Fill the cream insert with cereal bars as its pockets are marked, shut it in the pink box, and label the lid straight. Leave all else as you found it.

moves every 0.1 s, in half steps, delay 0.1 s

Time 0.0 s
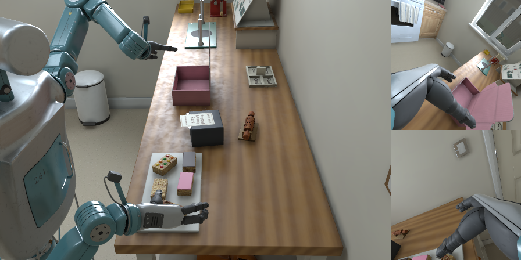C534 R490661416532541585592507462096t515488623i521606624m504606625e401686356 L470635579573537557568461438096t515512623i521394624m504394625e405592581

hold
Lm500502500
Li498500500m500519499
Li496500500m500544485
Li495500500m501556462
Li496500500m502543456
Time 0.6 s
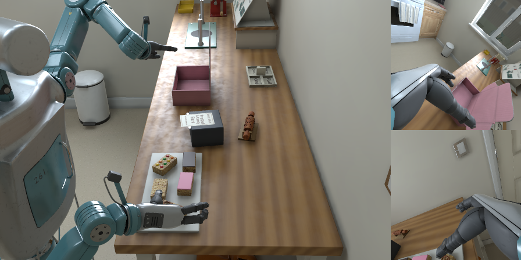C534 R490661416532541585592507462096t515488623i521606624m504606625e401686356 L470635579573537557568461438087t515512623i519395624m504425619e405592581

Lm502520467
hold
Lm501502493
Lm500500495
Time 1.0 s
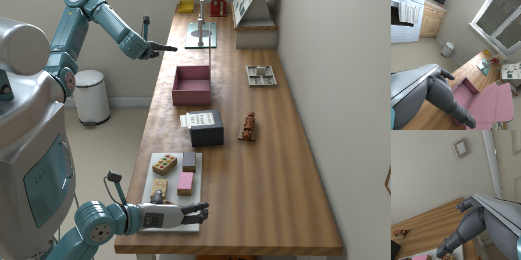C534 R490661416532541585592507462096t515488623i521606624m504606625e401686356 L470635579573537557568461438072t515512623i516395624m506456579e405592581

Rm500498500
Ri498500500m500481499
Ri496500500m500456485
Ri495500500m501444462
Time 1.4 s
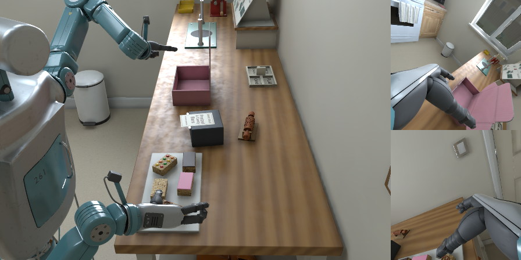C534 R490661416532541585592507462096t515488623i520606624m504596625e401686356 L470635579573537557568461438072t515512623i516395624m506456574e405592581

Ri496500500m502457456
Rm502480467
hold
Rm501498493
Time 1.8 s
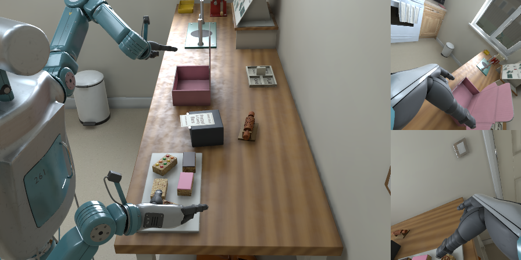C534 R490661416532541585592507462072t515488623i516605624m506544580e401686356 L470635579573537557568461438072t515512623i516395624m506456574e405592581

Rm500500495
R500494500e498490492 L500496500e497490497
R498482501e495468483 L498484501e493468489
R498466501e492446477 L496468501e492446486
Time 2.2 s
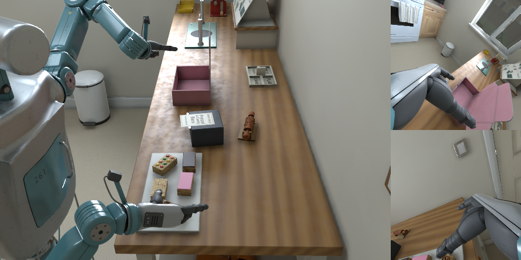C534 R490660417532541585592507462072t515488623i516605624m506544575e401685356 L470635579573537557568461438072t515512623i516395624m506456574e404591581

R498456499e492432477 L496454501e490432484
R498446501499500498500e495428481 L498446501499500498500e489430482
R500448500e496432485 L500448500e490436484
R500454500e495440491 L500454500e495442489
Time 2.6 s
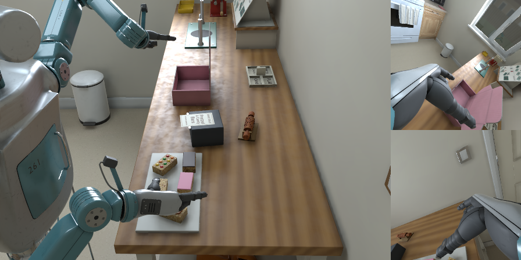C534 R489650417532541585592506462072t515488623i516605624m506544574e400672351 L469624579574536557568460438072t515512623i516395624m506456574e402578577

R500458500e493444496 L500460500e497446490
R500458500e493444496 L500458500e497446490
R500460500e493446496 L500458500e499448490
R500460500e495446495 L501458498e499448490
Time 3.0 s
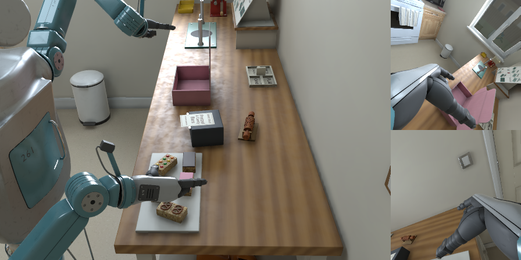C534 R489641417532541585592506462072t515488623i516605624m506544574e399659350 L469615579574536557568460438072t515512623i516395624m506456574e401566575

R502462499e495448497 L502460499e499450490
R502462499e495448497 L500462500501500502500e500450492
R500464500501500502500e493448498 L500464500e502450491
R500472500e491450496 L502472499e506450490
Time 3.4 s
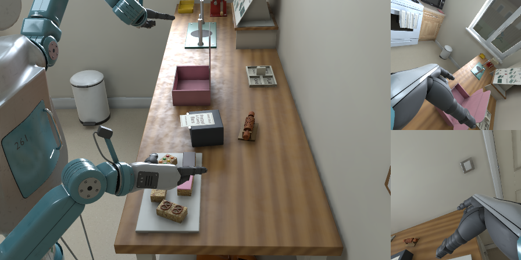C534 R489632417532541585592506462072t515488623i516605624m506544574e398648349 L470607579573536557568461438072t515512623i516395624m506456574e401555573

R502486499e493464496 L502484499e506464490
L502496499e502484493
hold
hold
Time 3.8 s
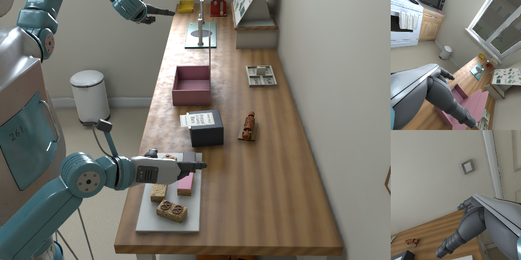C534 R490630417532541585592507462072t515488623i516605624m506544574e396641348 L470604579573537557568461438072t515512623i516395624m506456574e402548571

hold
hold
L500502500498500501500
L501508498496500499500
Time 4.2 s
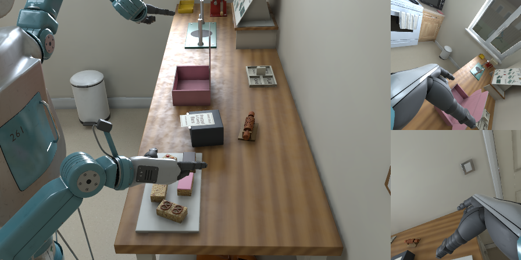C534 R490630417532541585592507462072t515488623i516605624m506544574e397641348 L470604579573537557568461438072t515512623i516395624m506456574e402548571

R500500500 L502518493491498496500
L502532485482496495500e511522518
L502544479475494492500e512536530
L500554475468490490500e513546534
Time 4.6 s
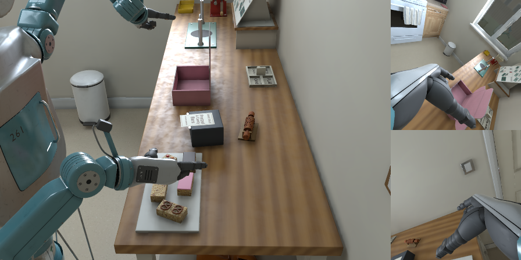C534 R490630416532541585592507462072t515488623i516605624m506544574e397641348 L470609577573540555568453444072t515512623i516395624m506456574e403550573

L498564469461486488500e514554536
L496570462455484487500e513564540
L490576457449478489500e511574542
L485578452445472490500e507584542
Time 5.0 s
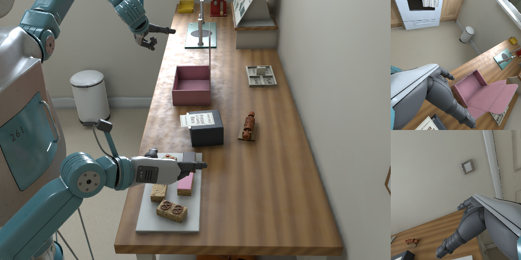C534 R490630416532541585592507462072t515488623i516605624m506544574e397641348 L470623569572549550568434468072t515512623i516395624m506456574e406562580

L481578445442466491500e503594541
L476574440438460494500e496602538
L471568439435454497500e487610535
L467562440434448499500e477618529
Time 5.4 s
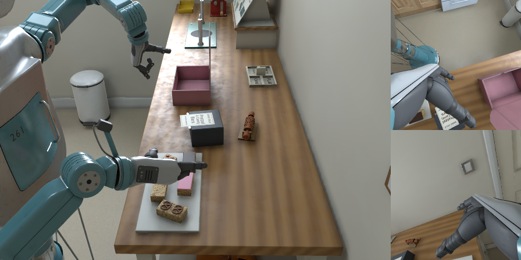C534 R490630416532541585592507462072t515488623i516605624m506544574e397641348 L465640557562565543565426517072t515512623i516395624m506456574e407581589

L463554442435444505500e470620520
L462546442436440509500e460618513
L463536446437436513500e455612502
L461528455439436519500e445608494
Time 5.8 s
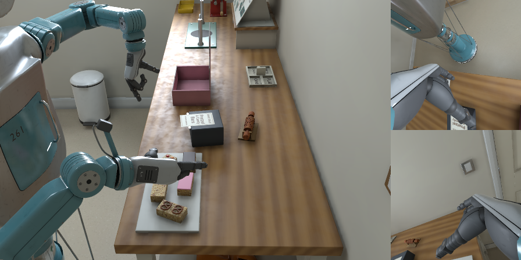C534 R490630416532541585592507462072t515488623i516605624m506544574e397641348 L456652545543585530548450572072t515512623i516395624m506456574e401605593

L464518458442436522500e441604487
L464512466444436523500e436594478
L467506472447440527500
L470502479452444528500
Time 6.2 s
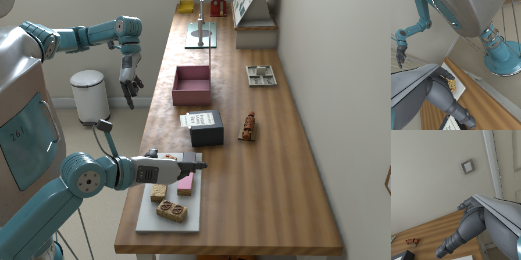C534 R490630417532541585592507462072t515488623i516605624m506544574e397641348 L448656535519598506510492599072t515512623i516395624m506456574e389627591

L473500485455448527500
L475498490459452526500
L478496496463458524500
L481496499468464521500
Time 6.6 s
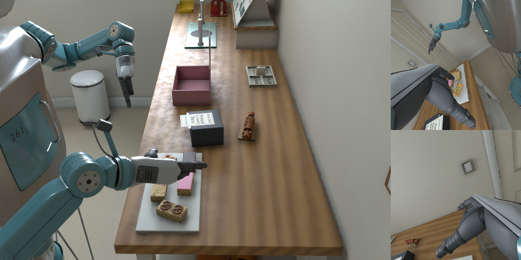C534 R490630416532541585592507462072t515488623i516605624m506544574e397641348 L441656531503597478472522593072t515512623i516395624m506456574e375641584

L485496500474470517500
L488496501479476514500
L490496503484482510500
L494498502491490506500
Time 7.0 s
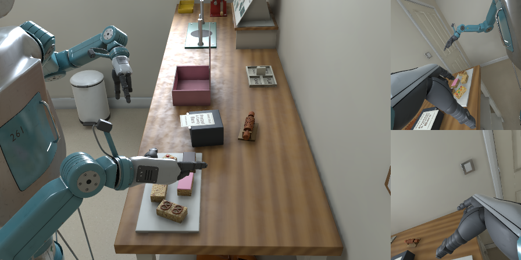C534 R490630416532541585592507462072t515488623i516605624m506544574e397641348 L438655531498592460450533580072t515512623i516395624m506456574e366647578

L498500501497496503500
hold
hold
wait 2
R497496505507498502500
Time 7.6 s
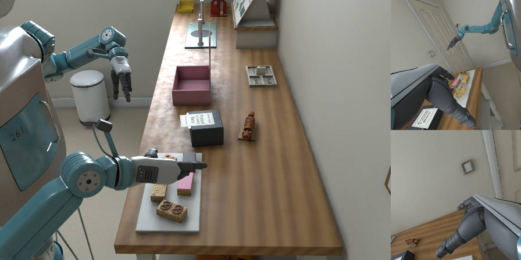C534 R490630417532541585592507462072t515488623i516605624m506544574e397641348 L437654531497591458447534577072t515512623i516395624m506456574e363647576

R492490515516496506500e499496496
R486484525525496510500e498492494
R481478530535494515500e498492494
R474470536545492519500e498492494
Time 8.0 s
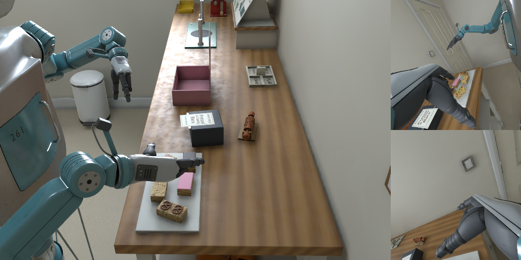C534 R488628420529533590593514465072t515488623i516605624m506544574e396640348 L437654531497591458447534577072t515512623i516395624m506456574e363647576

R471464539552490525500e500490492
R467458540561488533500e500488492
R465452539569488541500e497488490
R464446535575488548500e497486490
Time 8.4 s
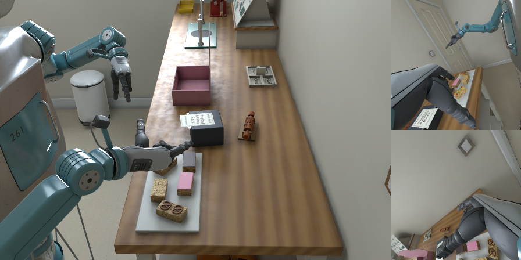C534 R482619428519502598589542482072t515488623i516605624m506544574e396638346 L437654531497591458447534577072t515512623i516395624m506456574e363647576

R466442526580486557500e497486488
R470442519584486566500e497484488
R477446508587486576500e496484486
R484450500588486582500e494484487
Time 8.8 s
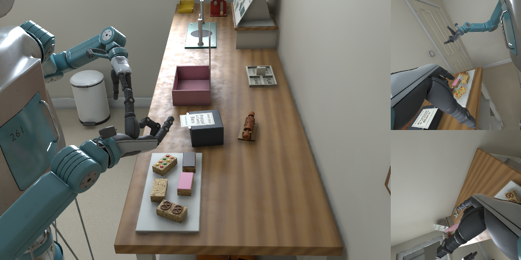C534 R475605433520454587564573524072t515488623i516605624m506544574e396635344 L437654531497591458447534577072t515512623i516395624m506456574e363647576

R494458491591486589500e495484489
R502468485590484596500e495484489
R509484481590484602500e495484489
R515500479588488605500
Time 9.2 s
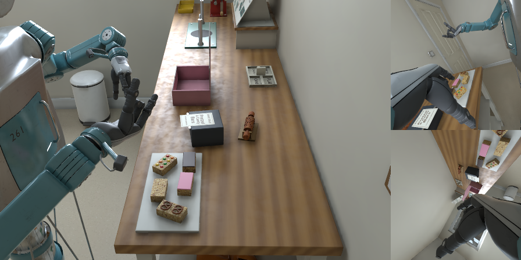C534 R474595430553431550511564576072t515488623i516605624m506544574e395632341 L437654531498591458447534577072t515512623i516395624m506456574e363647576

R518514476587490607500
R518530476587492607500
R515542479585494606500
R512552482580496603500
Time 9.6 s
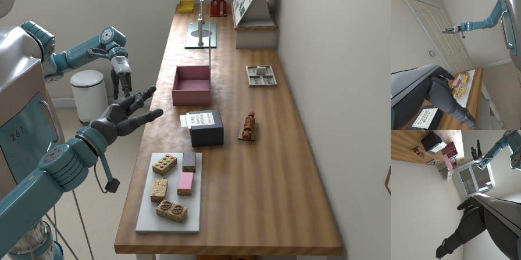C534 R479599424593468520478498598072t515488623i516605624m506544574e393628338 L437654531498591458447534577072t515512623i516395624m506456574e364647576

R507560486575500600500
R499564488570504597500
R493564489564508592500e491482490
R488564493560510585500e491486490
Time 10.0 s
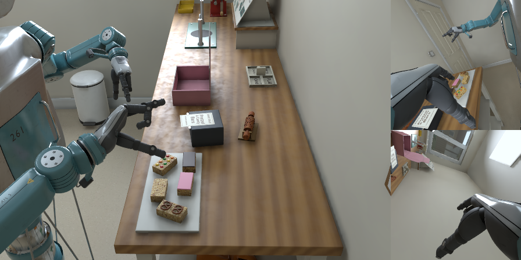C534 R481614421594529519504438578072t515488623i516605624m506544574e391625337 L437654531497591458447534577072t515512623i516395624m506456574e364647576

R482560495554512577500e494486493
R480556495545512568500e492490492
R479548498537512560500e494488493
R479540498531512552500e497490497
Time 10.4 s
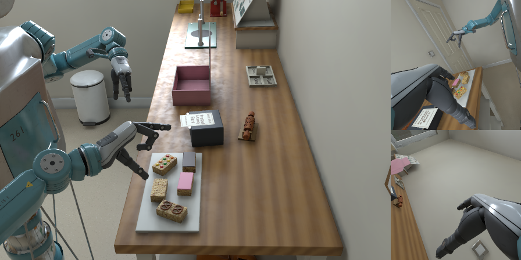C534 R476628420567567532549427548072t515488623i516605624m506544574e389623335 L437654531497591458447534577072t515512623i516395624m506456574e363647576

R481532499524512541500e497492497
R485526498519508530500
R489516499512506522500
hold
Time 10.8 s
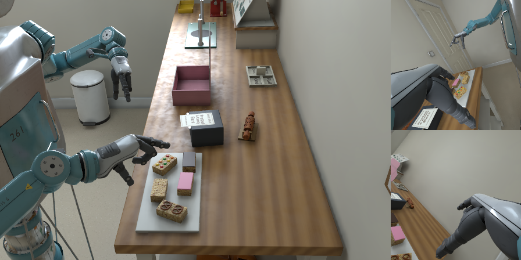C534 R472636420547578542574439530072t515488623i516605624m506544574e388621334 L437654531497591458447534577072t515512623i516395624m506456574e363647576

R499502502501500504500
hold
R500500500
hold
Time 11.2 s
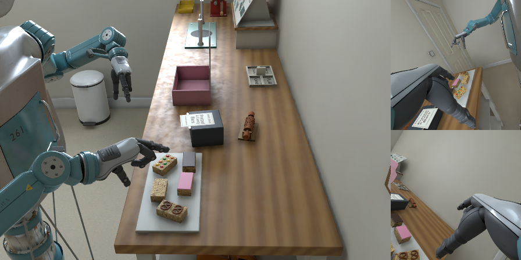C534 R471637420543579543577443528072t515488623i516605624m506544574e389621334 L437654531497591458447534577072t515512623i516395624m506456574e363647576

B500501500
B500506499
B500514497
B500523494
B500532492
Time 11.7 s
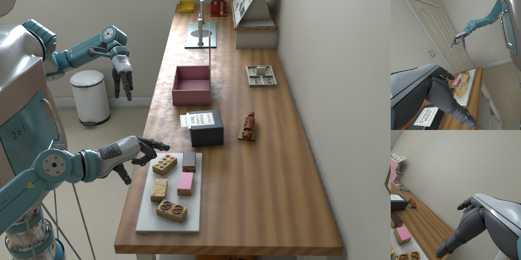C534 R471637423543579543577443527072t515488623i516605624m506544574e388621337 L438654534497591458447534578072t515512623i516395624m506456574e364647579

B501540491
B501546490
B501552488
B501557487
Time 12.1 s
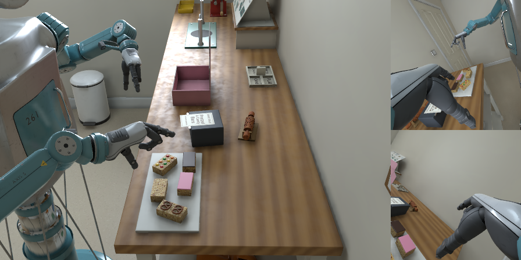C534 R474637438545579541578443525072t515488623i516605624m506544574e388621352 L444654549496591458450534579072t515512623i516395624m506456574e371647595

B501562486
B501565485
B501568484
B501569484
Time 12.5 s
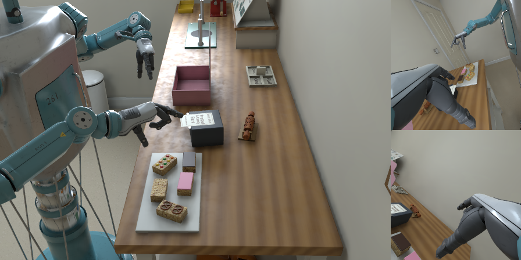C534 R478637460547579539579443522072t515488623i516605624m506544574e389621377 L454654573494591458453534581072t515512623i516395624m506456574e382647620

B501569484
B501569484
B501568484
B501565485
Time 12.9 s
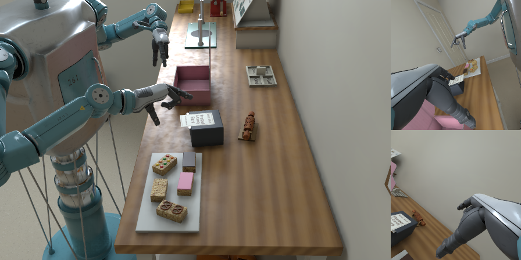C534 R484637484548579537580443518072t515488623i516605624m506544574e391621406 L465654598492591459457534584072t515512623i516395624m506456574e396647649

B501561486
B501556487
B501550488
B501544489
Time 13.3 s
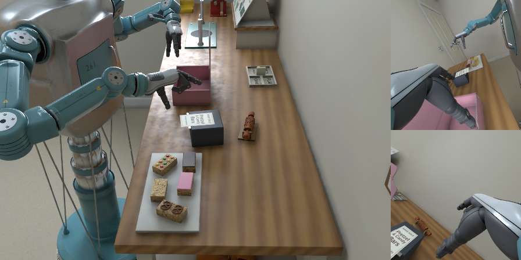C534 R490637504550579535581443514072t515488623i516605624m506544574e394621431 L476655619490591459461534585072t515512623i516395624m506456574e409647674

B500538491
B500530493
B500522495
B500513497
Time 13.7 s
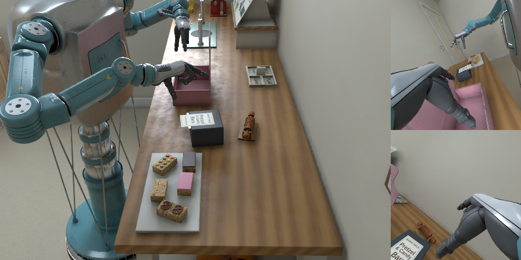C534 R494637516551579533581443512072t515488623i516605624m506544574e396621447 L483655631489591459463535586072t515512623i516395624m506456574e418647689

B500505499
hold
hold
L508498512501500498500t500495501i500510501
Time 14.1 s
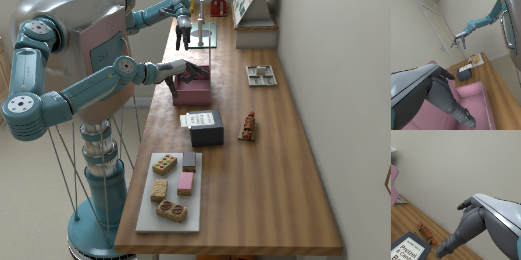C534 R494637518551579533581443512072t515488623i516605624m506544574e397621450 L484654633489591459463534586072t515512623i516395624m506456574e420647692

L519496530503500495500t500489501i500516501
L533494553506502492500t500489501i500516501
L544492571509502489500t500487500i500513500
L554490583511502487500t500488500i500513500
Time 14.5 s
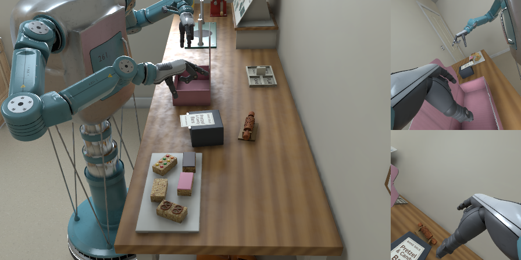C534 R494637518551579533581443512072t515488623i516605624m506544574e397621450 L489653641493592462465533588053t515502624i516411625m506456574e422646693

L555490587511502487500t500487500i500513500
L555490587511502487500t500487500i500511500
L555490587513502486500t500488500i500505500
L558490586513504486500t500495500i500501500
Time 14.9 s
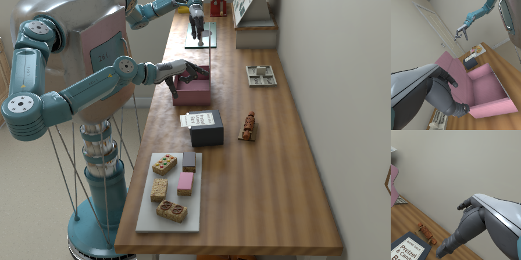C534 R494637518551579533581443512072t515488623i516605624m506544574e397621450 L501651659501595469470530590031t515487624i516425625m506456574e430642697

L566494582514504484500t500493499i500510498m500500499e546458519
L576502566516504481500t500501500i500502500m500501500e550456516
L586510549517506479500t500497500m500500501e555456510
L593520521519508478500t501487498i501510498m500500499
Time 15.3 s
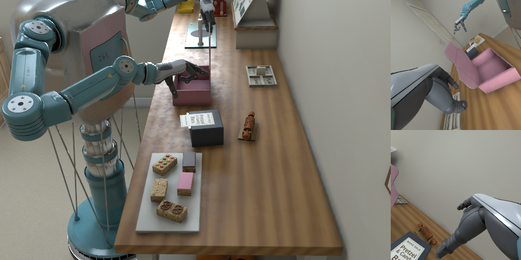C534 R494637518551579533581443512072t515488623i516605624m506544574e397621450 L516651675512597478476525594023t515481624i516430625m506457574e440634700

L593530491519510478500t500499500i500498500m500499500
L588538464517510479500t500495499i500504499
L583542446515510479500t499505501i499493501m500500501
L578542437514510482500i499496501
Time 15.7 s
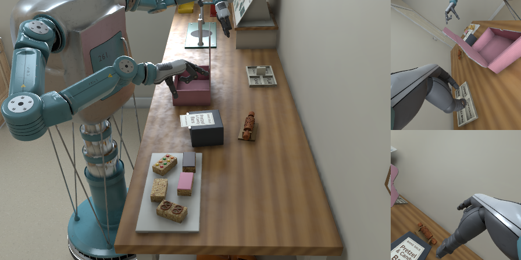C534 R494637518551579533581443512072t515488623i516605624m506544574e397621450 L535657673525596488486516598017t515476624i516432624m506456574e452626700

L575544434512510482500
L575544432512510482500
L574544430512510482500
L572542431512510482500
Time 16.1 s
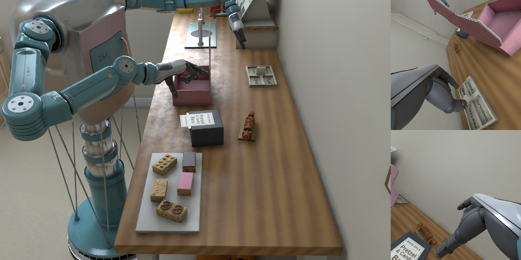C534 R494637518551579533581443512072t515488623i516605624m506544574e397621450 L551666661536593495495507600021t515479624i515428625m506456574e465625695

L567538432510508485500
L550528447509506487500
L532518466506504492500
L515508486503502495500
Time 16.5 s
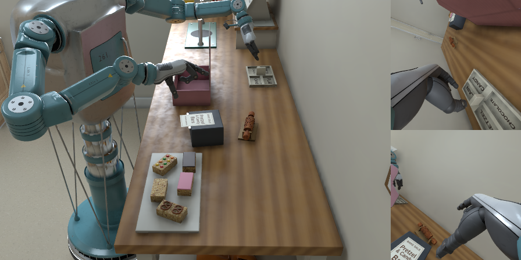C534 R495637518551579533581443512072t515488623i516605624m506544574e397621450 L564673649544590499501501600022t515479624i515428625m506456574e476632682

L505502495
hold
hold
L504512507
L510526514t500497500i500503500
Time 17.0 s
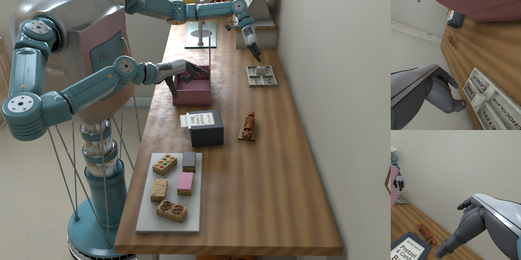C534 R494637518551579533581443512072t515488623i516605624m506544574e397621450 L565674648545589500501500600022t515479624i515428625m506456574e477633680

L512538515t500495499i500504499m500500499
L512544515t500498500i500502500m500500499
L509544512t500496499i500504499
L505544505t501491498i501509498m500500498
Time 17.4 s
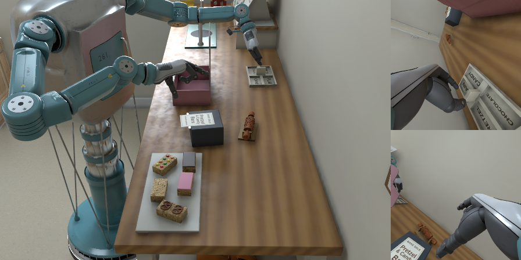C534 R494637518551579533581443512072t515488623i516605624m506544574e397621450 L567681651545589499502500600017t515475624i515431625m506456574e479635677

L502538501t500499500i500502500m500500501
L500530500t501495499i501505499m500500499
L501516502t499505502i499495502m500500502
L500506500i499496501
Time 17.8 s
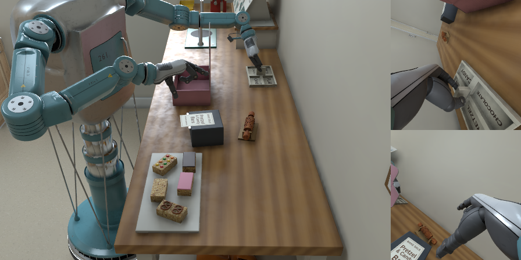C534 R494637518551579533581443512072t515488623i516605624m506544574e397621450 L568689652545589499502500600011t515471623i516435624m506457573e480637674

hold
Lt500498500i500502500
Lt500493500i500505500
Li500505500
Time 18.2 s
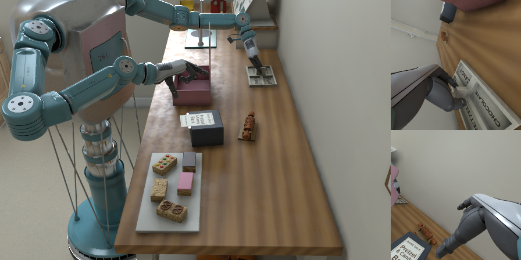C534 R494637518551579533581443512072t515488623i516605624m506544574e397621450 L568689652545589499501500600016t515475625i515432625m506457574e480637674

Lt500495500i500505500
Lt500495500i500506500
Lt500495500
Lt500495500i501506500
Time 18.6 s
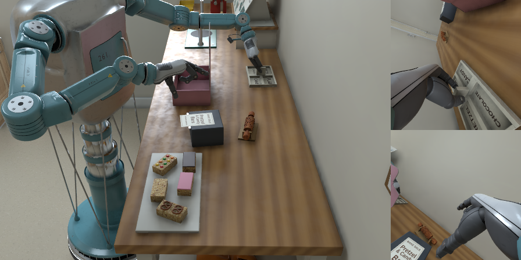C534 R494637518551579533581443512072t515488623i516605624m506544574e397621450 L568689652545589499501500600005t515467625i515438626m506457574e480637674

Lt500495500i501506500
Lt501496498i501505498m500500499
Lt501490496i502510496m500500497
Lt502485494i503515494
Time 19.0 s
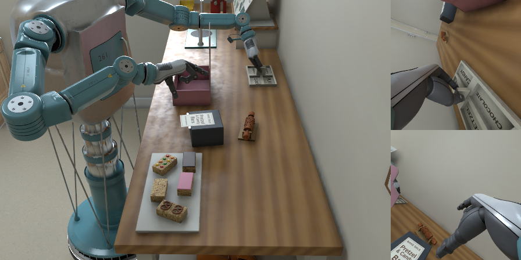C534 R494637518551579533581443512072t515488623i516605624m506544574e397621450 L568689651546589499501500600001t515465625i516441626m506457574e480637674

Lt501484494i502515494m500500497
L500496500m500500497
L500484500m500500497
L498468501m500500497
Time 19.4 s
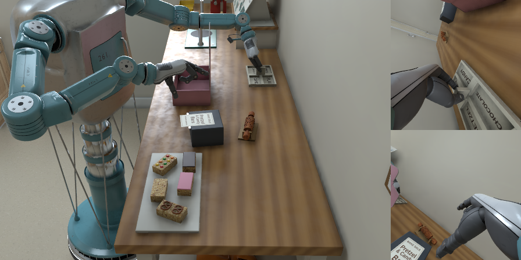C534 R494637518551579533581443512072t515488623i516605624m506544574e397621450 L568689652545589499501500600000t515464624i516442625m506456571e480637674

L497450503500502500500m500500497
L491438511
L475438523500504500500t502485495m500500497
L459444540500508500500e467470554
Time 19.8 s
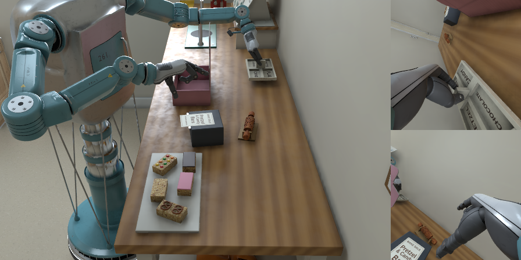C534 R495637518551579533581443512072t515488623i516605624m506544574e397621450 L567680652546589499502500600000t515464624i516442625m506456567e479634678

L443454557500512500500
L430464569500514500500m500500497
L423470575498514501500
L423472575498514501500
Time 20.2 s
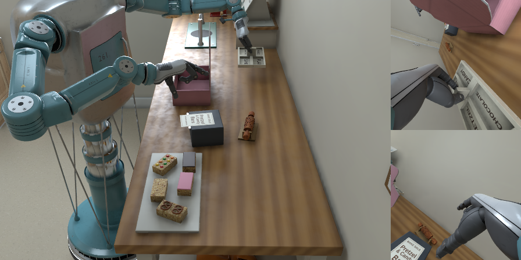C534 R495637518551579534581443512072t515488623i516605624m506544574e397621450 L556670663546589496509499600000t515464624i516442625m507456565e469627690

L424470572501514502500e443472542
L424470572501514502500
L423472575500514500500
L423472577500514500500
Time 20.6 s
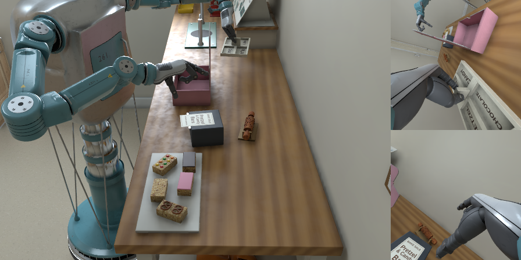C534 R494637518551579534581443512072t515488623i516605624m506544574e397621450 L540663678545589491520500598000t515464624i516442625m507456563e457622700

L421474577501512502500
L417478570501510502500
L409490554501500502500
L403502532501486502500e411544499
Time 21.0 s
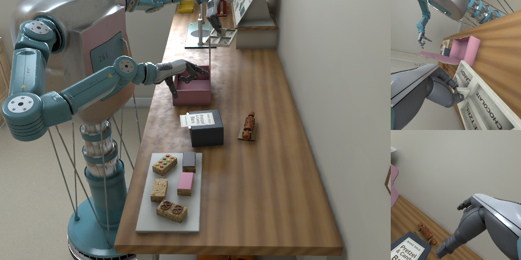C534 R495637518551579534581443512072t515488623i516605624m506544574e397621450 L523657693544589487529500596000t515464624i516442625m507456563e447626702

L406516507501472502500e396552491
L417526483501464502500e392558477
L430532463498462501500e397562464
L437532451498464501500
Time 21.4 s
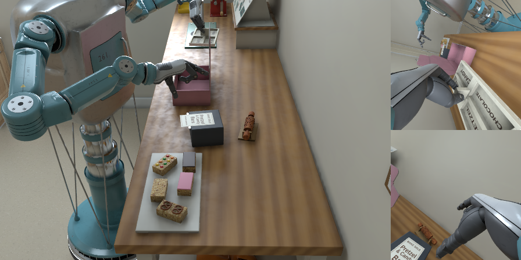C534 R494637518551579533581443512072t515488623i516605624m506544574e397621450 L504659695545589495512499599000t515464624i516442625m507456563e427637700

L435524437500472500500
L433514423500482500500
L440498417498502501500
L448482417498520501500
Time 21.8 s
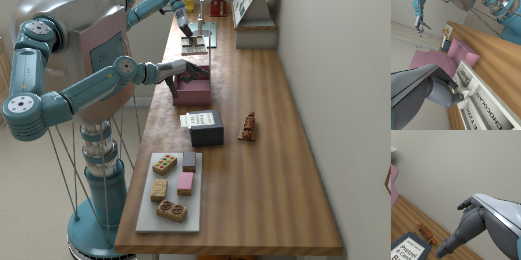C534 R494637518551579533581443512072t515488623i516605624m506544574e397621450 L491665683546589505491499600000t515464624i516442625m507456563e407647689

L461472426498532501500
L473470437498536501500
L482474455498532501500
L488482470500522500500
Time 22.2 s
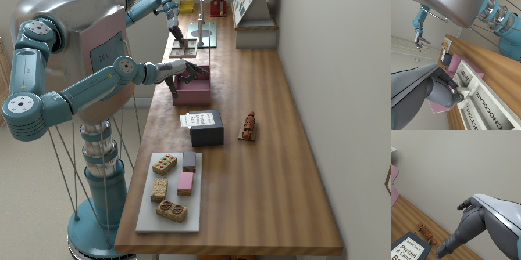C534 R494637518551579533581443512072t515488623i516605624m506544574e397621450 L482660667546589496509500600000t515464624i516442625m507456563e404647688

L494490485500512500500
hold
hold
hold
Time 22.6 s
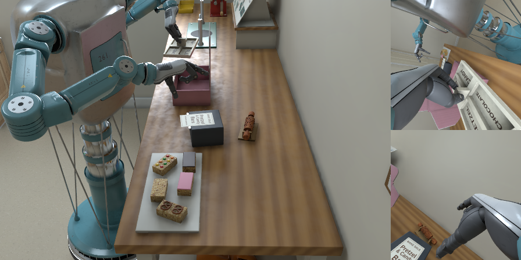C534 R494637518551579533581443512072t515488623i516605624m506544574e397621450 L480657663545589492519500598000t515464624i516442625m507456563e405646689

hold
hold
hold
L502500501
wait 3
B500498499
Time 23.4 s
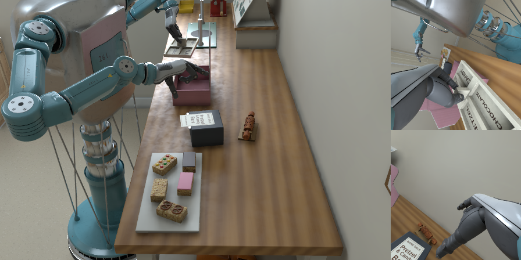C534 R494637518551579533581443512072t515488623i516605624m506544574e397621450 L481657663545589491519500598000t515464624i516442625m507456563e406646689

B502491497
B504480494
B506468490
B508458487
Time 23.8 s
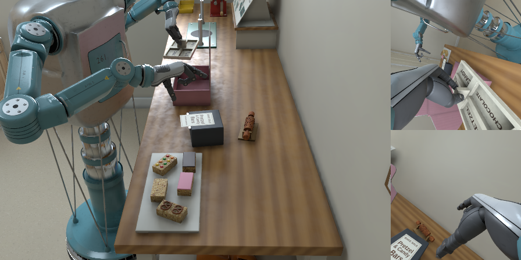C534 R493637511551579533581443511072t515488623i516605624m506544574e395621446 L481657657545589490521500598000t515464624i516442625m507456563e406646685

B510451485
B511444483
B511439482
B512436481
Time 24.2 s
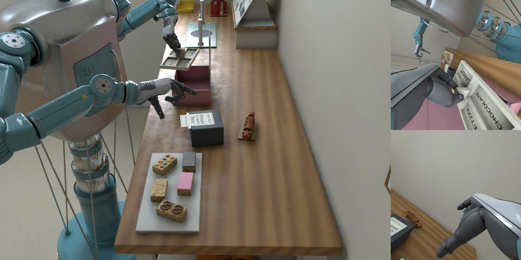C534 R485637484553579530582443507072t515488623i516605624m506544574e384621425 L480657630544589488525500597000t515464624i516442625m507456563e407646664

B512435480
L500500500 B512436480
B511439481
B510443482
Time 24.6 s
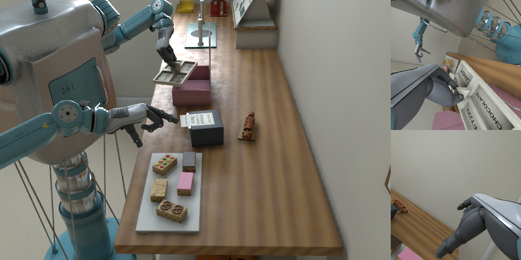C534 R472637450555579527582443502072t515488623i516605624m506544574e369621397 L476657596543589486531500595000t515464624i516442625m507456563e405646635

B509449484
B508456487
B507465490
B505475492
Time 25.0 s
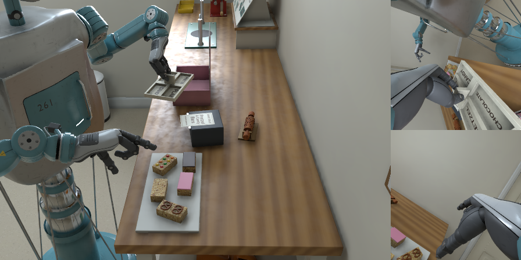C534 R462637425556579525582443498072t515488623i516605624m506544574e355621376 L472657570543589484535500594000t515464624i516442625m507456563e403646611

B503486495
hold
hold
L515500494500498500500 B500500500
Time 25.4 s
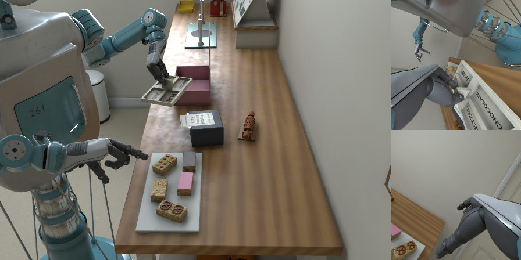C534 R459637419556579524582443497072t515488623i516605624m506544574e350621369 L471657564543589484537500593000t515464624i516442625m507456563e402646604

L532498479500496500500
L556494462500494500500
L578494452500490500500
L591494446500488500500
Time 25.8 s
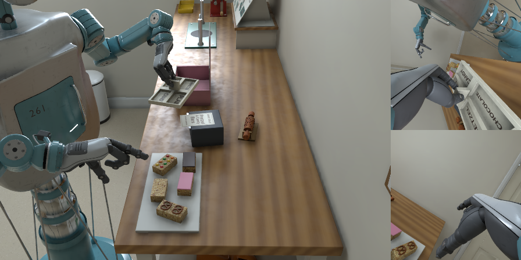C534 R459637419556579524582443497072t515488623i516605624m506544574e351621369 L480657559543589485533500594000t515464624i516442625m507456563e409646605

L594494441499486498500
L592494436499484498500
L589496432498482499500
L587496431498480499500
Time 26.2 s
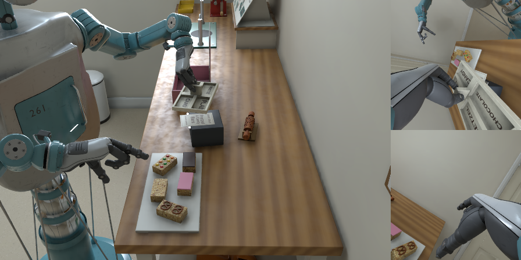C534 R459637419556579524582443497072t515488623i516605624m506544574e351621369 L499656546544589490523499597000t515464624i516442625m507456563e429641607

L586498427498478499500e590444494
L580500422499474498500e589432492
L574502420499472498500e588412489
L562504431498474499500e575428480
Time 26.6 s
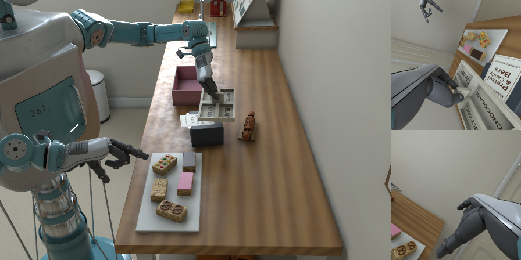C534 R459637419556579524582443497072t515488623i516605624m506544574e351621369 L517656531545589498506499600000t515464624i516442625m507456563e448629606

L548506448498478499500e553484467
L541506452498480499500e540544450
L541508445498476499500e538578427
L545516430498468499500e541586408
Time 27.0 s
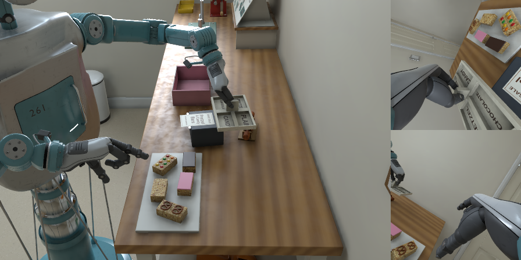C534 R459637419556579524582443497072t515488623i516605624m506544574e350621369 L527657520545589505489500599000t515464624i516442625m507456563e461624599

L545522422500462500500e543574397
L537524424500460500500
L529526432499460498500
L521530438499460498500
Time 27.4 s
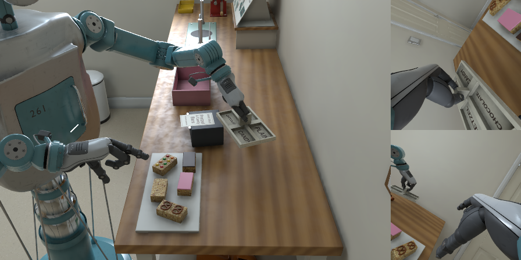C534 R459637419556579524582443497072t515488623i516605624m506544574e351621369 L536662505542589517463500593000t515464624i516442625m507456563e469639579

L513534442499460498500
L510536444499462498500
L506538447499462498500
L505538449500460500500
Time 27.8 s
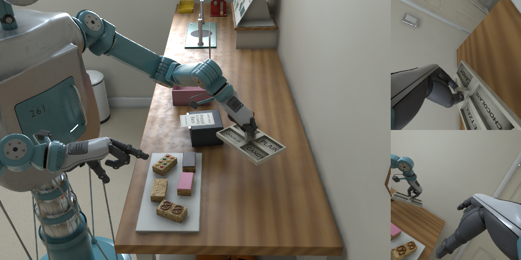C534 R459637419556579524582443497072t515488623i516605624m506544574e351621369 L538669494537589528438501579000t515464624i516442625m507456563e472647561

L505538451500462500500
L504542453499466498500
L504544462499472498500
L501542475500482500500
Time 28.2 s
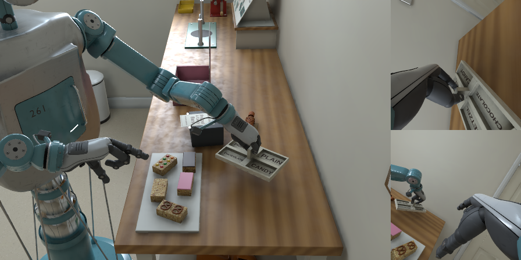C534 R459637419556579524582443497072t515488623i516605624m506544574e351621369 L539678484528589536420501559000t515464624i516442625m507456563e471651543

L501538487500490500500
L500536494499494498500
L501536496
L499532498
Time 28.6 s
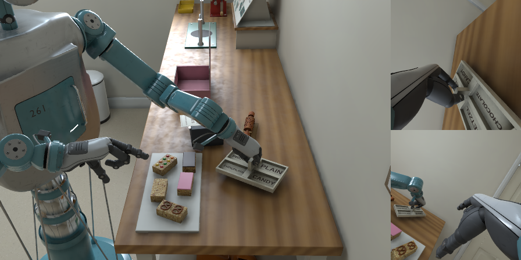C534 R459637419556579524582443497072t515488623i516605624m506544574e351621369 L539686481526589538415502553000t515464624i516442625m507456563e469652537

L500524500t501491497i501509497m500499500
L500512500t500498500i500502500m500499500
Lt500501500i500499500m500501500
Lt500502500i500499500m500501500
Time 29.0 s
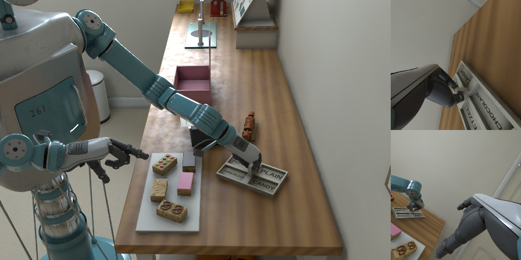C534 R459637419556579524582443497072t515488623i516605624m506544574e351621369 L539690481526589538415502553002t515465625i516441626m507455563e468654537

Li500498499
Lt501502500i500498500
Lt500508500i499492500m500500502
Lt500508500m500500507
hold
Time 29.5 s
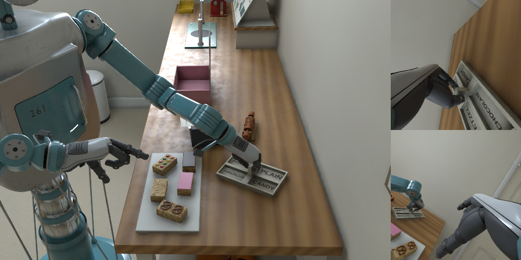C534 R459637419556579524582443497072t515488623i516605624m506544574e351621369 L539690481526589538415502553006t515468624i516438625m507456563e468654537

Lm500500504
Li500499500m500500502
Lm499500502
L500494500
L500478500m500500502
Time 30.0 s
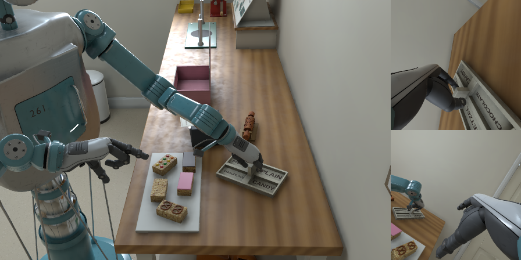C534 R459637419556579524582443497072t515488623i516605624m506544574e351621369 L539690481526589538415502553015t515474624i515432626m507457570e468654537

L498460501498498501500m500500502
L493446498497498503500m500500502
L479442493493496504500t500505500i500496500m500500502
L453454488485492506500t500510500i500491500m500500502
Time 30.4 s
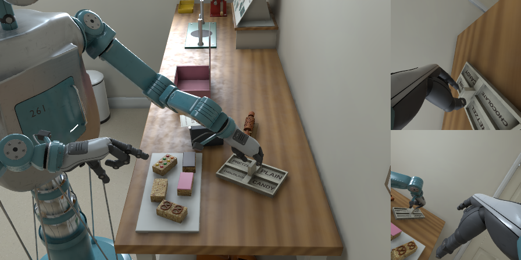C534 R459637419556579524582443497072t515488623i516605624m506544574e351621369 L539683481525589537415502553015t515474624i515431626m506457572e469652537

L426476481475488509500t500515500i500486500
L411494476470484510500
L406506476468484511500
L407510478468482511500
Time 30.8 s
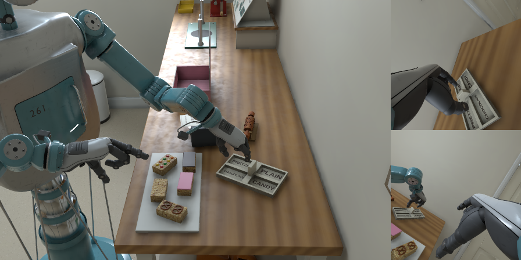C534 R459637419556579524582443497072t515488623i516605624m506544574e351621369 L525676477518596524411505545034t515487624i515419626m506457574e465657537

L407510479466482513500e446538506
L410506483466484513500
L413504486468484513500
L416502488468484513500
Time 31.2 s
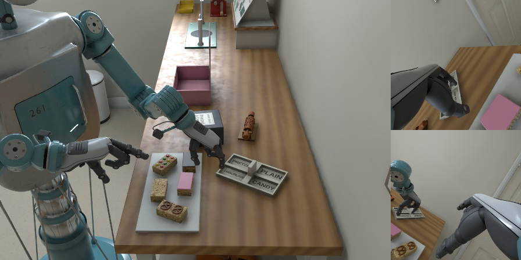C534 R459637419556579524582443497072t515488623i516605624m506544574e350621369 L505678471508600501406507532038t515490624i515417626m506457574e453665539

L421500490468482511500e452526521
L421498492466482511500e456520529
L422498496466484513500e450518530
L422498496466484513500e453516533
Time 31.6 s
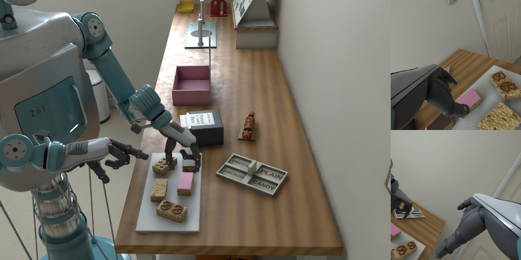C534 R459637419556579524582443497072t515488623i516605624m506544574e350621369 L487678468501597477402506518038t515490624i515417626m506457574e442671543

L431498496472486510500e455514531
L448498498477490508500e458510520
L466498499485494506500
L485500500
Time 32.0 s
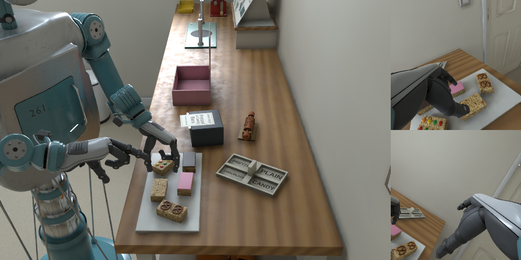C534 R459637419556579524582443497072t515488623i516605624m506544574e350621369 L473677467498590457400501508038t515490624i515417626m506457574e432674549

L496500499498498501500
hold
hold
L499510496
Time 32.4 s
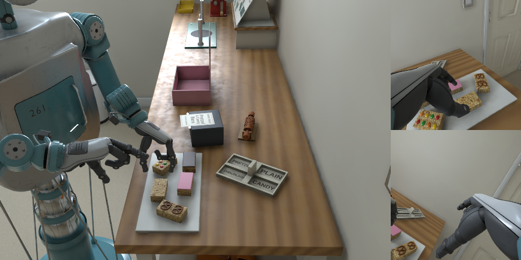C534 R459637419556579524582443497072t515488623i516605624m506544574e350621369 L471677467498589454400500506038t515490624i515417626m506457574e429675549

L497522490
L494534487
L492540486
L495542489
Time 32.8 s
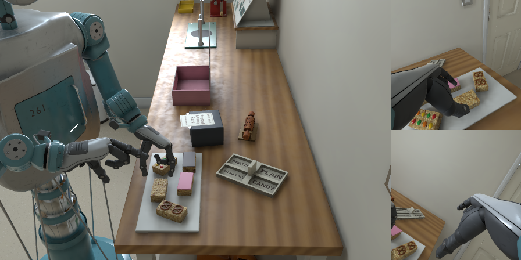C534 R459637419556579524582443497072t515488623i516605624m506544574e350621369 L470681465498589454400500506038t515490624i515417626m506457574e427675549

L497538495
L500532500
L500526500
hold
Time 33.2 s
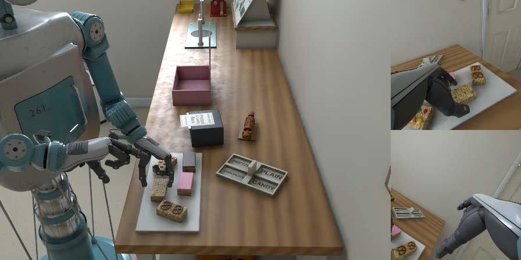C534 R459637419556579524582443497072t515488623i516605624m506544574e350621369 L469689463497589454400500506038t515490624i515417626m506457574e425675551

L500504500
hold
Lt500493500i500505500
Lt500488500i500511500
Lt500488500i500511500
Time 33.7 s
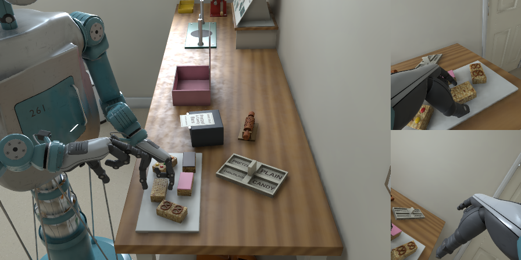C534 R459637419556579524582443497072t515488623i516605624m506544574e350621369 L470691463498589454400500506037t515489624i515417626m506457574e424675552

Lt500499500i500501500
Lt501495499i501505499m500499499
Lt501493499i501508499m500500497
L500492500t501492499i501509499
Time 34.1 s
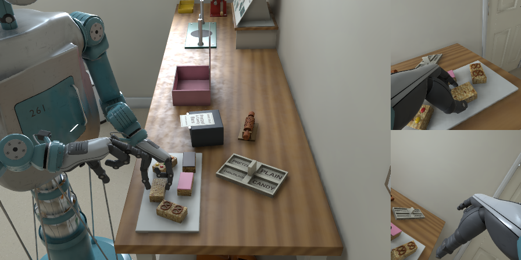C534 R459637419556579524582443497072t515488623i516605624m506544574e350621369 L470691463498589454400500506023t515480624i515426625m506457574e424675552

L500476500t500493499m500500497e512500492
L504458501500498500500t500492499i500508499m500500497e530496488
L516446504500494500500m500500497e550492484
L538448508500486500500m500500497e548490477
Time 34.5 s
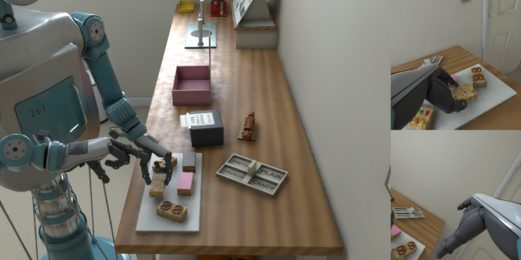C534 R459637419556579524582443497072t515488623i516605624m506544574e351621369 L470685464498589454400500504021t515478624i515428626m506457570e427675551

L566462515501476502500t501492499m500500497e537492469
L590476519500468500500e532492466
L601486522500462500500m500500497e543486474
L604492524500460500500e555480481
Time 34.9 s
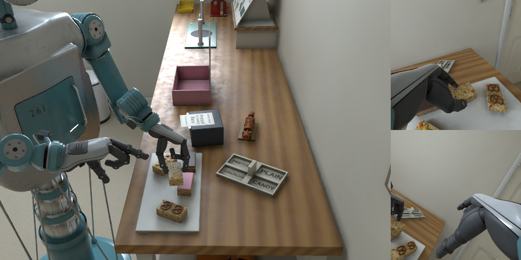C534 R459637419556579524582443497072t515488623i516605624m506544574e350621369 L485678467506589455401500486020t515478624i515428626m506457566e436673545

L606496525500460500500e554478479
L606498523500460500500m500499498e544480471
L606498523500460500500
L603498522502462499500e548472470
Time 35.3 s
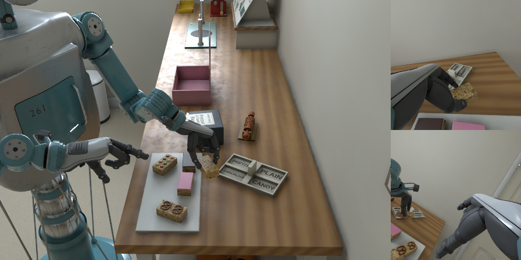C534 R459637419556579524582443497072t515488623i516605624m506544574e350621369 L508677472519589458409499458021t515478624i515428626m506456564e446669540

L605502521501462498500e558464476
L608504523499460498500e554460469
L605504521500460500500e547458460
L601504520500462500500e555448464
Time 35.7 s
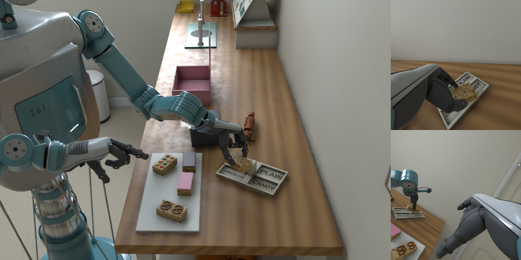C534 R459637419556579524582443497072t515488623i516605624m506544574e350621369 L531677477530589466425499434021t515478624i515428626m506456563e457662534

L599506521499464498500e554444463
L584504519499468498500e541448462
L557504512500478500500
L533500506500488500500
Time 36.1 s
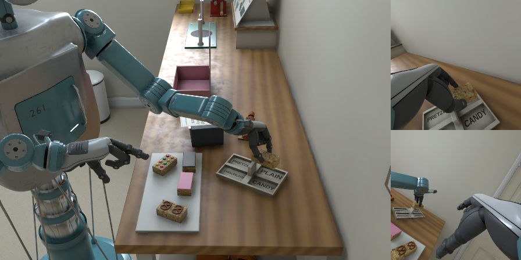C534 R459637419556579524582443497072t515488623i516605624m506544574e350621369 L550678482537589474444499417021t515478624i515428626m506456563e467651526

L513500501
hold
Lt499493498m500499500
hold
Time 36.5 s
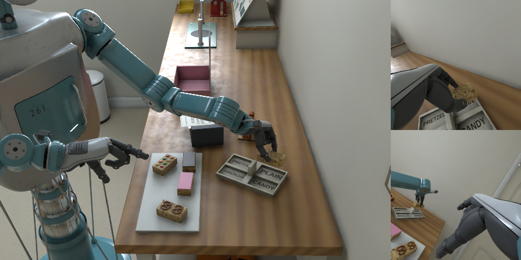C534 R459637419556579524582443497072t515488623i516605624m506544574e350621369 L553678482538589475446499416021t515478624i515428626m506456563e469647523

hold
hold
hold
hold
L499516498
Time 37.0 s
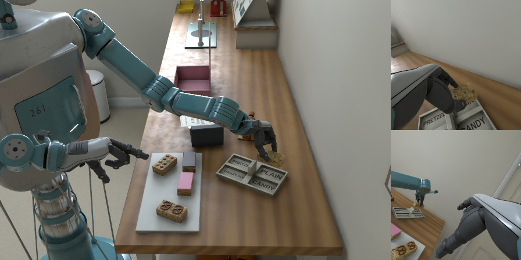C534 R459637419556579524582443497072t515488623i516605624m506544574e350621369 L553678482538589475446499416021t514478624i515428626m506455563e469648523

L499530498
L499542498
L499544498t501493499
L499540498
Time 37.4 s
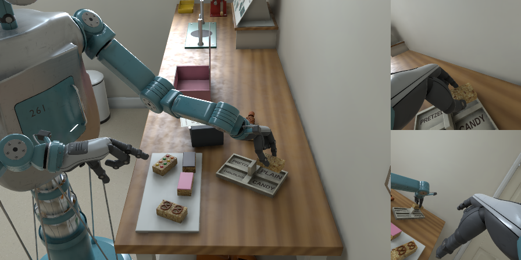C534 R459637419556579524582443497072t515488623i516605624m506544574e350621369 L553684482538589475446499416021t514478624i515428626m506455563e468648522

L499532498
L500526500
L500520500t501494500i501506499
L498516499t500498500i501502500
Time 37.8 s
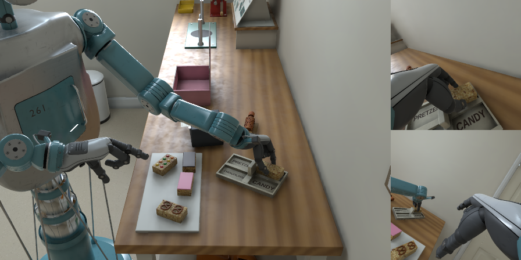C534 R459637419556579524582443497072t515488623i516605624m506544574e350621369 L553690482538589475446499416021t514478624i515428626m506455563e467649521

Lt499500500i500499500
L500500500t500501500
Lt500502500i500498500
Lt500503500i500498500
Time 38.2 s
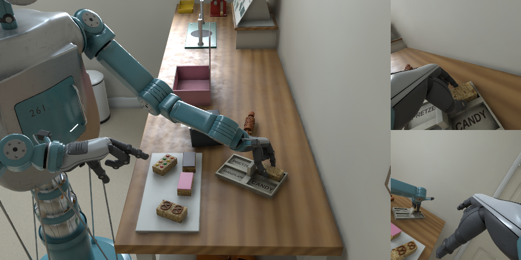C534 R459637419556579524582443497072t515488623i516605624m506544574e350621369 L553692481538589475446499416024t514479624i515427626m506455563e467650521

Lt500505500i500495500m500501502
Lm500501505
Lt501502500i500498500m500502507
Lm500501507
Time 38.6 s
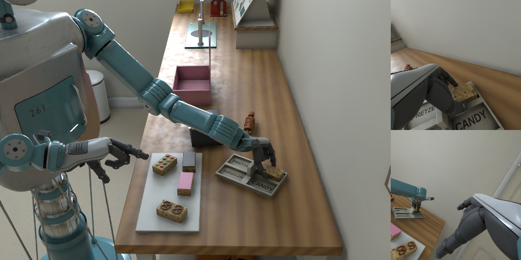C534 R459637419556579524582443497072t515488623i516605624m506544574e350621369 L553693481538589475446499416029t514484624i515423626m506456565e467649521

L500498500m500500506
L500484500
L500468500m500500503
L498450501
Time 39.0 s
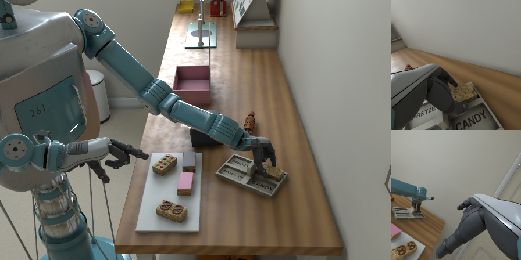C534 R459637419556579524582443497072t515488623i516605624m506544574e350621369 L553691481538589475446499416029t515484624i515423626m506456573e467649521

L494438502500504500500t500502500i500498499
L475438507499516498500t500506500i500494499
L454448513498528499500i500494500e487536568
L434460518496540499500
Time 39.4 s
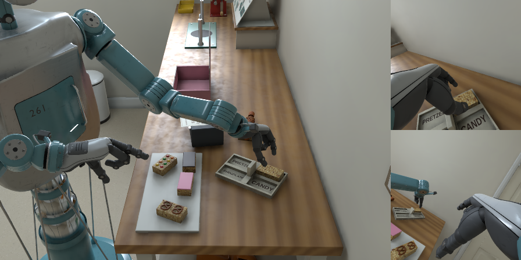C534 R459637419556579524582443497072t515488623i516605624m506544574e350621369 L551679482537589473442499418032t515486624i515421625m506457574e467651525

L424466518496548499500
L420468518496550499500
L418470518494550500500
L420476519494550500500
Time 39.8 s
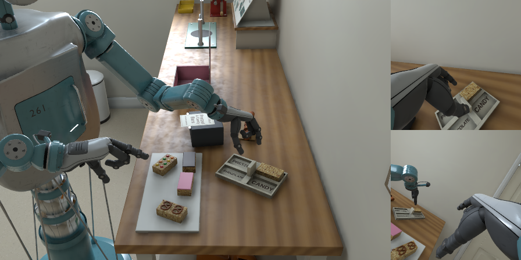C534 R459637419556579524582443497072t515488623i516605624m506544574e350621369 L536671485528587460420498440038t515489624i515416626m506457574e462659543

L422482519496550499500e474506588
L422490517496550501500e474500588
L419496516494550502500e470496587
L419502516494550500500
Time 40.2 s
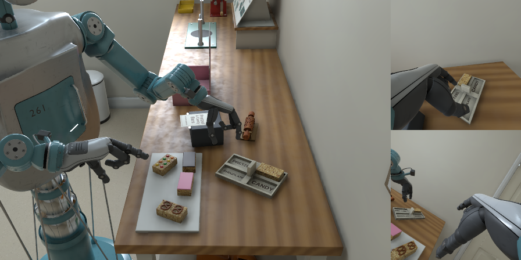C534 R459637419556579524582443497072t515488623i516605624m506544574e350621369 L518667488512586450404497473038t515490624i515416626m506457574e456661561

L422508517494550500500
L422516517494548500500
L421522515494548500500
L423526515496550499500
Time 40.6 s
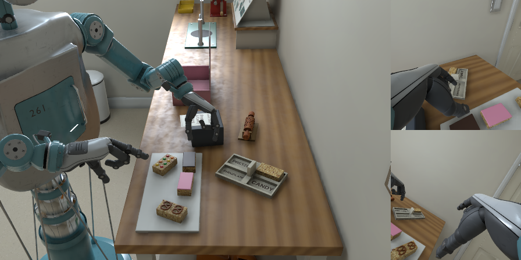C534 R459637419556579524582443497072t515488623i516605624m506544574e350621369 L501668492493584445400498508038t515490624i515416626m506457574e448659579

L423530515496550499500
L427530514494546502500
L431528512494542502500
L449520510496532499500
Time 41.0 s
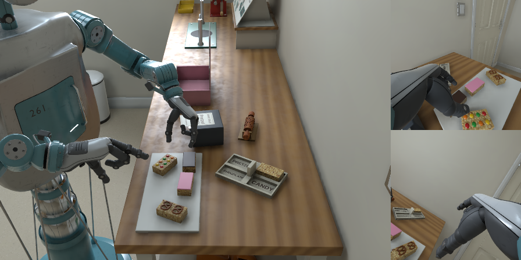C534 R459637419556579524582443497072t515488623i516605624m506544574e350621369 L484674495475582448409499542038t515490624i515416626m506457574e441652593

L466514505498522499500
L484506502
L494504502501504502500
hold
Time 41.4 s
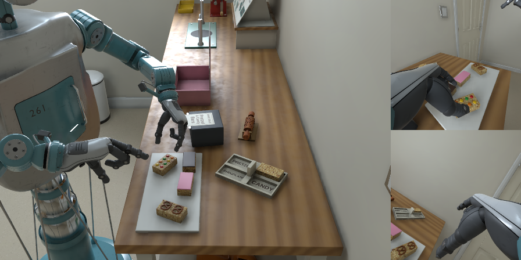C534 R459637419556579524582443497072t515488623i516605624m506544574e350621369 L475677496467581452418501557038t515490624i515416626m506457574e439647599

hold
L497508497
L492520492
L487532489
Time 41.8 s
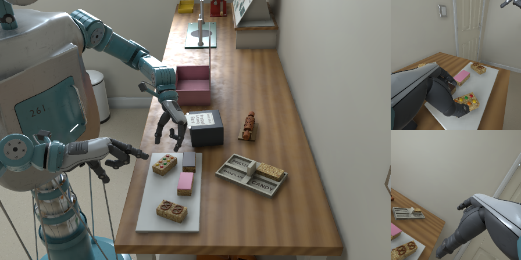C534 R459637419556579524582443497072t515488623i516605624m506544574e350621369 L475678496466581452418500558038t515490624i515416626m506457574e439647599

L484540488500502500500
L489542491
L495538495
L498532501
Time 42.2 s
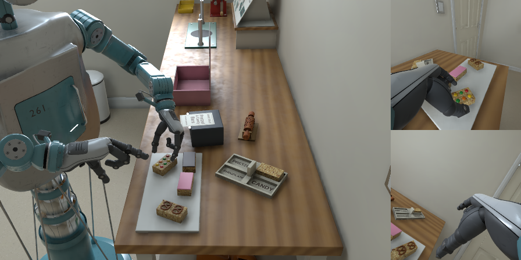C534 R459637419556579524582443497072t515488623i516605624m506544574e350621369 L472686494465581452419500559038t515490624i515416626m506457574e437651596

L500526500t500496500i500502500
L500514500t500490500i500507500
Lt500487500i500511500
Li500512500
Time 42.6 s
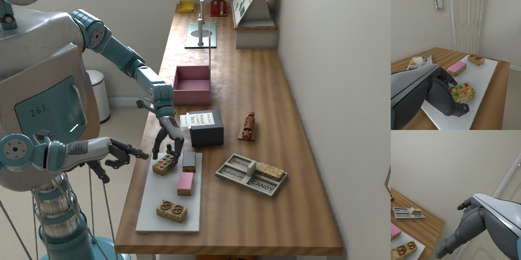C534 R459637419556579524582443497072t515488623i516605624m506544574e350621369 L472691494465581452419500559034t515486624i515418626m506457574e435652595

L500500500t501498500i501503500m500500499
Lt501495499i501506499m500500497
L500498500t501493498i501507498
L500484500t500492498i500508498m500500497
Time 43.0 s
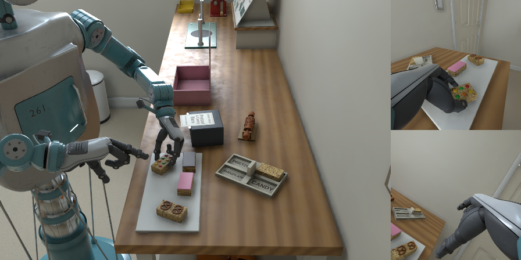C534 R459637419556579524582443497072t515488623i516605624m506544574e350621369 L472691494465581452419500558022t515478624i516427626m506457573e435652595

L502466499500498500500t500492499m500500497
L510450497500494500500m500500497
L521442494500486500500i501507499m500500497
L542454487500472500500m500500497
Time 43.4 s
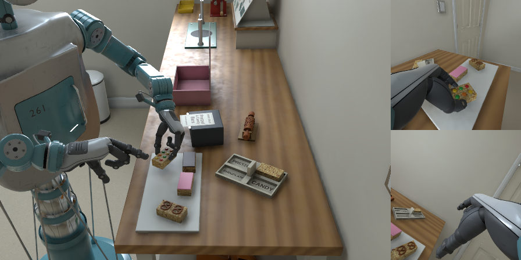C534 R459637419556579524582443497072t515488623i516605624m506544574e350621369 L473683493467581451417500556021t515478624i515427625m506457569e436652596

L561470479500458500500
L572484476500452500500m500500497
L576492475500450500500
L578496473500448500500m500500497
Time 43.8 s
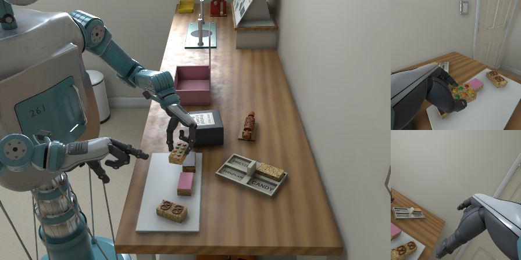C534 R459637419556579524582443497072t515488623i516605624m506544574e350621369 L487678489483581444404500529021t515478624i515427625m506456566e437659586

L578496473500446500500
L576498473500448500500
L576498473502448499500m500499499
L577500471502448499500
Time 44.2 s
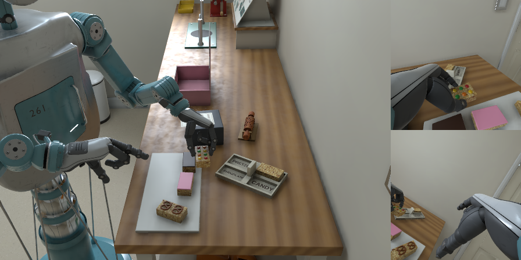C534 R459637419556579524582443497072t515488623i516605624m506544574e351621369 L504677483504581441400499491021t515478624i515427625m506456563e438669567

L577500471499448498500
L577504469499448498500e531494407
L577504469502448499500e551478420
L577506471502448499500e563466427
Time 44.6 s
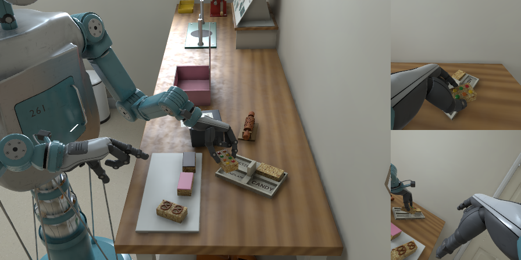C534 R459637419556579524582443497072t515488623i516605624m506544574e351621369 L521677477526581447411499455021t515478624i515427625m506456563e443671545

L577506471500448500500e566456428
L575506469500448500500e567444426
L571504470500452500500e563436425
L555502481500464500500e543446437
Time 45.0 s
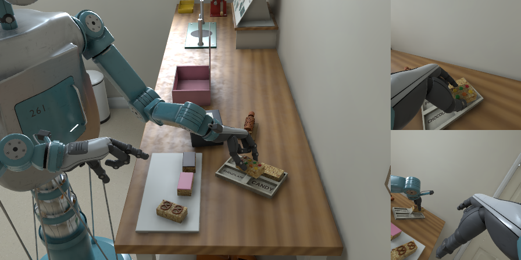C534 R459637419556579524582443497072t515488623i516605624m506544574e351621369 L538678471544581461434499425021t515478624i515427625m506456563e457661530

L536502488500476500500e522462453
L517502495500488500500
hold
L500500500
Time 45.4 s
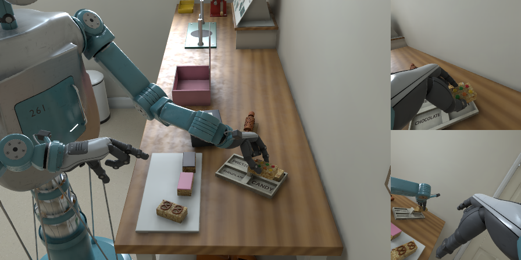C534 R459637419556579524582443497072t515488623i516605624m506544574e350621369 L545679469549581468446500416021t515478624i515427625m506456563e463653519

hold
L500502500
L500514500
L498530501498502501500
L498540501
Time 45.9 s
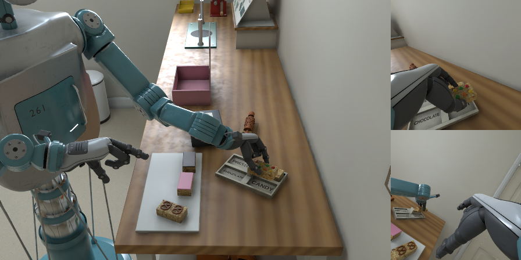C534 R459637419556579524582443497072t515488623i516605624m506544574e350621369 L545680469549581468446499416021t515478624i515427625m506456563e463653519

L499544502498504501500
L498540501
L500534500
L500526500499500502500
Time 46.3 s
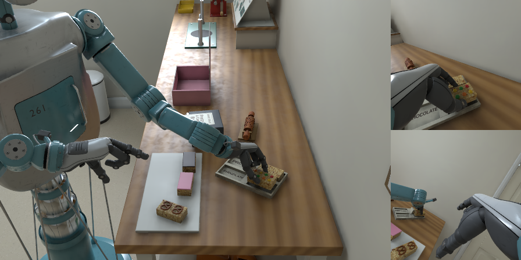C534 R459637419556579524582443497072t515488623i516605624m506544574e350621369 L545689469548581466444498417021t515478624i515427625m506456563e461655521

L498522501t501494499i501505499
L498512501500500500500t500498500i500502500
Lt500501500i500499500
Lt500502500i500499500
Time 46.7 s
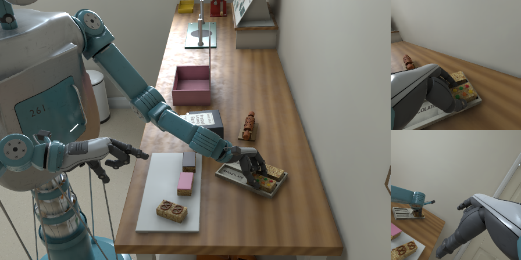C534 R459637419556579524582443497072t515488623i516605624m506544574e350621369 L545693470548581466444498417022t515478624i515426625m506456563e460656520

Lt500502500i500498500
Lt500502500i500498500
Lt500503500i500497500
Lt500502500i500499500
hold
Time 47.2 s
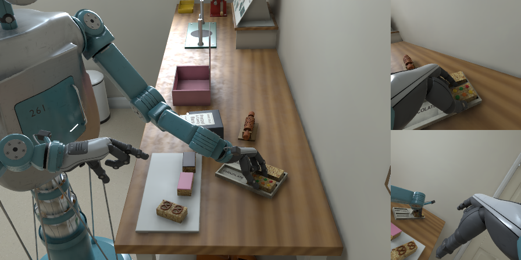C534 R459637419556579524582443497072t515488623i516605624m506544574e350621369 L545693469548581466444498417027t515482624i515423625m506456563e460656520

hold
L500498500
L500486500
L500468500
L500448500t500502500m500501503
L498438499502504499500t500503500i500498500m500500506
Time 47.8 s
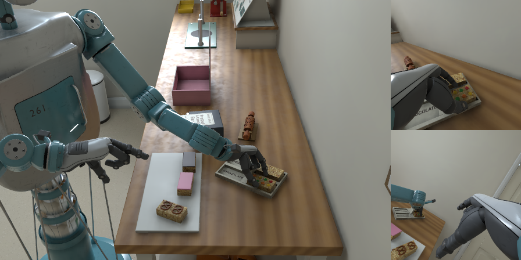C534 R459637419556579524582443497072t515488623i516605624m506544574e350621369 L545689469548581466444498417027t515482624i515423625m506456563e460655520

L486440493507520496500t500508500i500493500m500502507e514500527
L472452489514536490500m500500506e511510549
L461466486519548487500m500500506e504516559
L455474481523554485500e500516560
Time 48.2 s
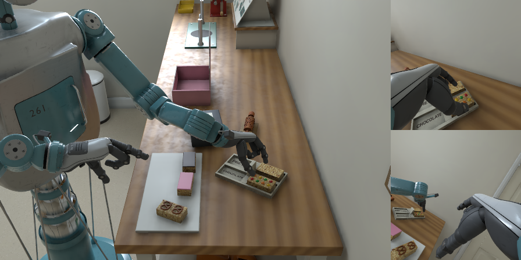C534 R459637419556579524582443497072t515488623i516605624m506544574e350621369 L542677468546581464434504425035t515488624i515418625m506457570e462656526

L454478481523556485500e502510562
L454478481524558487500
L454478481524558487500
L454478481523558485500
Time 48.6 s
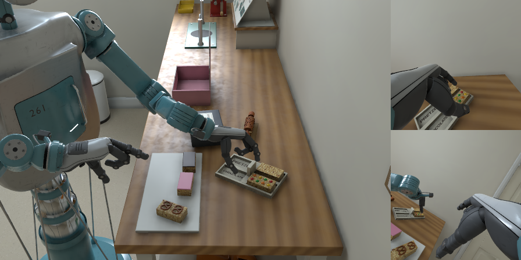C534 R459637419556579524582443497072t515488623i516605624m506544574e350621369 L532672464539583461411522459038t514490624i515417625m506456574e463658538

L454480481521556486500
L455480481521556486500e523476548
L455482479523558485500
L455486479523558485500
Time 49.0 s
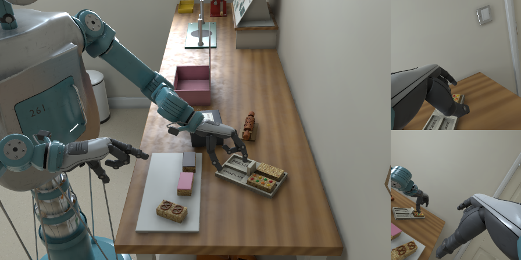C534 R459637419556579524582443497072t515488623i516605624m506544574e350621369 L522668460531586460406535503038t514490624i515417625m506456574e466655549

L455492479524556487500
L455496481524556487500
L455498481522558488500
L454502481521558486500
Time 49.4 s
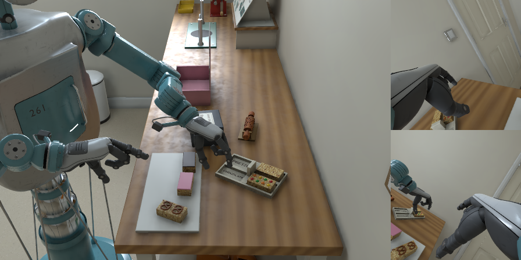C534 R459637419556579524582443497072t515488623i516605624m506544574e350621369 L512666456524590464421540547038t514490624i515417625m506456574e471649556

L453506480523556485500
L454510477523556485500e529458500
L454514477524558487500
L453518480524558487500
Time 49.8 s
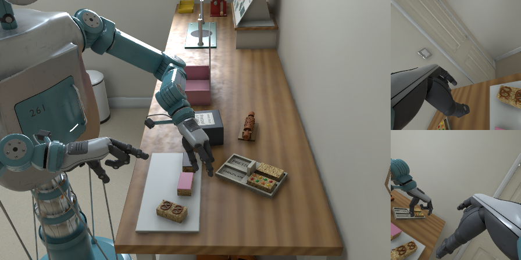C534 R459637419556579524582443497072t515488623i516605624m506544574e350621369 L501668452521593471452536580038t515490624i515417625m506456574e476641558

L453520480523556485500
L453520480523556485500
L453518480524556487500
L453518478524558487500
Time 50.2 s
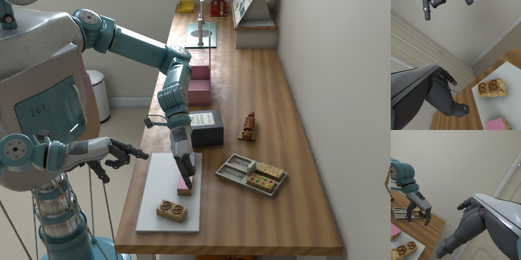C534 R459637419556579524582443497072t515488623i516605624m506544574e350621369 L492672448520596479492523597038t515490624i515417625m506456574e481633553

L453520478521556486500
L455518481521552486500
L465514487516540491500
L477510492511526495500
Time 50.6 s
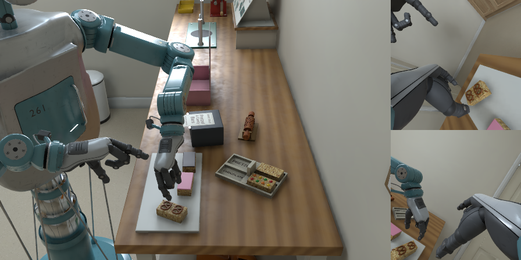C534 R459637419556579524582443497072t515488623i516605624m506544574e350621369 L482676443522596486533506594038t515490624i515417625m506456574e484628543

L491506496505514497500
L496502499
hold
hold
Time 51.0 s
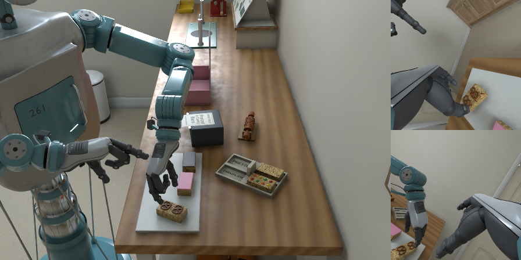C534 R459637419556579524582443497072t515488623i516605624m506544574e350621369 L479677442523597488545500589038t515490624i515417625m506456574e485627540

L504510501
L506520500
L507534502
L507542502500498500500
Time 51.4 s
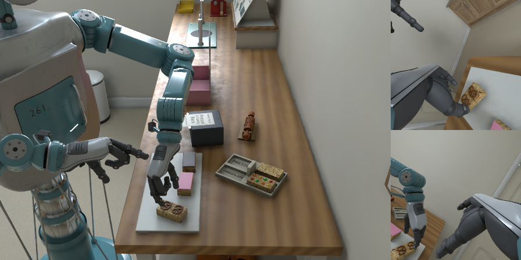C534 R459637419556579524582443497072t515488623i516605624m506544574e350621369 L480680442523597488545500590038t514490624i515417625m506456574e484628540

L504542501
L502538499
L500530500
L500524500
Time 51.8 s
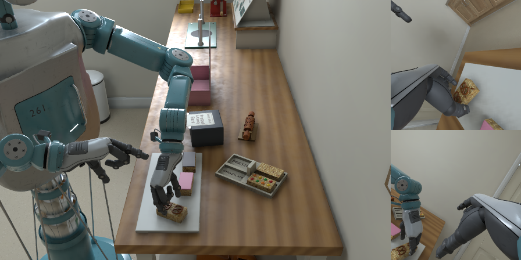C534 R459637419556579524582443497072t515488623i516605624m506544574e350621369 L480688443523597488544500590038t515490624i515417625m506456574e483632540

L500514500
hold
hold
Lt501496500i500503500
Lt501490500i500509500
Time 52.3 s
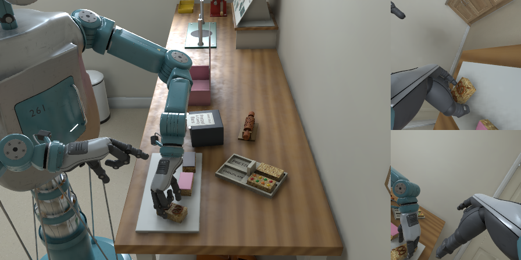C534 R459637419556579524582443497072t515488623i516605624m506544574e350621369 L480691443523597488544500590038t515490624i515417625m506456574e482633539

Lt500487500i500512500
Lt500493500i500508500
Lm500500499
Lt501494499i501507499m500500497
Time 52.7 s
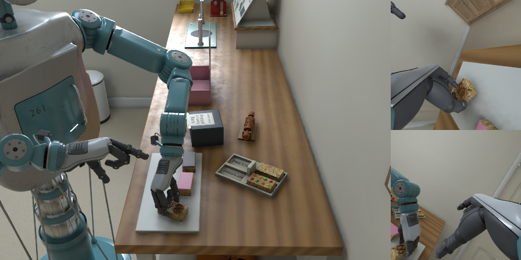C534 R459637419556579524582443497072t515488623i516605624m506544574e350621369 L480691443523597488544500590024t515480625i515427625m506456574e482633539

L500496500
L500484500t501492499i501508499m500500497
L500468500t500492499m500500497
L506452507m500500497e515470508
L517444516500502500500m500500497
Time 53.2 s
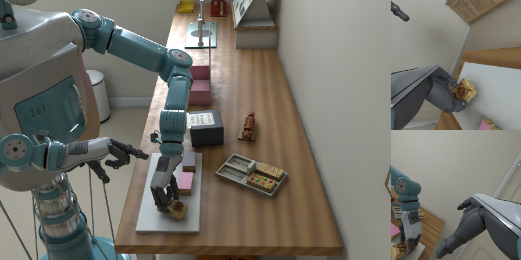C534 R459637419556579524582443497072t515488623i516605624m506544574e350621369 L480688443523597488544500590022t516479624i515428625m507456570e483632540

L537452538500504500500m500500497
L557468557501504502500
L571482570501506502500m500500497
L576490575500506500500
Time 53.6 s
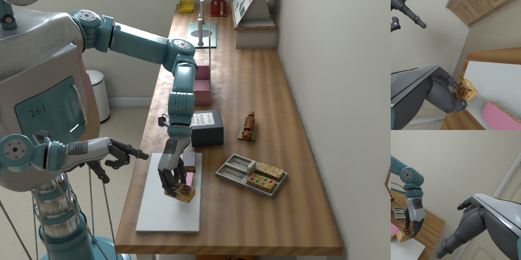C534 R459637419556579524582443497072t515488623i516605624m506544574e350621369 L488678450523597488546500589022t515479624i515428625m507456566e485626547

L579494576500506500500
L577498577502506499500m500499498
L577500577502506499500
L577502577500506500500
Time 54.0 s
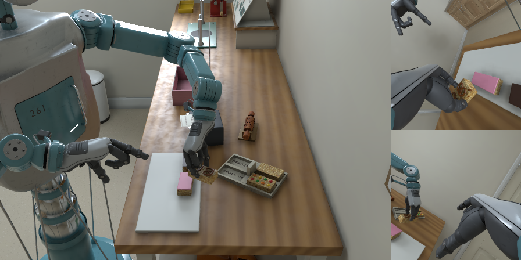C534 R459637419556579524582443497072t515488623i516605624m506544574e350621369 L504676466522597487550500587022t515479624i515428625m507456564e485623559

L579504576500506500500e495490526
L577506577
L576506575501504498500
L569508570501506498500
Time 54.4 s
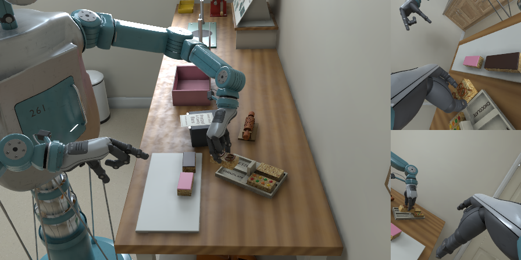C534 R459637419556579524582443497072t515488623i516605624m506544574e350621369 L520677482521597486553501585022t515479624i515428625m507455563e484622564

L553504552
L536504534500504500500
L517502516
L505500505
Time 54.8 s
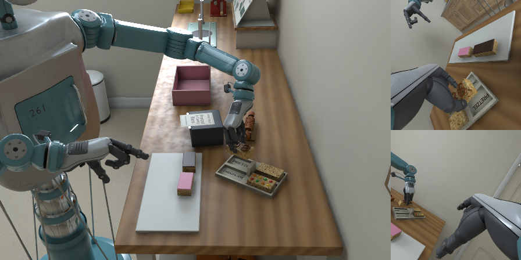C534 R459637419556579524582443497072t515488623i516605624m506544574e350621369 L531678494521597485556501583022t515479624i515428625m507455563e484622563

hold
hold
L504508507496500501500
L507518517490500503500
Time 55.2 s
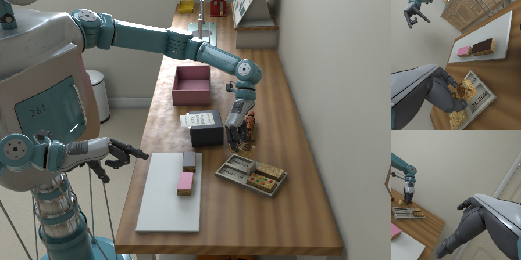C534 R459637419556579524582443497072t515488623i516605624m506544574e350621369 L532678495521597485556501583022t515479624i515428625m507455563e484622563

L506534513
L502548506496500501500
L499546498
L499538498
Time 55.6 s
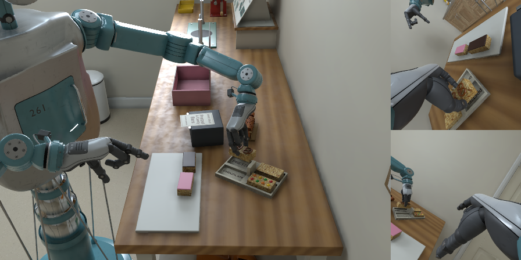C534 R459637419556579524582443497072t515488623i516605624m506544574e350621369 L533685497520596480556505582022t515479624i515428625m507455563e483626562

L500530500
L500524500t500494499i500506499
L501516502t501498500i500502500
Lt501501500i501500500
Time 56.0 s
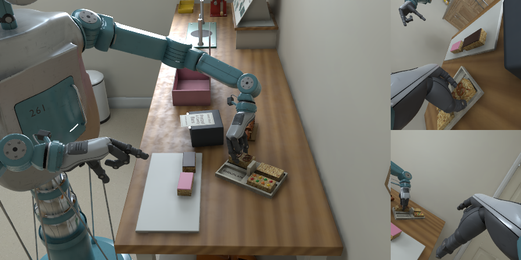C534 R459637419556579524582443497072t515488623i516605624m506544574e350621369 L533691496520596480556506582022t514478624i515427626m507455563e482629560

Lt501502500i501500500
Lt501503500i500499500
Lt501503500i500499500
Lt501504500i500497500
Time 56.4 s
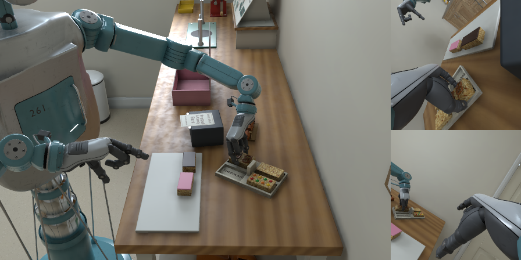C534 R459637419556579524582443497072t515488623i516605624m506544574e350621369 L533692497520596480556505582025t515480624i516425626m507455563e482629560

Lt500503500
hold
Lm500501503
L500498500m500500506
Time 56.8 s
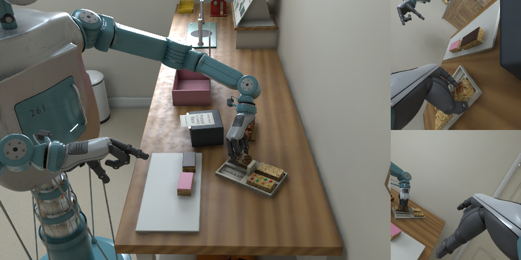C534 R459637419556579524582443497072t515488623i516605624m506544574e350621369 L533692497520596480556505582030t515484624i516422626m507455563e482629560

L500486500i500501500m500500506e505486505
L500470500m500500506
L500450500m500501505
L496440501500504500500t500503500i500498500m500501505
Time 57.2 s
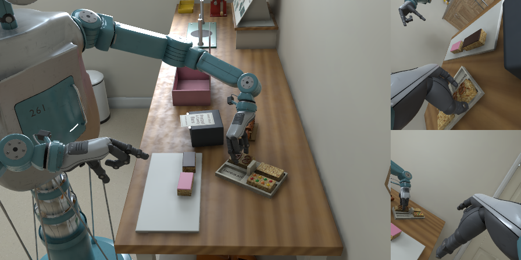C534 R459637419556579524582443497072t515488623i516605624m506544574e350621369 L533689497520596480556505583030t515484624i516423626m507456569e483627561

L482444503498514499500t500506500i500494500
L463460502495524497500
L453476502495530497500i499496500
L449488503495534495500
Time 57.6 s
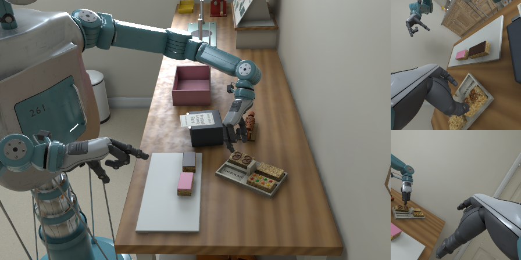C534 R459637419556579524582443497072t515488623i516605624m506544574e350621369 L529678497519595477564506577036t515488624i516418626m507457574e483623566

L447494504495536495500
L447496504495536495500
L447496502495536495500
L447498502495536495500
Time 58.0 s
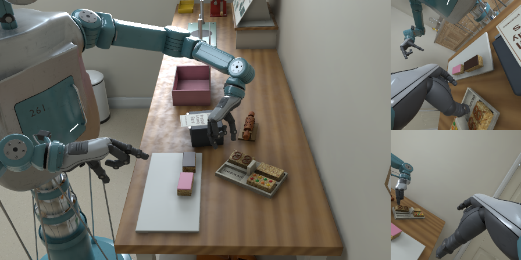C534 R459637419556579524582443497072t515488623i516605624m506544574e350621369 L518676497516594469581505558038t515490624i515417626m507457574e481623570

L449500503495536495500e495496514
L449500503495536495500
L449502503495536495500
L447506504495534495500
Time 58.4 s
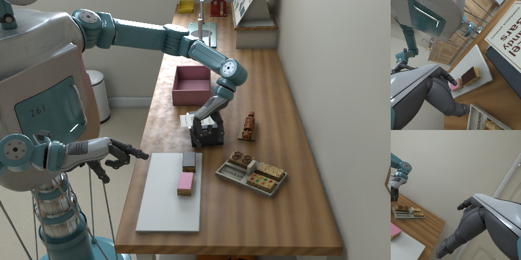C534 R459637419556579524582443497072t515488623i516605624m506544574e350621369 L507676497511592462594504535038t515490624i515417626m507457574e480623573

L449506503495534495500
L451506501495534495500
L461504500495528497500
L471504502498520499500
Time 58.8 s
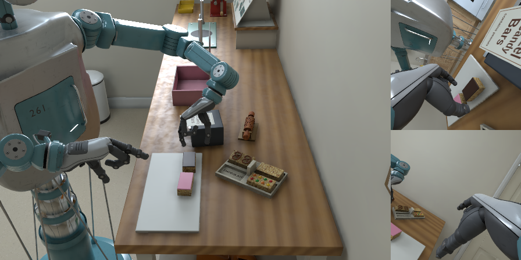C534 R459637419556579524582443497072t515488623i516605624m506544574e350621369 L496677498504590456599501510038t515490624i515417626m507457574e479624575

L486502502
L494500500500504500500
hold
hold
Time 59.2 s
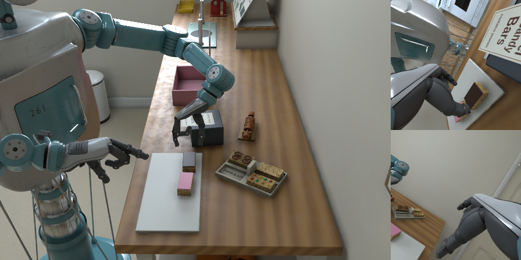C534 R459637419556579524582443497072t515488623i516605624m506544574e350621369 L492677498500589455600500501038t515490624i515417626m507457574e479624575

L506496500501490502500t500496500i500501500
L515492502502478506500t500491500i500507500
L526486503503460510500t500487500i500510500
L536480505504446514500t500489500i500511500
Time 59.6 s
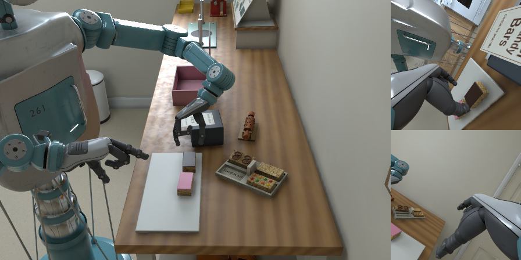C534 R459637419556579524582443497072t515488623i516605624m506544574e350621369 L493676498502589455600502508034t515486624i515418626m507457574e479624576

L541476506504438515500t500490500i500513500e490478532
L541474506504436515500t500492500i500508500
L540474504504436515500t500497500i500507499
L540478504504436515500
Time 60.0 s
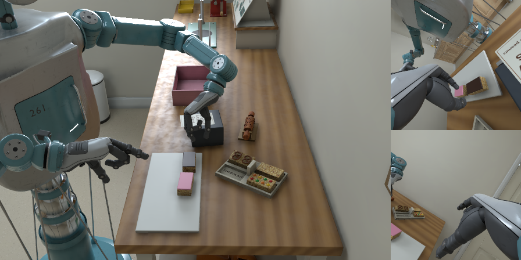C534 R459637419556579524582443497072t515488623i516605624m506544574e350621369 L501672499511591461587511549014t515474625i515433626m507457574e477620582

L542482503504436515500t500497499i501506499m500500499
L543486505504436515500t500498500i500501500m499500500
L543490505504436515500t500497499i500502499
L542496503504436515500t500500501i500498500m500500501
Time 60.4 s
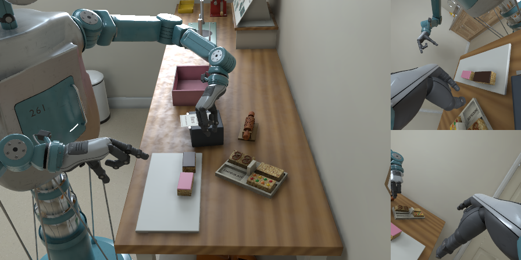C534 R459637419556579524582443497072t515488623i516605624m506544574e350621369 L511668500516594471554516583009t515471624i515438625m506457574e474617587

L544502503504434515500
L544508503504436515500t500501500
L542512503504436515500
L542516503504436515500e507490494
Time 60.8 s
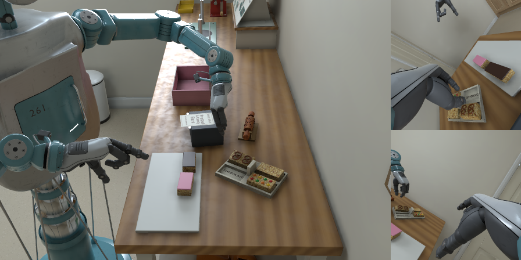C534 R459637419556579524582443497072t515488623i516605624m506544574e350621369 L520668501517597482508517598010t515471625i516436625m506457575e473615589

L544520503504436515500
L545526504504434515500
L545530504504434515500
L545530504504434515500
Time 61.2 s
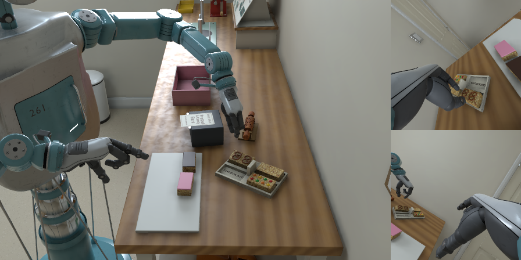C534 R459637419556579524582443497072t515488623i516605624m506544574e350621369 L529673503511599492461512591010t515471624i516436625m506457575e475615587

L544528503504436515500
L542530503506442515500
L530540502505458509500
L515548502501476504500
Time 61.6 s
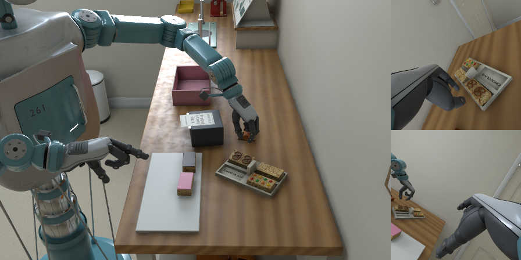C534 R459637419556579524582443497072t515488623i516605624m506544574e350621369 L538679504502600499424502565010t515471624i516436625m506457575e479618579

L505554503
L500552500500498500500
L497540495
L494522491
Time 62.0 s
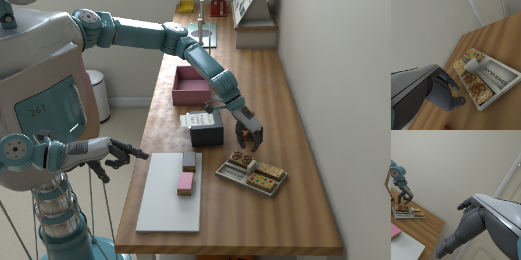C534 R459637419556579524582443497072t515488623i516605624m506544574e350621369 L540690504500600500418500557010t515471624i516436625m506457575e479623576

L491508488
L490502486e505496495
L492500488
L495498491
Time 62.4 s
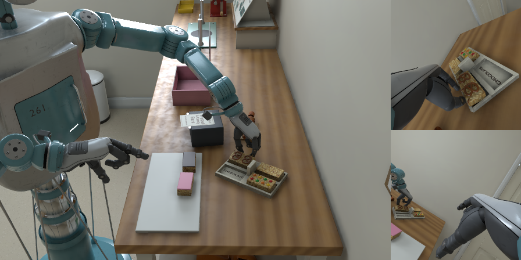C534 R459637419556579524582443497072t515488623i516605624m506544574e350621369 L538693502500600500418500557010t515471624i516436625m506457575e479625574

L498494501
L504486507t500499500
L506472509t500495499i500503499m500500498
L506462507t501492498i501506498m500500497
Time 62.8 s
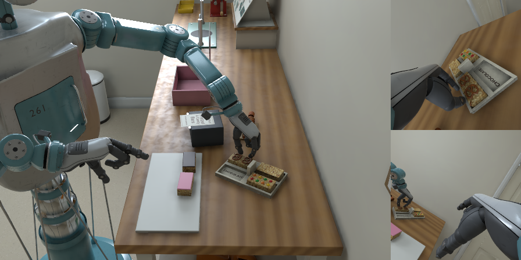C534 R459637419556579524582443497072t515488623i516605624m506544574e350621369 L538691502500600500418500557010t515471624i516436625m506457575e479624574

L503452505m500500497
L501448502t500502501i500497501m500500501
L500454500t500501501i500499501m500500501
L500468500t499506502i499495502m500500502
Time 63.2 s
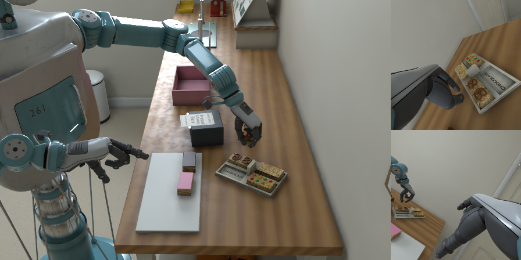C534 R459637419556579524582443497072t515488623i516605624m506544574e350621369 L538682502500600500418501557001t516465623i516441624m507457572e480620577

L500484500
hold
L500500500
hold
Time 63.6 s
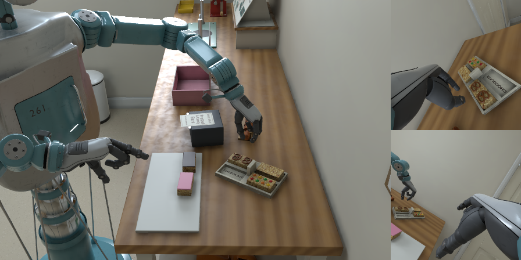C534 R459637419556579524582443497072t515488623i516605624m506544574e350621369 L538678503500600500418500557009t515470625i516436625m507457574e480618577

L498500499t500502500i500498500
L490498494496498501500t500508500i500492500
L478498489489494505500t500513500i500487500
L461496479481488507500t500517500i499483500
L447494473475484509500t500513500
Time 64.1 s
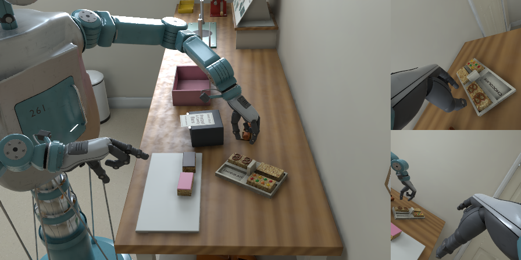C534 R459637419556579524582443497072t515488623i516605624m506544574e350621369 L535677501498600494416501554022t515479625i516427626m507457574e479619578

L440492469472482510500
L435492468470482510500
L433496475472480510500
L433498483472480510500
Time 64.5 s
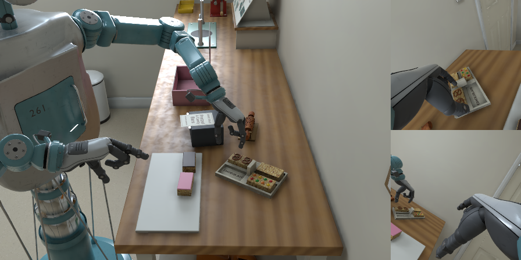C534 R459637419556579524582443497072t515488623i516605624m506544574e350621369 L522676493494596474409506542037t515489625i515417625m507457574e476620583

L434500493474478511500
L432504500474476511500
L432506510476472511500
L431508521478472510500e475496530
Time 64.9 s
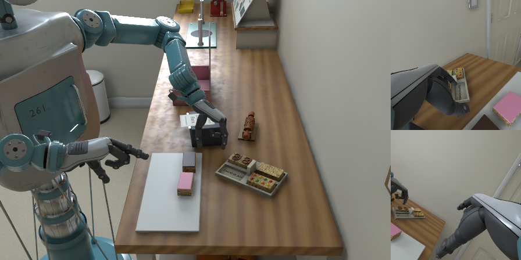C534 R459637419556579524582443497072t515488623i516605624m506544574e350621369 L508676491494589455403506525037t515489625i515417625m507457574e471622589

L434510530482470509500
L437512534484472510500
L452510528488478508500
L468506519493486504500
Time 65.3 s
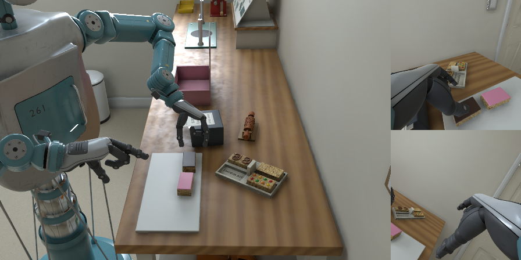C534 R459637419556579524582443497072t515488623i516605624m506544574e350621369 L494677497499582443400501504037t515489625i515417625m507457574e466621596

L486504510497492503500
hold
L500500500
hold
L500502500
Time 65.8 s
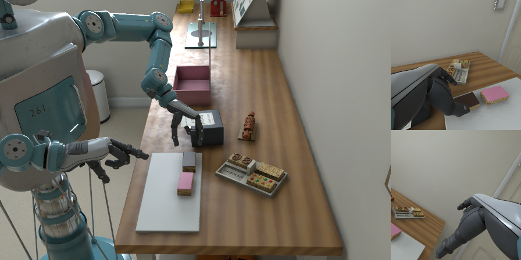C534 R459637419556579524582443497072t515488623i516605624m506544574e350621369 L492678499500581441400500499037t515489625i515417625m507457574e464621597

L501510496
L499520490500502500500
L500532484
L500540484
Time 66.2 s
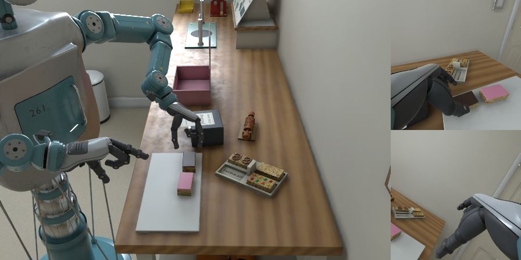C534 R459637419556579524582443497072t515488623i516605624m506544574e350621369 L492681498500581441400500500037t515489625i515417625m507457574e464623597

L501542487
L500538494
L499532498
L498526501
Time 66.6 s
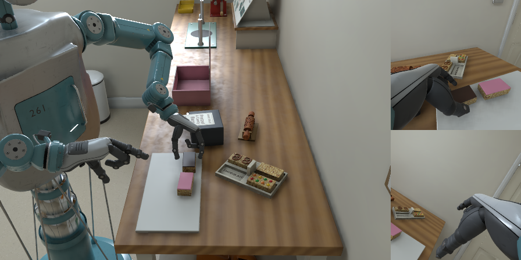C534 R459637419556579524582443497072t515488623i516605624m506544574e350621369 L492689495500581441400500500037t515489625i515417625m507457574e464629593

L498516501
hold
hold
Lt500495500i500503500
Lt500490500i500508500
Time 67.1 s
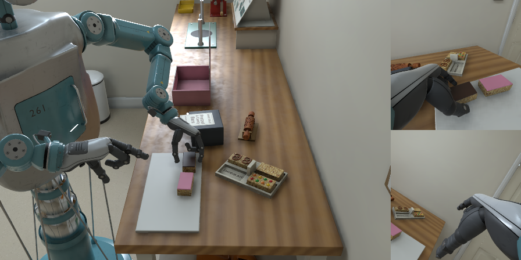C534 R459637419556579524582443497072t515488623i516605624m506544574e350621369 L492692495500581441400500500037t515489625i515417625m507457574e463631593

Lt500487500i500512500
Lt500499500i500502500
Lt501495499i501505499m500500499
Lt500492498i501508498m500500497
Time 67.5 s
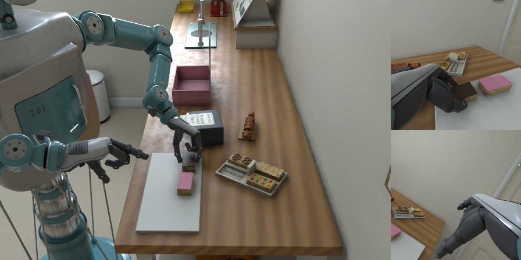C534 R459637419556579524582443497072t515488623i516605624m506544574e350621369 L492692495500581441400500500025t515481625i515425626m507457574e463631593

L500496500i501509499
L502482499m500500497
L502466499t501493499m500500497
L506448500500496500500m500500497
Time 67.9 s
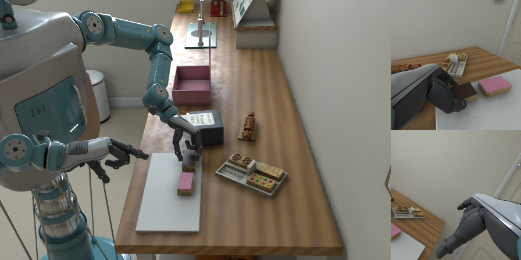C534 R459637419556579524582443497072t515488623i516605624m506544574e350621369 L492689495500581441400500500021t515478624i515427625m507457571e463631593

L515438500500490500500m500500497e515472500
L529438498500480500500m500500497
L543446497500470500500
L550456495500462500500m500500497
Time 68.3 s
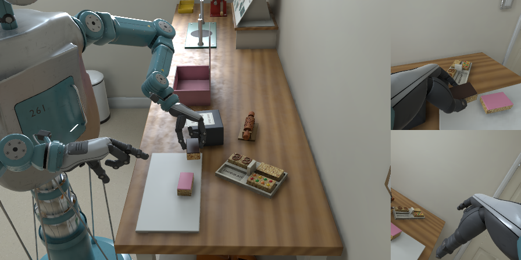C534 R459637419556579524582443497072t515488623i516605624m506544574e350621369 L496677495506581441401500489021t515478624i515427625m507456567e466626593

L552464494500460500500
L550472493500460500500
L549480491500460500500m500499498
L546490486500460500500
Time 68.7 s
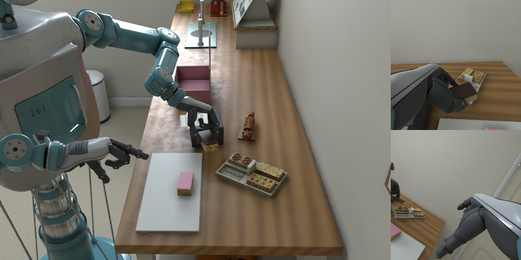C534 R459637419556579524582443497072t515488623i516605624m506544574e350621369 L508670494522581445408500461021t515478624i515427625m507456565e470631585

L543500482500460500500
L541512476502460499500e518534423
L538522473502460499500
L535532470500460500500
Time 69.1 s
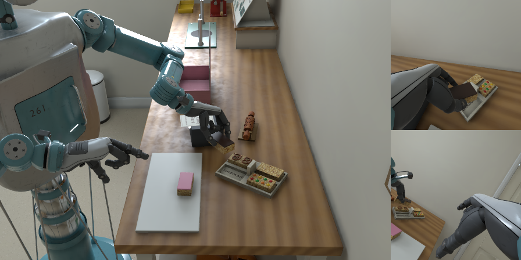C534 R459637419556579524582443497072t515488623i516605624m506544574e351621369 L517671490537581455423500436022t515478624i515427625m507455563e474638570

L531538469500462500500
L524534473500470500500
L517524479499478498500
L509512489499488498500
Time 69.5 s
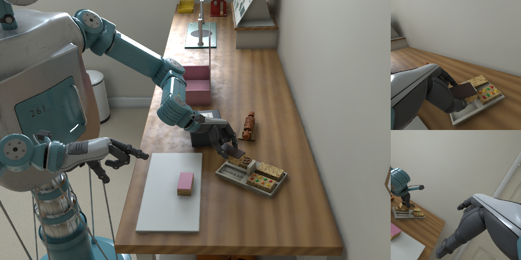C534 R459637419556579524582443497072t515488623i516605624m506544574e351621369 L524678485547581465441499419022t515478624i515427625m507455563e475645553

hold
hold
hold
L498516501
L498530501499498498500
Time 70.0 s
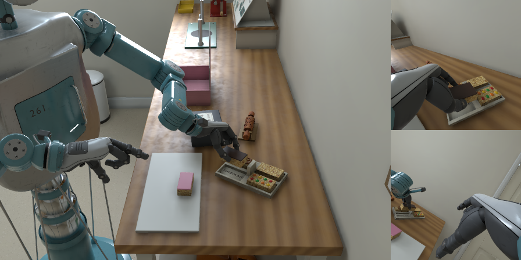C534 R459637419556579524582443497072t515488623i516605624m506544574e351621369 L525679484549581466444500417022t515478624i515427625m507455563e474646550

L498540501
L498544501499498496500e492510500
L498540501
L500532500
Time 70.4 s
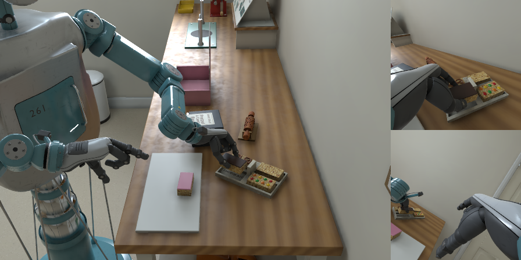C534 R459637419556579524582443497072t515488623i516605624m506544574e350621369 L524686484550580467445500417022t515478624i515427625m507455563e472649549

L500526500
L500522500t501495499i501505499
Lt500498500i500502500
L500504500t500501500i500499500
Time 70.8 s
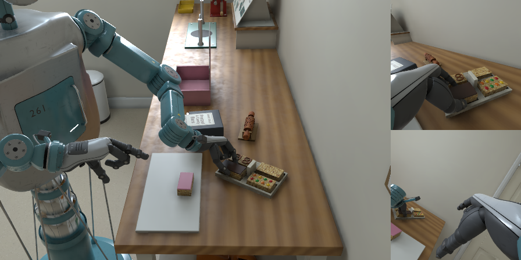C534 R459637419556579524582443497072t515488623i516605624m506544574e350621369 L524692484551580467445500417022t515478624i515427625m507455563e471650549

Lt500501500i500499500
Lt500502500i500498500
Lt500502500i500497500
Lt500503500i500497500
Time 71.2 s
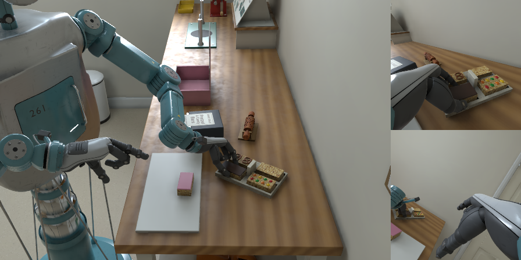C534 R459637419556579524582443497072t515488623i516605624m506544574e350621369 L524693484551579467445500417024t515480624i515426625m507455563e471651549

hold
Lm500500501
hold
L500498500m500500502
L500484500
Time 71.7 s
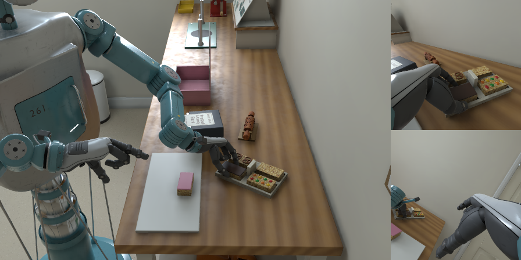C534 R459637419556579524582443497072t515488623i516605624m506544574e350621369 L524693484551580467445500417028t515482624i515423625m507455564e471651549

L500468500t500501500m500501504
L501450502m500501505
L502438501501502502500t500497500i500503500m500501509
L508438498507510504500t500498500i500502500e522470506
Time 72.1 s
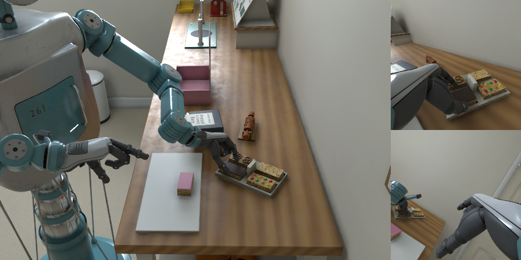C534 R459637419556579524582443497072t515488623i516605624m506544574e350621369 L524687484551579467445500417028t515483624i515423625m507456568e472649549

L513448494514522505500t500494499i500506499m500500502e527462507
L521468492523534508500t500497500i500503500m500500501
L527486491528542511500t500497500i500504500
L530494490532546510500t500500501i500500501
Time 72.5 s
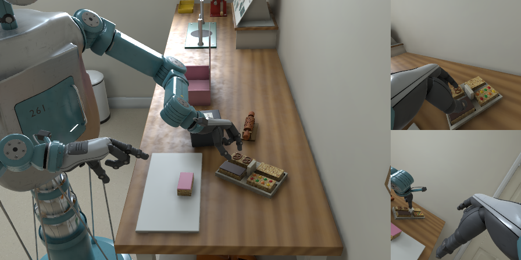C534 R459637419556579524582443497072t515488623i516605624m506544574e350621369 L527676483543585468433505426022t515479624i515427625m507457573e477642551

L528496488532546510500t500498500i500502500
L526496489532546510500t500501500i500499500
L524496489532546510500
L522496490534546510500t500501500i500499500
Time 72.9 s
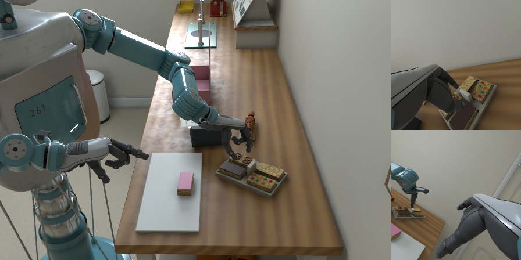C534 R459637419556579524582443497072t515488623i516605624m506544574e350621369 L532676481526594477412513454020t515478624i515429625m507457574e480636552

L518496491533544508500
L516496491535544505500e514468492
L512498492536544505500
L511498493536544503500
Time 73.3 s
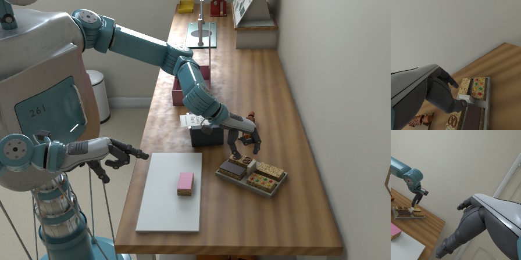C534 R459637419556579524582443497072t515488623i516605624m506544574e350621369 L536675480515599495402515489021t515479624i515428625m507457574e483630551

L507500494536544503500
L503500495535544501500
L500498494537542498500
L500500494537542498500
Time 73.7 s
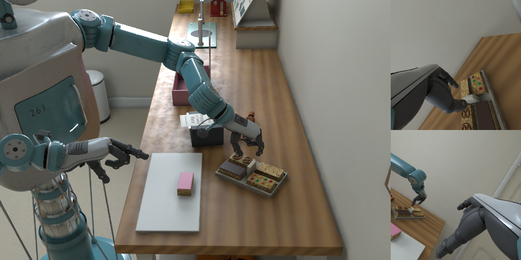C534 R459637419556579524582443497072t515488623i516605624m506544574e350621369 L537675480515597516404511524021t515479624i515428625m507457574e485626548

L501500496535542499500
L499500498529534498500
L500500500520522499500
L499500498510512499500
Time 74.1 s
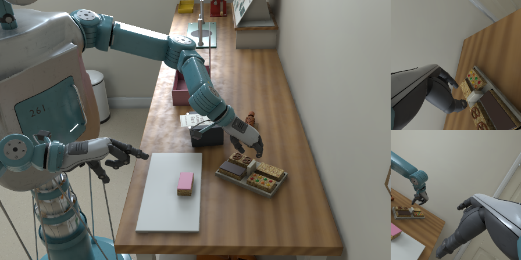C534 R459637419556579524582443497072t515488623i516605624m506544574e350621369 L538675480524591534415503552021t515479624i515428625m507457574e486623546

hold
hold
hold
L501510502t500499500i500501500
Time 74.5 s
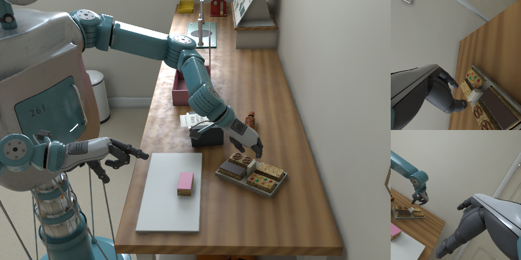C534 R459637419556579524582443497072t515488623i516605624m506544574e350621369 L538675479526589537418500557021t515479624i515428625m507457574e486622546

L503522503t500494499i500506499m500500499
L503532505t500498500i500502500m500499500e499506498
L503536505t500496499i500504499
L506538507t501490498i501510498m500500498
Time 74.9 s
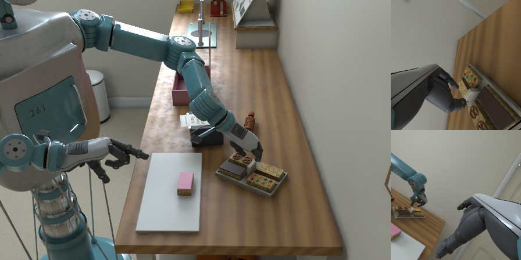C534 R459637419556579524582443497072t515488623i516605624m506544574e350621369 L538680480526589537418500557017t515475624i515431625m507457573e486624546

L504540507t500499500i500501500m499500501
L503536505t500495499i500505499m500500499
L503528503t499506501i499494501m500500502
L501514502m500500501
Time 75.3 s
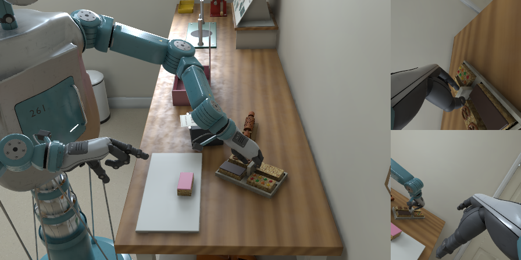C534 R459637419556579524582443497072t515488623i516605624m506544574e350621369 L539687481526589537417500556010t515471623i516436624m506456573e485627546

Lt500505501
L500500500t500502501
Lt500498501i500501501
Lt500495500i500504500
Lt500495500
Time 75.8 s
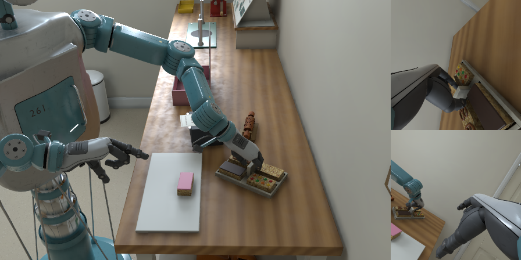C534 R459637419556579524582443497072t515488623i516605624m506544574e350621369 L539688482526589537418501557017t515475624i515431625m506457574e485628545

Lt500495500i500506500
Lt500496500
Lt500496500i500504500
Lt500496500i501506500
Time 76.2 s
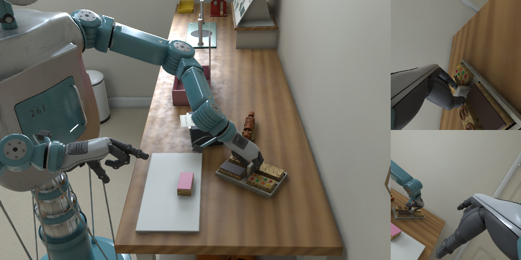C534 R459637419556579524582443497072t515488623i516605624m506544574e350621369 L539688482526589537418501557008t515469624i515436626m506457574e485628545

Lt500496500i501506500
Lt500496500
Lt500496500i500500499
Lt500497499i500505498
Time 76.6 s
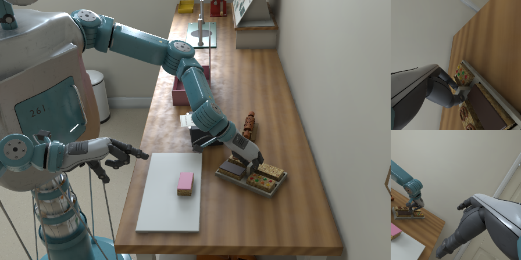C534 R459637419556579524582443497072t515488623i516605624m506544574e350621369 L539688482526589537418501557002t515465625i516441626m506457574e485628545

Lt501491497i502512496m500500498
Lt501485494i503519493m500500497
Lt502483494i504520493m500500497
L500498500t502483493i503518493m500500497
L500484500m500500497
L499470498m500500497
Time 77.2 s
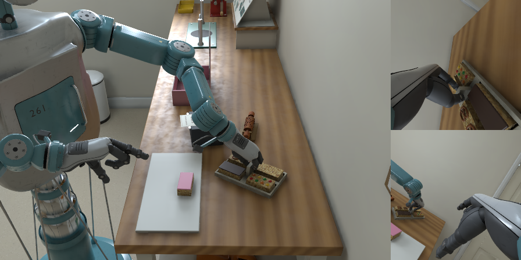C534 R459637419556579524582443497072t515488623i516605624m506544574e351621369 L539688482526589537417501556000t517464624i518443626m506456571e485627546

L500452500m500500497
L498442501501502502500
L496436499501504502500m500500497
L489438499500510500500
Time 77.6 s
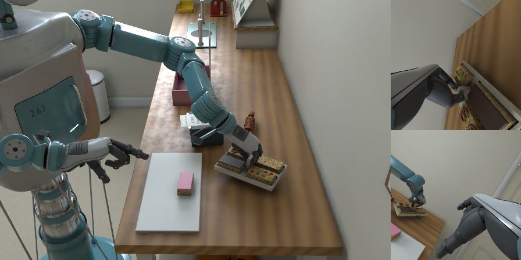C534 R459637419556579524582443497072t515488623i516605624m506544574e350621369 L539680482526589537418500557000t516464624i516443625m506456568e486624547

L478440496500518500500e507468525
L468444496500526500500m500500497
L457450495500534500500
L453460494500538500500
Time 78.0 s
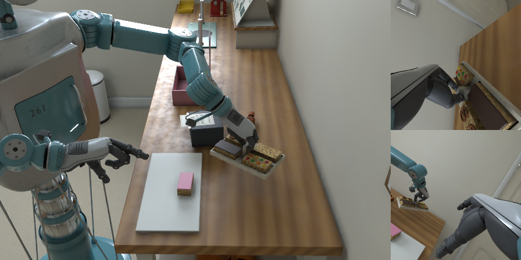C534 R459637419556579524582443497072t515488623i516605624m506544574e350621369 L535667481530589533425500567000t516464624i516443625m506456565e487618552

L452464492500540500500t500483494m500499499
L454466492500540500500
L453466494500538500500
L453466494500538500500
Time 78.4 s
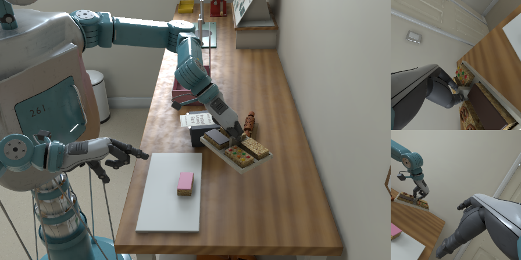C534 R459637419556579524582443497072t515488623i516605624m506544574e350621369 L525659479539589523448501585000t515464624i516443625m507455563e486615561

L453466494500538500500
L453466494501538502500
L451468495501538502500
L449470495500540500500e494480524
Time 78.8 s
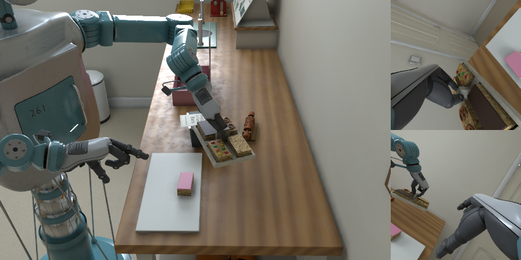C534 R459637419556579524582443497072t515488623i516605624m506544574e350621369 L515652477544589512473500596000t515464624i516443625m507455563e485611567

L443474497500540500500e494478524
L439476496500538500500
L433480497500538500500
L429484498500538500500
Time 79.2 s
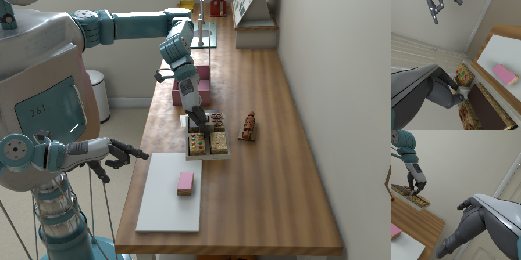C534 R459637419556579524582443497072t515488623i516605624m506544574e350621369 L504647476546589499502500600000t515464624i516443625m507455563e484607572

L423490500501538502500
L418494502501538502500
L414498503500538500500
L414504503500536500500
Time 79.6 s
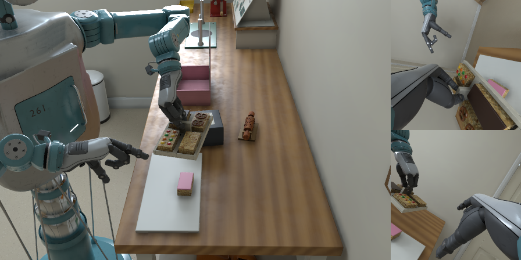C534 R459637419556579524582443497072t515488623i516605624m506544574e350621369 L488644475543589486530500596000t515464624i516443625m507455563e483606575

L433504504501526502500
L455504502501516502500
L479500499500508500500
L492500500
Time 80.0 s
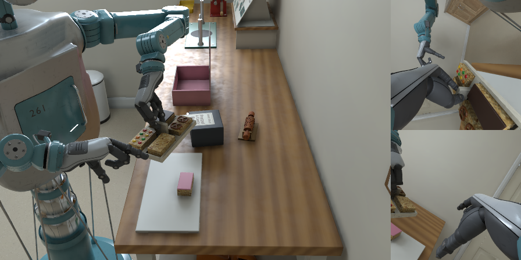C534 R459637419556579524582443497072t515488623i516605624m506544574e350621369 L473645475540589478548500588000t515464624i516443625m507455563e483607576

hold
hold
hold
B499504503
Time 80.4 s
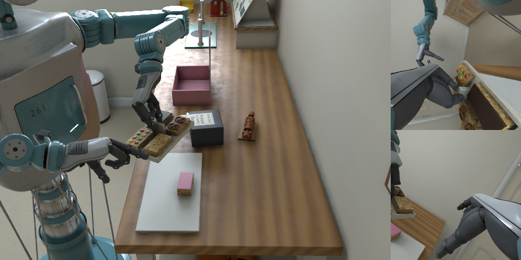C534 R459637419556579524582443497072t515488623i516605624m506544574e350621369 L472645475540589477549500587000t515464624i516443625m507455563e483607576

B496511507
B493519512
B490527517
B488535522
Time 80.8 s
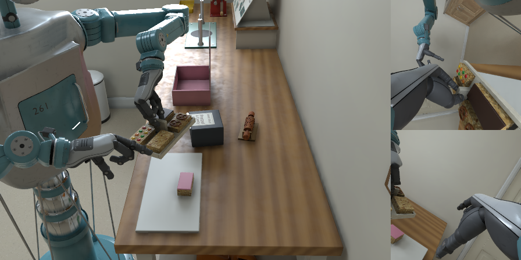C534 R461637425556579525582443499072t515488623i516605624m506544574e354621373 L474645481540589478547500588000t515464624i516443625m507455563e482607582

B485541526
B483547530
B481552534
B479556537
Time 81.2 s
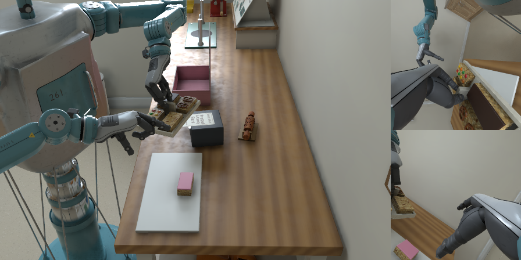C534 R471637450553579529582443505072t515488623i516605624m506544574e368621391 L478645508542589482540500592000t515464624i516443625m507455563e479607609

B477560539
B476563540
B475564541
B475565542
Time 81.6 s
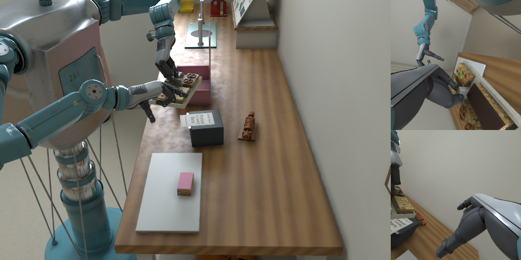C534 R481637490550579535581443515072t515488623i516605624m506544574e385621418 L482645548543589486529500596000t515464624i516443625m507455563e470607648

B475565543
Lt502482494 B476564542
B477562540
B478559538
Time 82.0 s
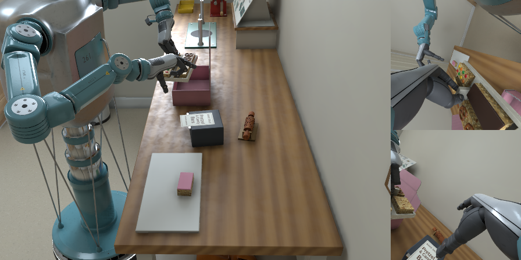C534 R486637534545579541578443525072t515488623i516605624m506544574e401621451 L480645592545589492516501599000t515464624i516443625m507455563e456607690

B479555536
B481551533
B483545529
B486539525
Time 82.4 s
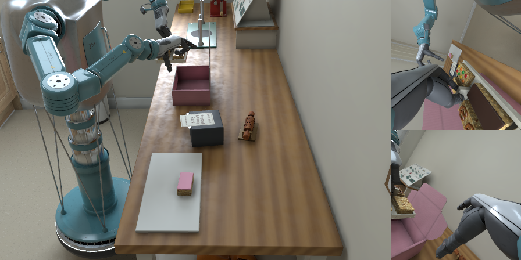C534 R486637573540579546575443534072t515488623i516605624m506544574e411621481 L473645629546589497505501600000t515464624i516443625m507455563e439607724

B489532521
B491525516
B494517511
B497510506
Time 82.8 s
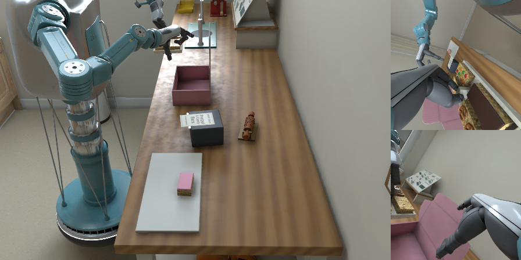C534 R484637596537579548573443539072t515488623i516605624m506544574e415621498 L468645651546589500499501600000t515464624i516443625m507455563e427607743

hold
hold
hold
hold
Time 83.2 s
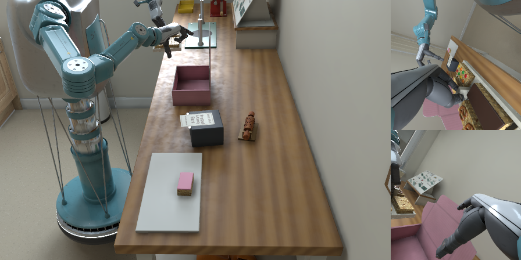C534 R484637599536579549572443539072t515488623i516605624m506544574e416621502 L467645654546589501498500600000t515464624i516443625m507455563e425607746

hold
hold
hold
R511492501503504505500t500502501i500493502 L508504485
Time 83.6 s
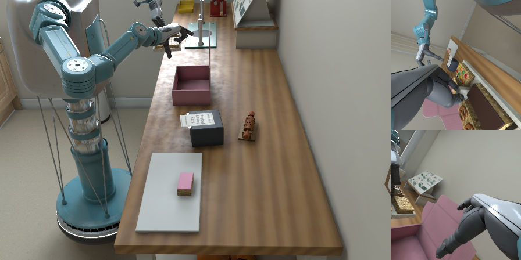C534 R484637599536579549572443539072t515488623i516605624m506544574e416621501 L467645654546589501498500600000t515464624i516443625m507455563e425607746

R525482501507510511500t500507501i500487501 L518512468500502500500
R544472501510518516500t500512501i500484501 L533526446
R554466502514522521500t500513501i500488500 L544538426500504500500
R561464504517526524500t500511501i500489500 L549544414500504500500
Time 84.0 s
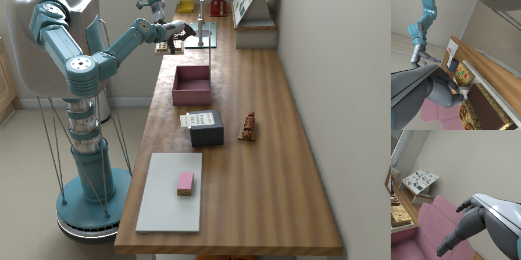C534 R489634599534580550578446531061t515493624i516593625m506544574e419620504 L471648648545589500499500600000t515464624i516443625m507455563e432610741

R563466504517526524500i500487500 L551548414500504500500
R561470504517526524500t500503498i500488500 L550550416500504500500
R559474503516526522500t500507499i500488500 L547550421499504498500
R548482501513520519500t500509500i500495500 L536542441
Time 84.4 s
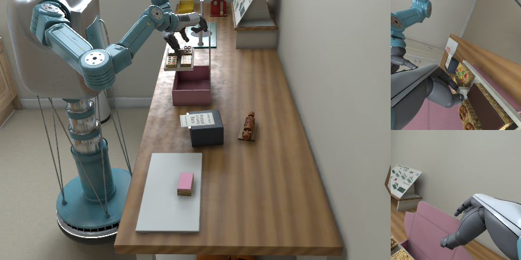C534 R502627600529579554591460510042t515504625i516578625m506544574e429619511 L481658630545589499502500600000t515464624i516443625m507455563e444617724

R534488501510514514500t500511500i500495500e522488521 L523526461499502498500
R517492502503508505500t500511500i500497500 L509512481
Rt500510500
Rt500502499i500496499
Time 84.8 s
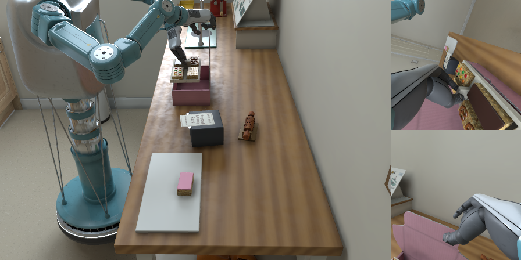C534 R509624601527578557595469497027t515515625i516571626m506544574e434617516 L487665621545589499503500600000t515464624i516443625m507455563e448621714

R500502500500500500500t501514497i502483496m500500498
Rt499503500i499500500m500499500
Rt500508499i500494499m500500499
Rt499498501i498509502m500500501 L504500501t502481493i503518493
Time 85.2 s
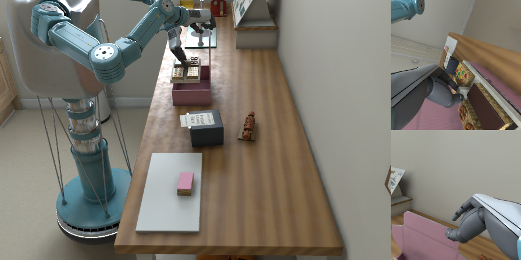C534 R509624601527578556595469497011t516526623i517561624m506544573e434617516 L487665621545589499503500600000t515464624i516443625m507455563e448621714

L516506500496500501500
L527514499495500503500
L529528500493500504500
R500502500t500504500i500496500 L527542499495500503500
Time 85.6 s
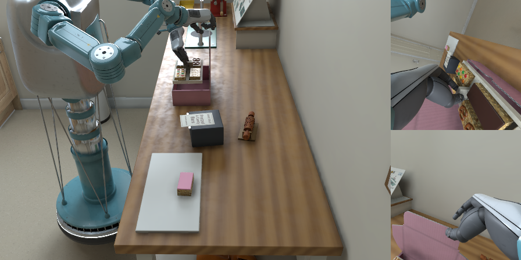C534 R509624601527578556595469497016t515525624i515569625m506544574e434617516 L490666621544590497503502600000t515464624i516443626m507455563e448622714

R501508502t500505500i500495500 L515558500e496522493
R502516506i500494500 L504564499e494524493
R505524509t500504500i500494500 L500560500
R505530511t500504500 L500550500
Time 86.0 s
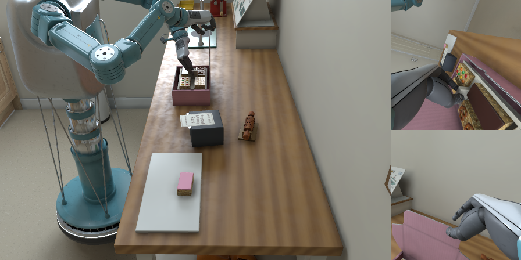C534 R510626601527578556595469497010t515529624i515565626m506544574e434618516 L493678621543590495503504600000t515464624i516443626m507455563e447626712

R505532509 L498540501
R503530510t500501500i500497499 L498532501
R503524510t500505499i501493498m500500499 L500524500
R502518508t500501500i500500499m500500501 L500516500
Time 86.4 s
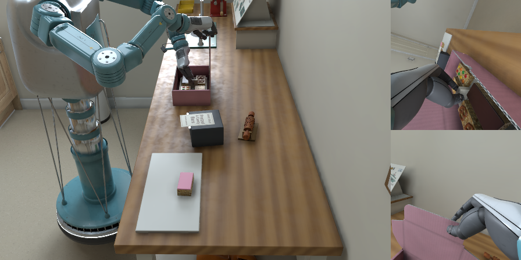C534 R511632603527578556595469497005t515532624i515560626m506544574e435622518 L493687621543590495503504600000t515464624i516443626m507455563e446631711

R501510502t500503499i500497499m500500499
R500506500t500499501i500504501m500500501 L500508500
hold
Rt500501501i500500501
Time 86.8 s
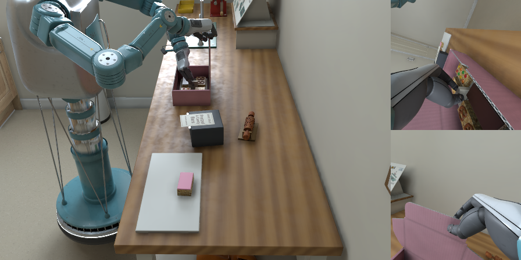C534 R511634604528578556595468497001t515535624i516557624m506544573e435623519 L493688621543590494503505600000t515464624i516443625m507455563e446631711

Rt500505500i500497501
Rt500506500
Rt500506500i501495500
Rt500505500i501494500
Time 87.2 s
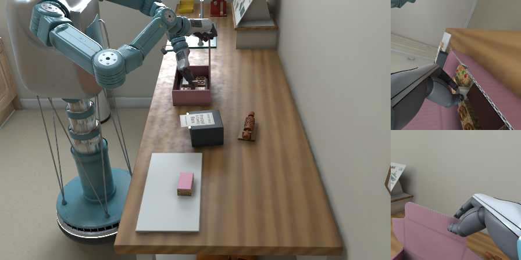C534 R511634604528578556595468497000t515537625i516557626m506544573e435623519 L493688621543590494503505600000t515464624i516443625m507455563e446631711

Rt500501499i500496499
Rt500508496i501491496m500500499
Rt501515494i502484493m500500497
Rt502520492i504481491m500500497
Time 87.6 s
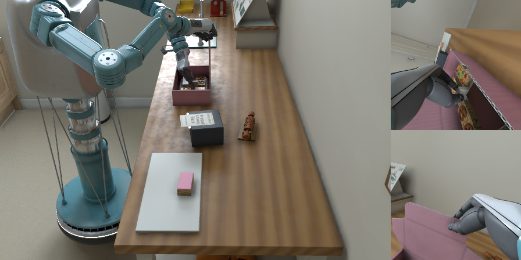C534 R511634604528578556595469497000t515539624i516554626m506544573e435623519 L493688621543590494503505600000t515464624i516443625m507455563e446631711

Ri503483492m500500497
Rt501518493m500500497
Rt501517493i503482492m500500497
Rm500500497
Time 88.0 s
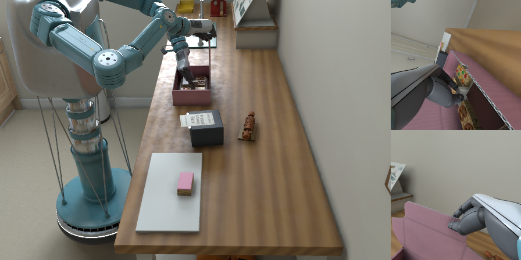C534 R511634604527578556595469497000t518541624i522554625m506544569e435623519 L493688621543590494503505600000t515464624i516443625m507455563e446631711

hold
Rt500515494i501484493m500500497
R501502498499500498500t502517493i504482492m500500497
R499504498499500488500 L498510501
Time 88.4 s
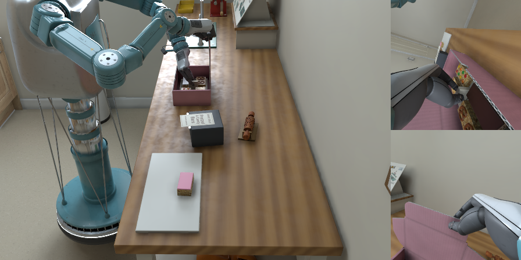C534 R511634605527578556595469497000t516541624i516554625m506544566e435623519 L493688621544590494503505600000t515464624i516443625m507455563e446631711

R498506499500500477500m500501498
R496508499500500469500
R496510499498500463500
R496512499499502459500
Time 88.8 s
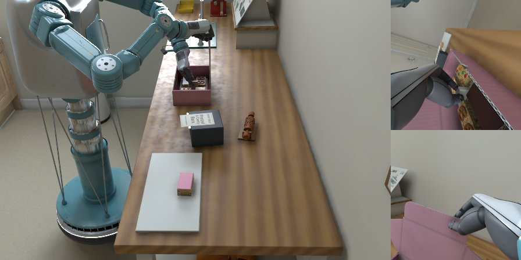C534 R510634605538573556590456497000t516542624i516554625m506545563e432628518 L493688621544590494503505600000t515464624i516443625m507455563e446632711

R494514500499502459500e466556503
R494518500498500461500 Lt504481493
R492518500498500461500t500516494
R490522501499500459500
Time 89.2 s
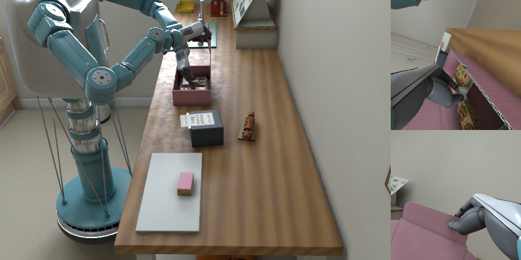C534 R509635605557560556573432498000t517542623i516555625m506545563e425639518 L493688621544590494503505600000t515464624i516443626m507455563e446632711

R490524501499500459500
R488524501499502459500t499514494
R486526502500502461500t499509496i502486495
R482528503500500471500t500502499i501497499
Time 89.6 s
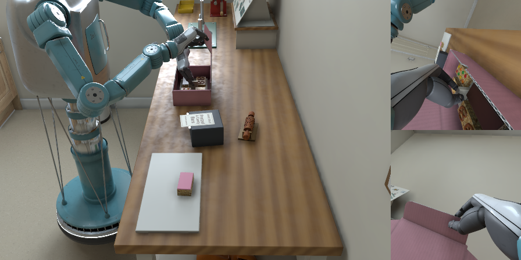C534 R507637605572541555551414498000t517543623i516556626m506545563e414654525 L493688621544590494503505600000t515464624i516443625m507455563e446632711

R481532499497502482500t501499500i500501500
R479534499498502492500t501497501
R477532500t500496501i500499499
R475530500t500496501i500498499
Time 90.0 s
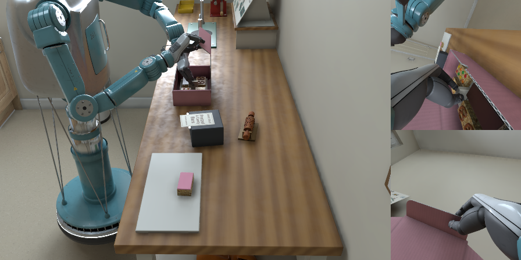C534 R502641605578531555537407499000t517543623i516561627m506545563e400668537 L493688621544590494503505600000t515464624i516443626m507455563e446632711

R475528500t500496500i500497498
R475528500t499490500i500500498m500500503
R477530500t499495500i501495497m500501505
R479532499t498490501i500499498m500499507
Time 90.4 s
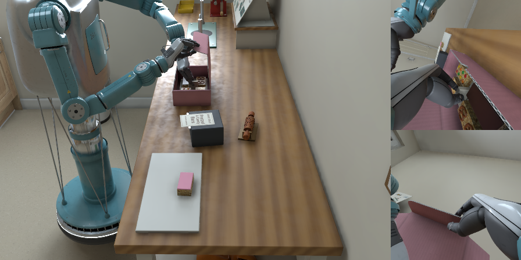C534 R496646605578530555537407499003t517537624i515567627m506545563e391672543 L493688621544590494503505600000t515464624i516443626m507455563e446632711

R482534501t499494501i501495498m500499511e451518563
R485536500t499492501i500498498m500499511e455514570
R491538498m499499510e464508566
R499536498t500496500i501494498m499501507e477504552
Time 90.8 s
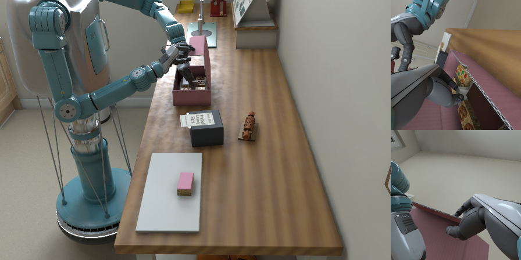C534 R492652605578530555537407499015t516528625i515573626m507543573e381676556 L493688621544590494503505600000t515464624i516443626m507455563e446632711

R504526499i501492498 Lt503487496i502512496
R504504499i501491499m500501500e503500489 L500506500t501497499i501503499
R504480499i501490499m500501497e518496445 L500502500t500501500i500499500
R508462498i501490499m500500496 L500498500t500502500i500499500
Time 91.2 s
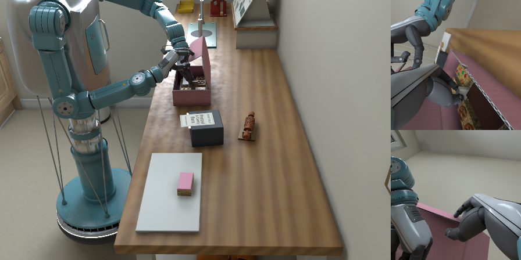C534 R491655605578530555537407499019t515525625i515573625m506544580e378676562 L493688621544590494503505600001t515464624i516442626m507455563e446632711

R506448500i500492499m500500497 L498496501t500502500i500498500
R498442501502500506500m500499497 Lt500502500i499498500
R483446498502500514500i499498500 Lt500506500i499493499m500500502
R465458493502500524500 Lt500507500i499491499m500500504
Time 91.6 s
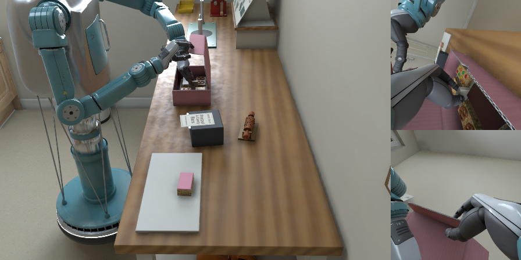C534 R492645606578531555538408498015t515525625i516564624m506544575e390671538 L493687621543590495503504600004t515467624i516440626m507455563e446631711

R460468490504498532500i500502501 L500500500i500493500m500501504
R480472480507498533500i500504501 Lt500504500m500501507
R506474469509496535500i500505501 Lm500500504
R523474463511496534500m500500501 Lm500499504
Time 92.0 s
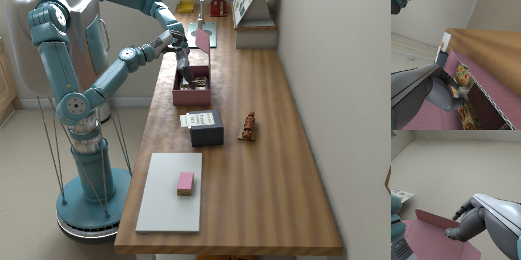C534 R486638603569545556556418496015t515524625i516566625m506543574e400656518 L493687621543590495503504600015t515474624i515432625m507456568e446631711

R531476461513496534500e534428451 Lm500500502
R532482458515496533500e527428455 Lm500500502
R534490458516496535500 L499496502m500500502
R534500458516496535500 L493482506
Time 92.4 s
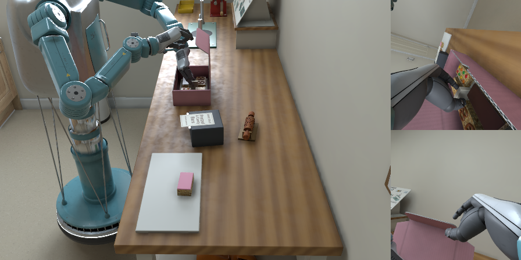C534 R491634595555554563575434491017t515524625i516569625m506543575e407642508 L493687621543590495503504600016t515475624i515432626m507456572e446631711

R532508458515496533500 L487466512m500500502
R532520458515496533500 L480450520
R532530458515498533500 L476438525499498502500t501501500i500499500
R532540458513498534500 L475436532493492506500
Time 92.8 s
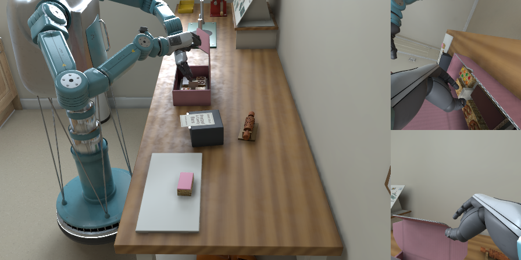C534 R497635587539559571589456487017t515524625i516569625m506543575e409630502 L491681623543590495503504600016t515475624i515432626m507456574e445629715

R533548460513496534500 L477436539487484512500
R533552460515496533500 L479436553476470519500
R529550463514498529500 L480436565469460525500e452482575
R523538471511498524500 L482436571467456530500
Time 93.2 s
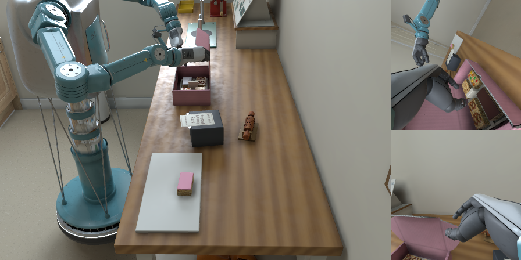C534 R504645578523558578597480486017t515524625i516569625m506543575e411622500 L485667631537592491490514599017t515476624i515431626m507456574e440624726

R516522481506498515500e513480503 L484436571465456530500
R506510490502500508500e506488500 L486442570465456530500
L489446567465456530500
L500456562465456530500
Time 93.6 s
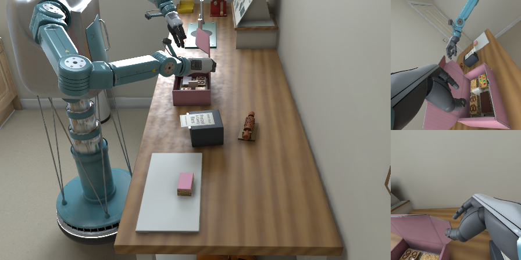C534 R507650574516557581599493486017t515524625i516569625m506543575e414618500 L481654646522595476455532584017t515476624i515431626m507456574e427620742

L513464557465458530500
L526476551463460533500
L537486544461460533500
L550500538461462533500
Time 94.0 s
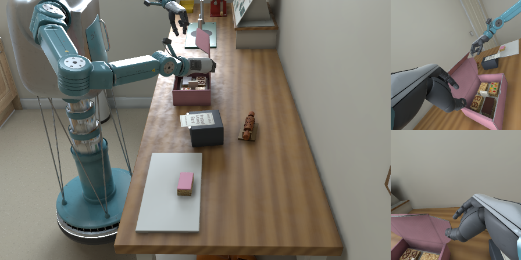C534 R507650574516557581599493486017t515524625i516569625m506543575e414618500 L483646657511589457425536555017t515476624i515431626m507456574e417617750

L561510533461462531500
L570516529461462531500
L575522523461464533500
L574524521461466531500
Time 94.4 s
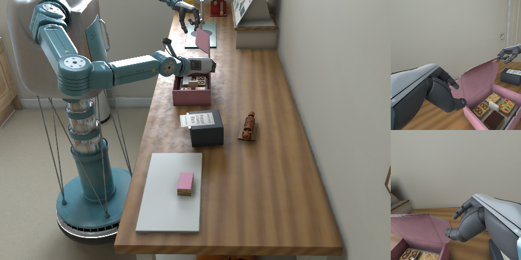C534 R507650574516557581599493486017t515524625i516569625m506543575e414618500 L495646663507576435406527522017t515476624i515431626m507456574e416619749

L567522519464470528500
L548516516474476519500
L529510509485484512500
R500500500 L514506505
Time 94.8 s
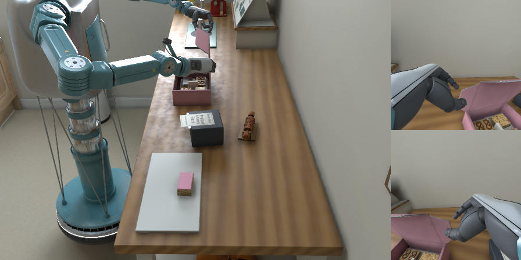C534 R507650574516557581599493486017t515524625i516569625m506543575e414618500 L508650667508559419401509496017t515476624i515431626m507456574e420625745

L504502501
hold
hold
R502504508t500505500i500496500 L500504494500500500500t500496500i500505500e506496498
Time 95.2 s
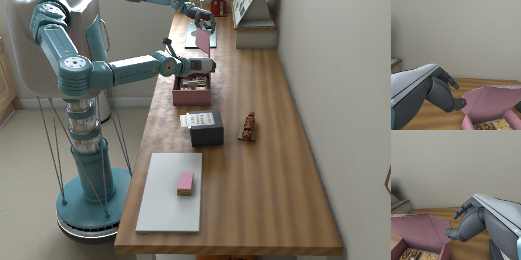C534 R507650574516557581599493486017t515524625i516569625m506543575e414619500 L510650667510557418400507493017t515476624i515431626m507456574e420625745

R506510515501500502500t500506500i500495500 L502510485501500502500t500495500i500506500
R508516523501498504500 L506516478501500504500i500506500
R509518527501498504500t500505500i500495500 L507520473499500504500t500496500i500505500
R510520528499500504500t500503499i500497499m500500499 L507520471499500504500t500496500
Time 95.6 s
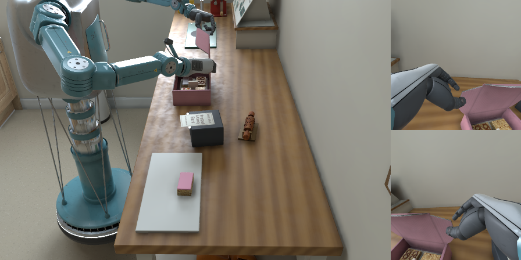C534 R508652576514557581599494486010t516529625i516565625m506543575e416620501 L511652665509557418400505493011t515472624i516436626m507456574e422626743

R510520528499500504500t500509497i501491497m500500497 L505520472501498504500t500496499i501506498
R509516525501500504500t500501500i500498500m500500499 L504516476501498504500t499500500i500501499
R507512519t500507498i500493498m500500499 L505512482t500499500i500499500
R505506509501500502500t501511497i502489497m500500497 L504506491
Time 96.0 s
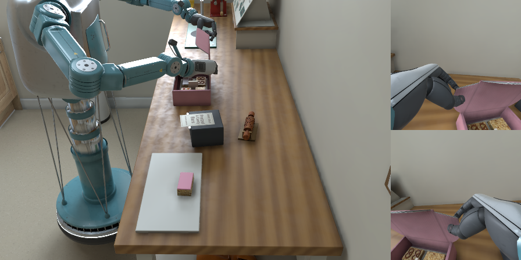C534 R510656582512557581599498487000t516536623i516558624m506543573e420623505 L512656659508557418400502492004t516468624i516441625m507456574e425629740

R501502504t501515495i502486495
Rt499493502i499507502m500500502
Rt500495502i499506502 Lt500498500i500502500
R500500500t500503499i500498499m500500501 L500500500t499496500i500505500
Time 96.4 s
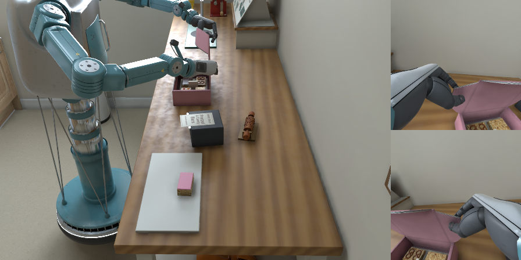C534 R510657583512557581599498487000t516540622i517554623m506543571e421624506 L512657658508557418400502492005t515467624i516439625m507456574e426630739

Rt501514495i502487495m500500497
Rt502517494i503484494 Lt500496500i501505500
Rt500497502i499505502m500500502 Lt500496500i500505500
Rt500503500i500499500m500500501 Lt500496500i500505500
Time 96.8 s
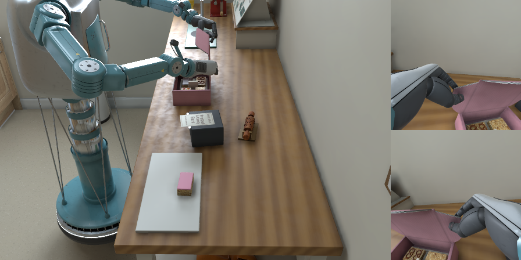C534 R510657584512557581599498487000t516541622i517554623m506543571e421624506 L512657658508557418400502492000t515464624i516443626m507456574e426630739

Rt501510496i501491496m500500498 Lt500496500i500505499
Rt501514494i502487494 Lt500499500i500502499
Rt502515494i503486494m500500497 Lt501494498i502509497m500501499
Ri502487495m500500497 Lt502486494i503515494m500500497
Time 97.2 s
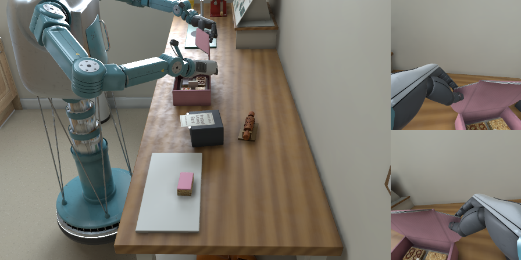C534 R510657583512557581599498487000t515541622i517554623m506544570e421624506 L512657658508557418400502492000t515461625i516446626m507456574e426630739

Rt502514495m500500497 Lt502481492i504520491
Rm500500497 Lm500500497
R498500501500502500500m500500497 L498500501500498500500m500500497
R492502502500510500500 L494502500500490500500m500500497
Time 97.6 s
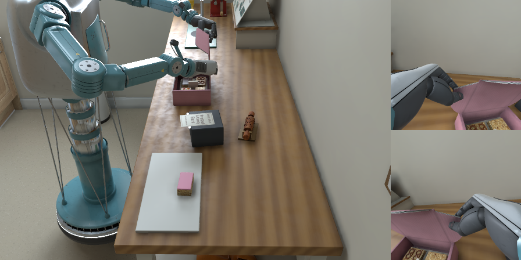C534 R510657583512557581599498487000t516542623i516554624m506544566e421624506 L512657658508557418400502492000t515460624i517448625m507456571e426630739

R486502504499520498500i503486494m500500497 L485502498500480500500m500500497
R481502505499530498500 L478502496500472500500
R479502506501536498500 L478502494498464499500m500500497
R478502510501540498500m500501499 L477502492497460497500
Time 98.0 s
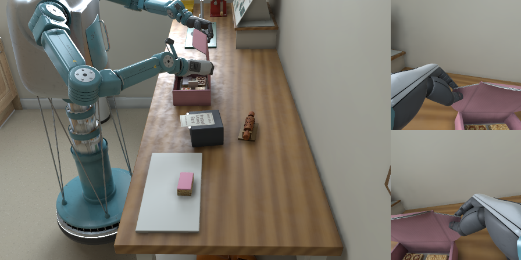C534 R507657584525557578596498471000t515542623i518555624m506544563e417630506 L510657657521557421403502476000t514460624i517448625m507456568e422634739

R475502513501540496500 L474502488497460497500
R474500517503540495500e487558537 L473502485497460497500t505483493m500500497
R475500521503540495500e496556545 L473502478497460497500
R474502528503540495500e503558555 L472504474497462497500
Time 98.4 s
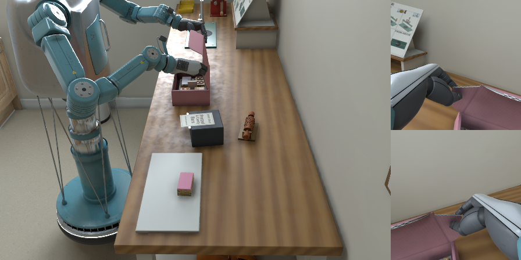C534 R504657585549556568583495444000t514544622i518556624m506545563e412642511 L506657657545555430414504449000t513458623i516447626m507456564e417647733

R473506532505538497500t504510496i501483493 L473506470497462497500
R475506538505538497500t505507497i501481492 L474506466497462495500e499554421
R474508542503536497500t506505498i501481492 L473506460495464495500t506487495i504522491m500499499
R477510546503534495500 L476508459495466497500
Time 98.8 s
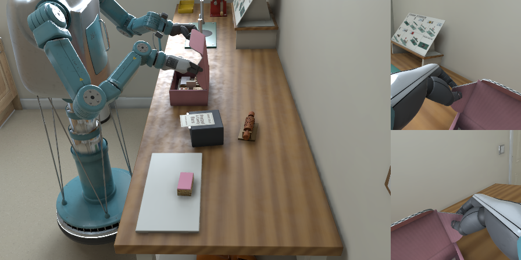C534 R499657588568552551563495422000t513547621i516558625m506545563e413654522 L501658653565552445433506426000t515457623i516445626m507456563e415659720

R481512545503530495500 L481510460497468497500
R484514542503524497500t504510496i503483493 L483514461499476496500t502484494
R483518536503518497500 L482518465499484496500
R480524526501508496500 L479522475498492494500
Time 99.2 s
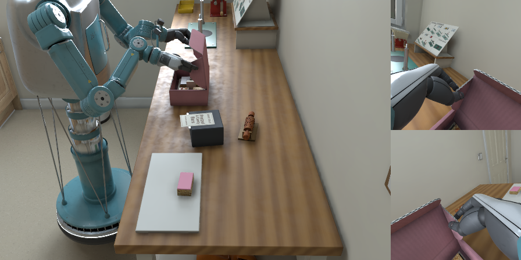C534 R496659594580548536544494410000t517542623i516557625m506545563e414662539 L497659648578548459451506413000t517460624i517446626m507455562e414666703

R477528521500500494500e485510504 L476528482498500494500e481510497
R475534515500496494500 L475532486498504494500e478506510
R477538515499494496500 L478534487500506494500t500482492
R479538514499494496500t500511496 L480538487501506496500
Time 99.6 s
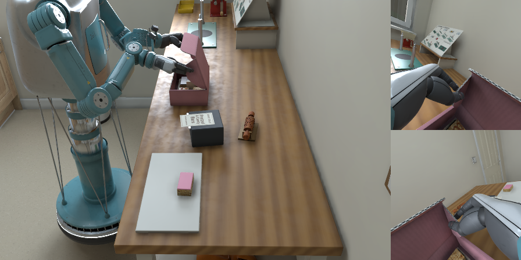C534 R491662595585542533540491409000t518543622i516558625m506545563e411665541 L492662647583542462455509411000t517460624i517446626m507455562e410669702

R480540512499494496500 L482540488499506496500
R482544511501494496500 L484542488499506496500
R487542512501494496500 L487540489501506498500
R490540509499494496500 L488538493501506498500
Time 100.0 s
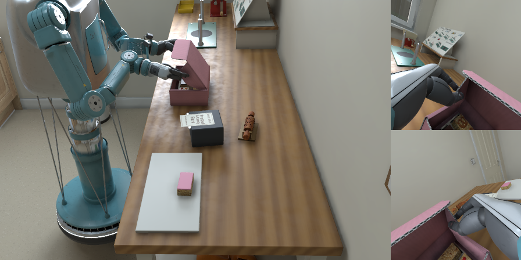C534 R487668596587537533540488409000t518543623i516558625m506545563e405667539 L488668647585536462456512411000t517460624i517445626m507455562e404670704

R492536502499492498500 L491532496501510498500
R495528497498488501500 L494524502502512499500t501483494i504523490
R498518492497486503500 L497516505503514503500
L499510502e503490528
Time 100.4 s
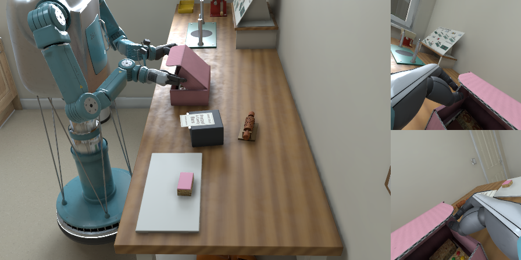C534 R485672595587534536543486411000t517542623i516557624m506545563e402667537 L486672648585534460453514413000t516460624i516445626m507455562e401670707

Rt499512495i503481492
R501508502 L501506496
hold
R502500499500500500500 L501506496501504502500
hold
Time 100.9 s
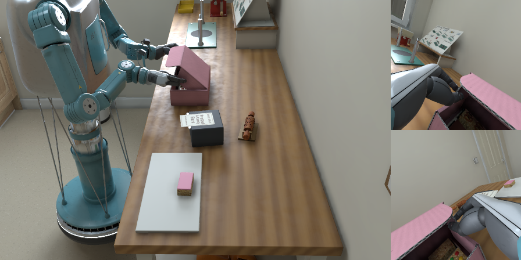C534 R485672594586534538544486412000t517541623i516556624m506545563e401666534 L486673649584535458451514414000t516461624i516446626m507455562e401669710

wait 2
Rt499512495i503486494 Lt501483493i504520491
Rt499505498i501494498 Lt500486495i503518493
Rt500499500i499500500 Lt500488496i503516494
Rt500499500i499501500 Lt500490497i502514495
Rt500498500i500502500 Lt500491497i502514495
Rt500498500i500502500 Li502513495
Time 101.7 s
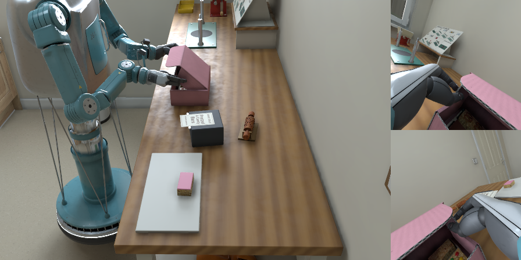C534 R485672594586534537544485411000t517538623i516557624m506545563e401667535 L486673649584534457451514414000t515461624i516446626m507455562e401669710

Rt500495500i500504500m500500501 Lt500491497
Rt499491501i499508501m500500502 Lt500492498i502512496
Ri499509501m500499507 Li502511496
Rt499494501i499505501m500499505
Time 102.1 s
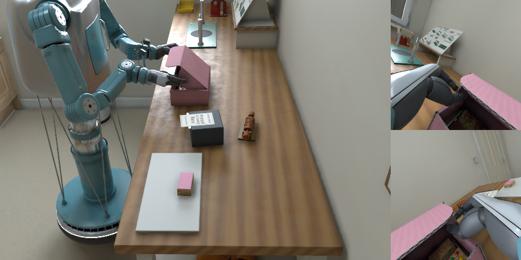C534 R485672594586534538544486412006t516532624i516563625m506545564e401666534 L486673649584534457450514414000t515462624i516446626m507455562e401669710

Rm500498505
Ri500499500m500500505
Rt500499500m500500505
Rm500501504
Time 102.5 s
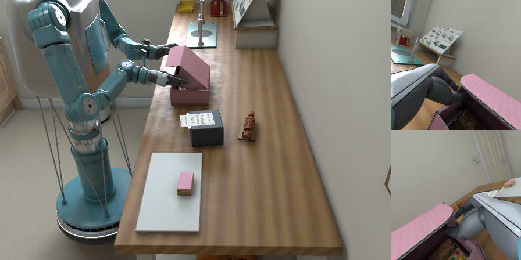C534 R485672594586534538544486412011t516528624i515567626m507543571e401666534 L486673649584534457450514414000t515462625i516446626m507455562e401669710

R498502501
R488506501501498502500
R475510500499496504500
R463510500
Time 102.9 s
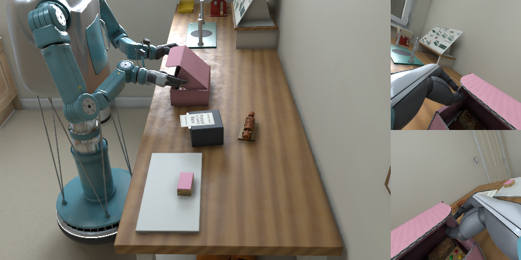C534 R483673594585535539545486412012t516528624i515566625m507544574e401667534 L486673649584534457450514414000t515462625i516446626m507455562e401669710

R454508500500500500500
R452506492e473500485
R457504480
R469504461
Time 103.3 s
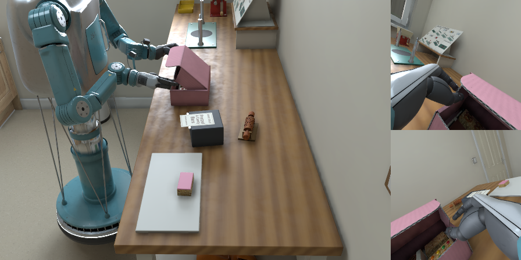C534 R474675593585536539546486412012t516528624i515566625m507544574e395667532 L486673649584534457450514414000t515462625i516446626m507455562e401669710

R483500446501500502500t500498500i500501500
R509478448499500511500t500492500i500507500
R534450458496500522500t500487500i500513500e534470466
R552428471493500529500t500486500i500513500e564470483
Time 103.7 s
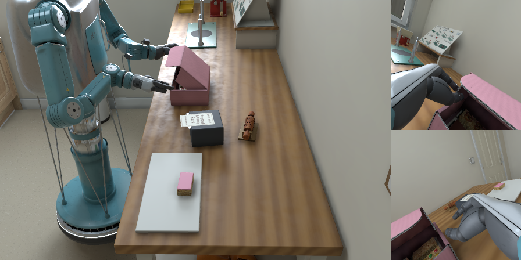C534 R472672583583540539547488412018t515524624i515570625m507544574e391663523 L486673648584534457450514414000t515462625i516446626m507455562e401669710

R563416479493496535500t500491500e584468498
R562414493492486538500e592460502 Li502511496
R553416506490474540500e593450500
R536432519491460536500e575446492
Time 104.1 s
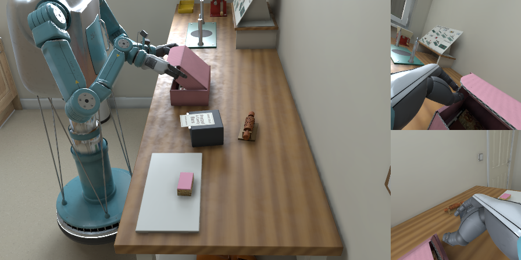C534 R484655580568561540554495416034t515513624i515581625m507544574e407655520 L486673648584534457450514414000t515462625i517446626m507455562e401669710

R519450532493450529500e550450486
R509464539494446524500e538454486
R505468542496446522500
R506472544498444521500
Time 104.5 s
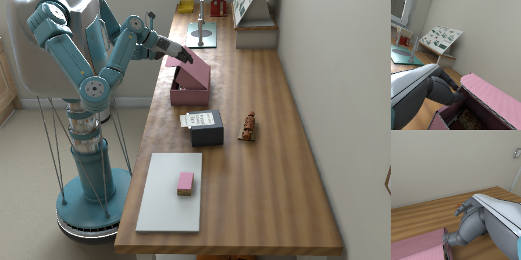C534 R487645587536575555580505440034t515513624i515581625m507544574e420645519 L486673648584535457450514414000t516462625i517445626m507455562e401669710

R506474546498444521500
R506488554494446524500
R509506564493450527500
R512526569493456527500
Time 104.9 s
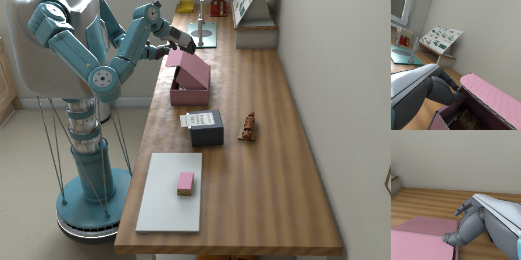C534 R487642598500580559595518475034t515513624i515581625m507544574e429637521 L486673648584535457450514414000t516462625i517445626m507455562e401669710

R512544569492462525500
R511542555493474521500
R508532537495486514500
R505516517497494505500
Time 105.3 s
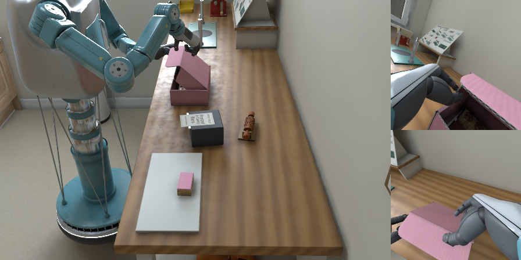C534 R488649611473581552594534496034t515513624i515581625m507544574e438636533 L486673648583535457450514414000t516462625i517445626m507455562e401669710

R501508504498498501500
hold
hold
R495508505
R491516511499504498500 Lt499494498i501509497m500500501
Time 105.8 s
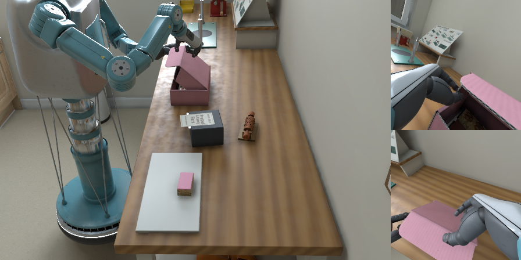C534 R488651612471581551594535498034t515513624i515581625m507544574e439636536 L486673648583535457450514414000t516462625i517445626m507455562e401669710

R488526516501504496500 Lt499495498i500508497m500500502
R486528516500504494500 Li500507498m500501503
R486526516 Lt499496499m500501503
R489520513499502498500 Lt499497499i501505498
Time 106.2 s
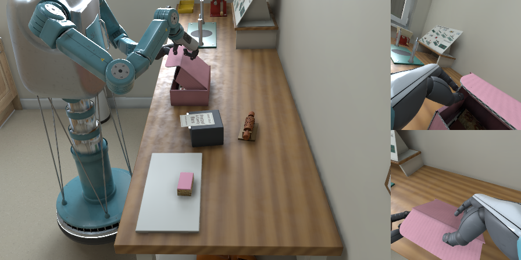C534 R486655615474582551594533495034t515513624i515581625m507544574e437639536 L486673648583535457450514414000t516462624i516445626m507455564e401669710

R494512508499502498500 Lt500499500i501502499m500500499
Lt500501500i500499500m500499498
R500502500 Li500499500
Lt500502500i499499500
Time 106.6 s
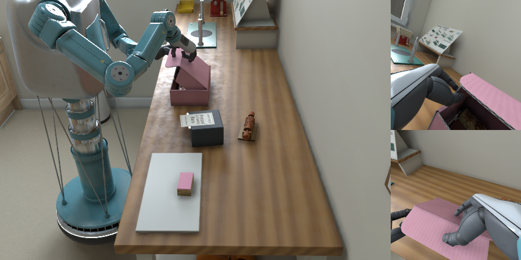C534 R485658617476582551595531494035t515512624i515581625m507544574e436641537 L486673648583535457450514415000t516463625i516444626m507456565e401669710

Lt500503500i499498500
Lt500506500i499494499m500501501
Rt499500500 Lt500509500i499489499m500501505
Lt500507500i499489499m500500504
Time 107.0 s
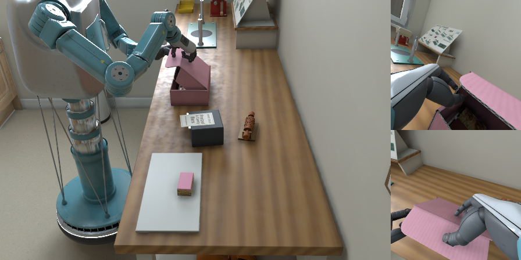C534 R485658617476582551595531494035t516512624i515581625m507544574e436641537 L486673648583535457449514415002t515466625i516441626m507455564e401669711

Li500494500m499500505
Li500499500m499499504
Li500502500m500500502
Lm500500502
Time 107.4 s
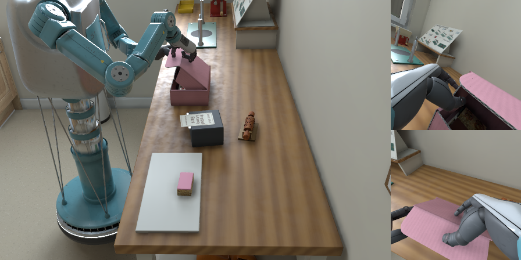C534 R485658617476582551595531494035t515512624i515581625m507544574e436641537 L486673648583535456449514415014t515472624i515432625m506456570e401669710

Lm500500502
Rt499501500
Lm500500502
L498500501
L486502502
L471504502m500501501
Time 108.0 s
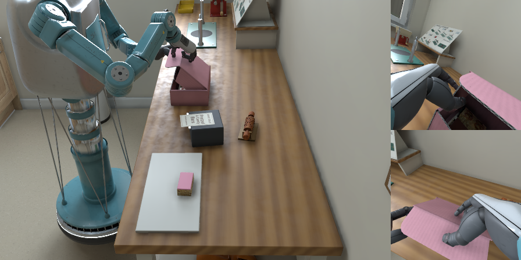C534 R485658617476582551595531494035t515512624i515581625m507544574e436641537 L486673648583535456449514415013t515473624i515433625m506456573e401669711

L459504503
Rt499501500 L452504507
L453504517
L462504529e474488536
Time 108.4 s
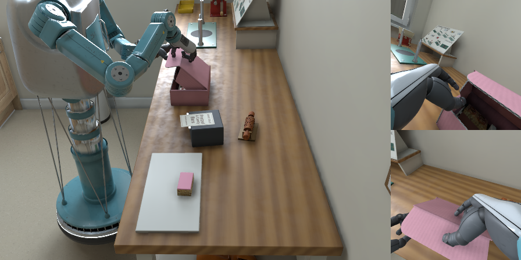C534 R485658617476582551595531494035t515512624i515581625m507544574e436641537 L478674649583536456449514415013t515473624i515434625m506457574e395670712

L477502546e485478552
L495498557502504499500t500503500i500497500
Rt499501500 L523484560510514499500t500506500i500495500
L549468557518522499500i500495500
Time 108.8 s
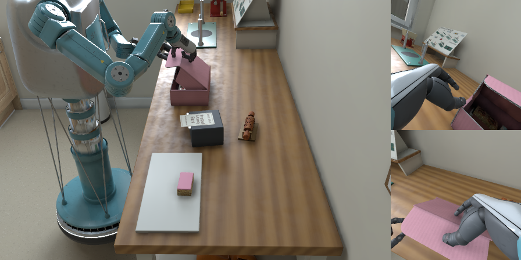C534 R485658617476582551595531494035t515512624i515581625m507544574e436641537 L473674658582536456448515416013t515473624i515433625m506457574e391665723

L568452554525530500500
L578448551529536498500t500501500
L578448543532542496500e543398575
L573456534533544493500e537404558
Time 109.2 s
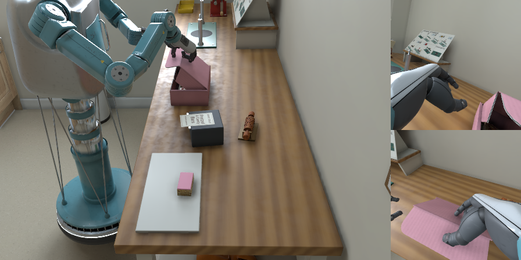C534 R485658617476582551595531494035t515512624i515581625m507544574e436641537 L485666669572543446432528432021t515478624i515428625m506457574e398650740

L563468520534544489500
L553482504536544486500
L541496489537546482500
L534502478536546480500
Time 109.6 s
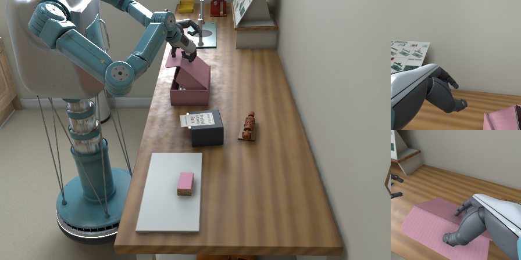C534 R485658617476582551595531494035t515512624i515581625m507544574e436641537 L498659673557554438418546465021t515478625i515428625m506457574e405634748

L530506473534544480500
L530504473534544480500
L530504473534546480500
L530504473535546482500
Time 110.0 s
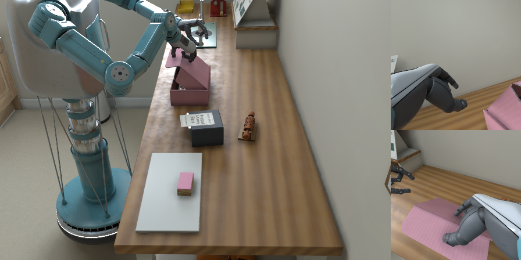C534 R485658617476582551595531494035t515512624i515581625m507544574e436641537 L505660668544563436422562506021t515478625i515428625m506457574e411633746

L530504471535544482500
L530504471536544480500
L528506472536544480500
L528504472534544480500
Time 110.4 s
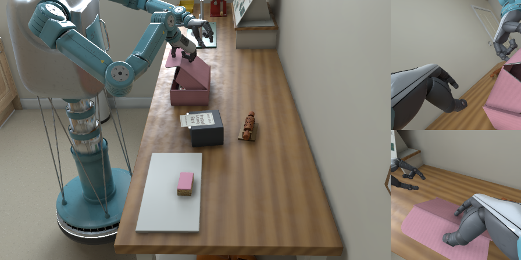C534 R485658617476582551595531494035t515512624i515581625m507544574e436641537 L511662662534573441439565546021t515478625i515428625m506457574e422633740

L530504471534544480500
L529504469536544480500
Rt500500499 L523508463537544482500
L516512452538540481500
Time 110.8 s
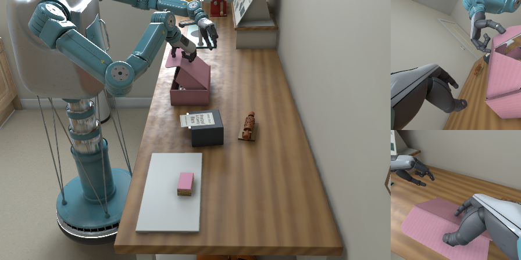C534 R485658617476582551595531494035t515512624i515581625m507544574e436641537 L517663657528583451469556577021t515478625i515428625m506457574e435631729

L505518432540532481500
L493524415543526482500e542478441
Rt500500501 L484530403543518482500
L480534402539512483500
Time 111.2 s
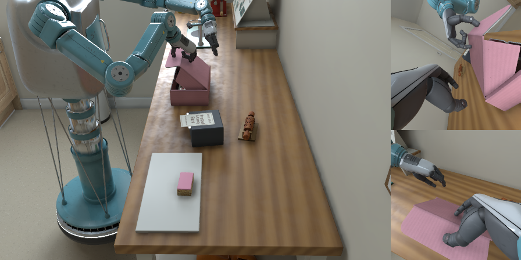C534 R485658617476582551595531494035t515512624i515581625m507544574e436641537 L519667644529591470497533595021t515478625i515428625m506457574e446625716

L483534422529508486500
L489536445520506490500
L498544471
L505548488
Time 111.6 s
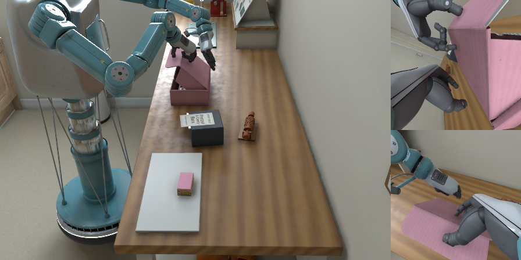C534 R485658617476582551595531494035t515512625i515581625m507544574e436641537 L516675628537592489506510599021t515478625i515428625m506457574e451622705

L502544499500500500500
L496534501
L490518501
L485508500
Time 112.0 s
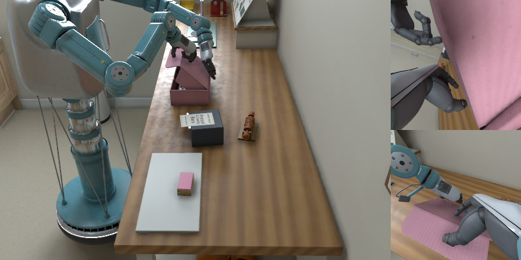C534 R485658617476582551595531494035t515512625i515581625m507544574e436641537 L516683627537592489506509599021t515478625i515428625m506457574e451626702

L490502501
hold
L498500501
hold
Rt500502499 Lt502500500
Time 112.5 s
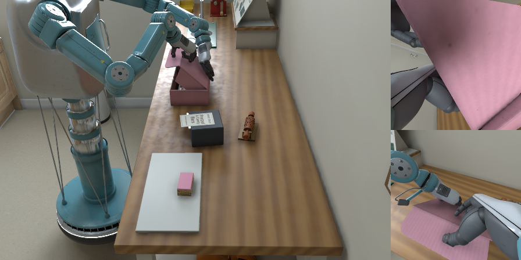C534 R485658617476582551595531494036t515511625i515581625m507544574e436641537 L514684627537592489506509599021t514478624i515428625m506457574e450627703

R498504501500500492500
R496510501499500482500
R496518499499500473500 Lt502500500
R496524501498500471500
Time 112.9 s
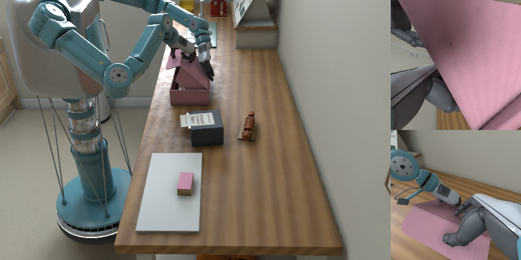C534 R484659617483584551597523494035t515512624i515581625m507544574e435642536 L514684627537592489507509599021t514478624i515428625m506457574e450627703

R498526501499500473500 Lt503500500
R502526499498500476500t499502501
R506528500499500482500
R508528500499500488500e486510493
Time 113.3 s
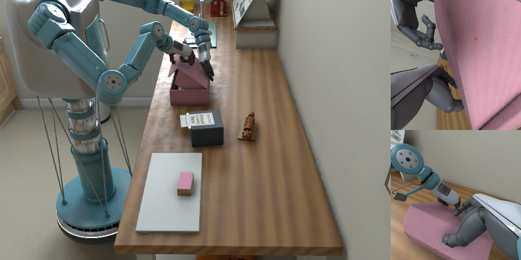C534 R485664617499586550600505494038t516509624i515581625m507544574e430646533 L514684627537592489507509599021t515478624i515428625m506457574e450627703

R510528499499502490500t499506500e490508494 Lt503501500
R510528499499502490500t499508500e489510497
R504528499499502488500t499509500
R496528499497500482500t499510500 Lt503500500
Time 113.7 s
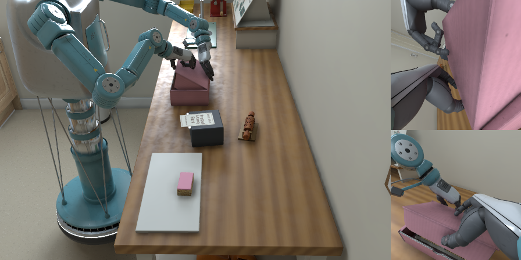C534 R486669617505586550600498494040t515507624i515581625m507544574e427648531 L514684627537592489507509599021t515479624i515428625m506457574e450627703

R490530501499500480500t499511500
R492528500498502478500t499512500
R494528500499502480500t500505500i500497500
R496524499498502484500t500507500i500492500m500500498
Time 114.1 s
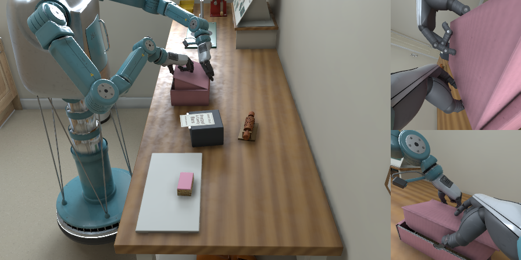C534 R484674617517585549599484494039t515509625i516582625m507544574e421653530 L514684627537592489507509599021t515479624i515428625m506457574e450627703

R498516501499500490500t500508499i500491499m500500497
Rm500500497 Lt503499500
R502508499m500500497
Rt501509500m500500497
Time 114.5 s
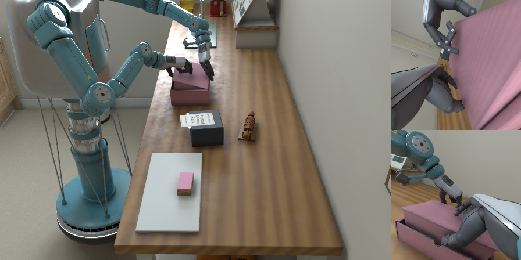C534 R484676617523584549597477494040t515507624i515581625m507544571e418655530 L514684627537592489507509599021t515479624i515428625m506457574e450627703

R502506499499502502500 Lt504503500i500496500
R500506500500502506500t500508500i500495500m500499500 Lt504507500i500492500
R499508498501500510500t501504500i500501500m500500503 Lt504508500i500491500
R498508499499500513500t501500500i499505500m500500505 Lt503508501i500493500
R496510499500500515500i499504500m500500505 Li500498500
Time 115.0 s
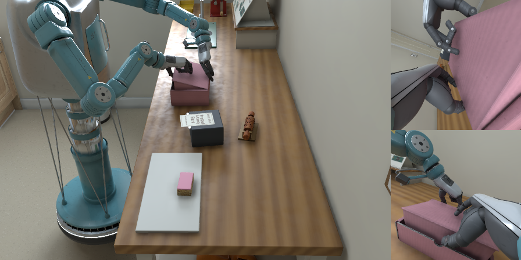C534 R483676617521584550598480494041t515507624i516582625m507543570e418655530 L514684626537592489507509599028t515482624i515422625m506457574e450627703

R496510501500500515500t500499500i498506500 Lt503505500i500501500
R496510499499500513500 Lt503503500i500503500
R496508499499502511500t500496500i499507500 Li500502500
R496508499499502511500t500498500i499504500 Lt501500500
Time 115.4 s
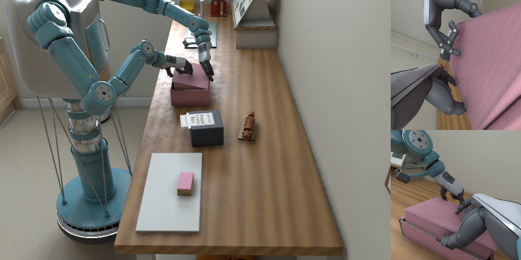C534 R482676617514586550599487494045t515506624i516589625m507543574e419654530 L514684626537592489507509599033t515486624i515420625m506457574e450627703

R496508499t500495500i499507499 Lt500494500i500504500m500500499
R496508499500500508500t500497500i499504499 Lt501490499i501508499m500500497
R496510499500500508500t500494500i498506499 Lt501492499
R496510499500500508500i498504500 Lt501496500i501503500m500500497
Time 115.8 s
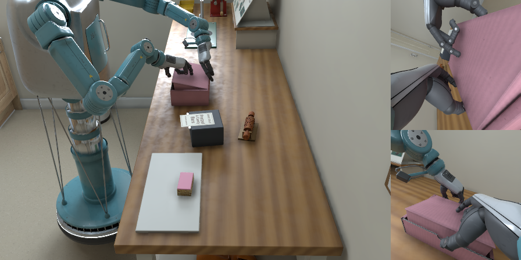C534 R481677617511586550599491494053t515502624i516596625m507543574e420654530 L514684627537592490506509599027t515482624i515424625m506457573e450627703

R496514499 Lt501500500i500499500m500500497
R496518499 Lt501502500i500498500m500500497
R496524499i498498500 Lt501502500i500498500
R498528499498500501500i498497501 Lt501502500i500497500m500499500
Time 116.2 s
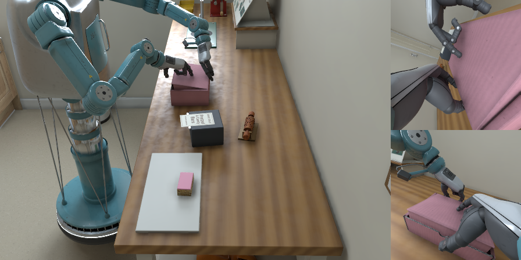C534 R479678617509586550600493494059t515498624i515601625m507543574e419655530 L514684627537592489506509599024t514480624i516427625m506457569e450627703

R498528499498500499500i498496501 Lt501502500m500500502
R498522499499502498500i499495501 L502500499
R499516498500502500500i499494501 L508494500m500500502
R499512498i498493501 L515482502t501502501m500500502
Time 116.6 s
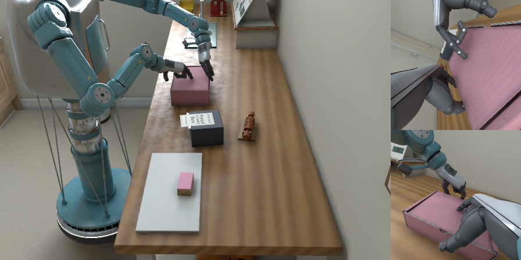C534 R479681617512586550599490494060t515497624i515601625m507543574e417656530 L514684627537592489506509599026t514481624i515424625m506457570e450627703

R500500500i498492501 L516462514i500499501
R500486500i498491501e514488498 L510448528t500502501i500498501m500500504
R500466500 L502438537m500500503
R500450500i500498500 L496434538t500501500
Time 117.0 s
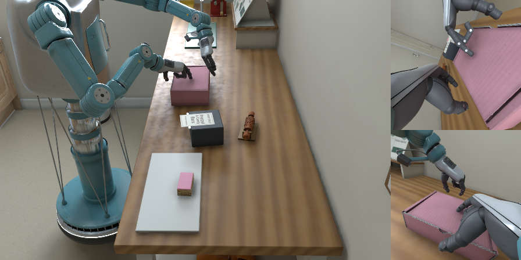C534 R479680617512586550599490494057t515497624i514595626m507543574e417656530 L516677629537592489506509599029t515484625i515423626m506457572e451623705

R500452500i501503500 L496446532
R500464500 L498466523
R500482500 L499484511
hold
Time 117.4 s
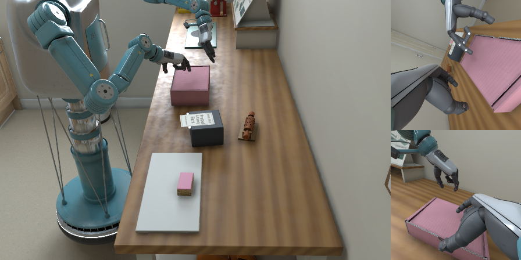C534 R479671617511586550599491493057t515497624i515595626m507543574e421653530 L516666636537592489506509599030t515485625i515422626m506457574e450618712

hold
hold
R502498485501502496500t500507500i500496499 L492496502502492499500t500494500i499506500
R503494466504506493500t500513500i500490499 L479494508504484499500t500488500i500512500
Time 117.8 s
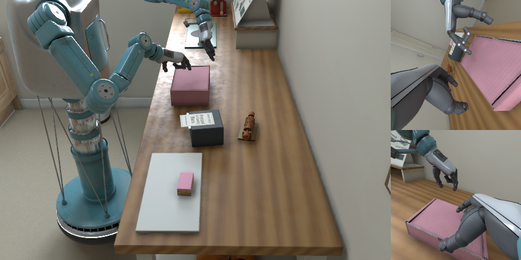C534 R479671617511586550599491493057t515497624i515596626m507543574e421653530 L516666637537592490506509599030t515485625i515422626m506457574e450617713

R505490434507514486500t500513500i500489500 L459502526503488497500t500487500i500513500
R509486411509520479500t500513500i500488500e441486429 L443514540505498495500t500488500i500513500
R509484396510522477500t500512500i500487500 L451520540505506495500t500495500i500507500
R510484392512520476500t500511500i500488500 L468518527501510498500t500496500i500505500
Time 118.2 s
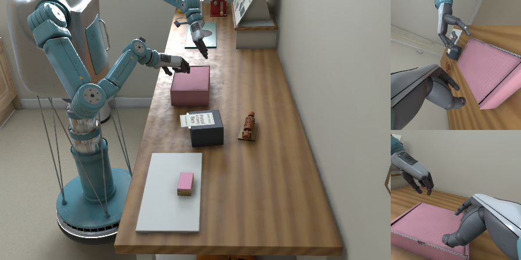C534 R481668602527581552596480482035t515512624i515582625m507543574e413651520 L507667643540591495500505600009t515471625i515437626m506457574e446615722

R510486390512518476500t500509500i500489500 L485512514500508500500t500498499i501504499
R507486388510514475500t500507500i500495500 Lt500497499i500501499
R501488388506508476500t500501500i500496500e423440436 L500500500
R498490387502500477500t500502500 Lt500499500
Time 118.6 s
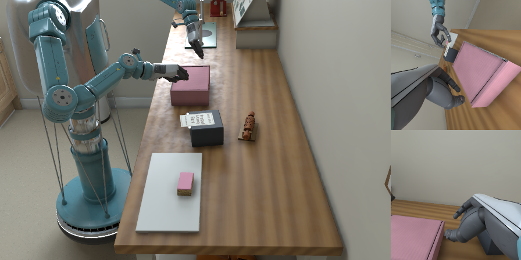C534 R483664579546571554589465469019t515523624i515571625m507543574e396644505 L504668645541591493505505600004t515468624i516441625m506456574e443616727

R494490388498492478500i500495499m500500499
R489492391497484480500t500501500i500499500m500501500
R485494405493478483500t500502500i500497500e437454480
R483498415490474486500t500501500i500502500
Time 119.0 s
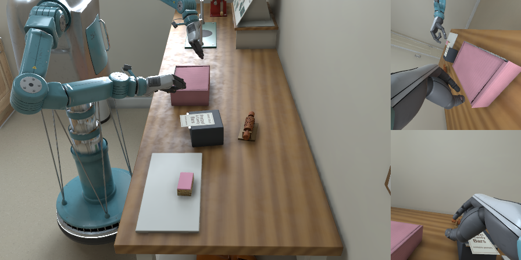C534 R482662555552564557584452477017t515524624i515568625m507543574e380629494 L504668645541591493505505600004t515467624i516440625m506456574e443616726

R482500420487472489500i500501500
R479502416485472490500
R480500427487472489500
R484498448492478492500
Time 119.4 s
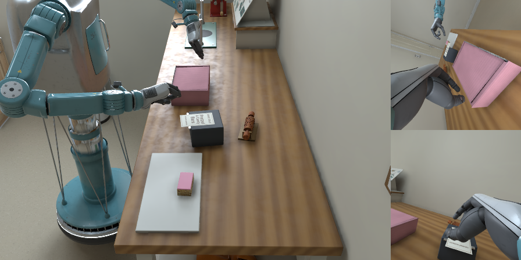C534 R478662538546566560583444499017t515525624i515569625m507544574e368633497 L504668645541591493504505600004t515467624i516440625m506456574e443616726

R492498471495486495500
hold
R499498498
hold
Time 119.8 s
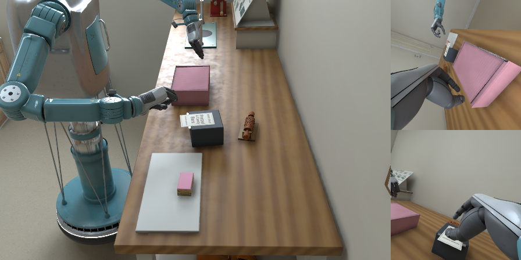C534 R476662533542566562581441508017t515525624i515569625m507544574e367638499 L504668645541591493504505600004t515467624i516440625m506456574e443616726

hold
R501514502500500492500
R500528500502500483500
R500544500503500472500
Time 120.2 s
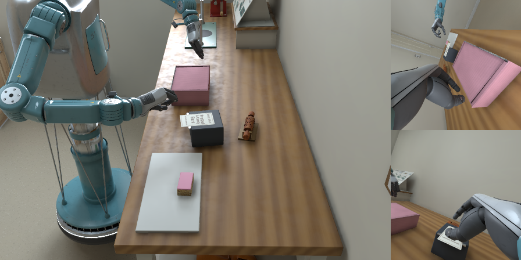C534 R476663533545565562578438508017t515525624i515569625m507544574e366639500 L504668645541591493504505600004t515467624i516440625m506456574e443616726

R500556500503498464500
R501562502504498462500
R503560503505500464500t500503500i500498500
R513548503502500470500
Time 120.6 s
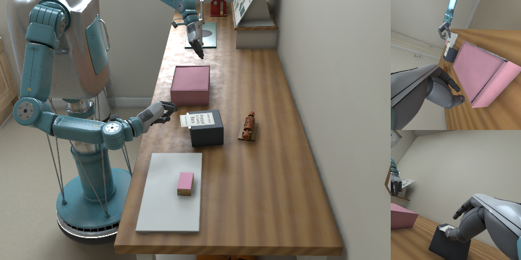C534 R477674533559549564560420506017t515525624i515569625m507544574e368658516 L504668645541591494504505600004t515467624i516440625m506456574e443616726

R524532504501500481500t500507499i501494499m500499498
R532518504500500492500t499500500i500500501m500499500
R534510503499500498500t500503499i500497499m500500499e542508511
R532504504t500498500i500501500m499500501
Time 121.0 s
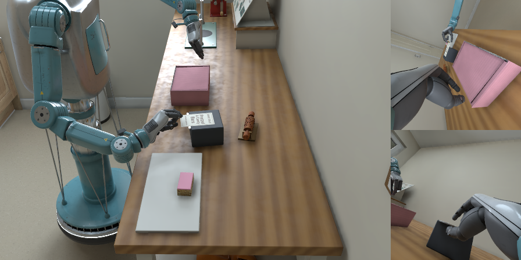C534 R482680534565541565550413505011t515529624i516566625m507543574e377665525 L504668645541591494504505600004t515467624i516440625m506456574e443616726

R528502503500500500500
R515502502t500498501i500501501
hold
Ri499500500
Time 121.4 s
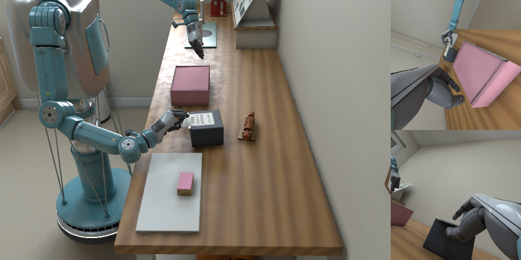C534 R487680534564541565549413505012t515527624i516566625m506543574e383666526 L504668645541591494504505600004t515467624i516440625m506456574e443616726

Rt500503500i499497500
Rt500506500i500495500
Ri500495500
Rt500505500i501494500
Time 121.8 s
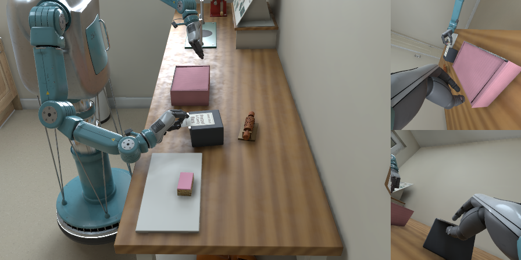C534 R487680534564541565550413505008t515531625i515563626m506543574e383666526 L504668645541591493504505600004t515467624i516440625m506456574e443616726

Rt500505500i501494500
Rt500505500i501494500
Rt500505500i501494500
Rt500505500i500494500
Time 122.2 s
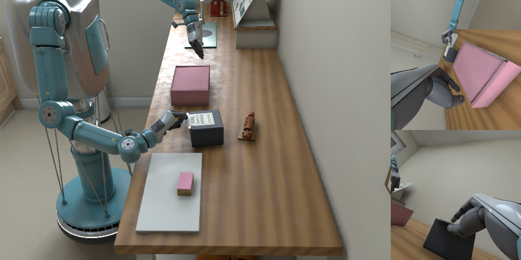C534 R487680534564541565550413505000t515536625i516557626m506543574e383666526 L504668645541591493504505600004t515467624i516440625m506456574e443616726

Rt500505500i500495500
Rt500501499i500497499
Rt500505498i501494498m500500499
Rt501509496i502491496m501500497
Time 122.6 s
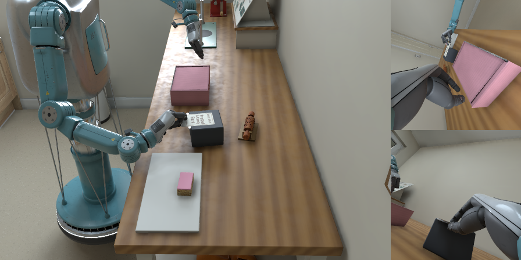C534 R487680534565541565549413505000t515538625i516553626m506543574e383666526 L504668645541591493504505600004t515467624i516440625m506456574e443616726

Rt501512496i502490496
Rt501512496i501491496m500500497
Ri501492496m500500497
Rm500500497
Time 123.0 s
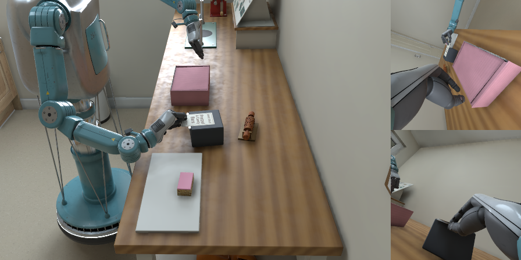C534 R487680534565540565549413505000t515539624i517551625m506543571e383666526 L504668645541591493504505600004t515467624i516440625m506456574e443616726

Rm500500497
R493498498
R487492497m500500497
R482482496
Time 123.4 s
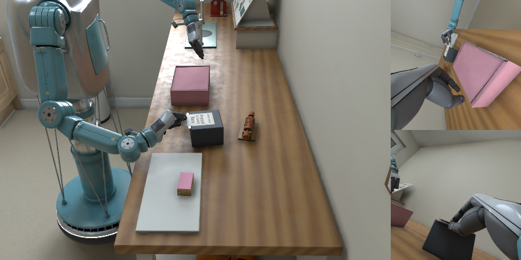C534 R486679534565541565549413505000t514540624i517551625m506543568e382666526 L504669645541591493504505600004t515467624i516440625m506456574e443616726

R478468496
R484452496t503510497m500500497
R498444501t503507498i501497499m500501498
R504440501499500504500t503505498i500499499
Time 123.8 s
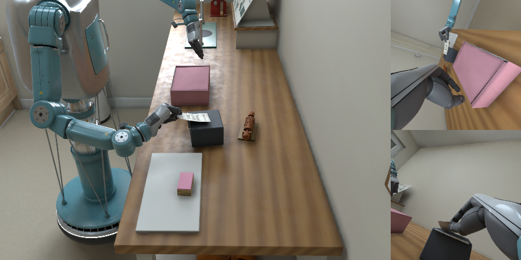C534 R483672534564541565550413505000t514539624i517549625m506544564e377664524 L504668645541591493505505600004t515467624i516440625m506456574e443616726

R502438499501500510500m500501500
R499430498499500519500i500500499m500500501
R499428502497500528500m500500502
R492434523498498532500t503507498e479416423
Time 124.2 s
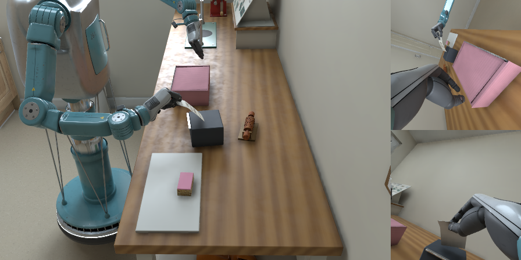C534 R483658534560548564559419506000t514538624i517549625m506544564e373658515 L504668645541591493505505600004t515467624i516440625m506456574e443616726

R484448548504496530500t503508498i500499499
R477472575509496518500t503509497i500498499
R470496595513494509500t503510497m500500498
R468506604513494503500t504511496i501496498
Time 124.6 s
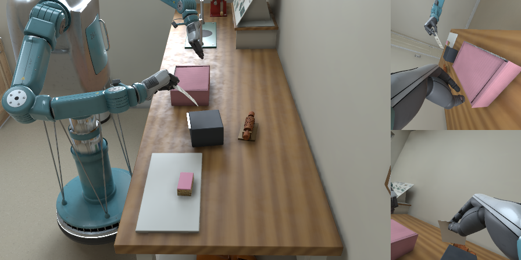C534 R479650546549556567572431506000t515539624i517549625m506544566e370642502 L504668645541591493504505600004t515467624i516440625m506456574e443616726

R471508605513496501500t504512496i501495498m500501498
R479508605513498501500
R490506608511500501500
R501504612509504502500m500500499
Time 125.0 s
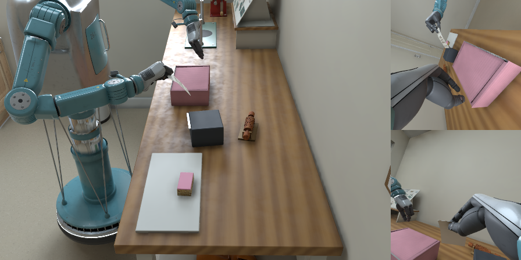C534 R474652568546550573573431501000t515539624i517549625m506545563e369644503 L504668645541591494504505600004t515467624i516440625m506456574e443616726

R511504609507508502500
R524502603505514503500
R534502603501516504500
R542504603499518502500
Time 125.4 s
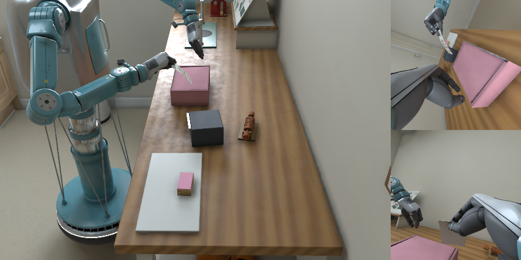C534 R477652591551547572573433492000t515539624i517549625m506545563e384646504 L504668645541591494504505600004t515467624i516440625m506456574e443616726

R546504601499520502500
R547504597499520504500
R544502592497518505500e569548602
R534500572497514503500e551530581
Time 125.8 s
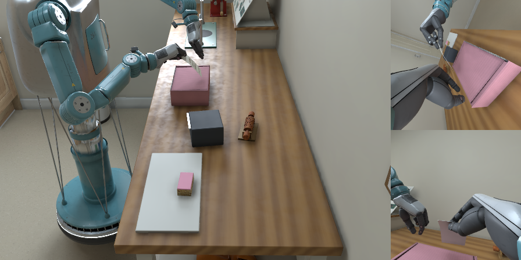C534 R487653612559549564573434482000t515539624i517549625m506545563e402658521 L504668645541591494504505600004t515467624i516440625m506456574e443616726

R521498546498508501500
R510498520500504500500
R503500505
hold
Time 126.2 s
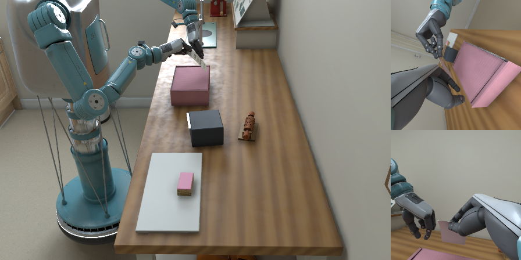C534 R491653620563550560573435479000t515539624i517549625m506545563e409663534 L504668645541591494504505600004t515467624i516440625m506456574e443616726

hold
R504502501501500510500t504511497i500497498
R506506500503500518500t504510497i500498498
R509516502503500518500t504509497i500498499
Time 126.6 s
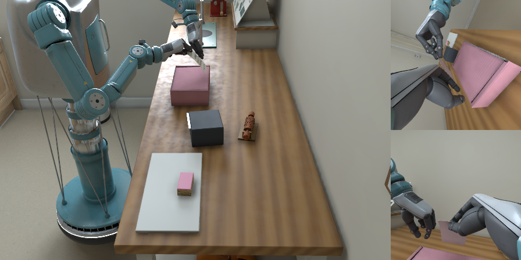C534 R492653620560553560576438478000t515539624i517549625m506545563e410662534 L504668645541591493504505600004t515467624i516440625m506456574e443616726

R508528500501500512500 L499500498
R506534500t504508498i500499499 L499502488
R500534500500500500500 L497504472
R487532499501500489500m500500501e471516502 L496508454
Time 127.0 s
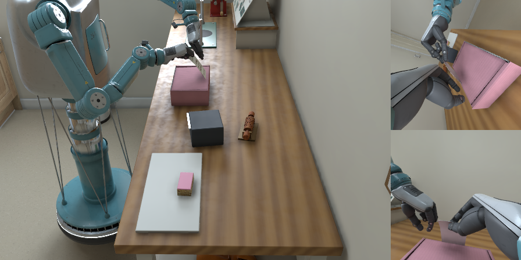C534 R493659621556556560580444478000t515539624i517549625m506545563e411662535 L504669644541591493504505600004t515467624i516440625m506456574e443616726

R477528500501500481500e455522504 L494510441
R471528500500500477500 L493512436
R471526500500500477500 L492512438
R473532501498500478500 L492514448
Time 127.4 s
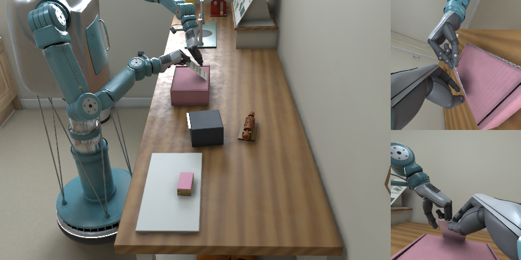C534 R489665620563548561572434478000t515539624i517550625m506545563e403667536 L502671631541591494505505600004t515467624i516440625m506456574e447618718

R478532502500500477500 L494516462e514502469
R484530500501500479500 L496520476
R485524500500500484500 L495522489500500500500
R492514500 L497524495
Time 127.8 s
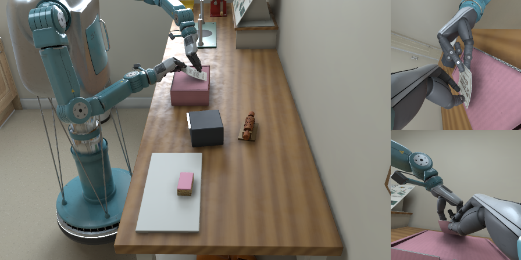C534 R485671620570539561561424478000t515539624i517550625m506545563e392671540 L501675624541591494504505600004t515467624i516440625m506456574e450619712

L498524499
L498520501
L498514501
hold
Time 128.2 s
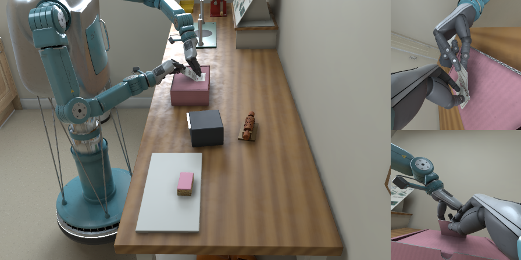C534 R484672620571537560559423478000t515539624i517550625m506545563e391671540 L501679624541591494504505600004t515467624i516440625m506456574e449621711

hold
L501508502
hold
Rt502506498i500499499m500500501
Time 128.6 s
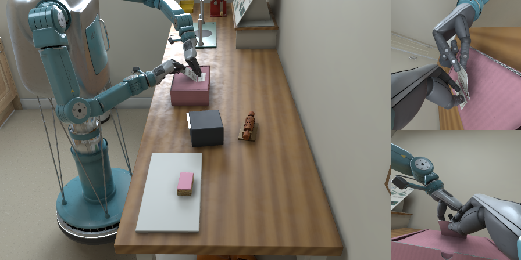C534 R484672621571537560559423478000t515539624i517550625m506545563e391671540 L500679624541591494504505600003t514466624i516440625m506456574e449621711

Rt501502499i500499500m500500501 Lt502501501
Rt500499500i500501500m500500499
Rt500499500i500502501m500500499
Rt500498500i499503501
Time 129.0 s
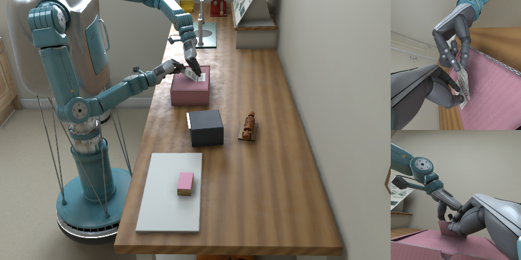C534 R484672621571537560559423478000t515537625i517549625m506545564e391671540 L500679624541591494504505600003t514466624i516440625m506456574e449621711

Rt500498500i499504501 Lt503502501
Rt501495500i499508501m500500502
Rt501489500i498513501m500499505
Rt501489499i498511500m500498507
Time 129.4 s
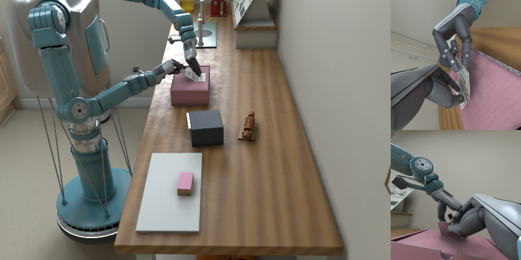C534 R484672620571537560559423478000t514534625i516552626m506545564e391671540 L500679624541591494505505600003t514466625i516440625m506456574e449621711

Rt502491499i499508499m500499508
Rt503494499i500503499
Rt503497500m500500502 Lt503502500
Rt503499500m500500502
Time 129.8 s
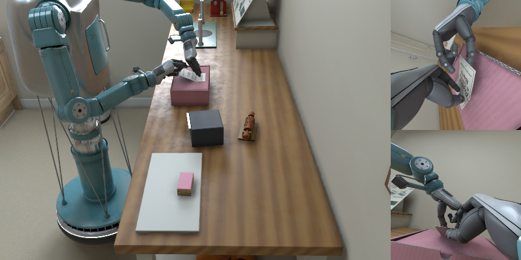C534 R484672620571537560559423478015t513523624i515562626m506544573e391671540 L501679624541591494505505600003t515466625i516440625m506456574e449621711

Rt504501500
Rt504502500
Rt504502500
Rt503503501 Lt503502501
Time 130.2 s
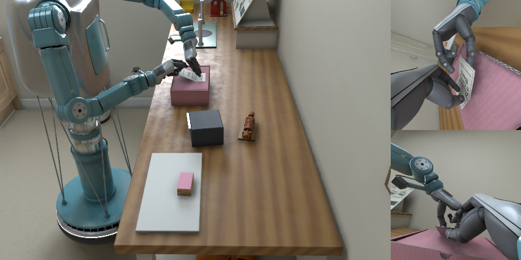C534 R484672620571537560559423478014t515524624i516562626m506543574e391671540 L501679624541591494505505600004t515467624i516440625m506456574e449621711

R499500502
hold
Rt502501501 Lt504503501
R500500500
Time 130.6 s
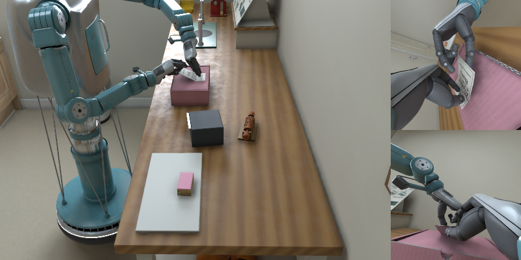C534 R484672621571537560559423478011t517527625i516562626m506543574e391671540 L501679624541591494505505600003t515467624i516440625m506456574e449621711

R498500499t499502500
R494502500t498503500
R487502499t498504500
R482500501
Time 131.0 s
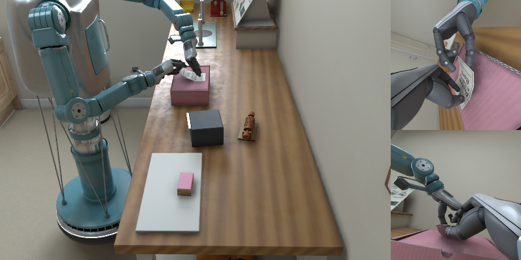C534 R483672621571537560560423478009t516529625i516562626m506543574e390671540 L501679624541591494505505600004t515467624i516440625m506456574e449621711

R471500502
R466500503
R469500502
R475500500
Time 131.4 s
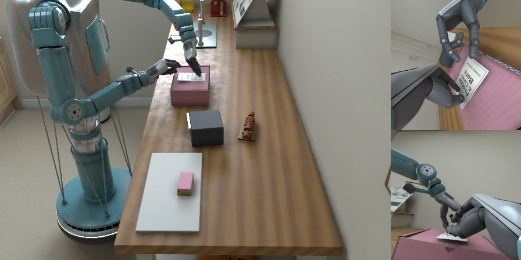C534 R476672621571537560560423478006t515531625i516562626m506543574e386672539 L501679624541591494505505600004t515467624i516440625m506456574e449621711

R485500500
hold
hold
hold
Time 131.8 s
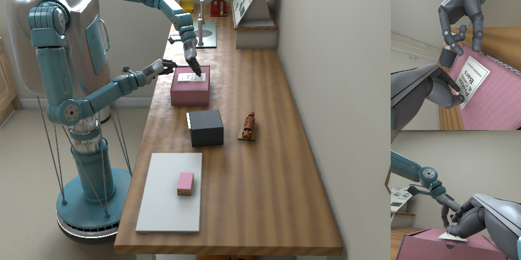C534 R474672621571537560560423478006t515531625i516562626m506543574e384672538 L501679624541591494505505600004t515467624i516440625m506456574e449621711

hold
hold
hold
R502502501
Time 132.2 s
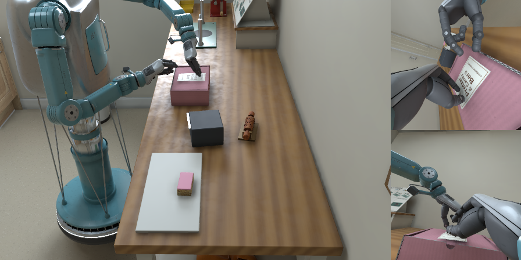C534 R474672621571537560559423478006t515531625i516562626m506543574e384672538 L501679624541591494505505600004t515467624i516440625m506456574e449621711

hold
hold
hold
R500492484t500495500i500504500 L500496500
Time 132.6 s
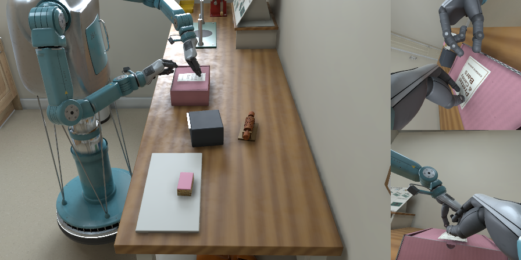C534 R474672621571537560559423478006t515531625i516562626m506543574e384672539 L501679624541591494505505600004t515467624i516440625m506456574e449621711

R497484466t500490500i500510500 L498484494
R494474439t500488500i500511500 L497484474t503503501
R493464419t500492499 L497494457t498499500
R491458407 L499512467t497498499
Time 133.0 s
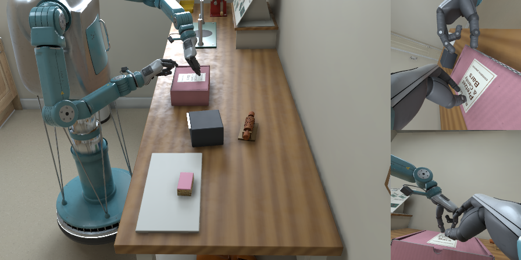C534 R473668612570537560560423478021t515522625i516572626m506544574e382669532 L500676620541591494505505600007t519470625i516440625m506456574e450621710

R492458409 L501526487
R494468431t500499500 L500522500
R497480457 Lt500499500
R502492479
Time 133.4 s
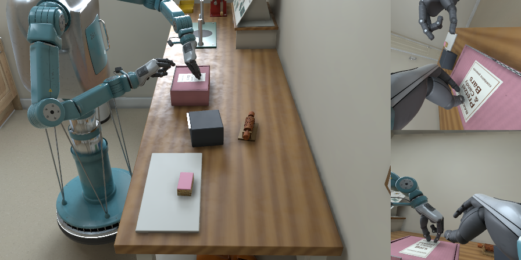C534 R471660595570537560560423478024t515520624i516574626m506544574e378659516 L500679617541591494504505600004t514467624i516440625m506456574e451622706

R502498491 L501508502
L499496502
L490486501t503500500
L463484502
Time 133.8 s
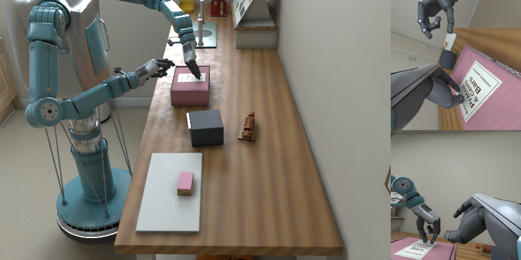C534 R471660594570537560560423478024t515519624i516574626m506544574e378657514 L500678617541591494504505600003t515467624i516440625m506456574e451622706

L441494504t500501500e491496527
R501500502 L454514504t499500500
L482526501
L498522499
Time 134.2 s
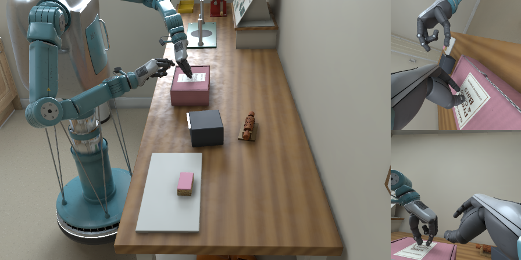C534 R471660594571537560559423478024t515519624i516574626m506544574e378657514 L491679618541591494504505600004t515467624i516440625m506456574e449622711

hold
hold
L502508501t502500501
L503496503t503500501
L502486508
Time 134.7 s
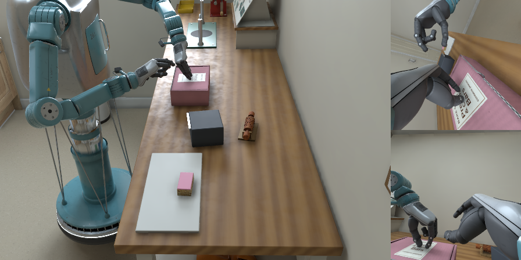C534 R471660594571537560559423478024t515519624i516574626m506544574e378658514 L491679618541591494504505600003t514466624i516440625m506456574e449623710

L502484524
L503492541t500501500
L503510534
L502524514t499500499e496504507
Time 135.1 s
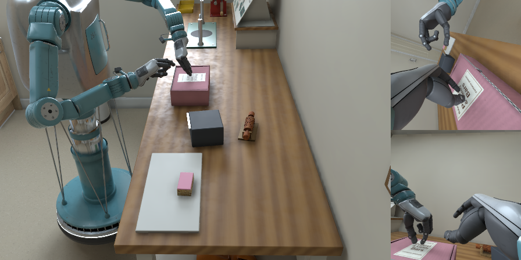C534 R471660594571537560559423478024t515519624i516574626m506544574e378658514 L491677624541591494504505600004t516467625i516440625m506456574e448621715

L500520500
hold
hold
L502508499
L498496501t502499501
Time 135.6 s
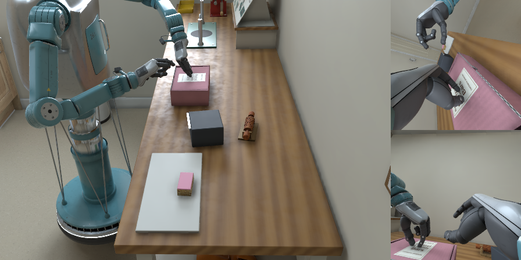C534 R471660594571537560559423478024t515519624i516574626m506544574e378658514 L491679624541591494504505600004t514467624i516440625m506456574e447622716

L492486500
L465484501
L441494504e479526522
L453512502e475546515
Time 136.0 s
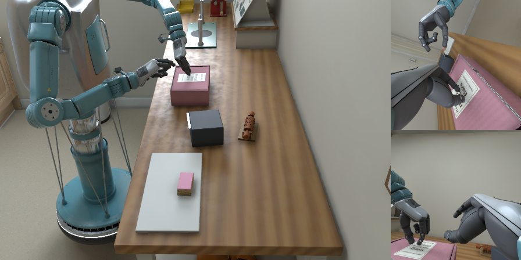C534 R472660594571537560560423478024t515519624i516574626m506544574e378658514 L488677624541591494505505600003t515466625i516440625m506456574e447621717

L482526501t500501500e480546501
L498522499e491526496
Le497510497
hold
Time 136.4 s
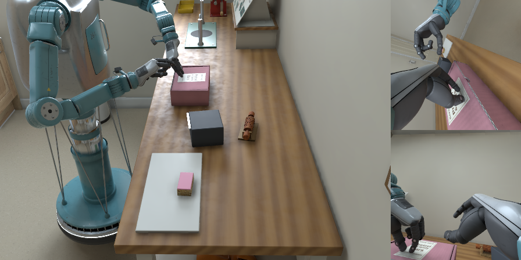C534 R471660594571537560559423478024t515519624i516574626m506544574e378658514 L482679625541591494505505600003t514467624i516440625m506456574e443629719

L502508499
L502498499
L502486493t503501500
L501482473e508506477
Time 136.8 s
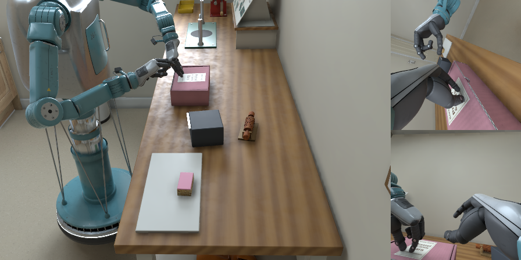C534 R472660594571537560560423478024t515519624i516574626m506544574e378658514 L482679625541591494504505600004t515467625i516440625m506456574e443629719

L499490457t501500500e508522462
L497512468t499500500e502528468
L501526487
L500520500
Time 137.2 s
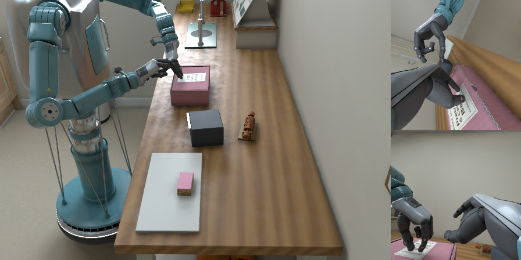C534 R472660594571537560560423478024t515519624i516574626m506544574e378658514 L482679618540591494504505600004t516467625i516440625m506456574e444632713

hold
hold
L502508501t503504500i500496500
L502496501t503511500i500491500
L503480503t503518500i499486500
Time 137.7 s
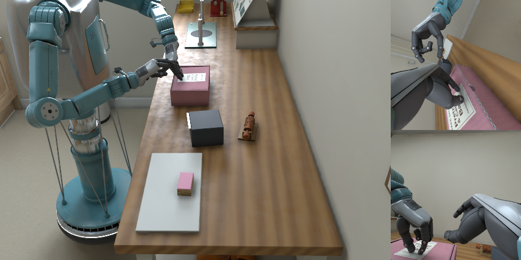C534 R471660594571537560559423478024t515519624i516574626m506544574e378658514 L481679618541591494505505600004t513467624i516439625m506456574e444633713

L503462510t502518500
L504450524t500507500
L510454551t499500500i500498500e494464545
L515462577t499497500e482460563
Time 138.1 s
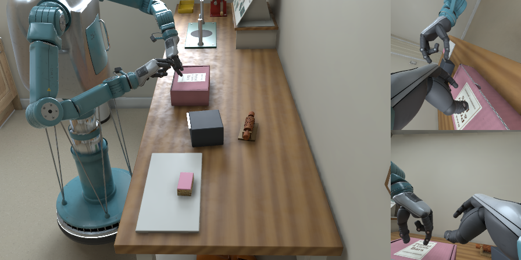C534 R472660594571537560559423478024t515519624i516574626m506544574e378658514 L482673621541591494504505600028t516484624i515426625m506456574e444630715

L516470591e471464570
L517470595
L518470590
L517472585
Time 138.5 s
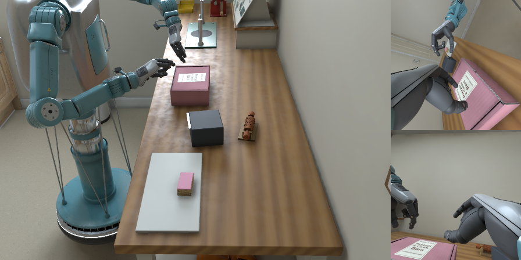C534 R472660594571537560560423478024t515519624i516574626m506544574e378658514 L485666638541591493505505600025t515481624i515426625m506456574e438623730

L513480565
L510488543
L505494519
hold
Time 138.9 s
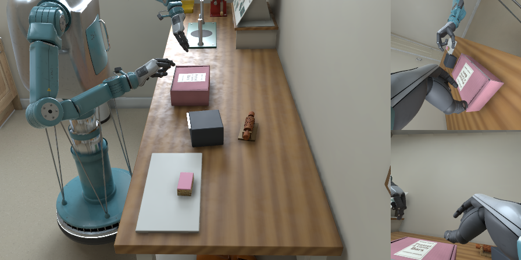C534 R472660594571537560559423478024t515519624i516574626m506544574e378658514 L488661652541591493505505600025t515481624i515426625m506456574e432619738

hold
hold
hold
hold
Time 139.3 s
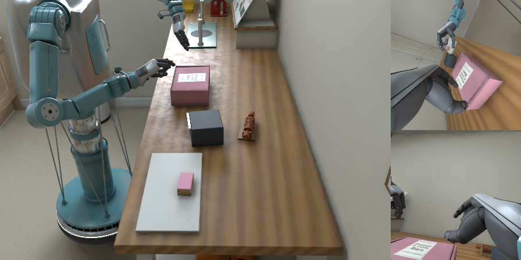C534 R472660594571537560559423478024t515519624i516574626m506544574e378658514 L488661653541591494504505600025t515481624i515426625m506456574e432619738

hold
hold
hold
hold
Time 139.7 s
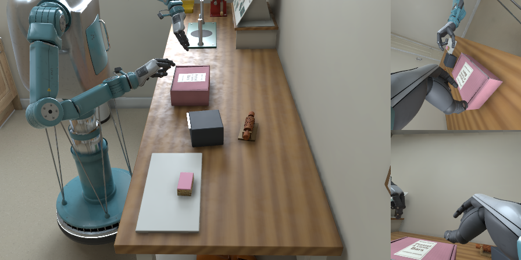C534 R472660594571537560559423478024t515519624i516574626m506544574e378658514 L488661653541591494504505600025t515481624i515426625m506456574e432619738

done
